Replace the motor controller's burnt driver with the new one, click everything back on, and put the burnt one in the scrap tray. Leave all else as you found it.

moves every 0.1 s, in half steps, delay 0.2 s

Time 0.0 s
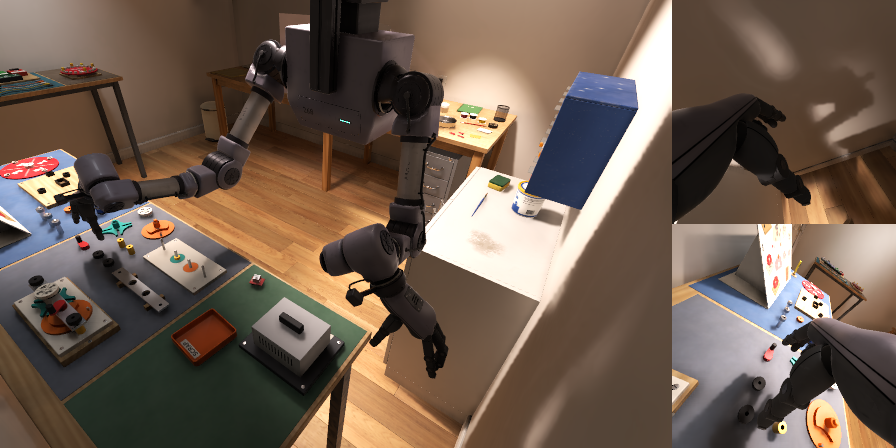C536 R340649437492599493421498562096t515488623i526605624m505606625r484606622l460602603e421624478 L539646344495599490411500545096t515512623i526395624m505394625r484394622l460398603e551638423

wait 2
Rr501490501l500498501
Rr504458494l505476507
Rr505437467l511447495
Rr504449447l512439467
Rr501477457l507461453
Rr500496479l502489465
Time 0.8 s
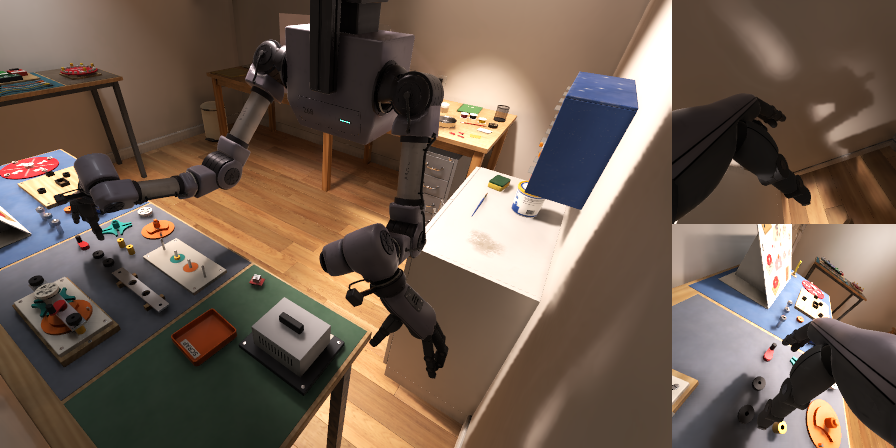C536 R340649437492599493421498562096t515488623i526605624m505606625r488563614l466575610e421624478 L539646344495599490411500545096t515512623i526395624m505394625r484394622l460398603e551638423

Rr500499493l499502485
Rr500500495l500501494
R500494500 L500494500
R500482500e500482500 L500482500e500482500
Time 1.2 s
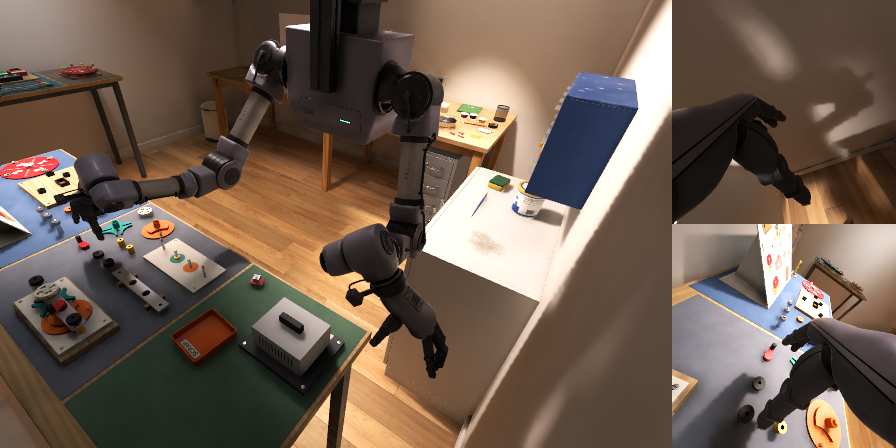C536 R340649437492599493421498562096t515488623i526605624m505606625r489539570l473537563e421624478 L539646344495599490411500545096t515512623i526395624m505394625r484394622l460398603e551638423

R500466500r500500499e500464500 L500466500e500464500
R500452500e500452500 L500452500e500452500
R500446500e498452499 L500446500e498452495
R500448500e498454499 L500448500e498454495
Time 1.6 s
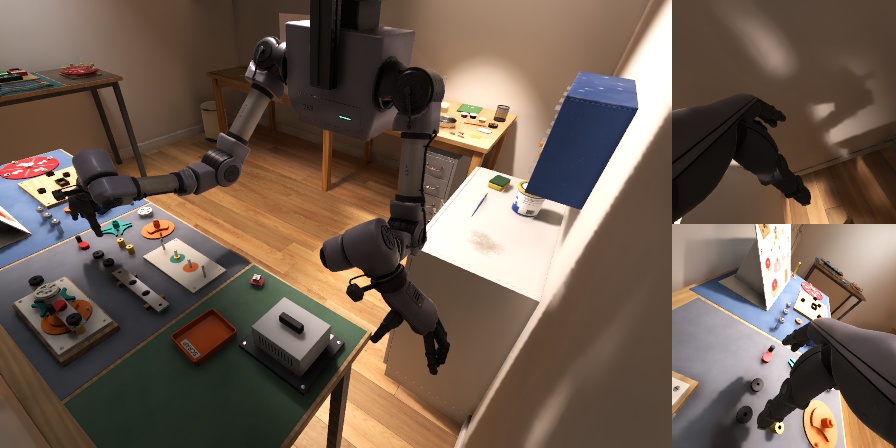C536 R340645437492599493421498562096t515488623i526605624m505606625r489540567l473537560e421621478 L539642344495599490411500545096t515512623i526395624m505394625r484394622l460398603e551635423

R498454499e498456499 L498454499e499458497
R500460500e500458500 L500460500e500458500
R500462500e502458501 L500462500e501458503
R502474501e503464502 L502474501e503462506
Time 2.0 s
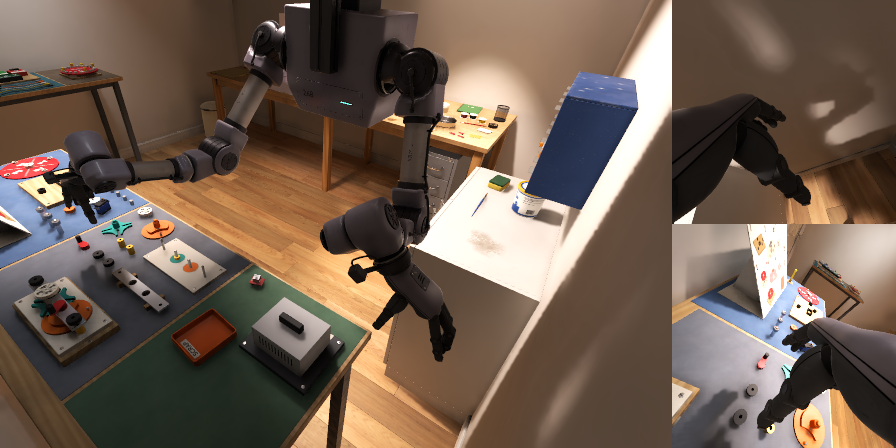C536 R340635437492599493421498562096t515488623i526605624m505606625r489540566l473537560e421611478 L539631344495599490411500545096t515512623i526395624m505394625r484394622l460398603e550625422

hold
hold
hold
hold
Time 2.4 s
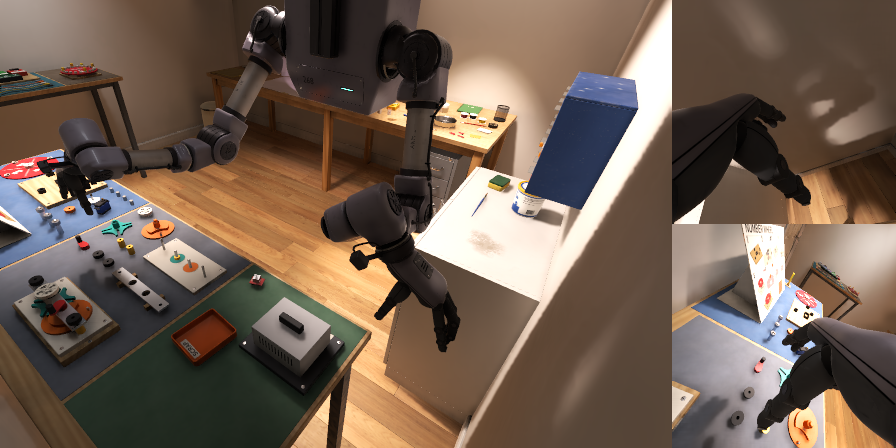C536 R340629437492599493421498562096t515488623i526605624m505606625r489540566l473537560e421604479 L539626344495599490411500545096t515512623i526395624m505394625r484394622l460398603e551618423

R498498499
B500500501
B499498504
B497496511
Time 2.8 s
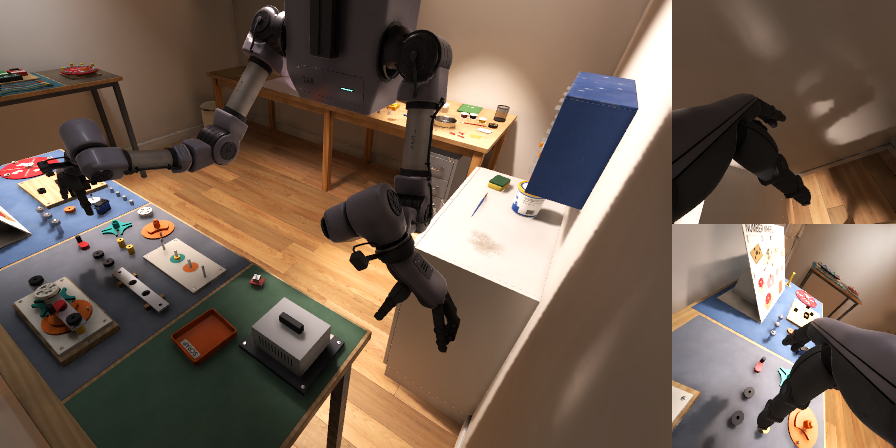C536 R340630437492599493421498562096t515488623i526605624m505606625r489540566l473537560e421605478 L539626344495599490411500545096t515512623i526395624m505394625r484394622l460398603e551618423

B495493519
L500500500 B493490526
B492488532
B490485539
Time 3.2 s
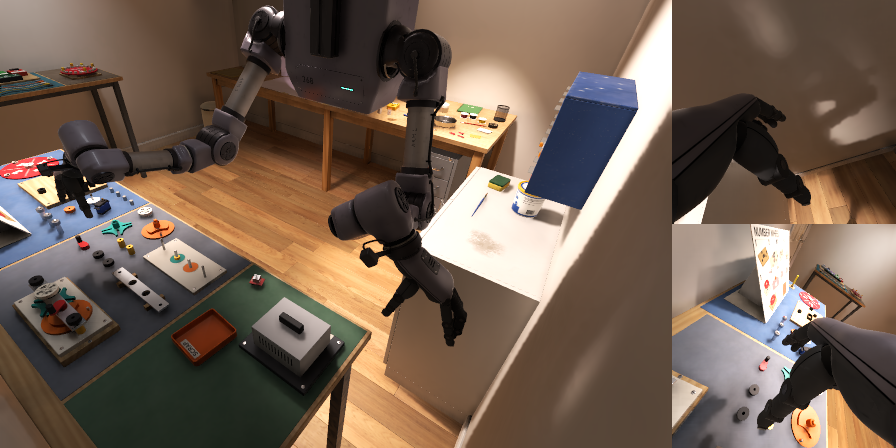C536 R342630432493599493419498558096t515488623i526605624m505606625r489540566l473537560e421605478 L544626347496599490409500542096t515512623i526395624m505394625r484394622l460398603e552618426

B489483546
B487481552
B486478559
B484476564
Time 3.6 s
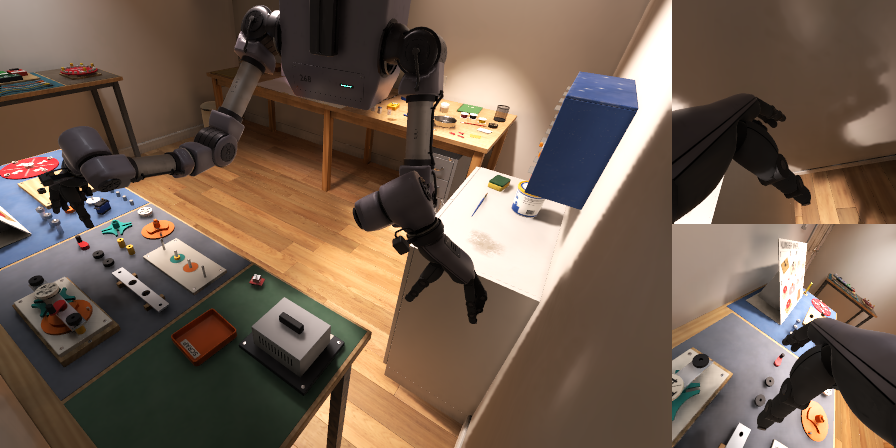C536 R347630420493599492413498549096t515488623i526605624m505606625r489540566l473537560e421604475 L558626359497599490405500531096t515512623i526395624m505394625r484394622l460398603e557618438

B483474567
B482472573
B482470577
B481469580
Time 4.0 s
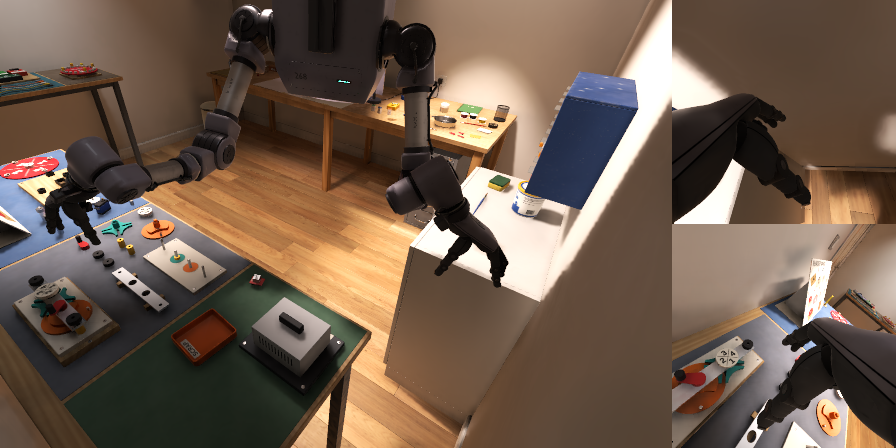C536 R359630402495599491405498531096t515488623i526605624m505606625r489540566l473537560e421604470 L577626382499599489401500513096t515512623i526395624m505394625r484394622l460398603e562618458

B481469581
B480467586
B480467585
B479466588
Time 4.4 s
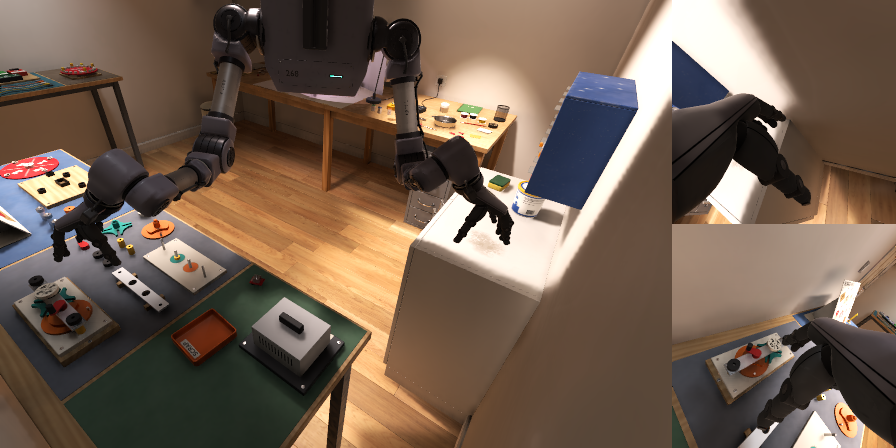C536 R378630383497599490400498508096t515488623i526605624m505606625r489540566l473537560e423604463 L595626414501599489401500489096t515512623i526395624m505394625r484394622l460398603e562618484

B479465590
B479466589
B480466588
B480467585
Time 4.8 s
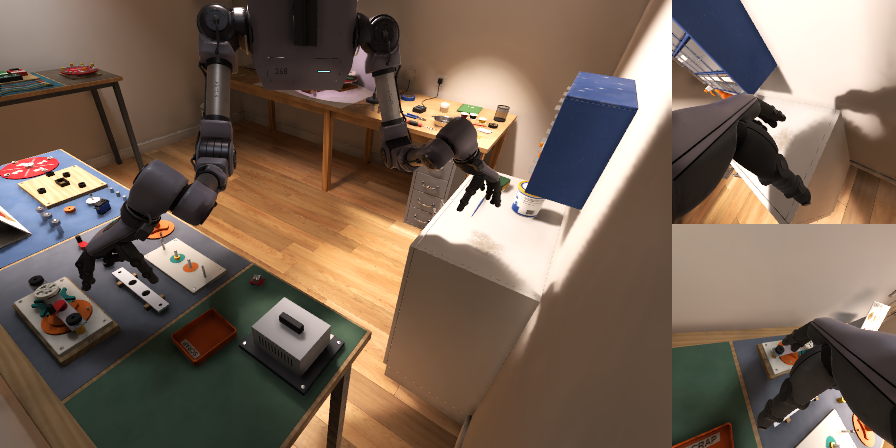C536 R404630368500599490402498483096t515488623i526605624m505606625r489540566l473537560e426604457 L605626453504599490407500464096t515512623i526395624m505394625r484394622l460398603e556618512

B481468583
B481468583
B482471578
B482472575
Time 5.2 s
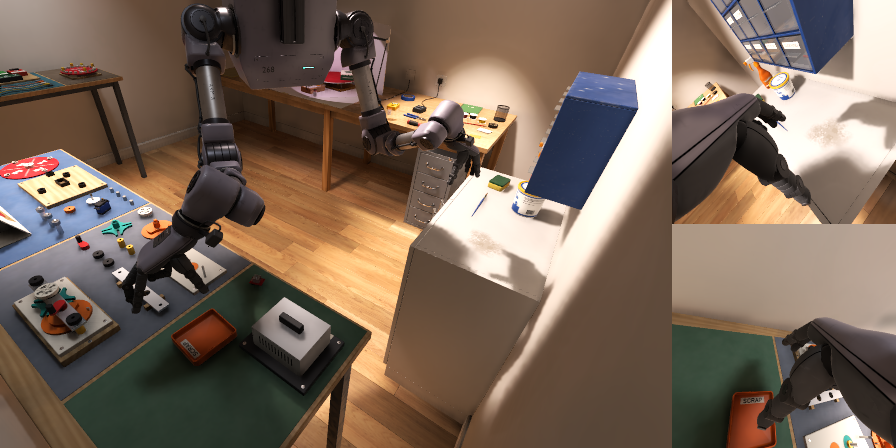C536 R431630360502599490409498459096t515488623i526605624m505606625r489540566l473537560e431604452 L605626493506599491418500442096t515512623i526395624m505394625r484394622l460398603e543618538

B482473572
B484475566
B485477561
B486478557
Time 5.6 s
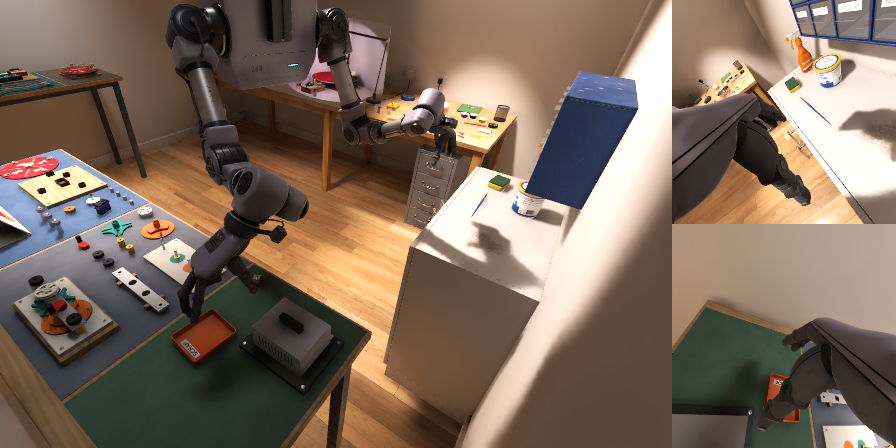C536 R455630359504599491420498440096t515488623i526605624m505606625r489540566l473537560e436604449 L597626526508599493433500426096t515512623i526395624m505394625r484394622l460398603e526618557

B488481549
B489483544
B490486538
B492489531
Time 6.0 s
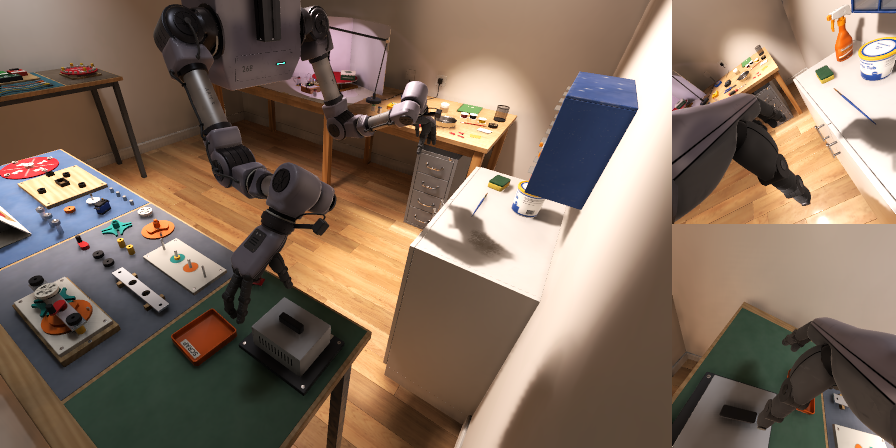C536 R473630361506599492430498429096t515488623i526605624m505606625r489540566l473537560e440604447 L587626548509599494445500416096t515512623i526395624m505394625r484394622l460398603e512618568

B494492523
B496494516
B498496509
hold
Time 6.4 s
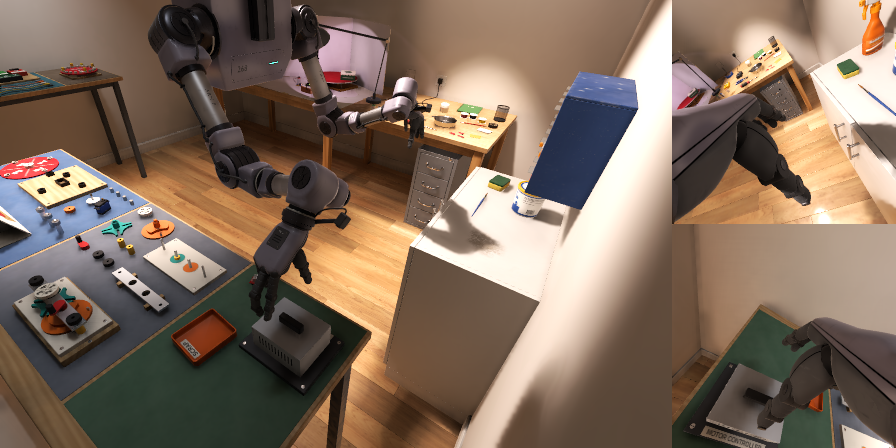C536 R483629364507599492436498423096t515488623i526605624m505606625r489540566l473537560e443604446 L581626560510599495452500412096t515512623i526395624m505394625r484394622l460398603e502618574

hold
hold
hold
hold
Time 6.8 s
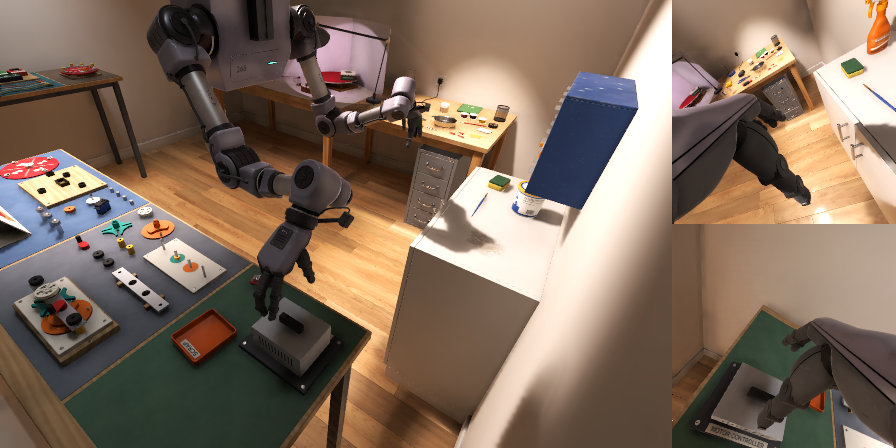C536 R484629364507599492437498422096t515488623i526605624m505606625r489540566l473537560e443605446 L580626561510599495453500412096t515512623i526395624m505394625r484394622l460398603e501618574

R494508506489496487500t500503501i500497501m500497500
R487518511478494474500t500506501i499494501m500493500
R480536516470492463500t500509501i499491501m500490500
R483544514470490460500t500510501i499490500m500489500
R486548513476492468500t500511500i499490500m500489500
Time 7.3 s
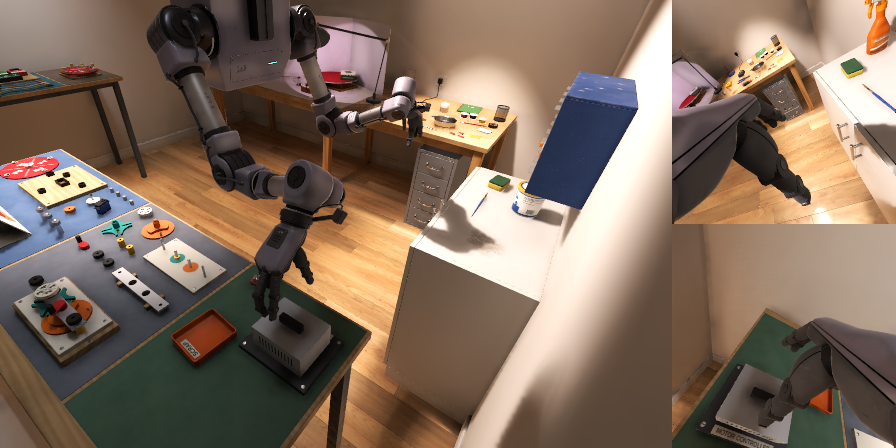C536 R483631365516598485439498421096t515490624i526602625m505603625r489540566l473537560e438610450 L580626561510599495453500412096t515512623i526395624m505394625r484394622l460398603e501618574

R491540509486494481500t500511500i499490500m500490500
R497522501t500511500i499490500m500489500
Rt500510500i499490500m500489500
R500502500t500511500i499490500m500489500
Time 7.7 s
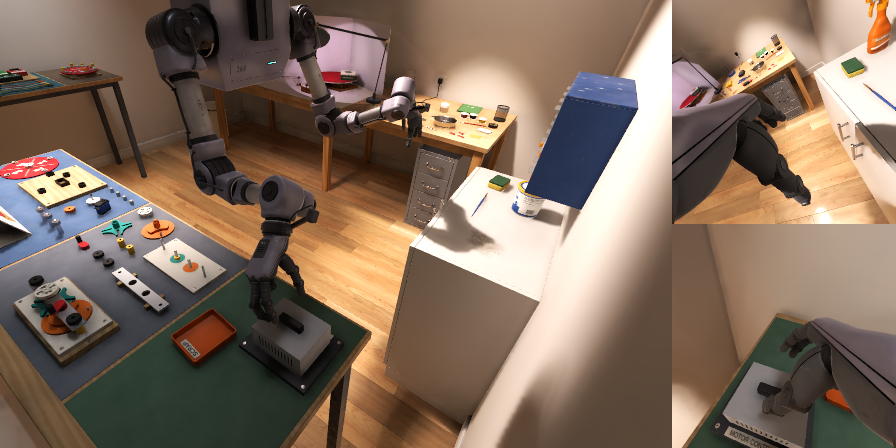C536 R481640367538588471443498418071t515504625i524589626m505589625r489540566l473537560e422618459 L580626561509599495453500412096t515512623i526395624m505394625r484394622l460398603e501618574

Rt500510500i499489500m500489500
Rt500510500i499493500m500493500
Rt500508500i499495500m500495500
Rt500503500i500496500m500496500
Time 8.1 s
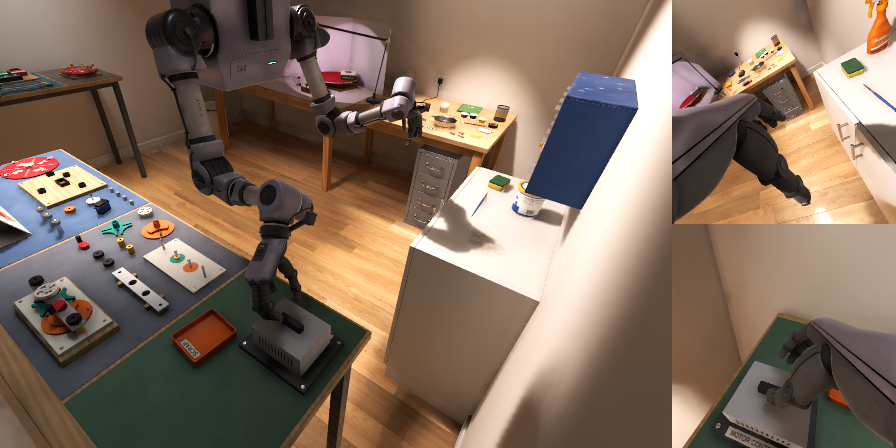C536 R481641367539588471443498418045t515517625i523576626m505576625r489540566l473537560e421619459 L580626561510599495453500412096t515512623i526395624m505394625r484394622l460398603e501618574

Ri500498500m500499500
R503508502t501511497i499492498m500494498r500500498l500500498
R508522502500502500500t500503499i500498499m500498499r500501500l500501500
R510536503t499500500i500501500m500500501r500500501
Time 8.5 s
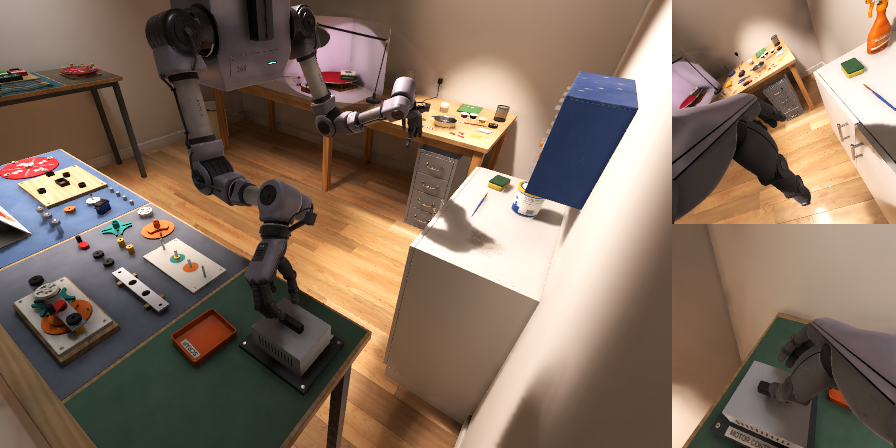C536 R481641367538588471443498418032t515523625i523570626m505570625r489540566l473537560e421619459 L580626561510599495453500412096t515512623i526395624m505394625r484394622l460398603e501618574

R510544503499502502500t499495501m500502501r500500501l500500501
R507544504
R503534502
R500522500
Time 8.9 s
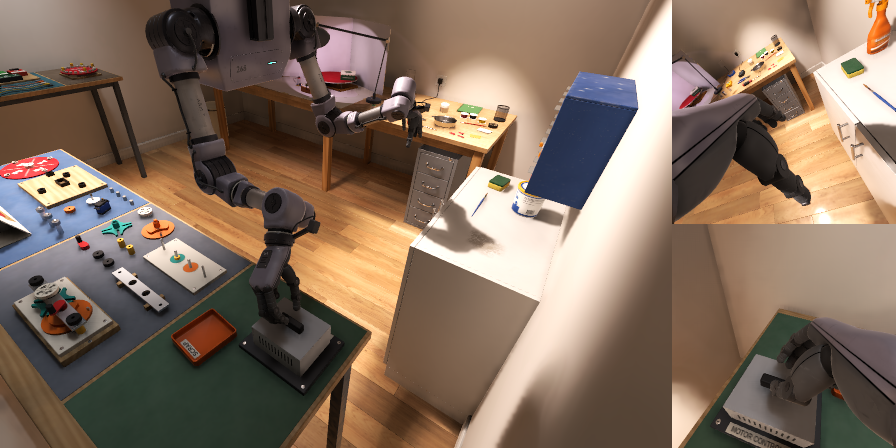C536 R482647367538588470442497418029t515526624i522569625m505569625r489540566l473538560e423619461 L580626561510599495453500412096t515512623i526395624m505394625r484394622l460398603e501618574

hold
hold
R500500500
hold
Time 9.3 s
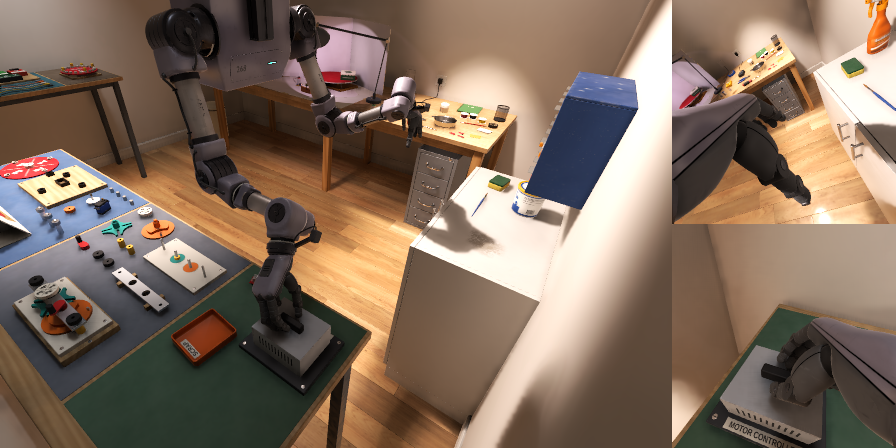C536 R483652368537588470442497419030t515524624i523570625m505569625r489540566l473538560e423619461 L580626561510599495453500412096t515512623i526395624m505394625r484394622l460398603e501618574

R500502500t500503500i500497500m500497500
R500504500499500497500t500505500i500495500m500495500
R500504500
R498504499t500504500i500495500m500495500
Rt500503500i500495500m500495500
Rt500503500i500495500m500495500
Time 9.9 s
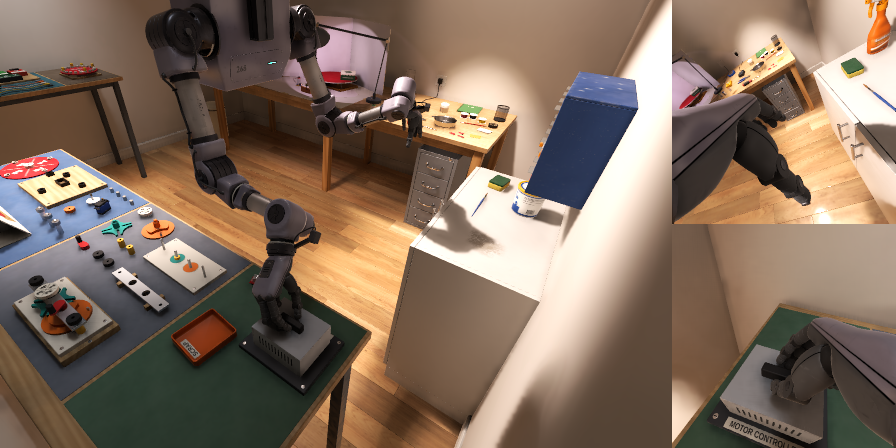C536 R483653368538587470442497419022t515528624i522566625m505565625r489540566l473538560e423619462 L580626561510599495453500412096t515512623i526395624m505394625r484394622l460398603e501618574

Rt500503500i499495500m500495500
Rt500504500i499495500m500498500
Rt501507498i500496498m500496498
R502500501t503525490i499487495m500488494r500500497l500500498
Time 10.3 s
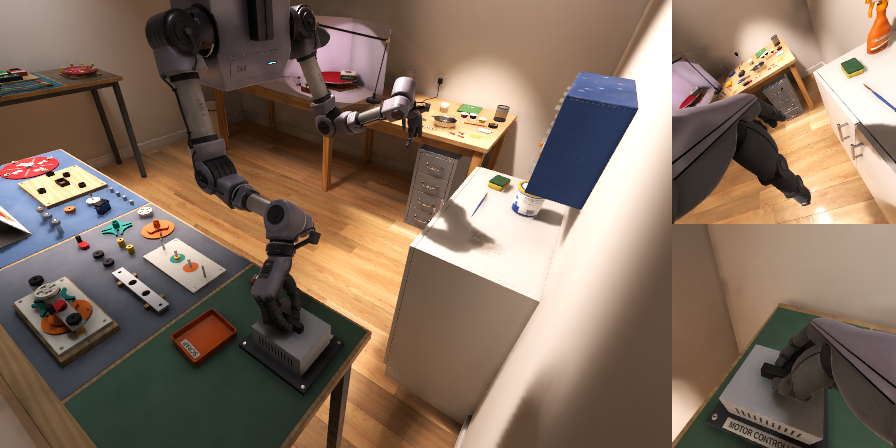C536 R483653367538587470442497419014t515531624i522560626m505560626r489540566l473538560e423619462 L580626561510599495453500412096t515512623i526395624m505394625r484394622l460398603e501618574

R502498501t506540479i498479490m500480489
R500492500t505535482i498481492m500482490r500500497l500500497
R500490500t505533484r500500497
R500486500t505536481i498479491m500480489r500500497l500500498
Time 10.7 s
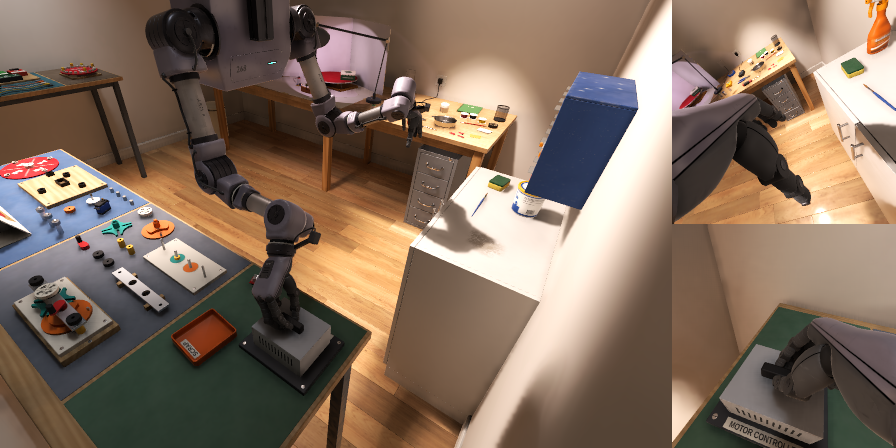C536 R483653368538587470442497419010t515534624i522559625m505559625r489540564l473538558e423619462 L580626561510599495453500412096t515512623i526395624m505394625r484394622l460398603e501618574

R500482500t506540477i498477489m500478487r500500497l500500498
R500478500t507542475i498476488m500477486r500500497l500500498
R500474500l500500498
R500474500t506536481i498479490m500480489r500501497l500501498
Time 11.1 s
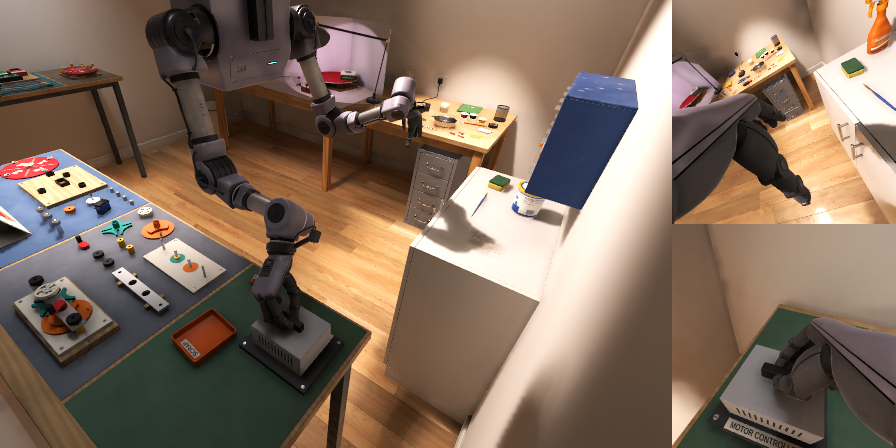C536 R483651367538587470442497419010t514535623i522559625m505559625r489540560l473538555e423619461 L580626561510599495453500412096t515512623i526395624m505394625r484394622l460398603e501618574

R500460500t505530486i499483493m500484492l500501498
R500450500t505532484i499482492m500483491l500501498
R498448499t506536481i498479491m500480489r500501499l500501498
R498454499t507540477i498477489m500478487r500502499
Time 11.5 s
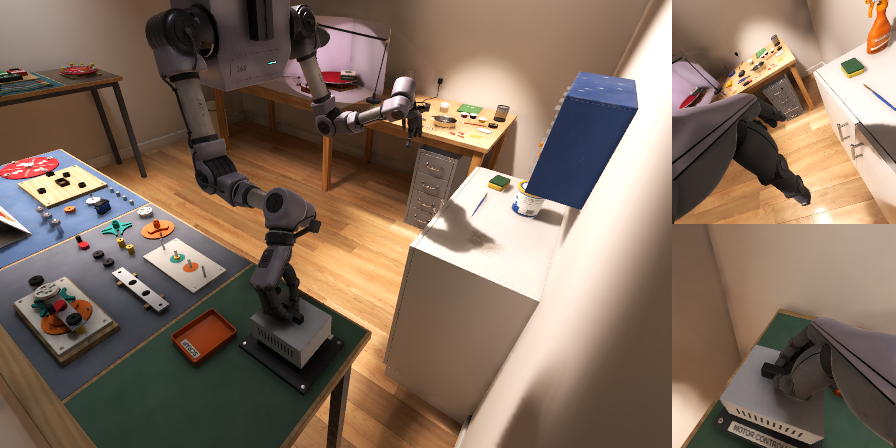C536 R483645368538587470442497419010t514534623i522559625m505559625r488541557l473538553e423619461 L580626561510599495453500412096t515512623i526395624m505394625r484394622l460398603e501618574

R500466500t507541475i498476488l500501499
Rl500501499
Rm500477487
hold
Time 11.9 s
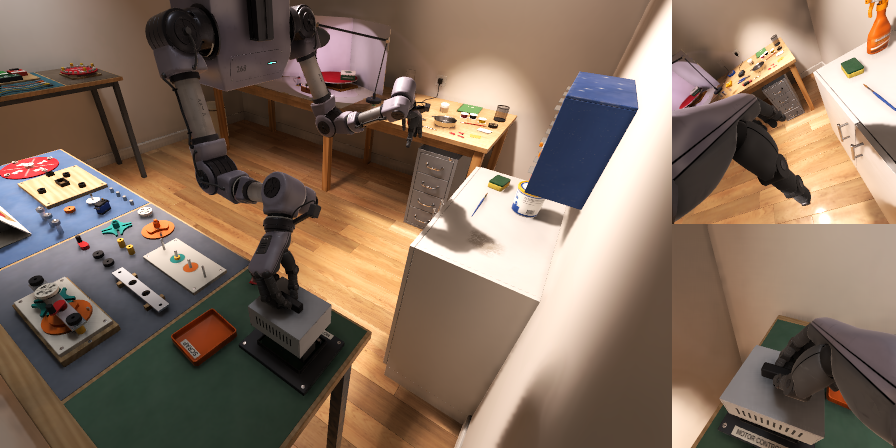C536 R483636368538587470442497419009t514535623i522559625m505559625r488543556l472540551e424618460 L580626561510599495453500412096t515512623i526395624m505394625r484394622l460398603e501618574

hold
R487498479t506536481i498478490m500480489
R470500456t506533484i498480491m500482490
R452502434499502502500t505530486i499482492m500483491
R447510427t505529487i499483493m500484492
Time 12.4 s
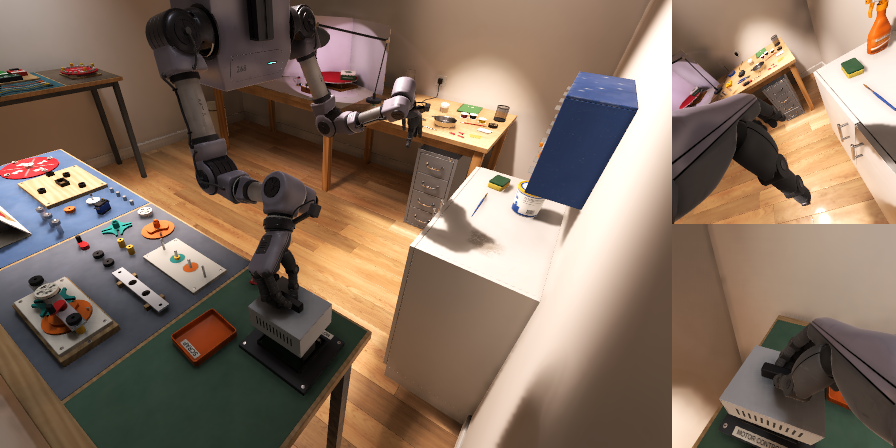C536 R482636366538587470442498419009t514535623i521559625m505559625r488543556l472540550e424618458 L580626561510599495453500412096t515512623i526395624m505394625r484394622l460398603e501618574

R443522422497502501500t504527488i499484493m500485492
R445532423
R448544429t504526489i499485494m500486493
R451552431499500502500t504525489
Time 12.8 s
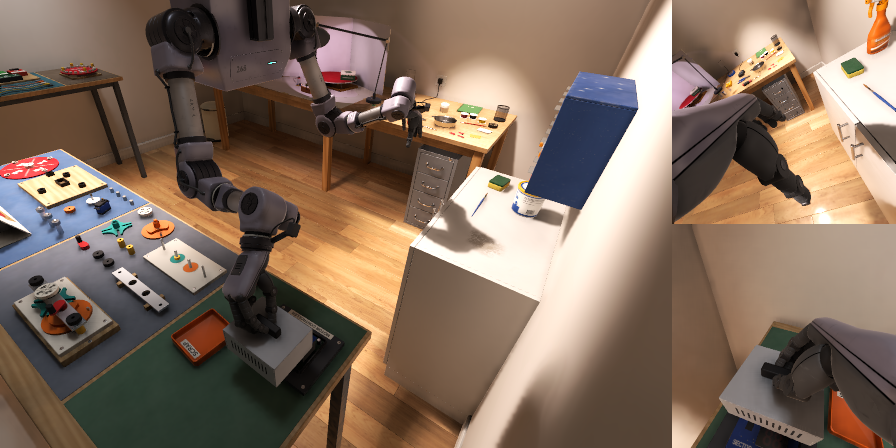C536 R472639351538587469441497419010t515534623i521559625m505559625r488543556l472540550e415615447 L580626561510599495453500412096t515512623i526395624m505394625r484394622l460398603e501618574

R461556446
R471554461497502501500t504525490i499486494m500487493
R486544481
R495534493
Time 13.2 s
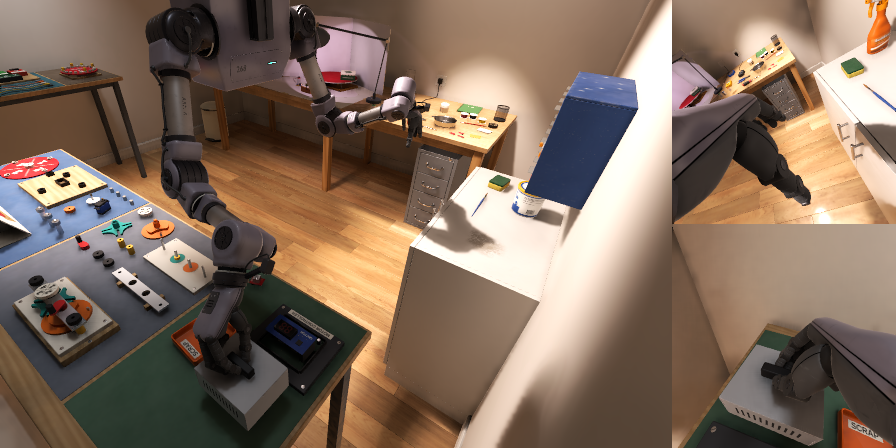C536 R462649337537587468441496419010t515534623i521559625m505559625r488543556l472540550e410611439 L580626561510599495453500412096t515512623i526395624m505394625r484394622l460398603e501618574

R500520500t503525490m500488494
hold
hold
Rt502519493i499490496m500491496
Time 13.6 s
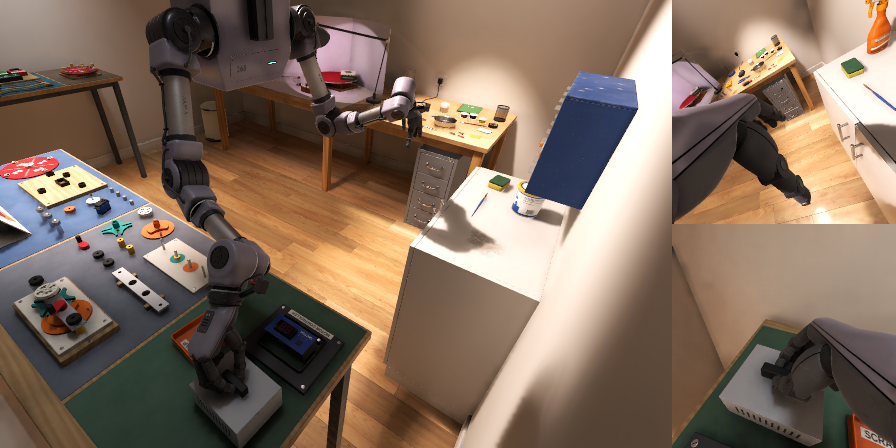C536 R460656335537587467441495420010t515533624i521559625m505558625r488543556l472540550e412611439 L580626561510599495453500412096t515512623i526395624m505394625r484394622l460398603e501618574

Rt501507498i500497499m500497499
Rt500499500i500501500m500501500
hold
Rt500499500
Ri500501500m500501500
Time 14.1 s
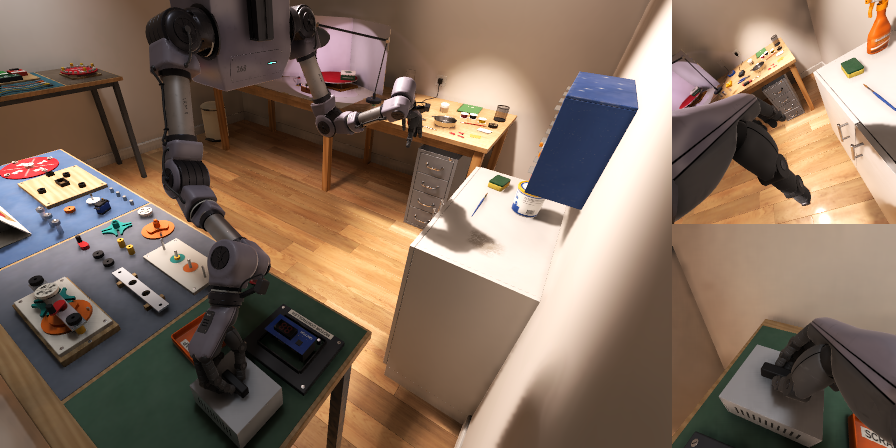C536 R460656335537587467441495420013t515532624i522560625m505559625r488543556l472540550e412611439 L580626561510599495453500412096t515512623i526395624m505394625r484394622l460398603e501618574

Rt500498500i500503500m500503500
Rt500494500i501507500m500507500r500499503l500499503
Rt500492500i501507500m500508500r500499505l500499504
Rt500495500r500499505l500499505
Rr500499506l500499505
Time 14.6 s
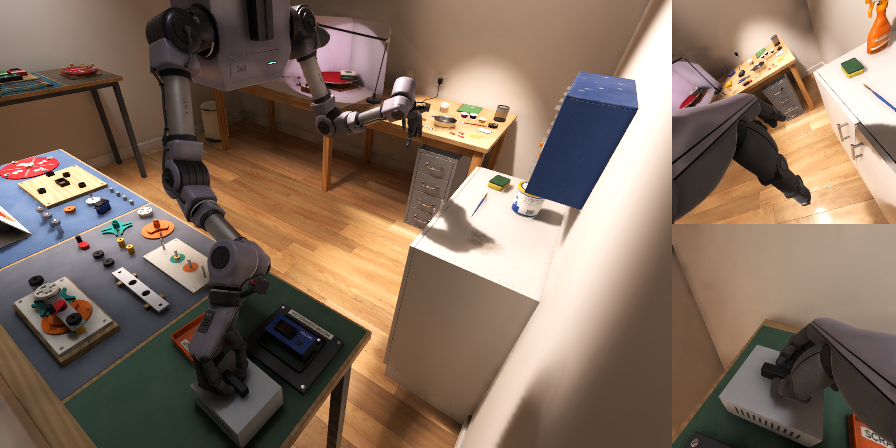C536 R460656335537587467441495420020t515529624i522564625m505563625r488543556l472540551e412611439 L580626561510599495453500412096t515512623i526395624m505394625r484394622l460398603e501618574

Ri500501500r500499505l500499504
R500496500r500499504l500499503
R503478506501500503500l500499502
R512458516499502506500r500499501
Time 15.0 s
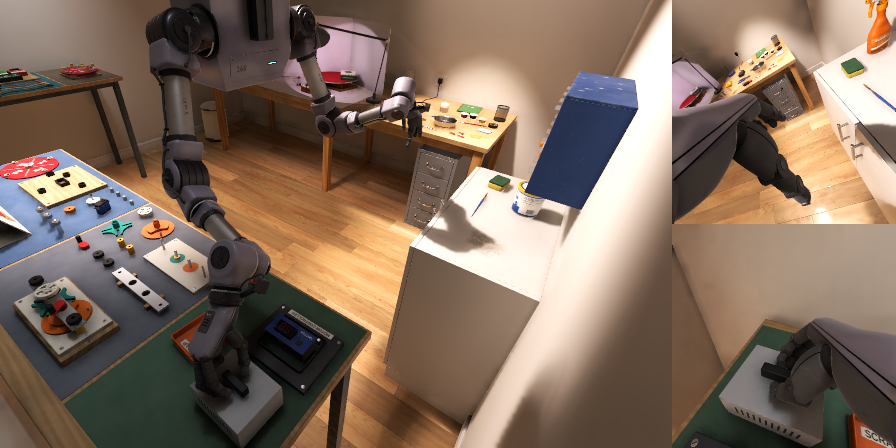C536 R460656335537587467441495420030t515524624i522569625m505569625r489541564l473538557e412611439 L580626561510599495453500412096t515512623i526395624m505394625r484394622l460398603e501618574

R532458541499504513500
R552472566499506522500
R563486579506506526500
R565494580516504529500
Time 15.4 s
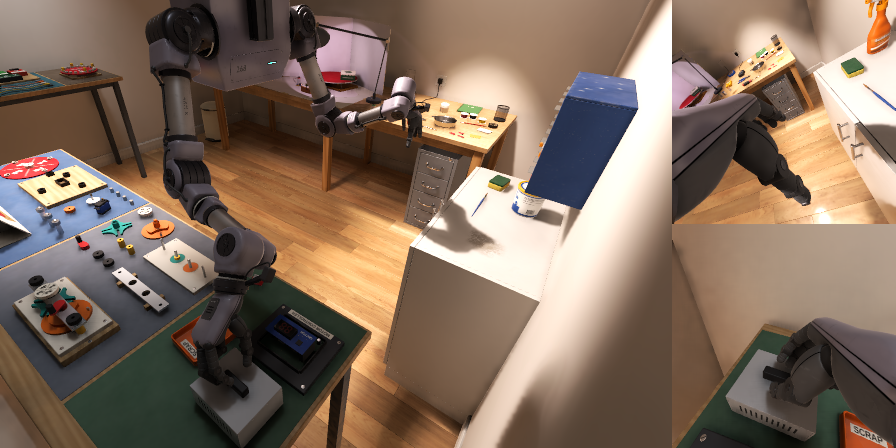C536 R462650339532589466440492421030t515524624i522569625m505569625r489540566l473537559e413612441 L580626561510599495453500412096t515512623i526395624m505394625r484394622l460398603e501618574

R562506574529500530500
R561518571539498529500
R554530560539498524500
R540536543531498518500
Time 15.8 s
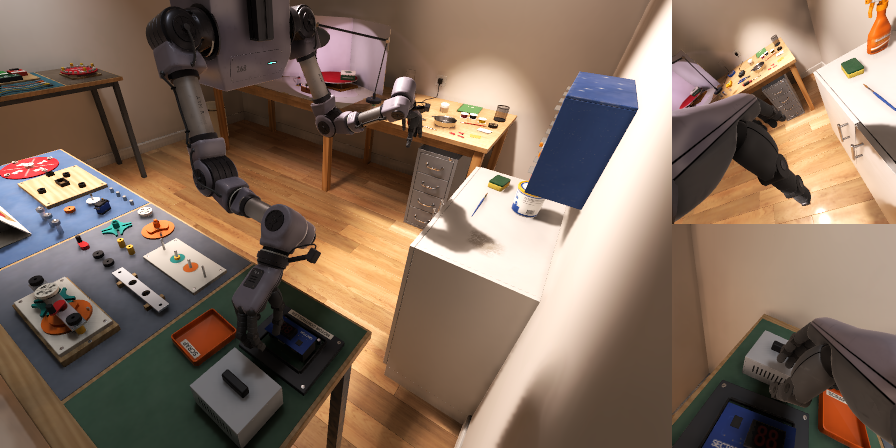C536 R474649355512596475440487421030t515524624i522569625m505569625r489540566l473537559e429612449 L580626561510599495453500412096t515512623i526395624m505394625r484394622l460398603e501618574

R520540525519500511500
R509534509
R499522502502500501500
hold
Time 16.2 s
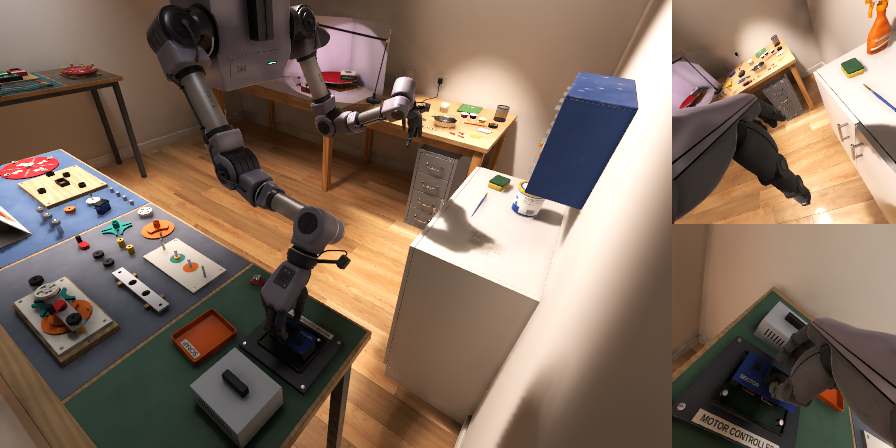C536 R483656366499600497442497419030t515524624i522569625m505569625r489540566l473537559e442607449 L580626561510599495453500412096t515512623i526395624m505394625r484394622l460398603e501618574

hold
hold
R498502499
R499506497i500499500m500499500
Rt500504500i500496500m500495500
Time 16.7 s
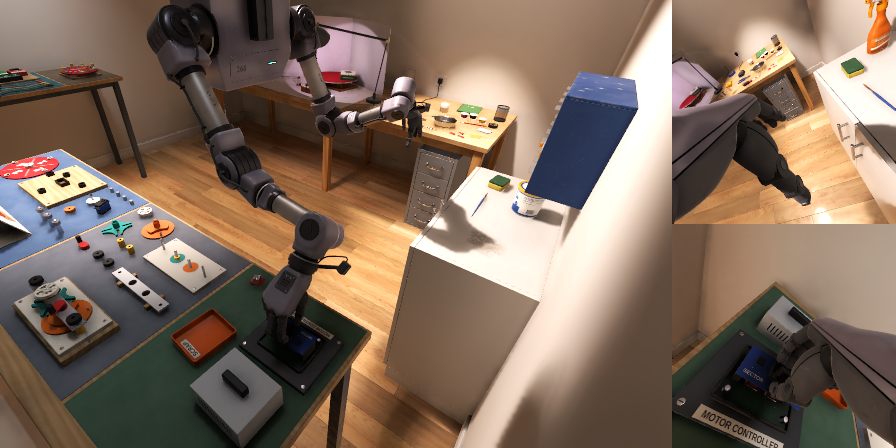C536 R482659366499600498442498419030t515524624i522569625m505569625r489540566l473537559e443606449 L580626561510599495453500412096t515512623i526395624m505394625r484394622l460398603e501618574

hold
Ri500496500m500495500
Rt500498500i500496500m500501500
Ri500495500m500501500
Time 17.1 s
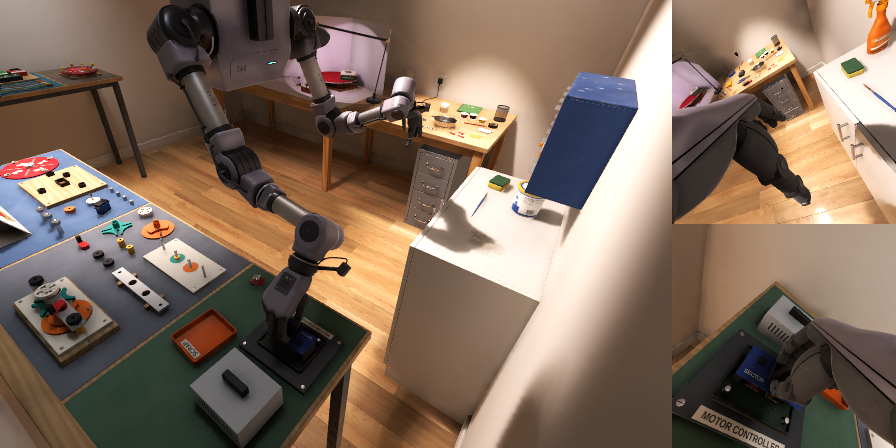C536 R482659366499600498442498419024t515526624i522565625m505565626r489540566l473537559e443606448 L580626561510599495453500412096t515512623i526395624m505394625r484394622l460398603e501618574

Rt501517496i499493498m500491497r500500499l500500499
Rt504535487i499484494m500482493r500500497l500500498
Rt506546476i498477489m500477488l500500497
R499496502r500500497
R499492502t507545476i498475489m500476488r500500497l500500498
R500490500l500500498
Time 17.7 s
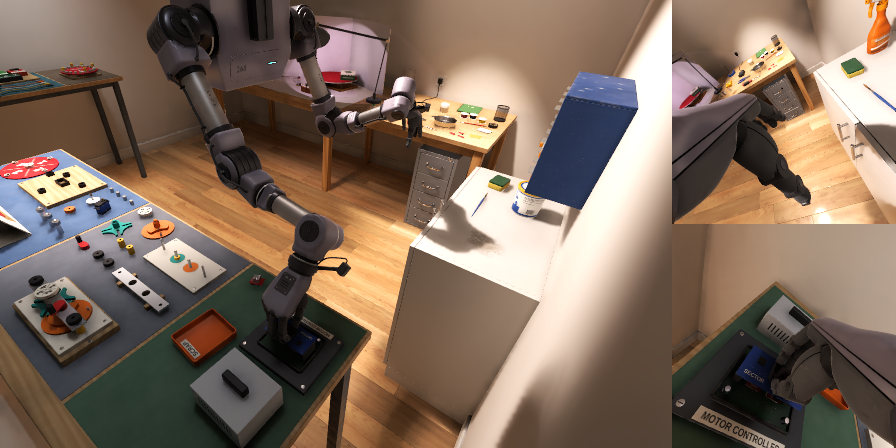C536 R482659366499600498442498419020t515529624i522563625m505563625r489540563l473537557e443606448 L580626561510599495453500412096t515512623i526395624m505394625r484394622l460398603e501618574

R500486500r500500497l500500498
R500482500
R500476500t506543476m500475486r500501497l500501498
R500476500
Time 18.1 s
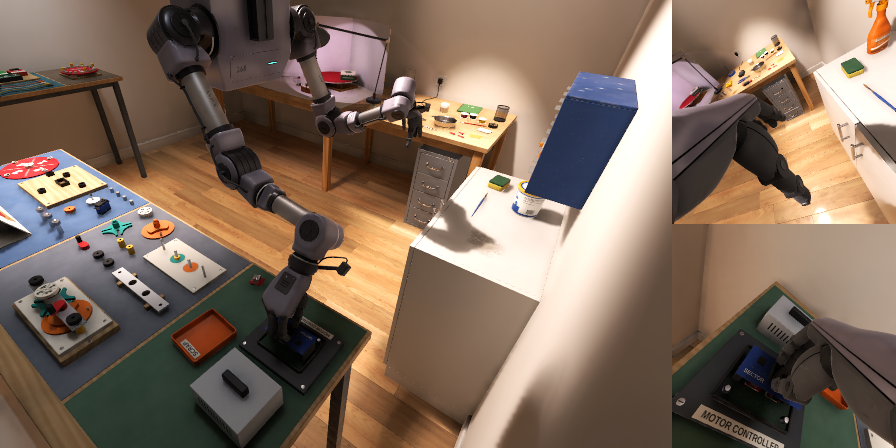C536 R482659366499600498442498418019t515530624i522564625m505564626r489540560l473537555e443606448 L580626561510599495453500412096t515512623i526395624m505394625r484394622l460398603e501618574

R500480500
R500482500r500501499l500501498
R501484498
hold
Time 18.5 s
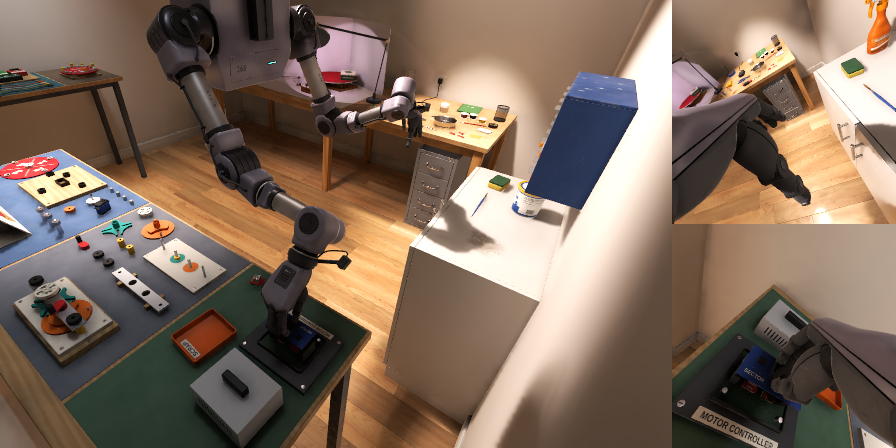C536 R482655366499600498442498419019t514530624i522564625m505564625r488541557l473538553e442606449 L580626561510599495453500412096t515512623i526395624m505394625r484394622l460398603e501618574

Rr500501499l500501499
hold
hold
R478498520t506539481i498477491m500478489l500501500
R456496542t506535484i498479492m500480490r500501500
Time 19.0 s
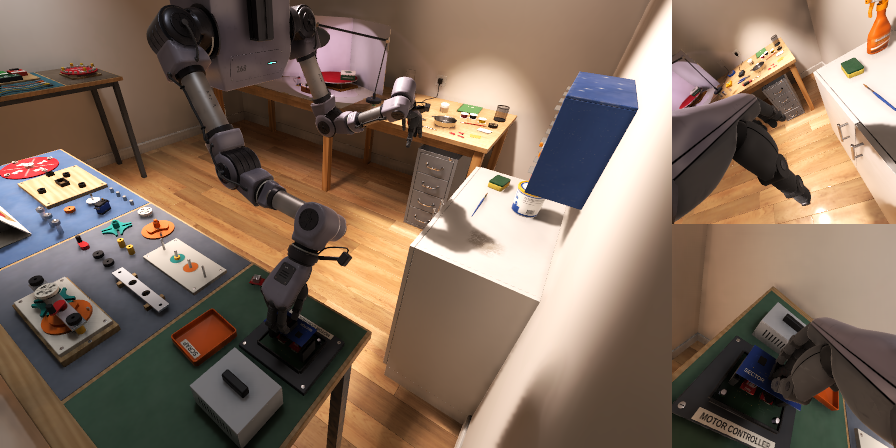C536 R482653366499600498442498419019t514530624i522564625m505564625r488542556l472540551e442606448 L580626561510599495453500412096t515512623i526395624m505394625r484394622l460398603e501618574

R434502560t505533486i498481493m500481491
R428506567502498501500t504531487i499482493m500482491
R424514570t504530488i499483494m500483492
R424524570501500503500t503529489m500484493
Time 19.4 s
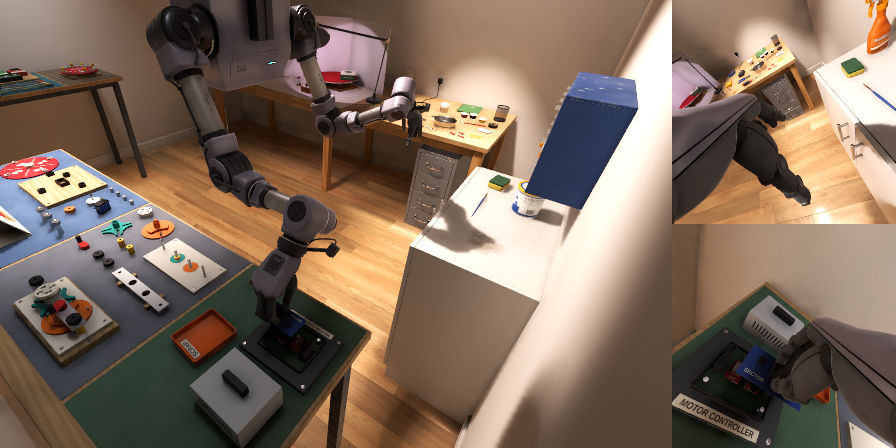C536 R474652373499600498442497419020t515529624i522564625m505564625r488543556l472541551e434613455 L580626561509599495453500412096t515512623i526395624m505394625r484394622l460398603e501618574

R427538569t503528489i499484494
R432548565m500485493
R440552554502500501500
R455550539
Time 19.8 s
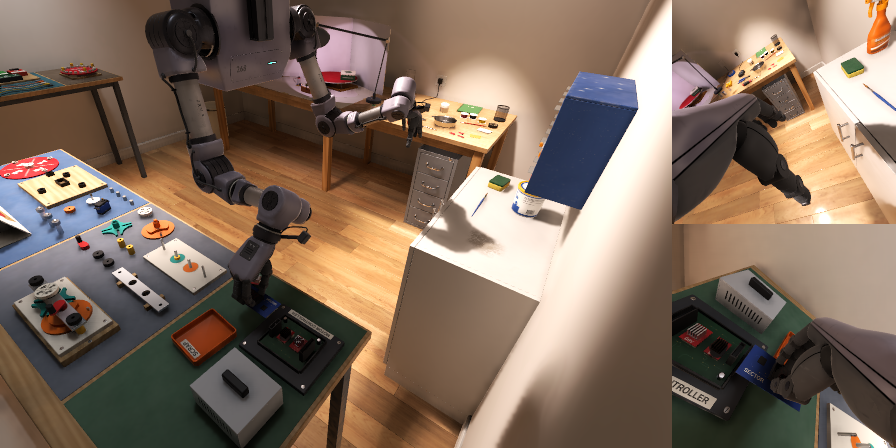C536 R459657387498600498442497418020t515529624i522564625m505563625r488543556l472541551e418621467 L580626561509599495453500412096t515512623i526395624m505394625r484394622l460398603e501618574

R477544521502500501500t503527490i499485495
R492536509
R500520500
hold
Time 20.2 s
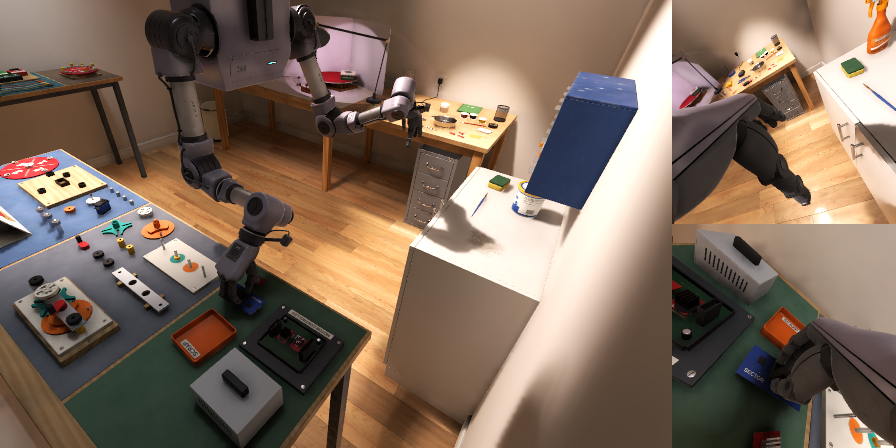C536 R449667396497600499443497418020t515528624i522564625m505563625r488543556l472541551e407624476 L580626561509599495453500412096t515512623i526395624m505394625r484394622l460398603e501618574

hold
R500500500
Rt502521493i499489496m500489495
Rt501507498i500496499m500496499
Rt500499500i500501500m500501500
hold
Ri500501500m500501500
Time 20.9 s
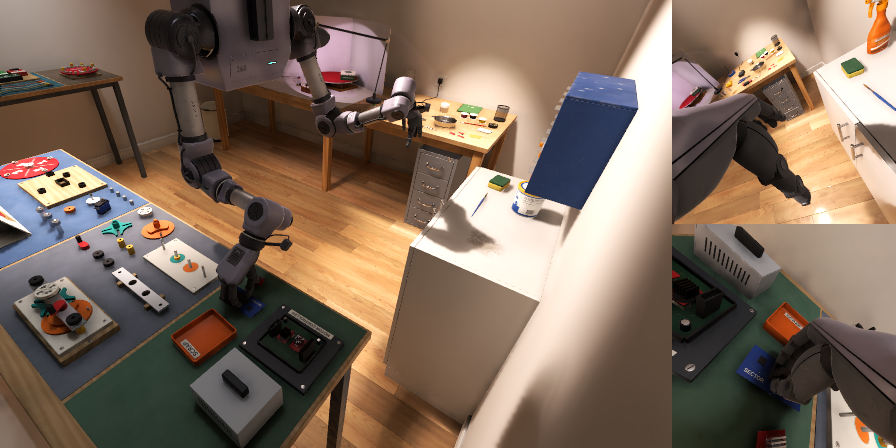C536 R449670397497600499443498418021t515528624i522564625m505563625r488543556l472541551e407624476 L580626561510599495453500412096t515512623i526395624m505394625r484394622l460398603e501618574

Rt500500499i500501500m500501500
Rt500498500i500503500m500503500
Rt500496500i500504500m500504500
Ri500503500
Rt500499500r500498504l500498504
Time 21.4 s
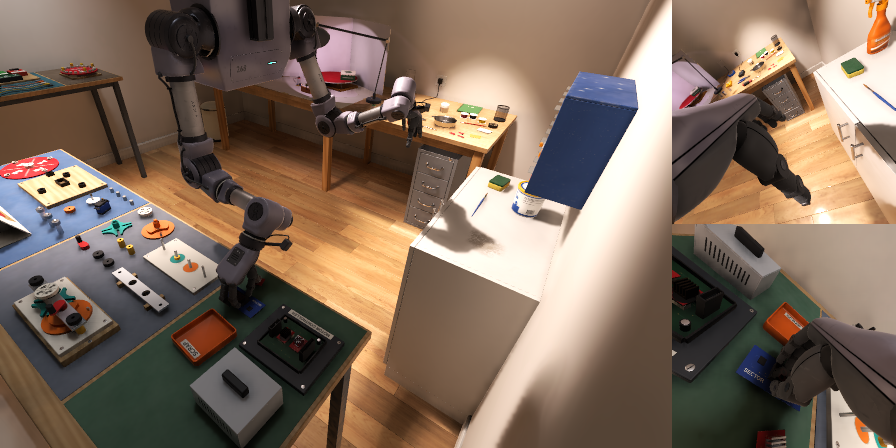C536 R449670397497600499443498418026t515526624i522566625m505566626r488543556l472541551e407624476 L580626561510599495453500412096t515512623i526395624m505394625r484394622l460398603e501618574

R501496498r500497506l501497505
R507476495495498497500r500497507l501498506
R517454486486494492500t500501501r500499505l500499505
R536450472472488484500r500500504
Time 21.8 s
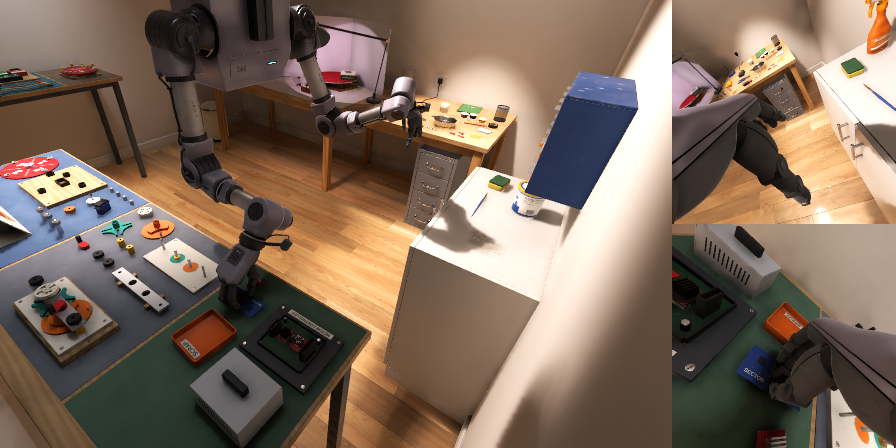C536 R449670397497600499443498418031t515523624i522569625m505569626r488541559l473539554e407624476 L580626561510599495453500412096t515512623i526395624m505394625r484394622l460398603e501618574

R555458455460482477500t500501500l500500502
R568468444463478479500r500500502
R575476436476478486500
R581486429501478503500
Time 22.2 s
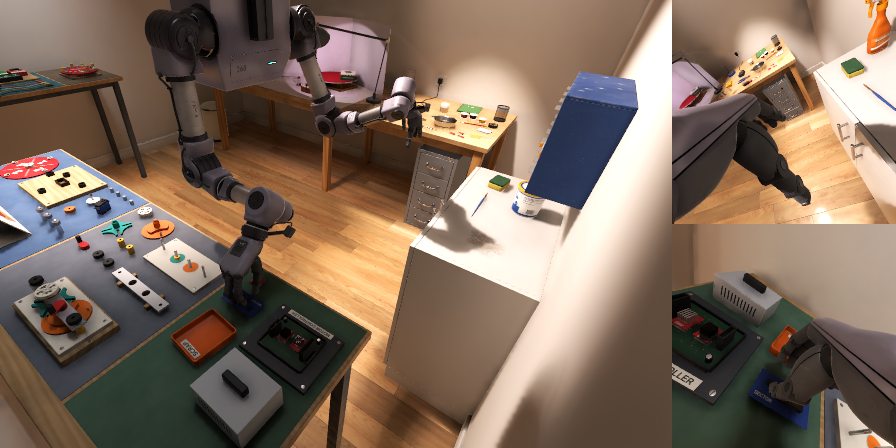C536 R456660390508598481448488415031t515524625i522569625m505569626r489540565l473538559e407624478 L580626561510599495453500412096t515512623i526395624m505394625r484394622l460398603e501618574

R580502428524478518500
R572514433534480526500
R561524445534484526500
R535532471521492516500
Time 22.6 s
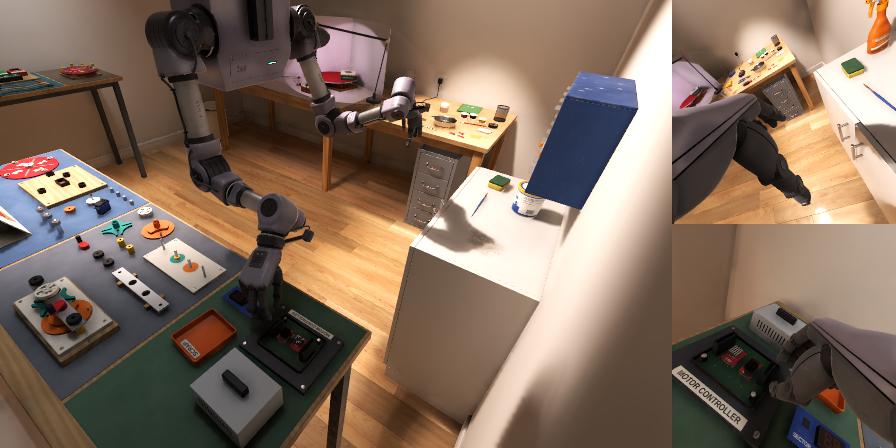C536 R472658376511598481463487408030t515524624i522569625m505569626r489540566l473538559e419621466 L580626561510599495453500412096t515512623i526395624m505394625r484394622l460398603e501618574

R512534491
R499526502
hold
hold
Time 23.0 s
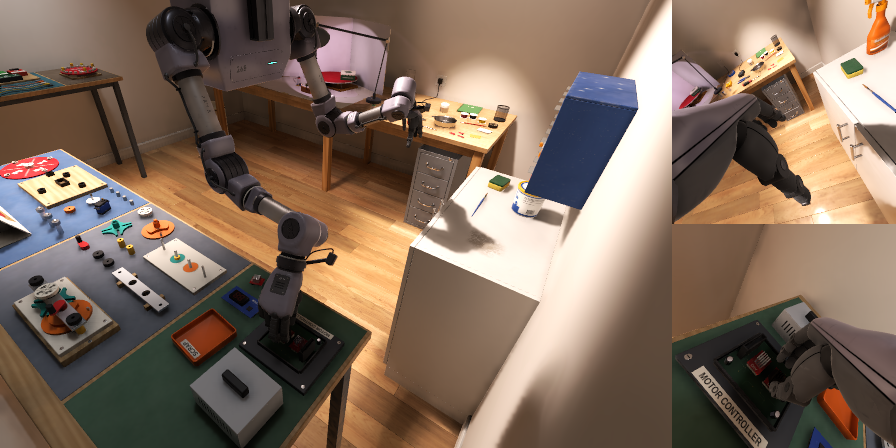C536 R481664369499600498470497404030t515524624i522569625m505569626r489540566l473538559e432614455 L580626561510599495453500412096t515512623i526395624m505394625r484394622l460398603e501618574

hold
R499504502t500501500i500498500m500498500
R499506502t500504500i499495500m500494500
R499506502i499495500
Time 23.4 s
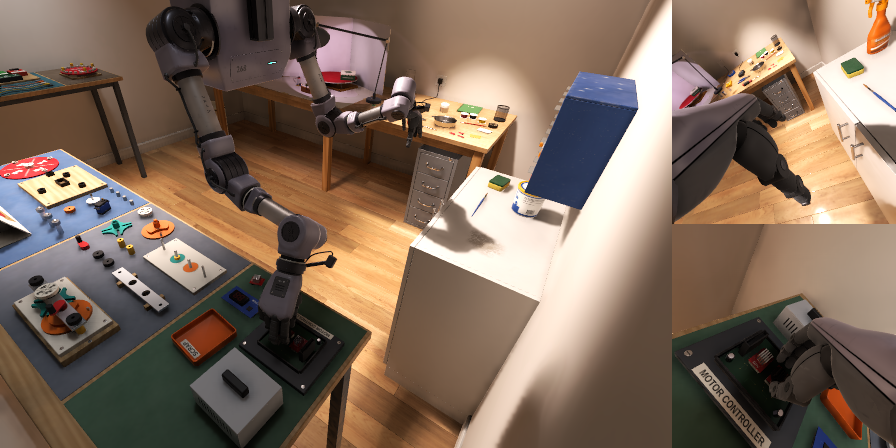C536 R480665370499600497470497405030t515524624i522569625m505569626r489540566l473538559e432614455 L580626561510599495453500412096t515512623i526395624m505394625r484394622l460398603e501618574

Rt500504500i499494500m500494500
Rt500504500i499494500m500494500
Ri499494500m500494500
Rt500504500i499494499m500494499
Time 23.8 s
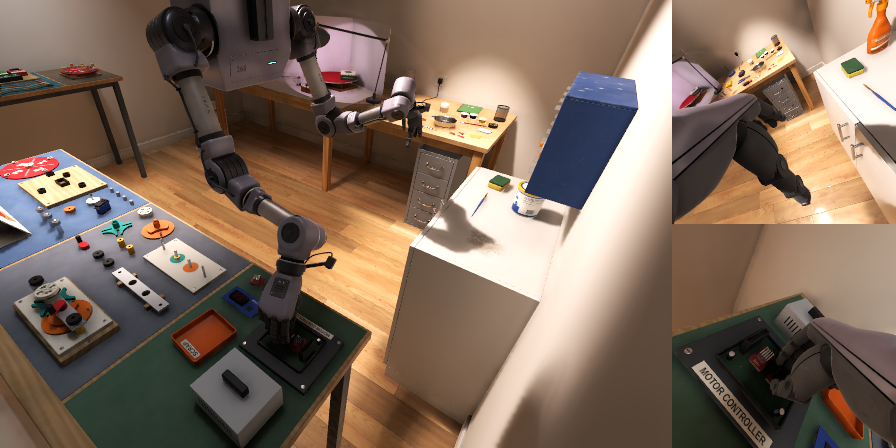C536 R480666370499600497470497405021t515528624i522564626m505563626r489540566l473538559e432614455 L580626561510599495453500412096t515512623i526395624m505394625r484394622l460398603e501618574

Rt500504500i499493499m500500499
Rt500499500
Ri499494500
Ri499493500
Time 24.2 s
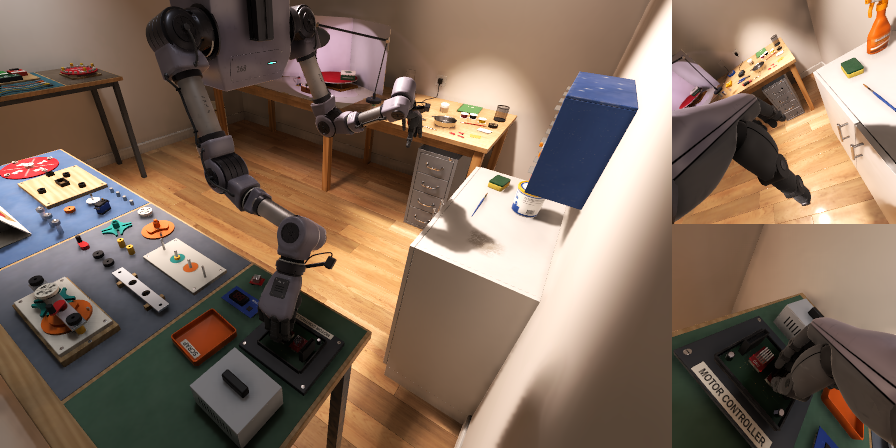C536 R480666370499600497470497405013t515531624i521558626m505560626r489540566l473538559e432614455 L580626561510599495453500412096t515512623i526395624m505394625r484394622l460398603e501618574

Rt501518495i499491496m500491497r500500499l500500499
Rt504534486i499483491m500484492r500500497l500500497
Rt506544476i498477487m500478488
R499496502t506541477i498480489r500500497
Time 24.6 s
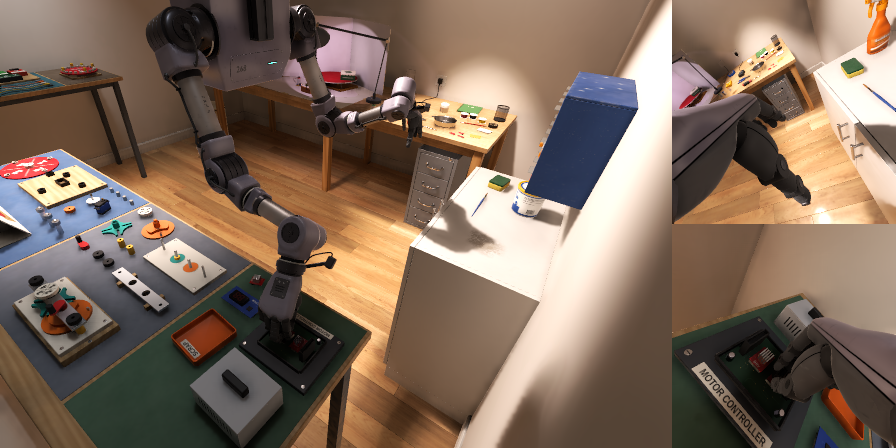C536 R480666370499600497470497405010t515532624i521555627m505560625r489540566l473538559e432614455 L580626561510599495453500412096t515512623i526395624m505394625r484394622l460398603e501618574

R497492501m500477487r500500497l500500498
R497490501l500500498
R498488499m500476486r500500497l500500498
R498486499l500501498
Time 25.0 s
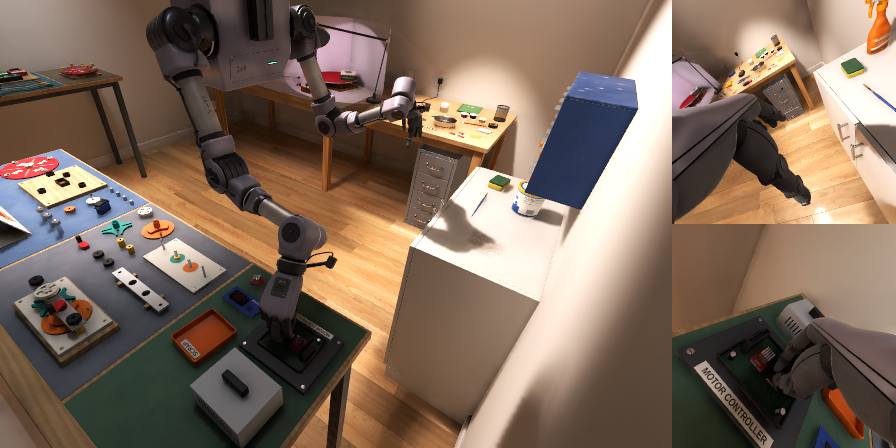C536 R481666370499600497471497404005t515536623i521552624m505561625r489540562l473538556e432614455 L580626561510599495453500412096t515512623i526395624m505394625r484394622l460398603e501618574

R497482498r500501497l500501498
R497490501t504533483i499486493m500479488r500501497l500501498
R500492500t503528487i499489495m500481490l500501498
R500488500r500501498
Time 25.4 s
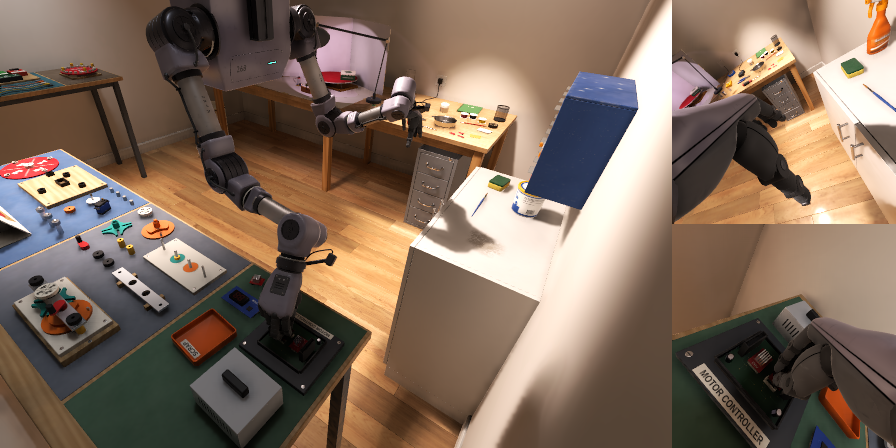C536 R480664370499600497470497405005t515536623i521551624m505561625r489541559l473539553e432614455 L580626561510599495453500412096t515512623i526395624m505394625r484394622l460398603e501618574

R500482500t504528487l500501499
R500478500
R500480500
R501488498
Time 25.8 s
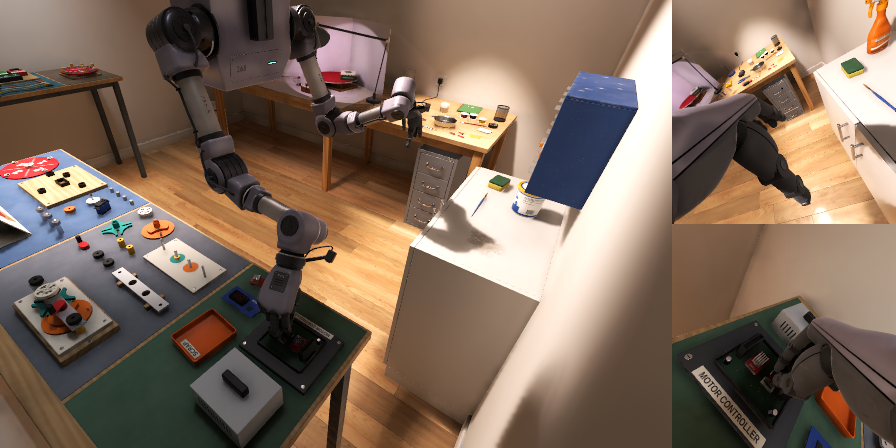C536 R480661370499600497470497405005t515536623i521552624m505561625r488542556l472540551e432614455 L580626561510599495453500412096t515512623i526395624m505394625r484394622l460398603e501618574

hold
hold
hold
R481486501500488500500t503525489i499491496m500482490r500501500
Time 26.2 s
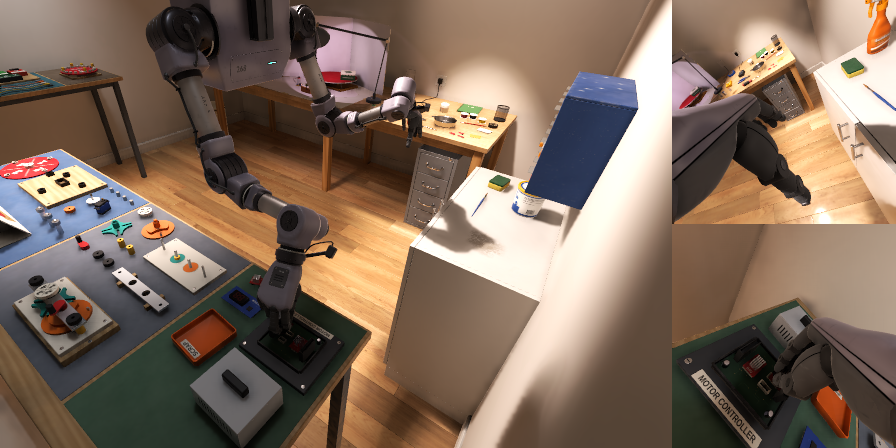C536 R480658370499600497470497405005t515536623i521552624m505561625r488542556l472540551e432614455 L580626561510599495453500412096t515512623i526395624m505394625r484394622l460398603e501618574

R460474503500474500500t503523491i499492497m500483491
R432478503502458501500t502521492i499493498m500484492
R417486504502446501500t502520492i500494497
R411494503500442500500t502521491
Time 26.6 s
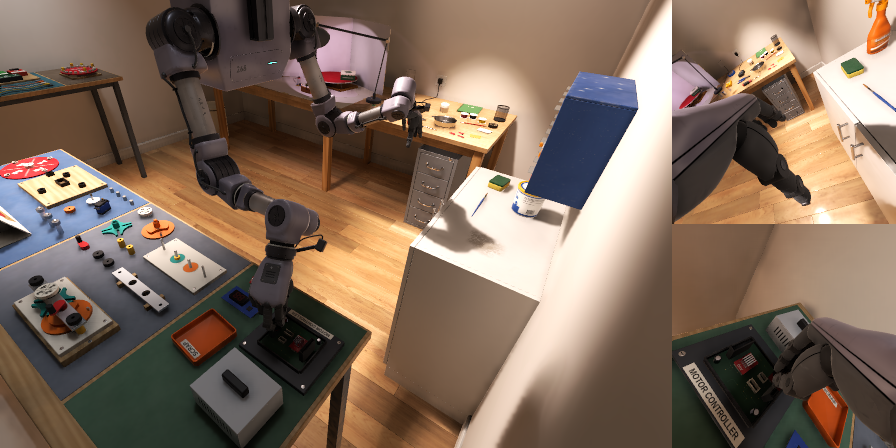C536 R475655370500600497482497402006t515535624i521552625m505560625r488543556l472540551e426616455 L580626561509599495453500412096t515512623i526395624m505394625r484394622l460398603e501618574

R407502503500440500500t503524490i499493496m500483491
R407512503500440500500t503526489i499491497m500482491
R408520504501440498500m500482490
R408528505501440498500
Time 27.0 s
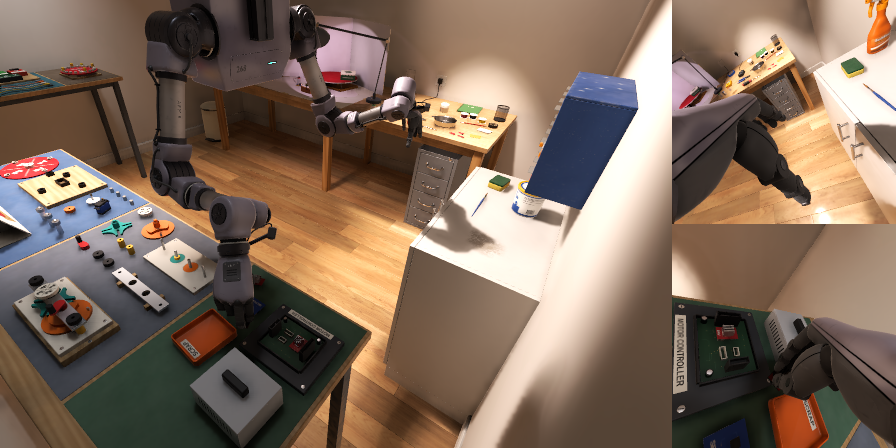C536 R457655371500600497524497403006t515536624i521552624m505560625r488543556l472540551e397618453 L580626561509599495453500412096t515512623i526395624m505394625r484394622l460398603e501618574

R413530504503444499500
R432526503503458499500
R452518500501470498500
R475510500
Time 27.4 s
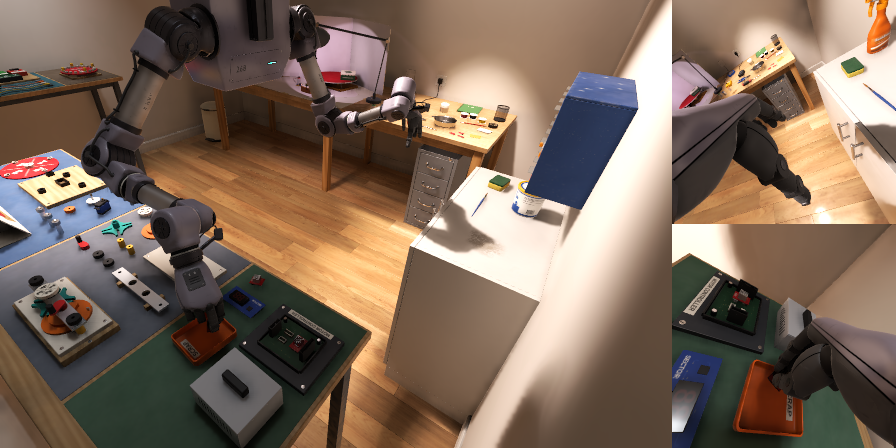C536 R439660372501600498561498421006t515535624i521552625m505560625r488543556l472540551e364604445 L580626561509599495453500412096t515512623i526395624m505394625r484394622l460398603e501618574

R491504500500496500500t502519493i500496498m500485493
Rt502518494i500497499m500486493
hold
R499504497
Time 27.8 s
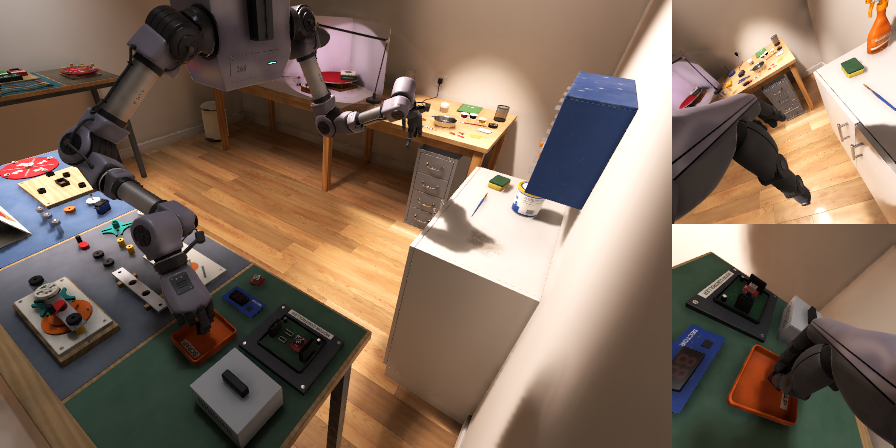C536 R434662372501600498568498427006t515535624i521552625m505560625r488543556l472540551e356596442 L580626561510599495453500412096t515512623i526395624m505394625r484394622l460398603e501618574

R499518497501500498500
R497532496
R497534496
R499530497
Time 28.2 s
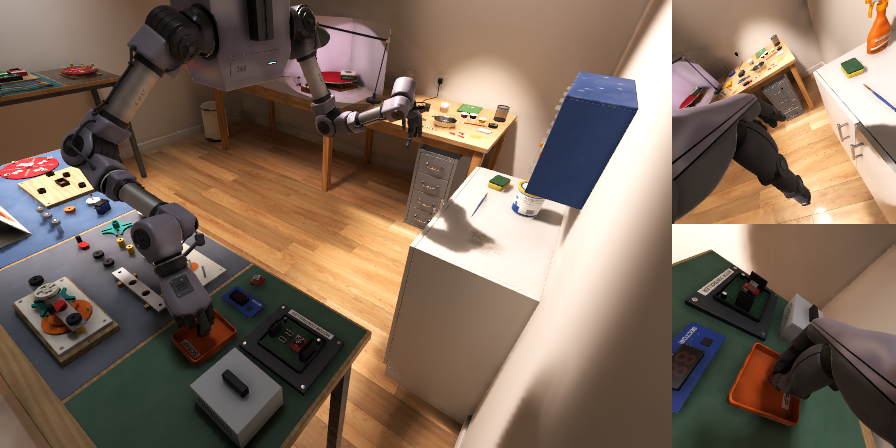C536 R434664372502600499568498427007t516535624i521553625m505560625r488543556l472540551e357597443 L580626561510599495453500412096t515512623i526395624m505394625r484394622l460398603e501618574

R500516500
hold
Rt501520492i500496498m500485492
Rt502522491i500495498m500484492
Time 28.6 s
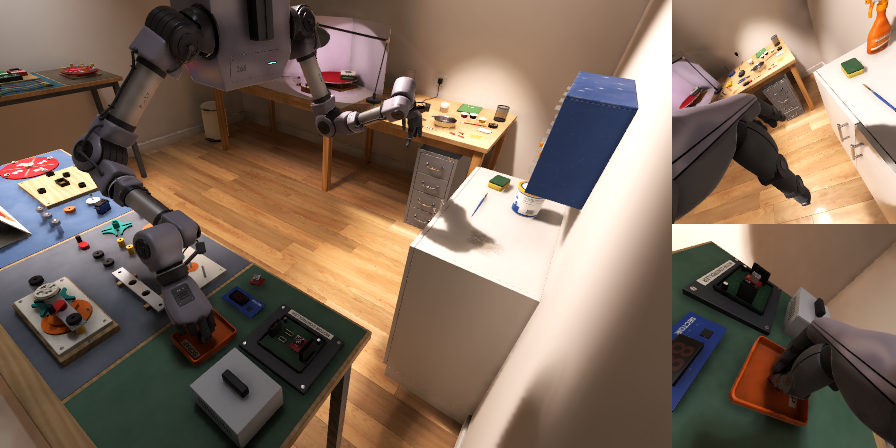C536 R434669371502600499568497427007t516535624i521553625m505560625r488543556l472540551e360601445 L580626561510599495453500412096t515512623i526395624m505394625r484394622l460398603e501618574

Rt501518493m500487494
Rt500506498i500498499m500495498
Rt500499500i500501500m500501500
Rt500499500
Rt500499500i500501500
Rt500499500i500502500m500500499
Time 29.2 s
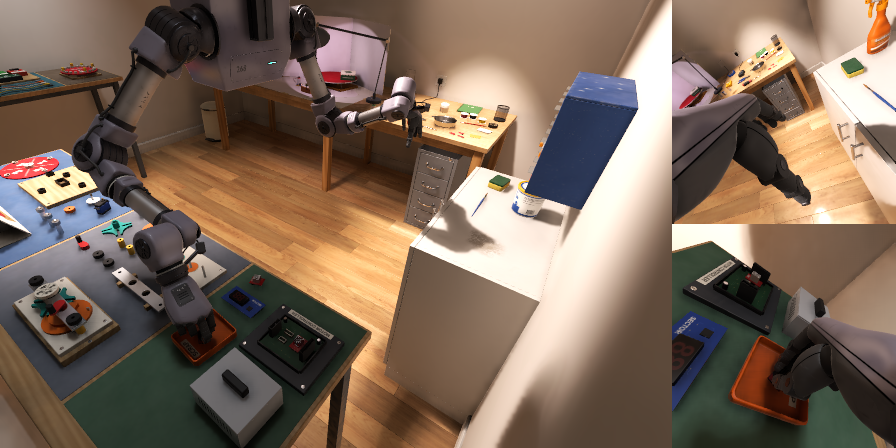C536 R434669371502600498568497427008t515534624i521553625m505561625r488543556l472540551e360601445 L580626561510599495453500412096t515512623i526395624m505394625r484394622l460398603e501618574

Rt500497500i500504500m500502499
Rt500493500i501511501m500507500r500499503l500499502
Rt500491500i502518500m500511500r500499505l500498505
Ri501512500m500507500r500499505l501498506
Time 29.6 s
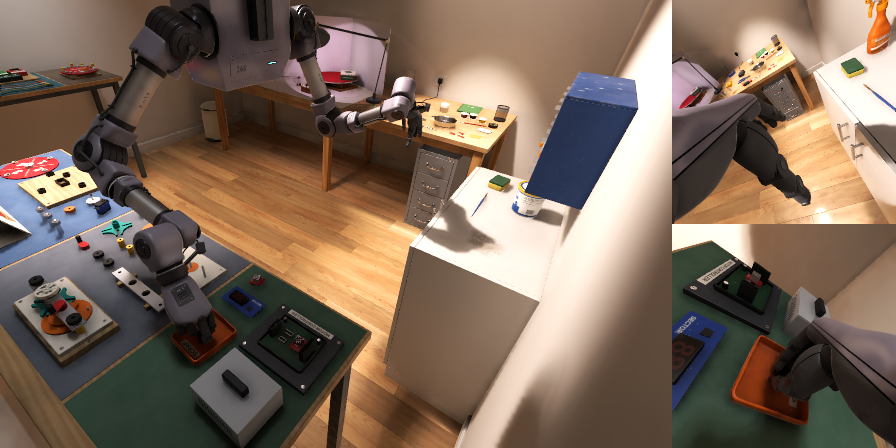C536 R434669371502600499568498427012t515532624i521555625m505563625r488543556l472540551e360601445 L580626561510599495453500412096t515512623i526395624m505394625r484394622l460398603e501618574

Rt500497500m500502500r500499505l500499505
Rm500498500r500499505l500500504
R502496501498500499500r500499504
R505476512492496498500r500499503
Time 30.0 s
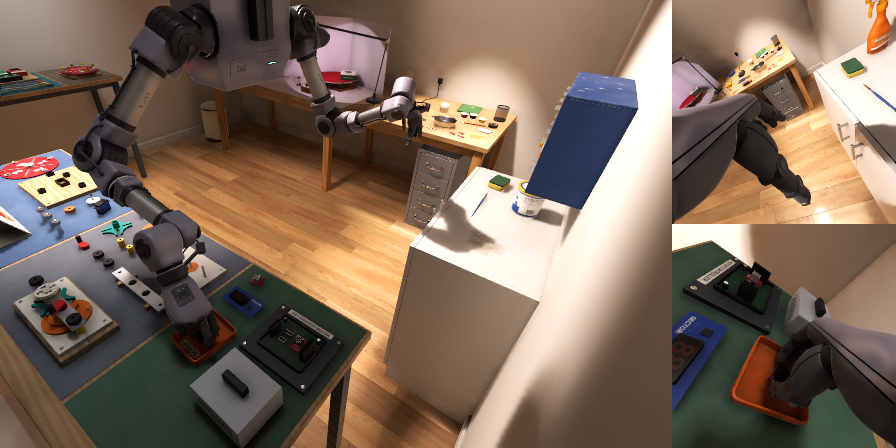C536 R434669371502600499568498427032t515524624i523570625m505572625r488542561l473538557e360601445 L580626561510599495453500412096t515512623i526395624m505394625r484394622l460398603e501618574

R510456526483490497500
R521456553469482494500
R533466580457474487500
R541476599457468487500
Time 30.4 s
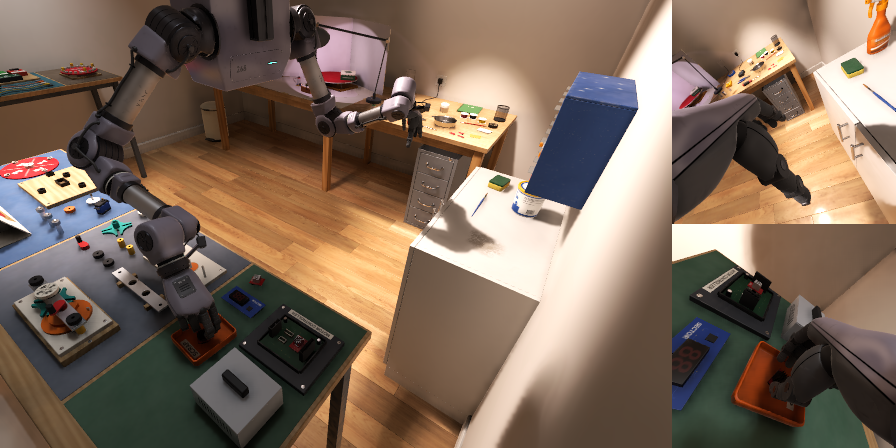C536 R435664373503600493570492429031t515524624i523570625m505570625r489540566l473538559e356599446 L580626561510599495453500412096t515512623i526395624m505394625r484394622l460398603e501618574

R543482602464466491500
R546490594488466500500
R546500590512466511500
R547506584532464520500
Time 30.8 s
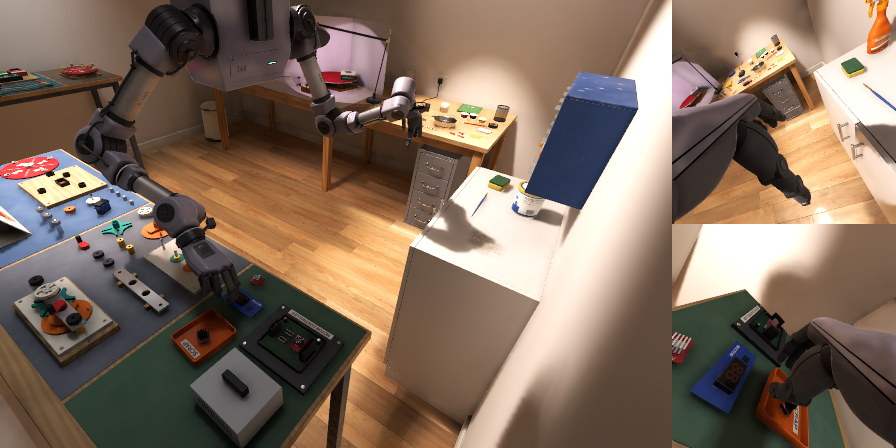C536 R443658390515593467581470451031t515524624i523570625m505570625r489540566l473538559e351603463 L580626561510599495453500412096t515512623i526395624m505394625r484394622l460398603e501618574

R545512578542466524500
R537516564539472520500
R526520544529480514500
R514514524516488509500
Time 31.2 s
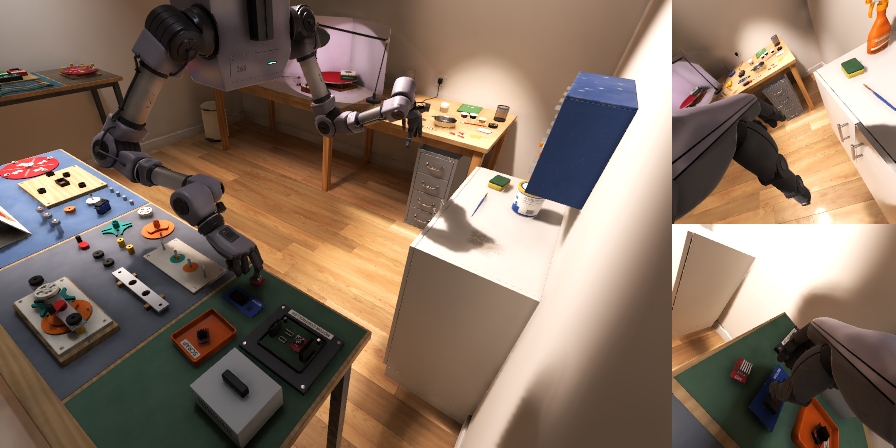C536 R452659409509599485594487468031t515524624i523570625m505570625r489540566l473538559e357608467 L580626561510599495453500412096t515512623i526395624m505394625r484394622l460398603e501618574

hold
hold
hold
R498514499503500499500
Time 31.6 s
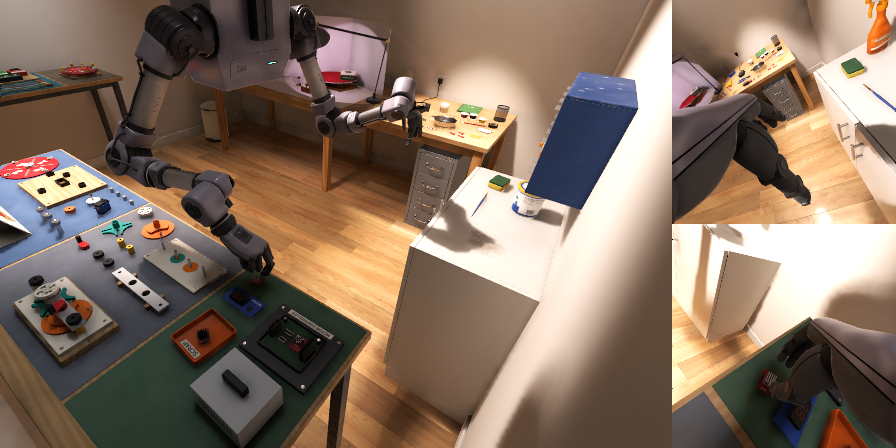C536 R455662415503600499597497476031t515524624i523570625m505570625r489540566l473538559e363612467 L580626561510599495453500412096t515512623i526395624m505394625r484394622l460398603e501618574

R497528501
R499532502
R501530503t500501500m500499500
R500522500t500504500i500497500m500496500
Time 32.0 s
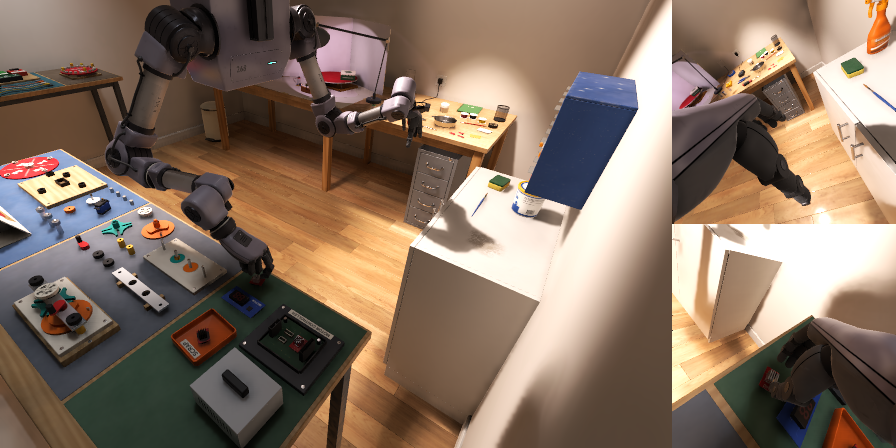C536 R455665415503600500597497476031t515524624i523570625m505570625r489540566l473538559e364612467 L580626561510599495453500412096t515512623i526395624m505394625r484394622l460398603e501618574

R500512500
R500504500t500504500i500496500m500496500
Rt500503500i500497500m500496500
Rt500503500i500497500m500496500
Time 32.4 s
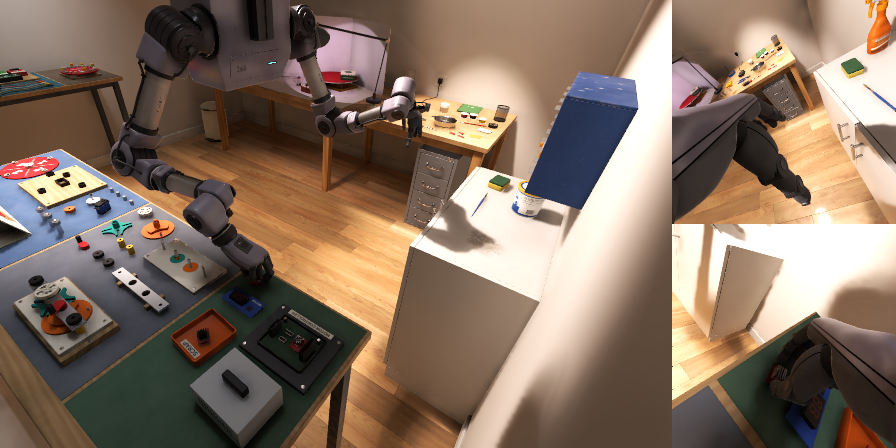C536 R455669416503600500597497476026t515527624i522568625m505567625r489540566l473538559e366613469 L580626561510599495453500412096t515512623i526395624m505394625r484394622l460398603e501618574

Rt500503500i500497500m500496500
Rt500503500i500496500m500496500
Rt500503500m500496500
Rt500499500i500496500m500501500
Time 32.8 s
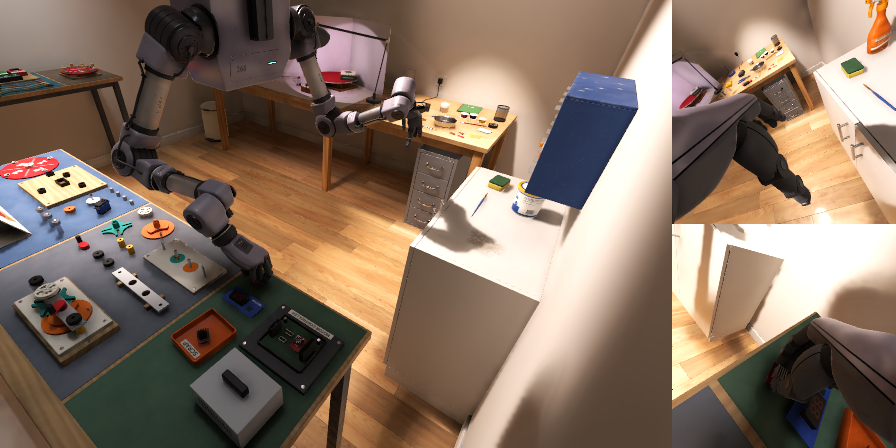C536 R455670416503600500597497476018t515530624i522564625m505562625r489540566l473538559e366614469 L580626561510599495453500412096t515512623i526395624m505394625r484394622l460398603e501618574

Rt500503499i500499500m500499499
R501496498500502500500t501509497i500497499m500496498r500500498l500500499
R506478490500512500500t501516495i500495498m500492497r500500497l500500497
R512458479500526500500t501517495i499493498m500492497
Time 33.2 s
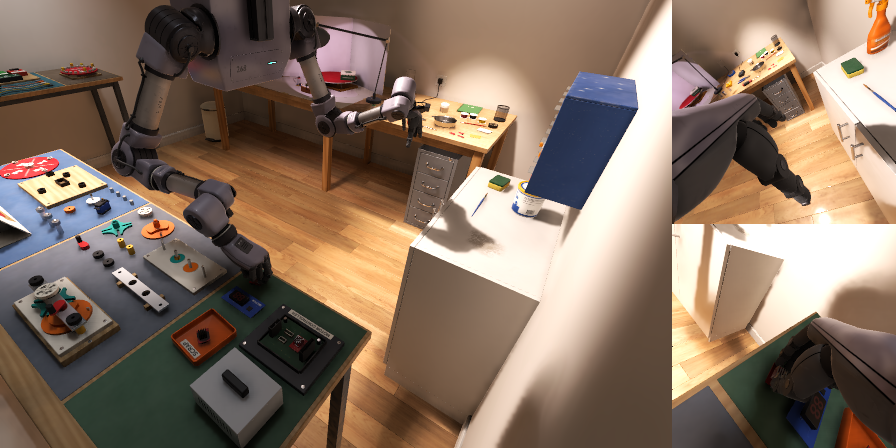C536 R455670416503600500597497476016t515530624i522561625m505561625r489540566l473538559e366614469 L580626561510599495453500412096t515512623i526395624m505394625r484394622l460398603e501618574

R520456465500542500500r500500497
R524464454500556500500i499493498r500500497l500500498
R528472449500562500500t501514495i499492497l500500498
R529472448500564500500r500500497l500500498
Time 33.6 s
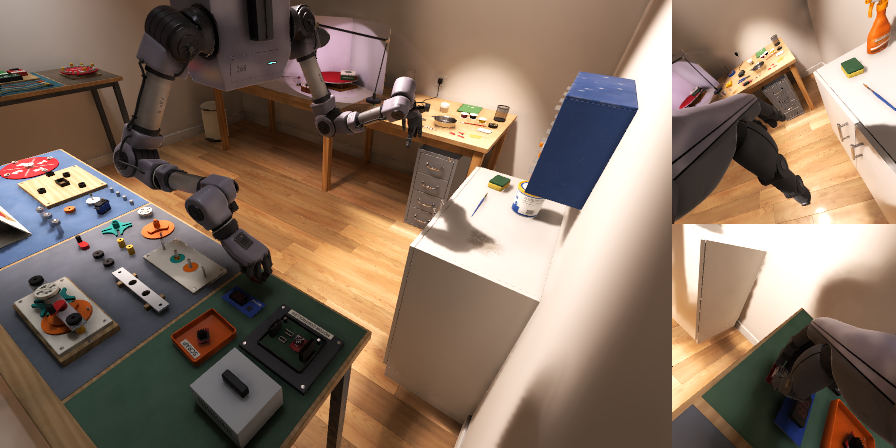C536 R457663411503600500591497459013t515533624i522562625m505560625r489540563l473538557e368615469 L580626561510599495453500412096t515512623i526395624m505394625r484394622l460398603e501618574

R530476446499564502500l500501498
R530478446499566502500
R529482448499566502500r500501498l500501498
R529486448499564502500
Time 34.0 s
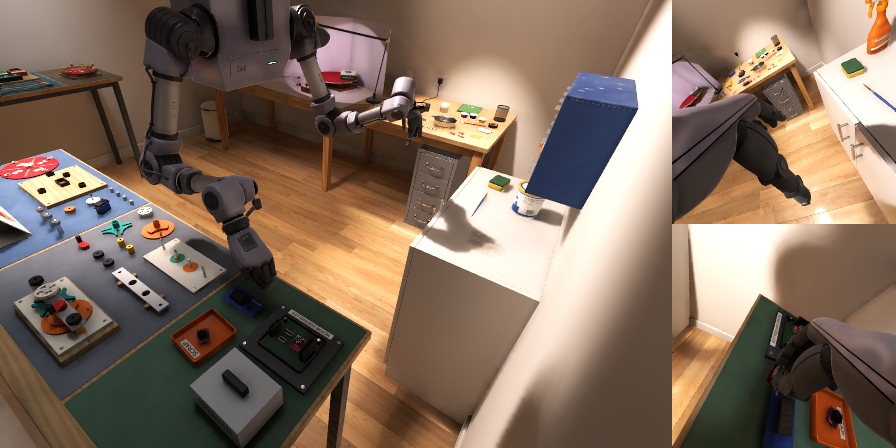C536 R463657401503600499565498424013t515533624i522561625m505560625r489540559l473538554e384621472 L580626561510599495453500412096t515512623i526395624m505394625r484394622l460398603e501618574

R529490448499564502500
R530494446499564502500r500501498l500501498
R529498448499564502500
R529502448499564502500
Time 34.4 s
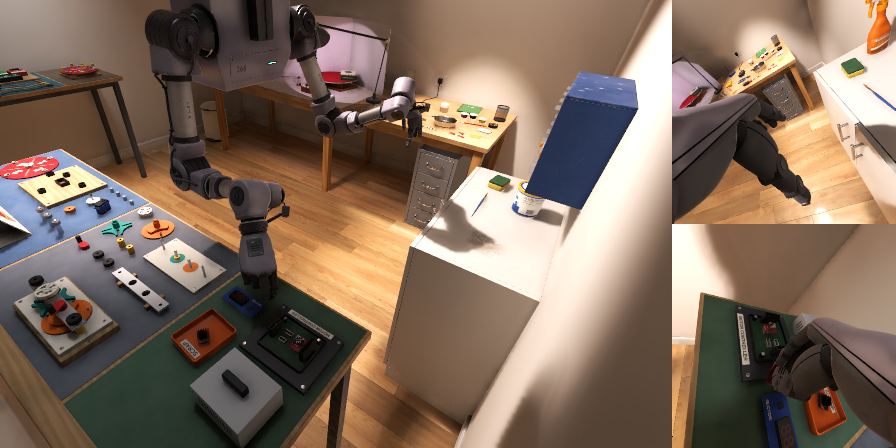C536 R468654390502600498523498403013t515533624i522561625m505560625r488541557l472539552e404623470 L580626561510599495453500412096t515512623i526395624m505394625r484394622l460398603e501618574

R531504449499564502500
R529506448499564502500
R528514449500560500500
R525522455500556500500
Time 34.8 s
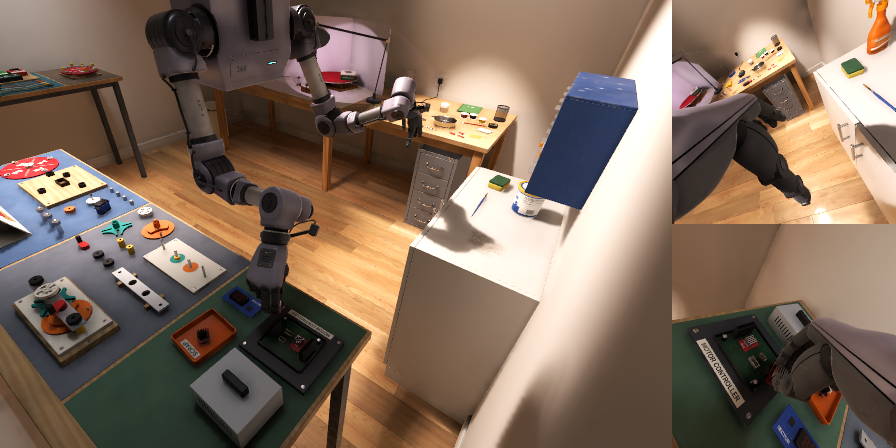C536 R475655379500600498477498403013t515533624i522561625m505560625r488542556l472540551e423619462 L580626561510599495453500412096t515512623i526395624m505394625r484394622l460398603e501618574

R516530472499536502500
R506534490
R500526500500502500500
R499510502
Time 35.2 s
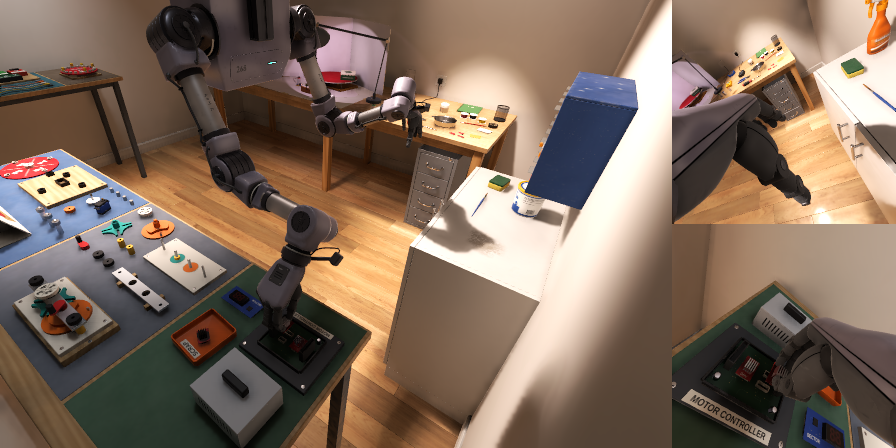C536 R480658370499600498443498418013t515533624i522561625m505560625r488542556l472540551e438610452 L580626561510599495453500412096t515512623i526395624m505394625r484394622l460398603e501618574

hold
hold
R500504500499492502500
R502506501500486504500
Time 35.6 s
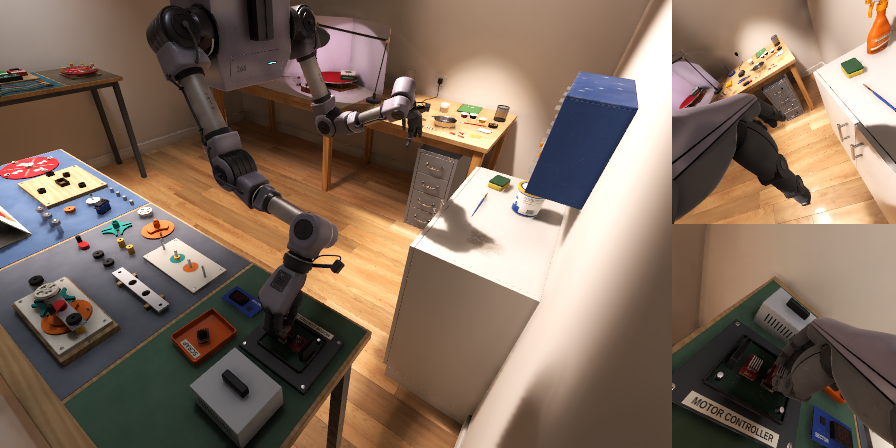C536 R480662370499600498443498418013t515533624i522561625m505560625r488542556l472540551e439610452 L580626561510599495453500412096t515512623i526395624m505394625r484394622l460398603e501618574

R502510501501488503500
R500510500
R498510499
R500510500
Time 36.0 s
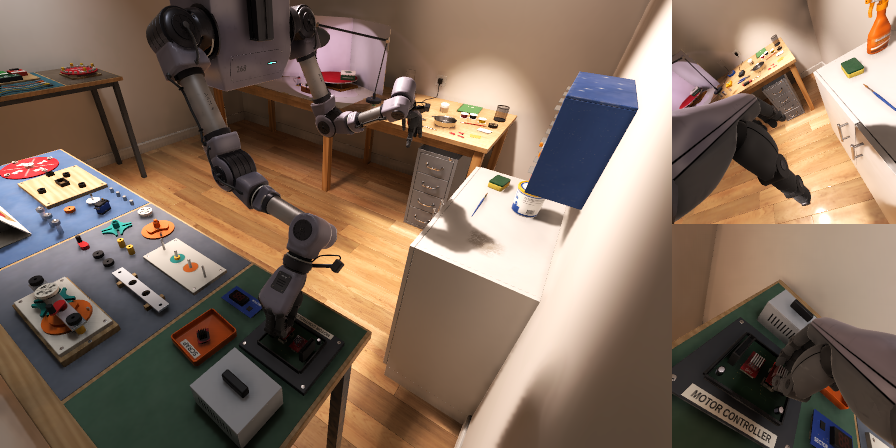C536 R480663370498600498448497414013t515533624i522561625m505560625r488542556l472540551e438611453 L580626561510599495453500412096t515512623i526395624m505394625r484394622l460398603e501618574

R502510501
R500508500
R500506500t502514496m500492497r500501500
hold
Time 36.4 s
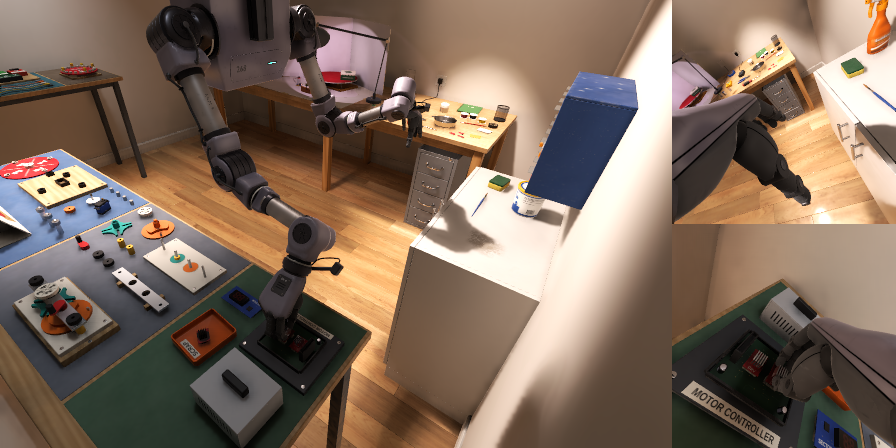C536 R480665370498600498449497414013t515533624i522561625m505560625r488542556l472540551e438611453 L580626561510599495453500412096t515512623i526395624m505394625r484394622l460398603e501618574

hold
hold
R499506502
R499512502
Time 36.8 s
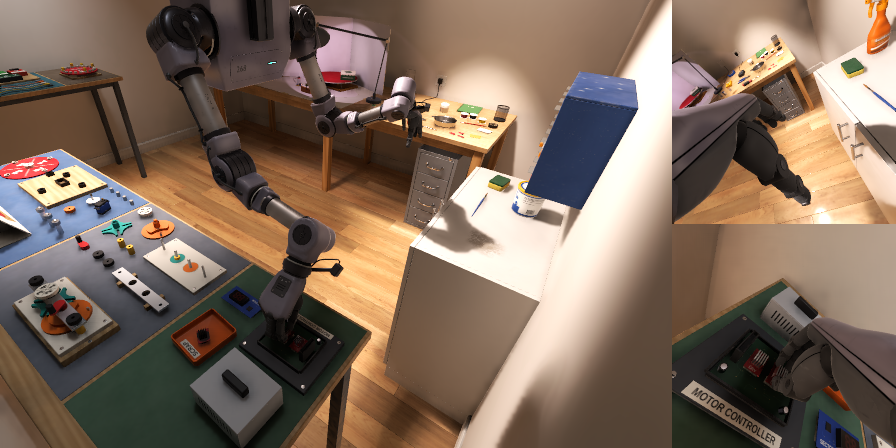C536 R480666370498600498449497414013t515532624i522561625m505560625r488543556l472540551e438610453 L580626561510599495453500412096t515512623i526395624m505394625r484394622l460398603e501618574

R499518502
R499524502
R498528503
R498532503t502516495i500495498
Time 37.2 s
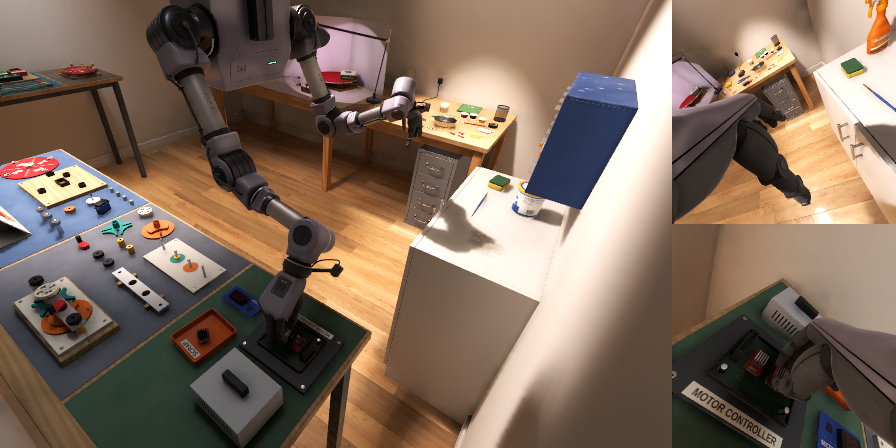C536 R480666370498600497449497414013t515532624i522561624m505559624r488543556l472540551e438610453 L580626561510599495453500412096t515512623i526395624m505394625r484394622l460398603e501618574

hold
hold
R494520506
R494512506
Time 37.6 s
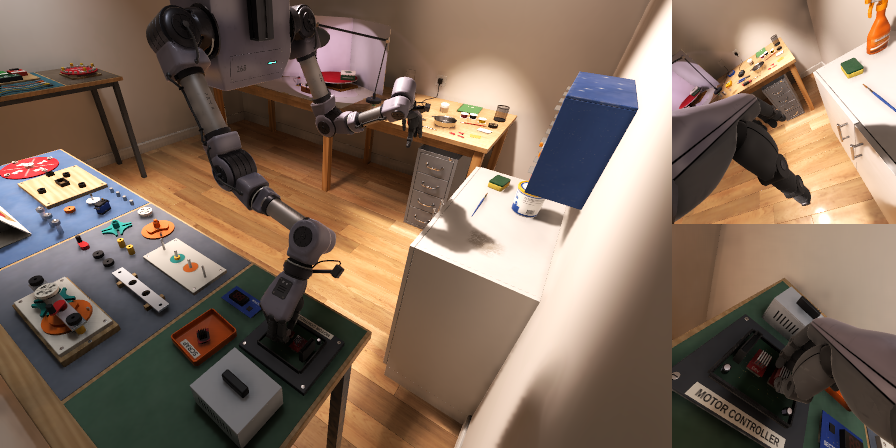C536 R481666369499600498449498414012t511533623i522559624m505560625r488543556l472540551e439610452 L580626561510599495453500412096t515512623i526395624m505394625r484394622l460398603e501618574

R494504506
R495500504
R496496503
R495496502
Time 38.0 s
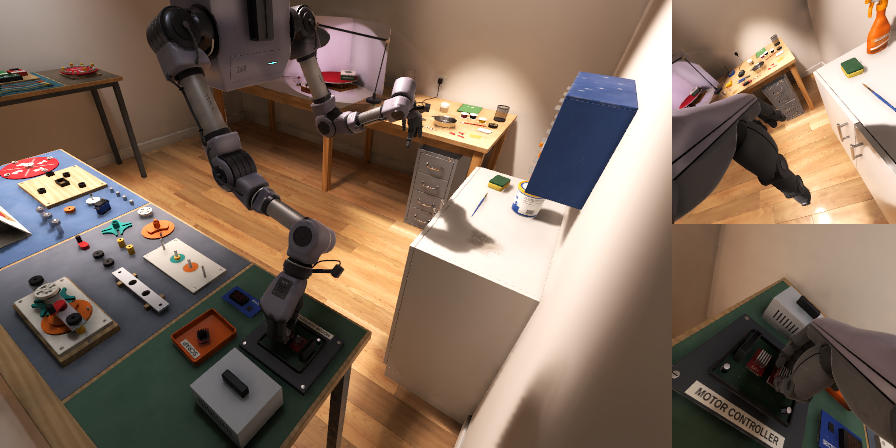C536 R480666370499600498449498414012t513533623i522560624m505561625r488543556l472540551e438610452 L580626561510599495453500412096t515512623i526395624m505394625r484394622l460398603e501618574

R495496502t503514496i499493498m500491496
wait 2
R496498500
R496500500t502510497i500495499m500493497
Rt501503499i500498499m500498499
Rt500499500i500501500m500501500
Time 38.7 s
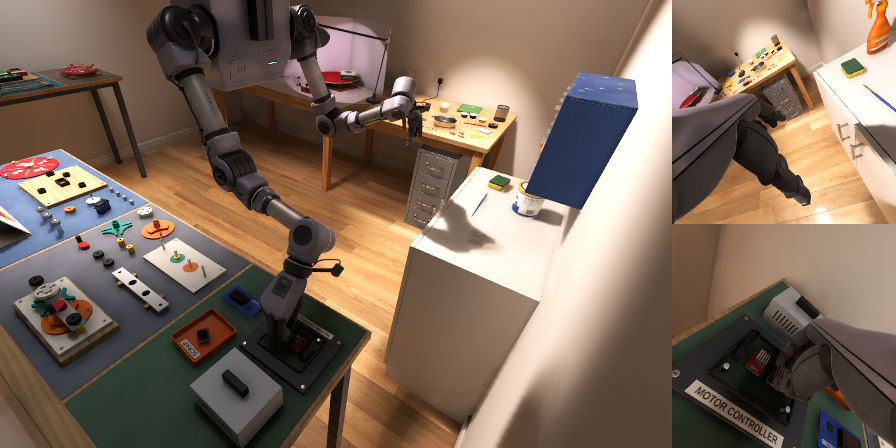C536 R480666370498600498449497414013t513534624i522561625m505561626r488543556l472540551e438610453 L580626561510599495453500412096t515512623i526395624m505394625r484394622l460398603e501618574

hold
Ri500501500m500501500
Rt500500499i500501500m500501500
Rt500498500i500503500m500503500
Rt500493500i501507500m500507500r500499503l500499502
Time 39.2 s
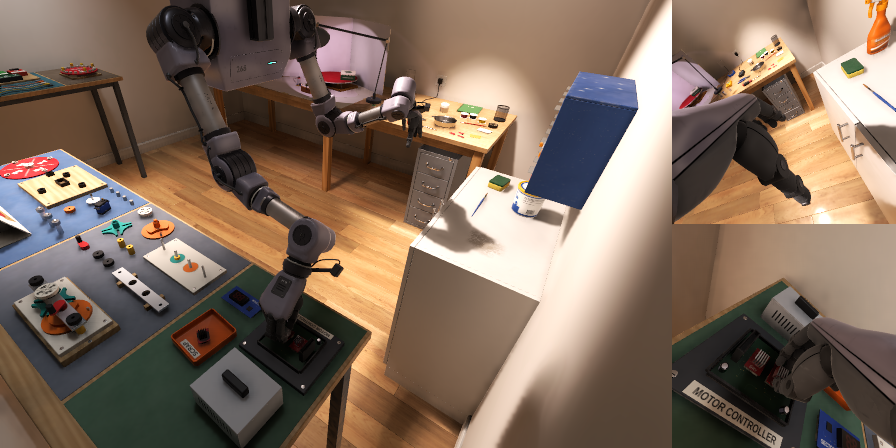C536 R480666370498600498449497414017t513531624i522563625m505563626r488543556l472540551e438610453 L580626561510599495453500412096t515512623i526395624m505394625r484394622l460398603e501618574

R500500500t501492500r500499505l500499504
Rt501495501r500499505l500499505
R499496502i500500501r500499506l500499505
R492474509495500497500r500499505l500499504
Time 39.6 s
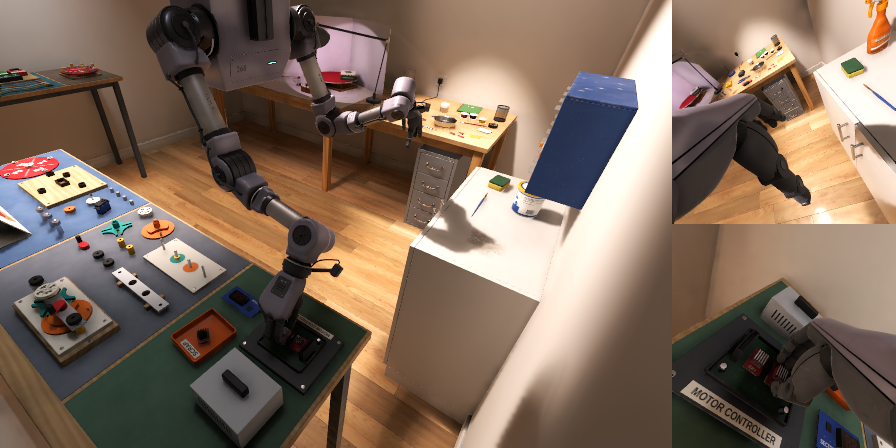C536 R480666370498600498449497414030t514525624i522569625m505569626r488542559l473539553e438610453 L580626561510599495453500412096t515512623i526395624m505394625r484394622l460398603e501618574

R480454519487500490500i500499500r500499504l500499504
R455456544472502480500
R429472566460504473500t501500500
R414490580469504478500i500501500
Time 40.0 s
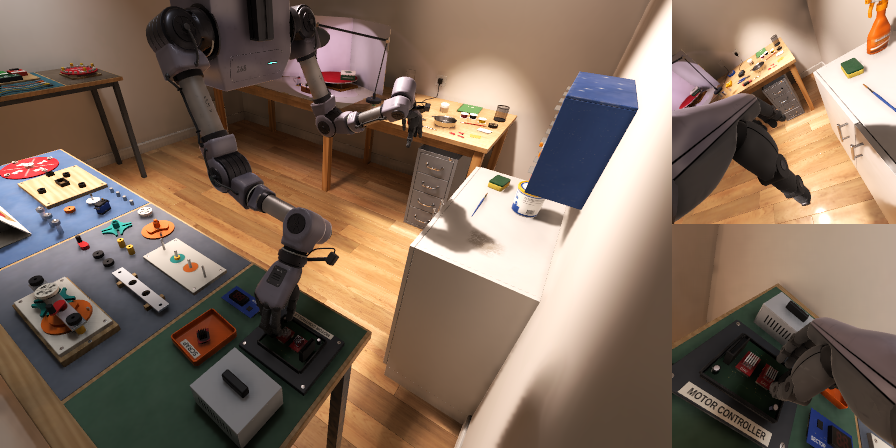C536 R477659372503600491448494415030t514524625i522569625m505570626r489540565l473538559e434614456 L580626561510599495453500412096t515512623i526395624m505394625r484394622l460398603e501618574

R413496577486506488500
R421506568514506508500
R425520564536508522500
R444526547537506523500
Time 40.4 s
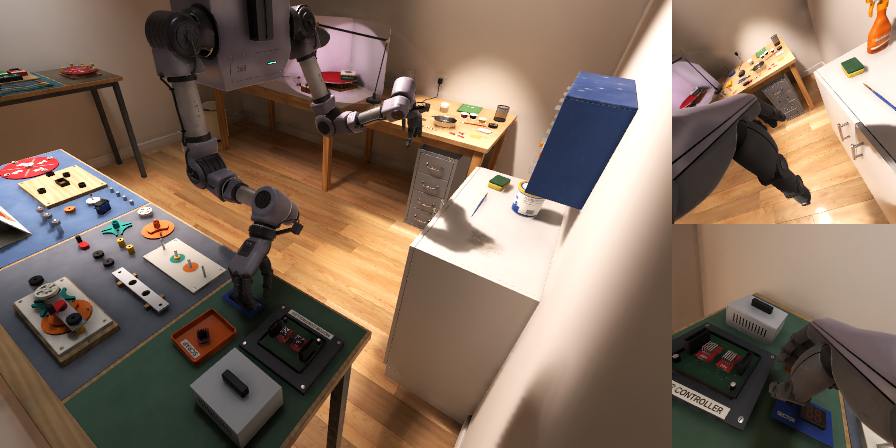C536 R460657387514596475444487418031t515524625i522569625m505570626r489540565l473538560e411623475 L580626561509599495453500412096t515512623i526395624m505394625r484394622l460398603e501618574

R463526530529504518500
R482518515
hold
R500500500502500501500
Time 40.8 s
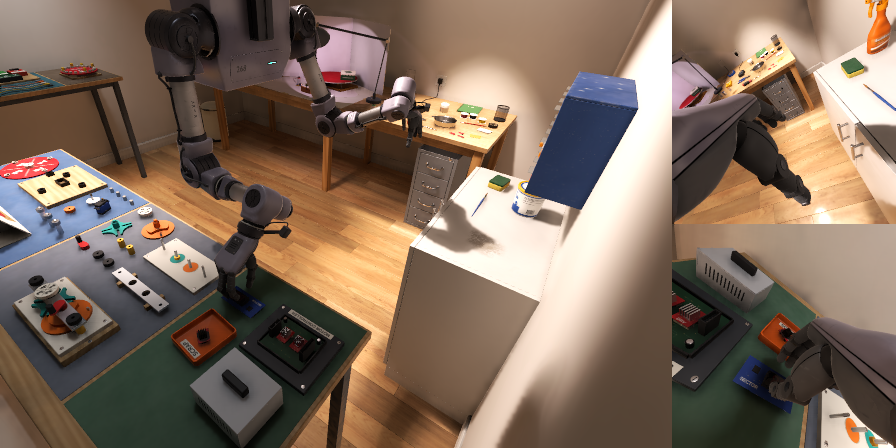C536 R449662397499600497442497418031t515524625i522569625m505570626r489540565l473538560e407624477 L580626561510599495453500412096t515512623i526395624m505394625r484394622l460398603e501618574

R500500500
R500502500
R498514499
R497526498502502501500
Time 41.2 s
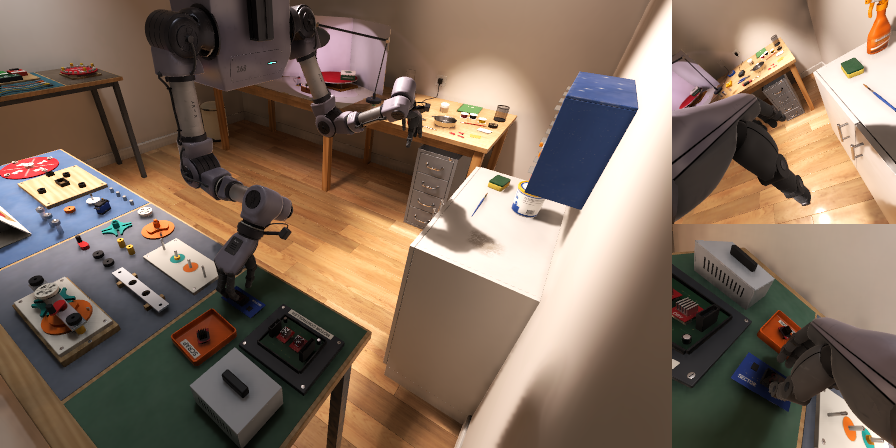C536 R449662397499600498442497418031t515524625i522569625m505570626r489540565l473538560e407624477 L580626561510599495453500412096t515512623i526395624m505394625r484394622l460398603e501618574

R497530498
R501530498t500503499i500499500m500497499
R500522500t500506499i500496500m500494499
R500512500t500505500
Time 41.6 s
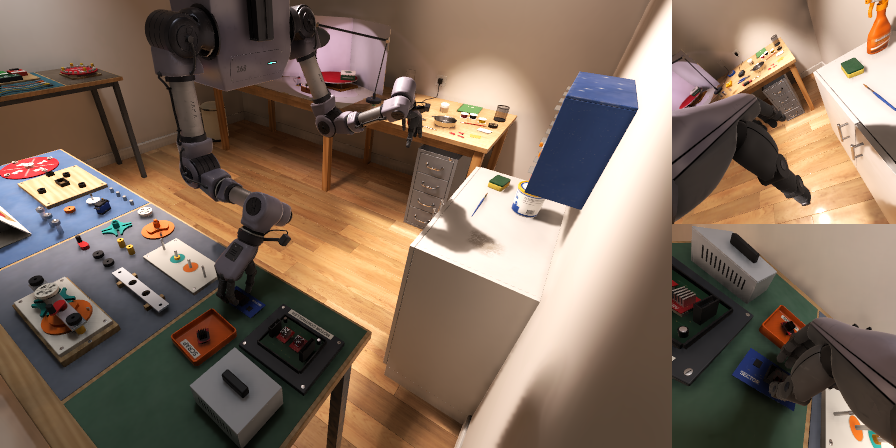C536 R449667397498600498442498419031t515524625i522569625m505570626r489540565l473538560e407624476 L580626561510599495453500412096t515512623i526395624m505394625r484394622l460398603e501618574

R500506500t500501500i500496500m500495500
Rt500498500i500496500m500501500
Ri500496500
Rt501507499i500499500m500497499l500500499
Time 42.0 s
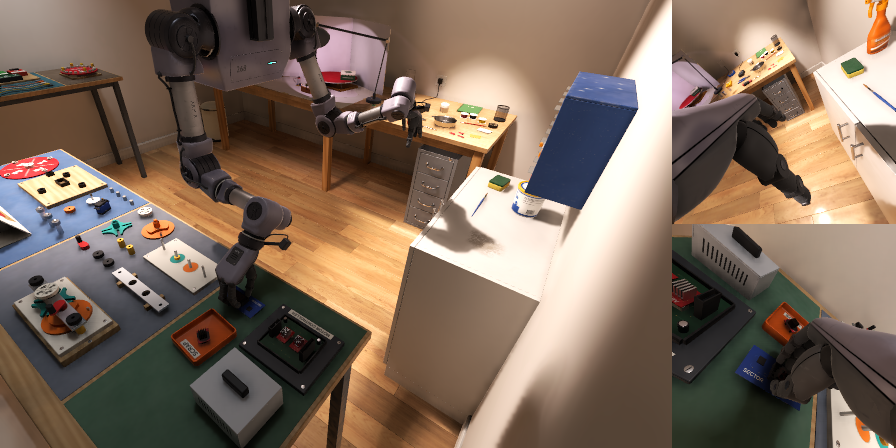C536 R449670397498600498442498419024t515527624i522566625m505565625r489540565l473538560e407624477 L580626561510599495453500412096t515512623i526395624m505394625r484394622l460398603e501618574

Rt501514497i500496498m500493498r500500497l500500497
Rt501519495i499493497m500491497
Rt501517495i499492497r500500497
Ri499491498r500500497l500500498
R501496498m500491497l500500498
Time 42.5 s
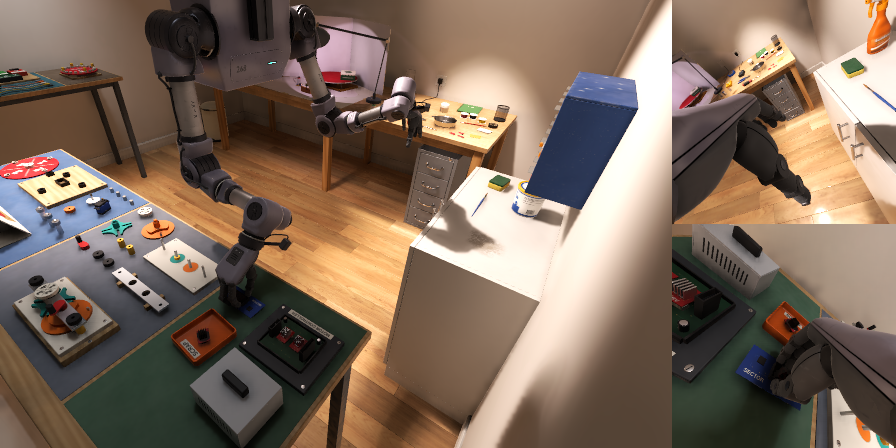C536 R449670397498600498442498419022t515528624i522565625m505565625r489540563l473538557e407624477 L580626561510599495453500412096t515512623i526395624m505394625r484394622l460398603e501618574

R508476493r500500497l500500498
R519452483r500501497l500500498
R538440464
R554442448r500501498l500501498
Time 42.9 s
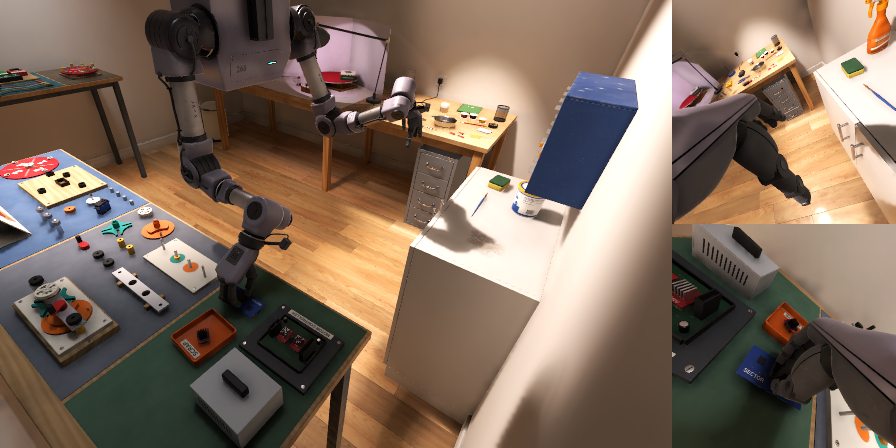C536 R449668396498600499442498419021t515528624i522564625m505565625r489540560l473538555e407624476 L580626561510599495453500412096t515512623i526395624m505394625r484394622l460398603e501618574

R567448439
R571454434r500501498l500501498
R572466433
R574478429
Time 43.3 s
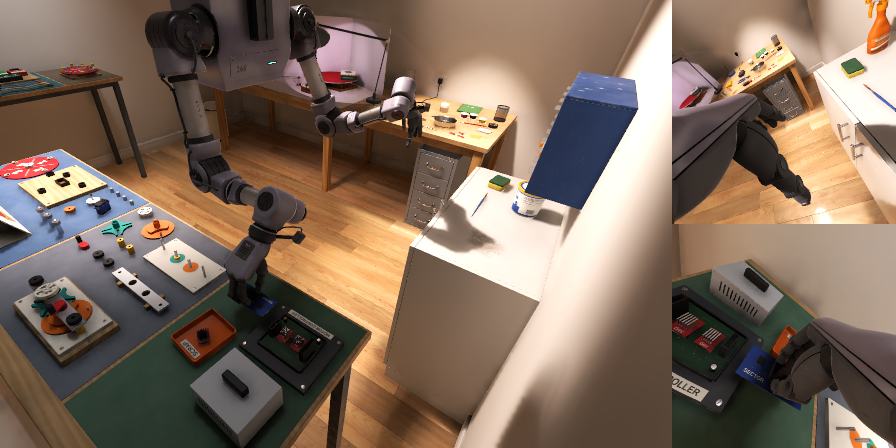C536 R460656387498600498442498419021t515528624i522564625m505564625r488542557l473539553e419621466 L580626561510599495453500412096t515512623i526395624m505394625r484394622l460398603e501618574

R574492429500498500500l500501499
R568502435
R551514455
R527522476
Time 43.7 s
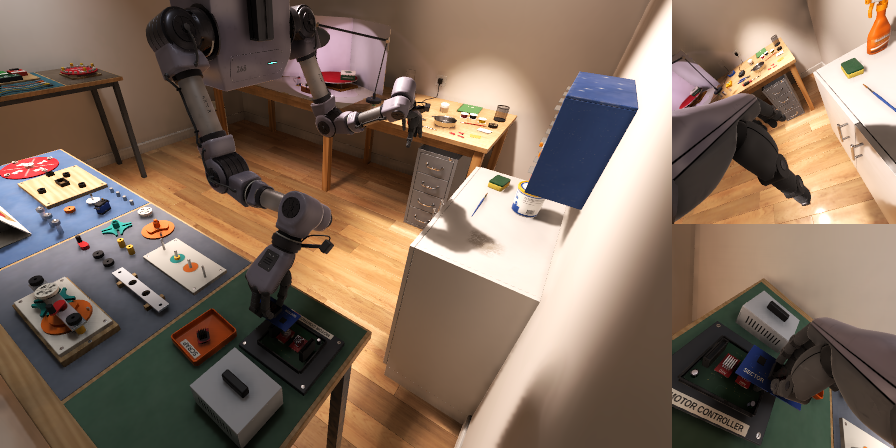C536 R475652373498600499442498419021t515528624i522564625m505564625r488542556l472539551e435612453 L580626561510599495453500412096t515512623i526395624m505394625r484394622l460398603e501618574

R508520493
hold
hold
hold
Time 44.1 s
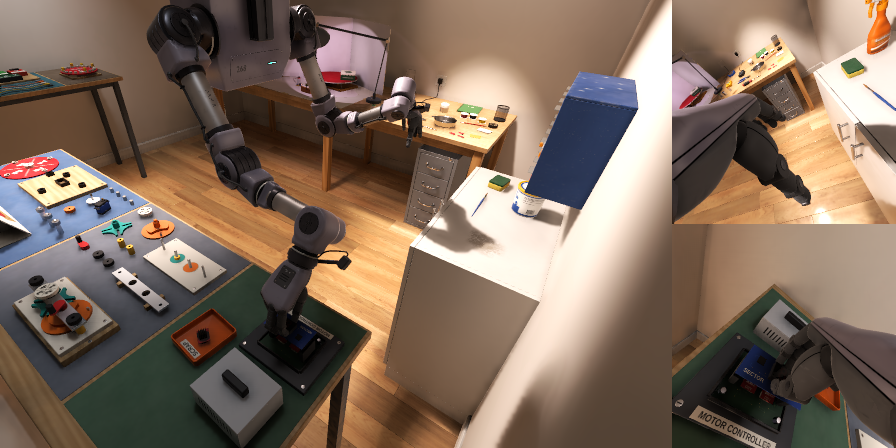C536 R482655366498600499442498418021t515528624i522564625m505564625r488542556l472540551e443606448 L580626561510599495453500412096t515512623i526395624m505394625r484394622l460398603e501618574

R499508502499500497500
R496514503498500495500
R496516503
R500512500
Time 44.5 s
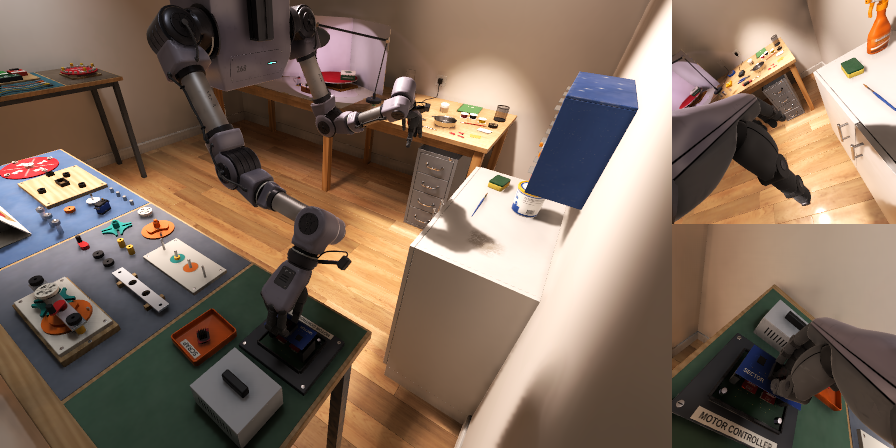C536 R482655366499600499442498418021t515528624i522564625m505564625r488542556l472540551e442606448 L580626561510599495453500412096t515512623i526395624m505394625r484394622l460398603e501618574

R501508498
R500508500
R499510502
R499510502
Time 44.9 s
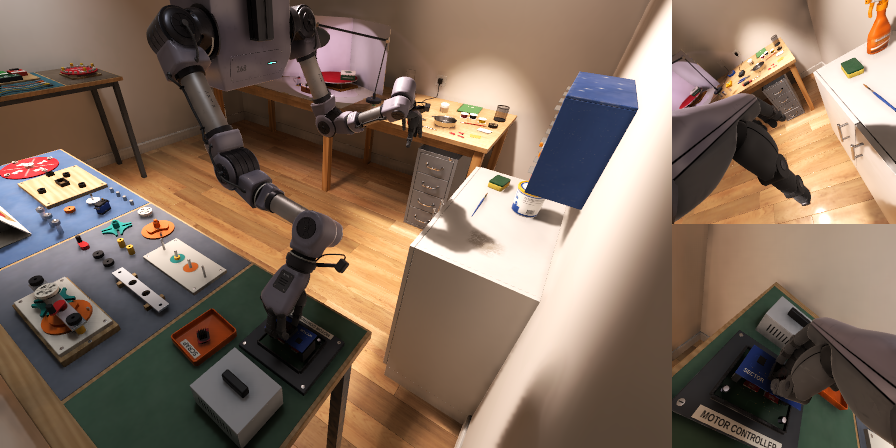C536 R482658366501600498442499418021t515528624i522564625m505564625r488542556l472540551e441607449 L580626561510599495453500412096t515512623i526395624m505394625r484394622l460398603e501618574

hold
hold
R499510502
R499516502
R499520502t503517496i499493498r500501500
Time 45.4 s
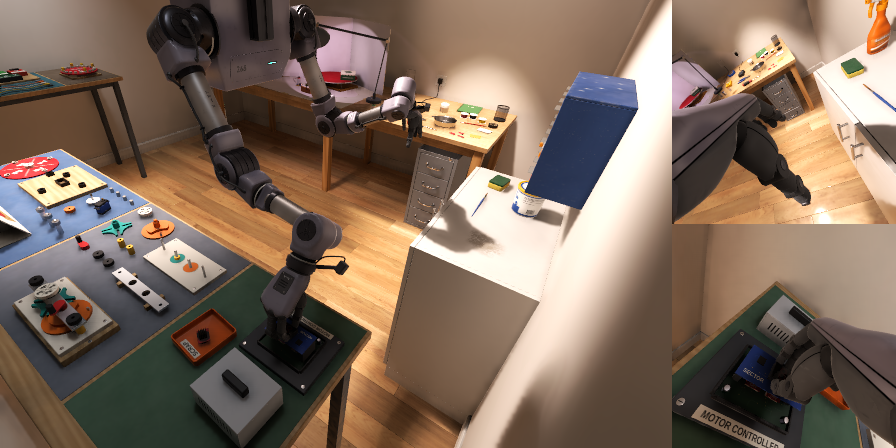C536 R482659366501600498442499418021t515528624i522564625m505564625r488542556l472540551e441607449 L580626561510599495453500412096t515512623i526395624m505394625r484394622l460398603e501618574

R498528503
R497532505t503517495m500493497
R497536505
hold
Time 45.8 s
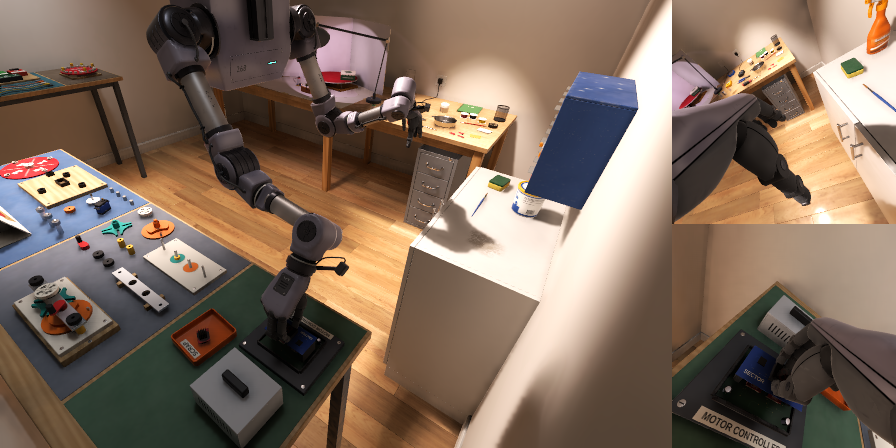C536 R482660366501600498442499418021t514527624i522563625m505563625r488543556l472540551e442607449 L580626561510599495453500412096t515512623i526395624m505394625r484394622l460398603e501618574

hold
R496524507
R496516507
R496508507
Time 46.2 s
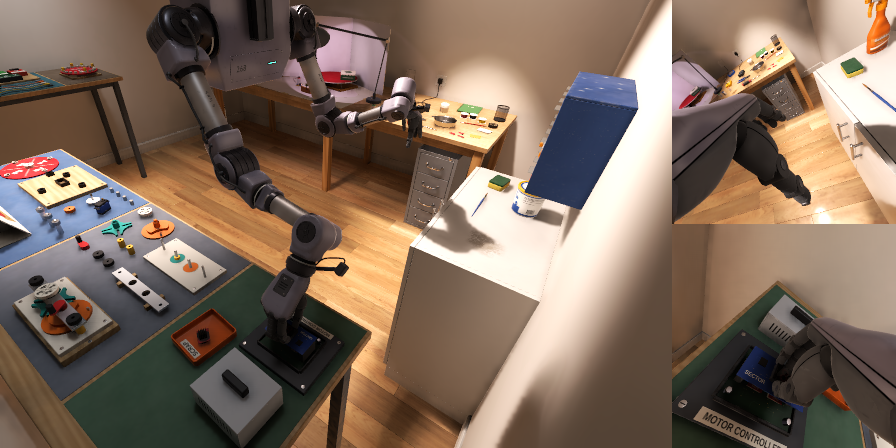C536 R482660365502600498442500418021t512527623i522563625m505563624r488543556l472540551e442607448 L580626560510599495453500412096t515512623i526395624m505394625r484394622l460398603e501618574

R497504505
R498500503
R498498503
Rt501517496
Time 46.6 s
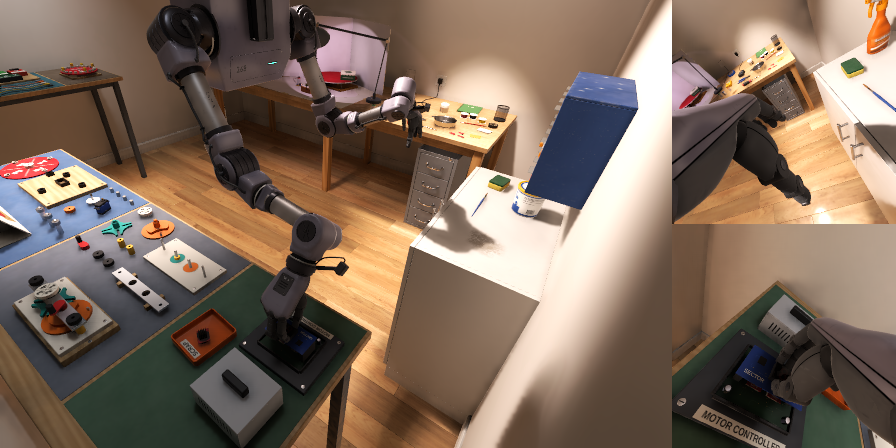C536 R482660366501600498442499418021t514528623i522564625m505564624r488543556l472540551e441607449 L580626561510599495453500412096t515512623i526395624m505394625r484394622l460398603e501618574

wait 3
Rt501512497i500494498m500493498
R496498500t500504499i500498499m500498499
R491476495495500497500t500499500i500501500m500501500
R482454483487500495500
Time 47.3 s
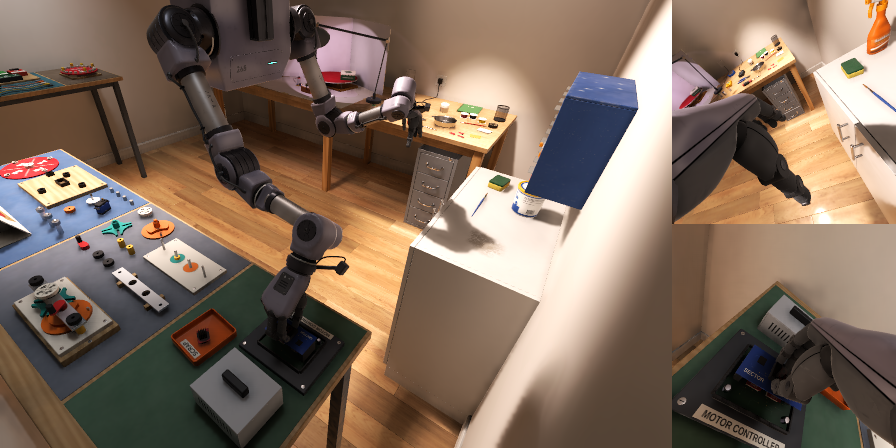C536 R482659366501600498443499418022t514528624i522565625m505565625r488543556l472540551e441607449 L580626561510599495453500412096t515512623i526395624m505394625r484394622l460398603e501618574

R465444460473502487500i500502500
R449450439460502477500t500497500i500504500m500504500r500498504l500499503
R437462428460502473500r500499505l500499504
R436474423470500472500t501497500r500499505l500499504
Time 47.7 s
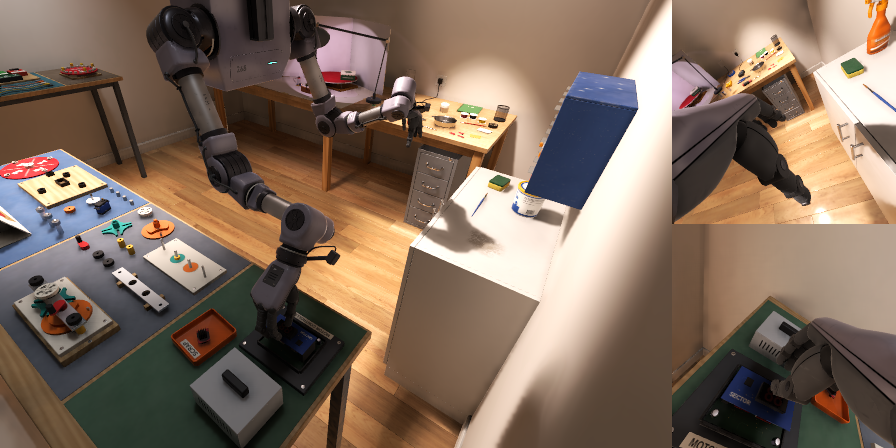C536 R478651360508598484442492419023t514528624i522566625m505566625r488543556l472540551e436610449 L580626561510599495453500412096t515512623i526395624m505394625r484394622l460398603e501618574

R433488414484496468500r500499505l500499505
R436504418497492469500r500499504l500499504
R449514435502494476500r500499504l500499504
R470518460502496485500
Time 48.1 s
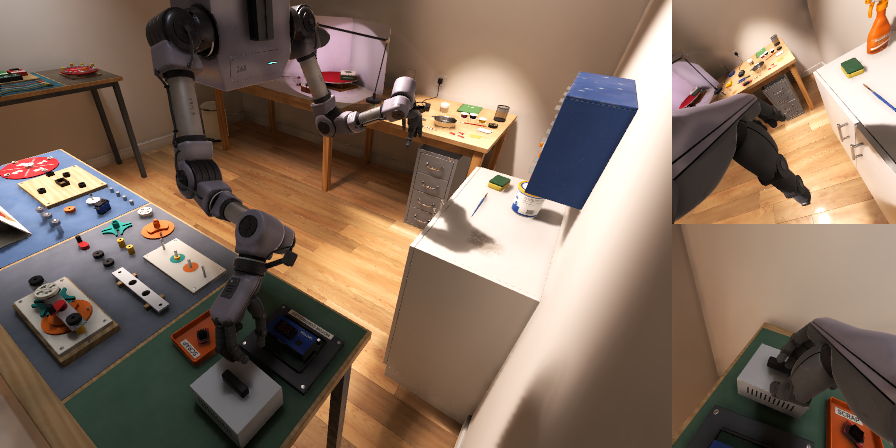C536 R465646343528590468441491420030t515524624i522569625m505569625r489541563l473538557e418613444 L580626561510599495453500412096t515512623i526395624m505394625r484394622l460398603e501618574

R486516483
R494506494501500498500
hold
hold
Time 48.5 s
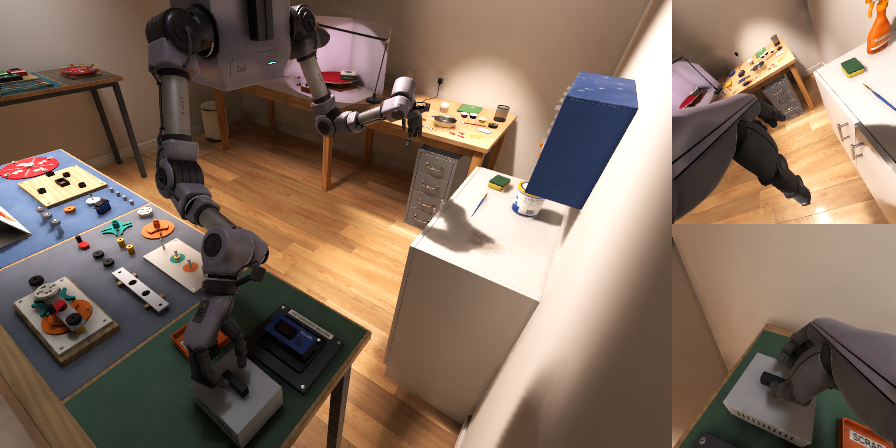C536 R460649335538588470442497418030t515524624i522569625m505569625r489541566l473538559e409610438 L580626561510599495453500412096t515512623i526395624m505394625r484394622l460398603e501618574

R502514501500504500500
R503526502500508500500
R503534502
R502530501t500501500i500499500m500499500
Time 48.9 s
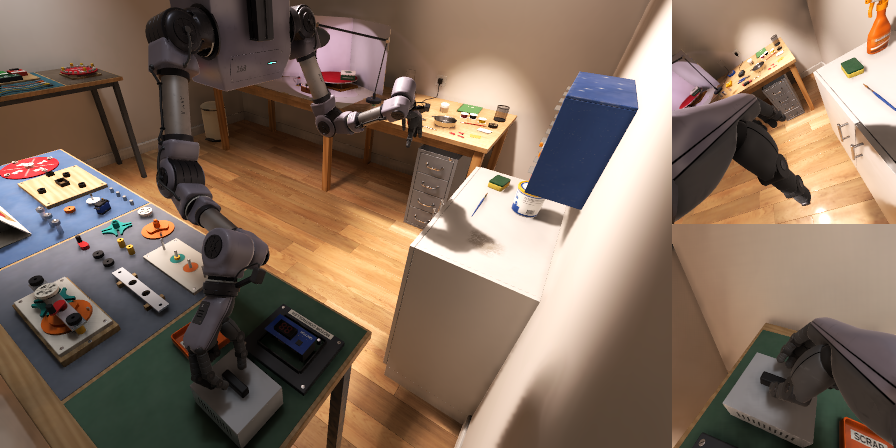C536 R460651335537588470440498420030t515524624i522569625m505569625r489541566l473538560e409610437 L580626561510599495453500412096t515512623i526395624m505394625r484394622l460398603e501618574

R500522500t500504500i500496500m500496500
R500512500
Rt500504500i500496500m500496500
R500502500t500503500i500495500m500496500
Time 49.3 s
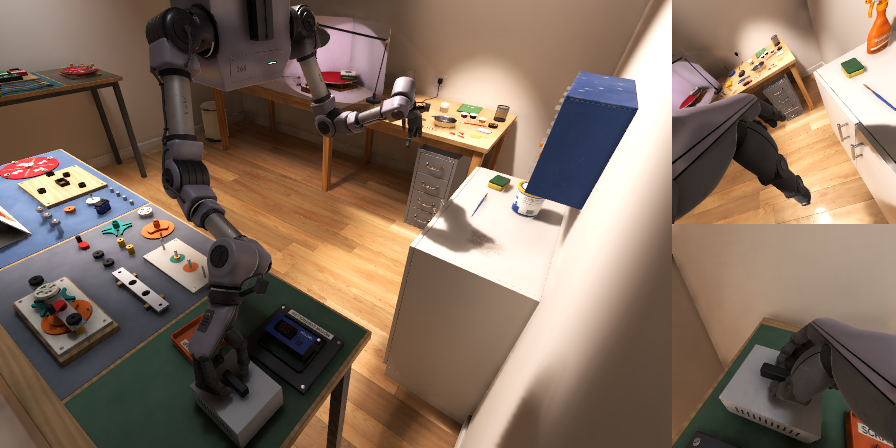C536 R460656335537588469439497421025t515526624i522567625m505567625r489541566l473538560e412611438 L580626561510599495453500412096t515512623i526395624m505394625r484394622l460398603e501618574

Rt500503500m500496500
Rt500503500i500495500m500496500
Rt500503500i500495500m500496500
Rt500503500i500500499m500495500
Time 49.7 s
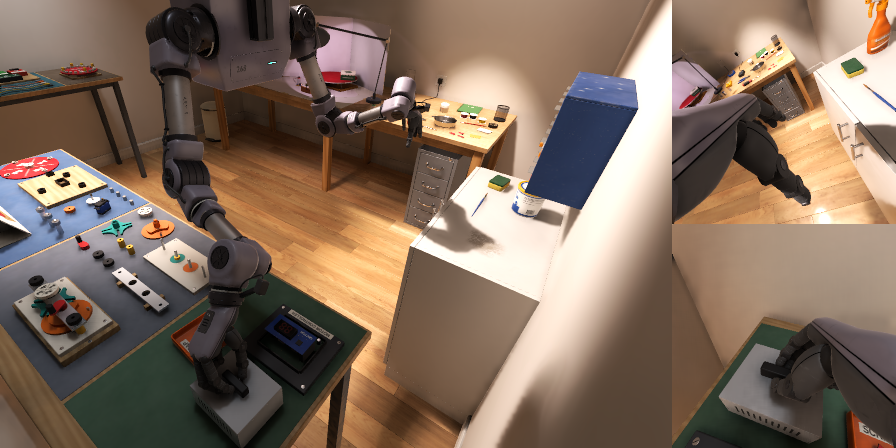C536 R460656335537588469439497421017t515530624i522562625m505562625r489541566l473538560e412611438 L580626561510599495453500412096t515512623i526395624m505394625r484394622l460398603e501618574

R500500500t500499500i500501500m500498500
Rt500507498i500496499m500498499l500500499
R502496501t501515495i499491498m500495497r500500497l500500497
R507474508t502521493i499489497m500492496
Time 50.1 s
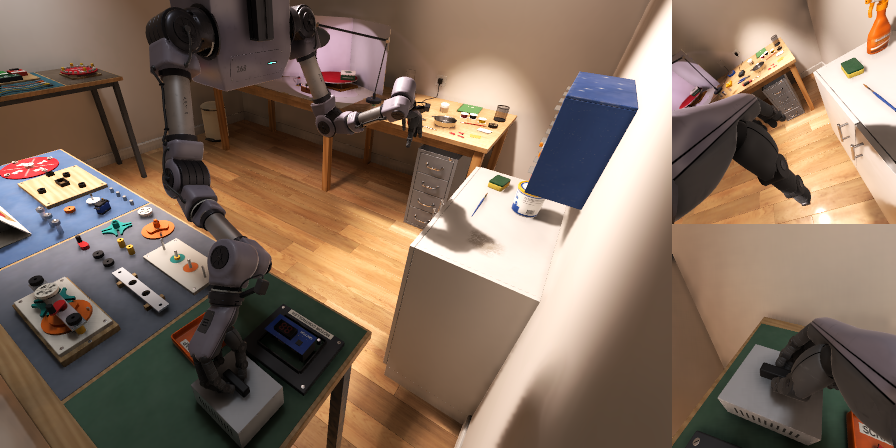C536 R460656335537588469439497421015t515530624i522561625m505559626r489541566l473538560e412611438 L580626561510599495453500412096t515512623i526395624m505394625r484394622l460398603e501618574

R516446520t502519494r500500497
R531430543i499490496m500491496r500500497l500500498
R544430564500498500500i499489496l500500498
R556438580500496500500r500500497l500500498
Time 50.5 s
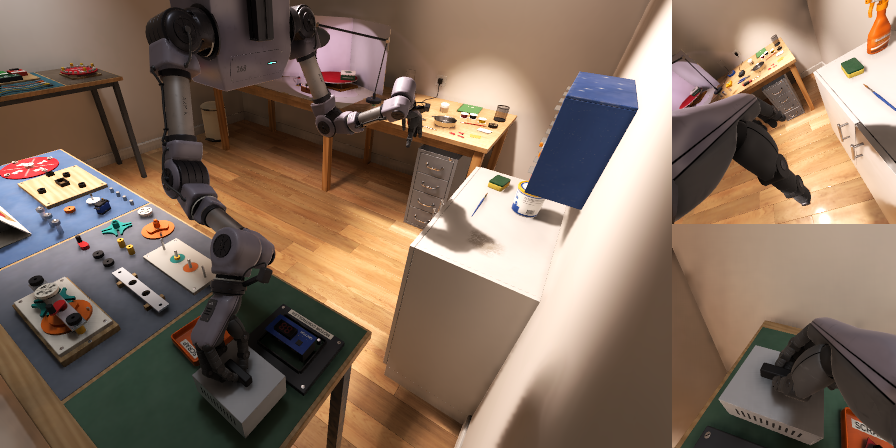C536 R462649338537588469439497421011t515533624i521559625m505559625r489541562l473538557e411611439 L580626561510599495453500412096t515512623i526395624m505394625r484394622l460398603e501618574

R560448582r500501497l500500498
R562470585500496500500
R563488588500496500500r500501497l500501498
R553506573
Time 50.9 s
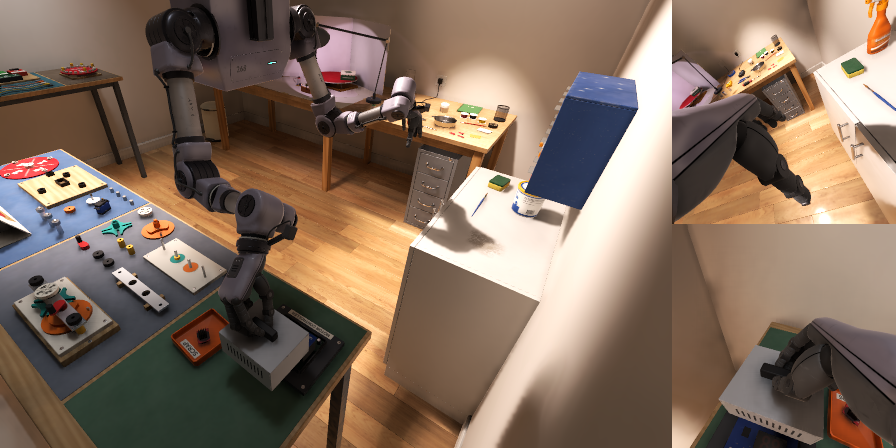C536 R473637354537587469440497420011t515533624i521559625m505559625r488541559l473538554e415615447 L580626561510599495453500412096t515512623i526395624m505394625r484394622l460398603e501618574

R534512549500498500500
R517510523t503519493r500501499l500501499
hold
hold
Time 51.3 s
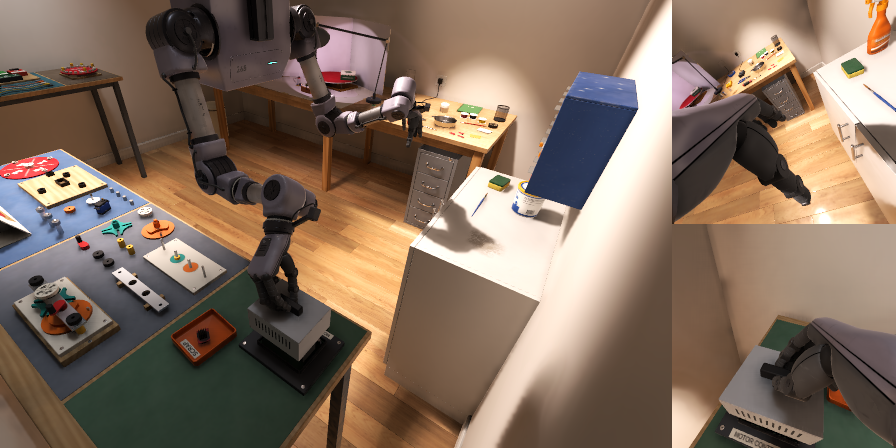C536 R482638368538588470442497419011t515533624i521559625m505559625r488542556l473538552e424618459 L580626561510599495453500412096t515512623i526395624m505394625r484394622l460398603e501618574

Rl500501499
hold
R499500497499500497500
R498502495497500496500
R497510496
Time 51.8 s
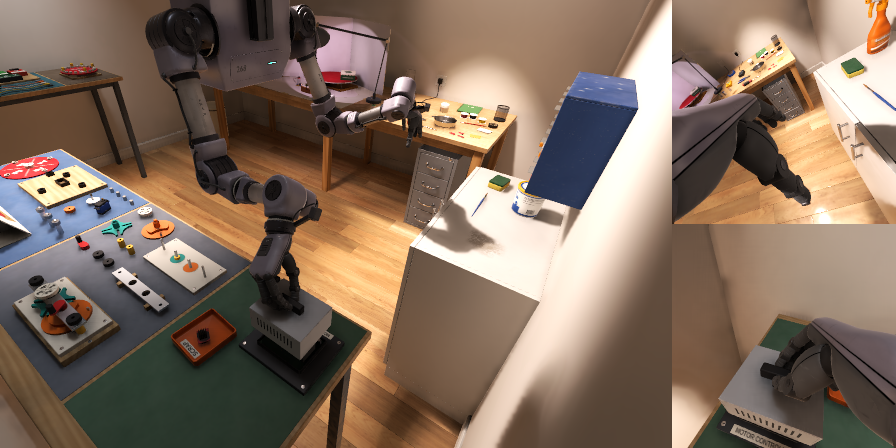C536 R483639368538588470442497418011t515533624i521559625m505559625r488543556l472540551e424618460 L580626561510599495453500412096t515512623i526395624m505394625r484394622l460398603e501618574

R498520499
R500536500
R500548500
R499546502
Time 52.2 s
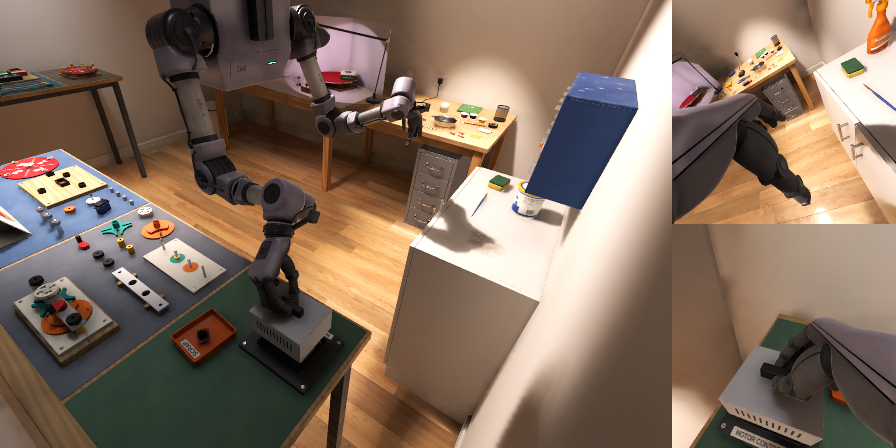C536 R483641367539587469442497418011t515533624i521559625m505559625r488543556l472540551e423619460 L580626561510599495453500412096t515512623i526395624m505394625r484394622l460398603e501618574

R499536502
R502524501
R501516498
R500512500
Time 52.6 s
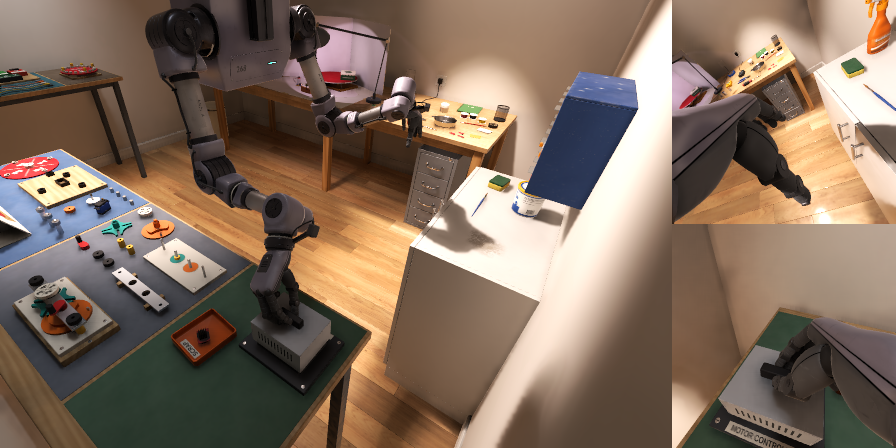C536 R482650367539587469442497418011t515533624i521559625m505559625r488543556l472540551e422619462 L580626561510599495453500412096t515512623i526395624m505394625r484394622l460398603e501618574

R500508500
R500506500
hold
hold
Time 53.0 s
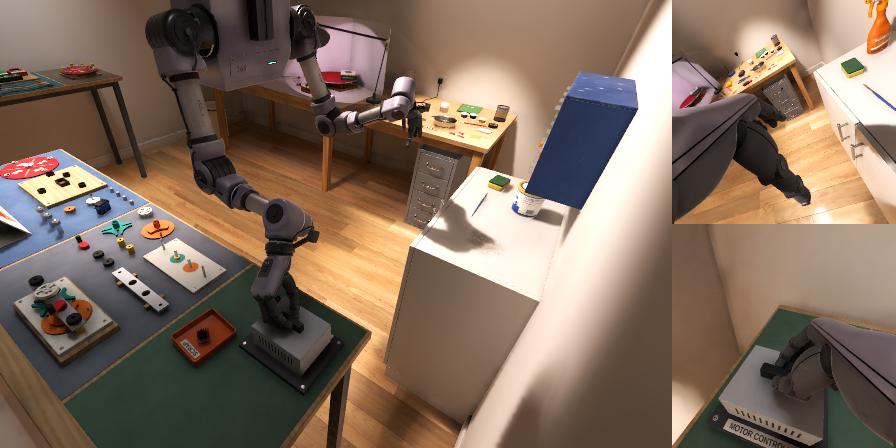C536 R483653367539587469442497418011t515533624i521559625m505559625r488543556l472540551e422619462 L580626561510599495453500412096t515512623i526395624m505394625r484394622l460398603e501618574

R500506500
R500512500
R500518500
R500524500
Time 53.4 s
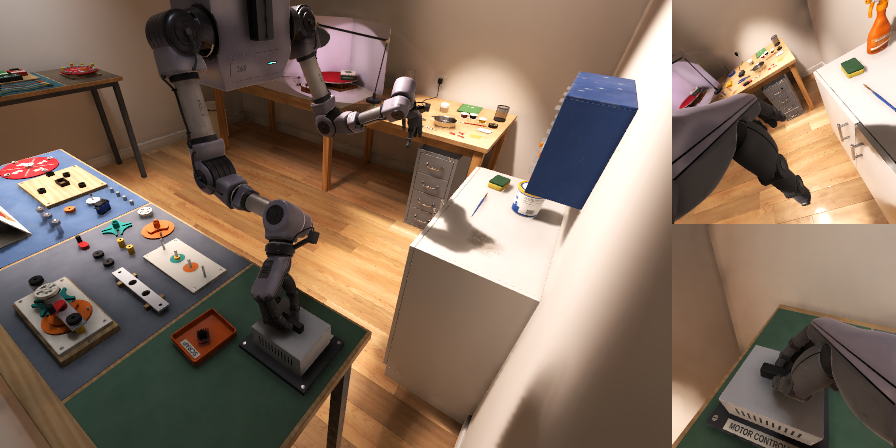C536 R483653367539586469442497418011t515533624i521558625m505559625r488543556l472540551e422619462 L580626561510599495453500412096t515512623i526395624m505394625r484394622l460398603e501618574

R499528502
R500532504
R501530503
R501528503
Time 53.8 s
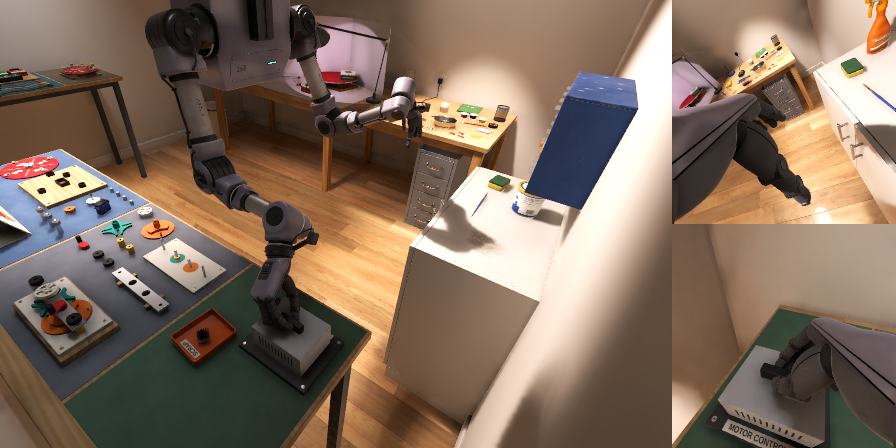C536 R483654367540586468442496418011t515532624i521557625m505557623r488543556l472540551e422619462 L580626561510599495453500412096t515512623i526395624m505394625r484394622l460398603e501618574

R501520503
R501510503
R501504503
R502500501
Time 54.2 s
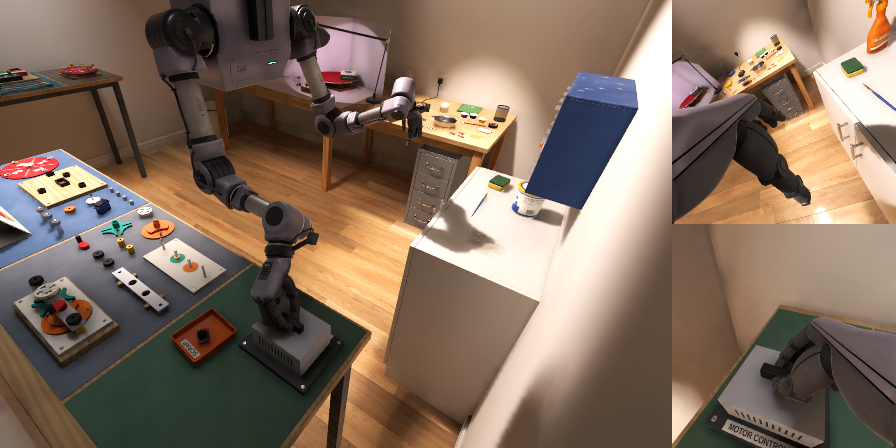C536 R483654367540586468442496418011t515532624i521557625m505557623r488543556l472540551e421619462 L580626561510599495453500412096t515512623i526395624m505394625r484394622l460398603e501618574

R502496501
R502496501
R500496500t502519494
hold
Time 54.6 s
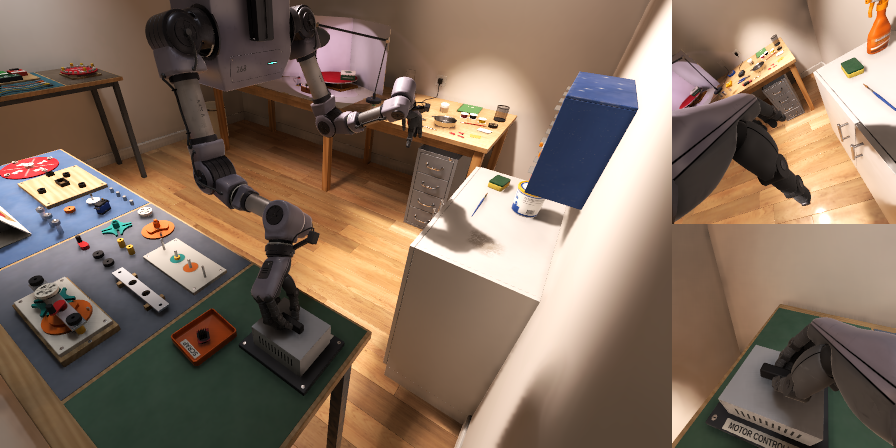C536 R483653367539587469442497418011t515532624i521558625m505558625r488543556l472540551e422619462 L580626561510599495453500412096t515512623i526395624m505394625r484394622l460398603e501618574

hold
R501498498t501510497i500495498m500496498
R500496500t500501500i500499500m500499500
R498476503t500500499i500501500m500501500
R494452510
R480442532t500500499
R460446558t500498501i500504500m500502500r500499502l500499502
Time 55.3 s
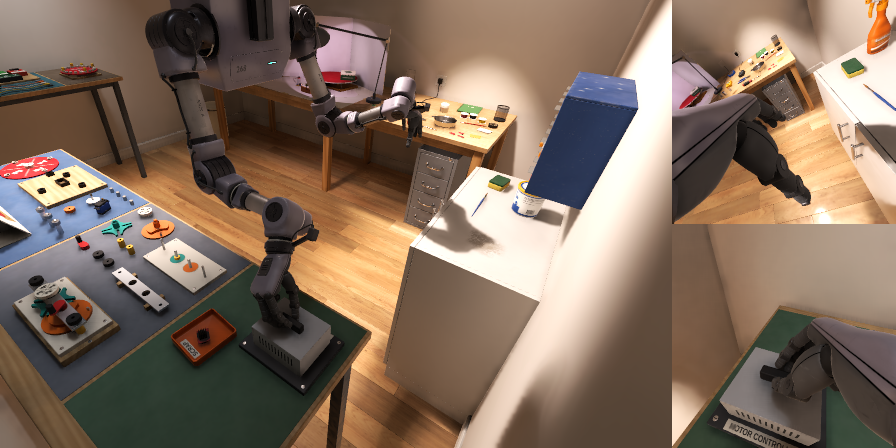C536 R482650368539586469442497418013t515532624i521559625m505560625r488543556l472540551e422619462 L580626561510599495453500412096t515512623i526395624m505394625r484394622l460398603e501618574

R451452571t500494501i501507500m500506500r500498506l500499504
R454456570t500497501i500504500m500504500r500497507l500499504
R465466554t500495500i500505500m500506500r500498506l500499505
R474478538t500493500i501507500m500507500r500500504l500499504
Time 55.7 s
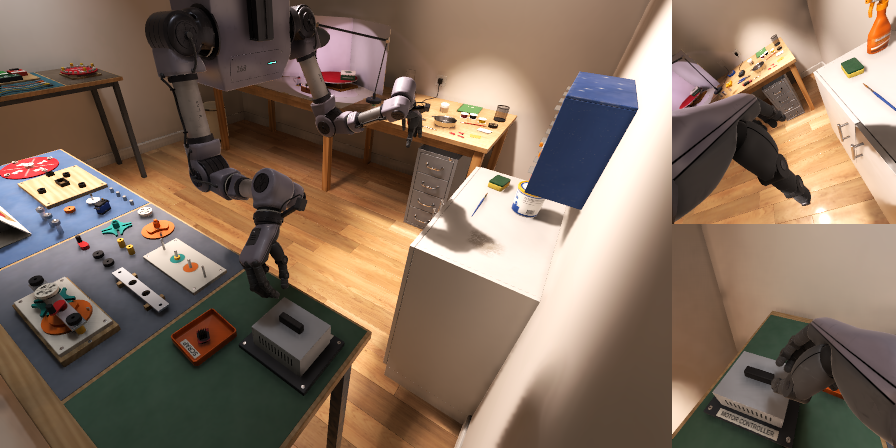C536 R474638379539586469442497418020t515529624i522564625m505563625r488541560l473539554e416622469 L580626561509599495453500412096t515512623i526395624m505394625r484394622l460398603e501618574

R487490518t500490500i501510500m500510500r500500503l500499504
R496498507t500491500i501509500m500509500
R500500500t500495500
hold
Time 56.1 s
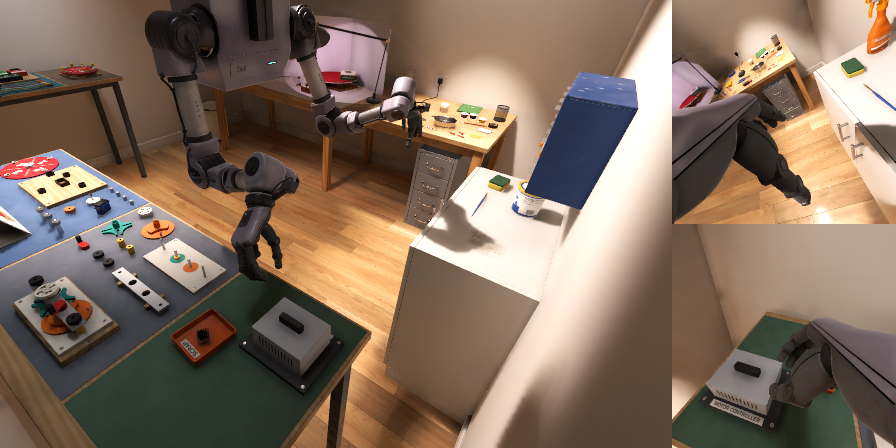C536 R470634386539586469442497418037t515520624i523572625m505572625r489540565l473538559e412623476 L580626561510599495453500412096t515512623i526395624m505394625r484394622l460398603e501618574

hold
hold
hold
hold
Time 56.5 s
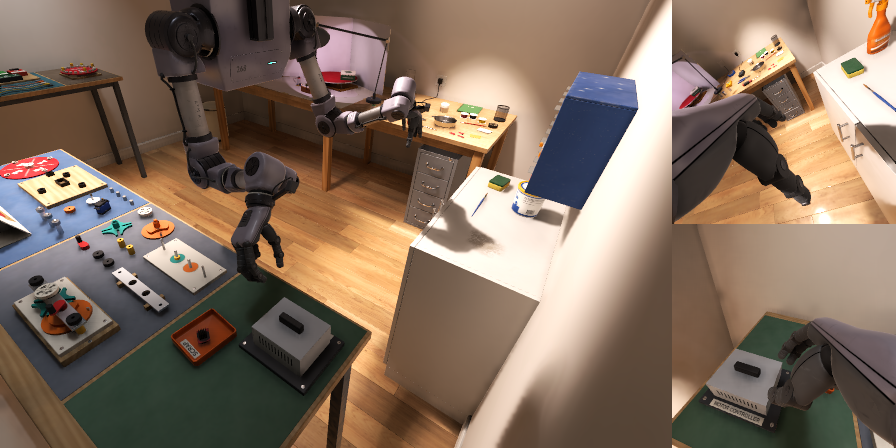C536 R470634386539587469442497418044t514517624i523576625m505576625r489540566l473538559e412623476 L580626561510599495453500412096t515512623i526395624m505394625r484394622l460398603e501618574

hold
hold
hold
hold
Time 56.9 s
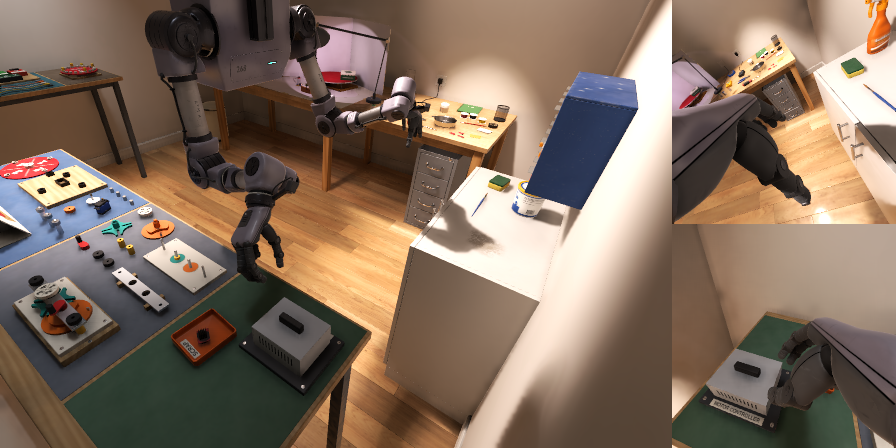C536 R470634386539587469442497418044t514517624i523576625m505576625r489540566l473538559e412623476 L580626561510599495453500412096t515512623i526395624m505394625r484394622l460398603e501618574

done
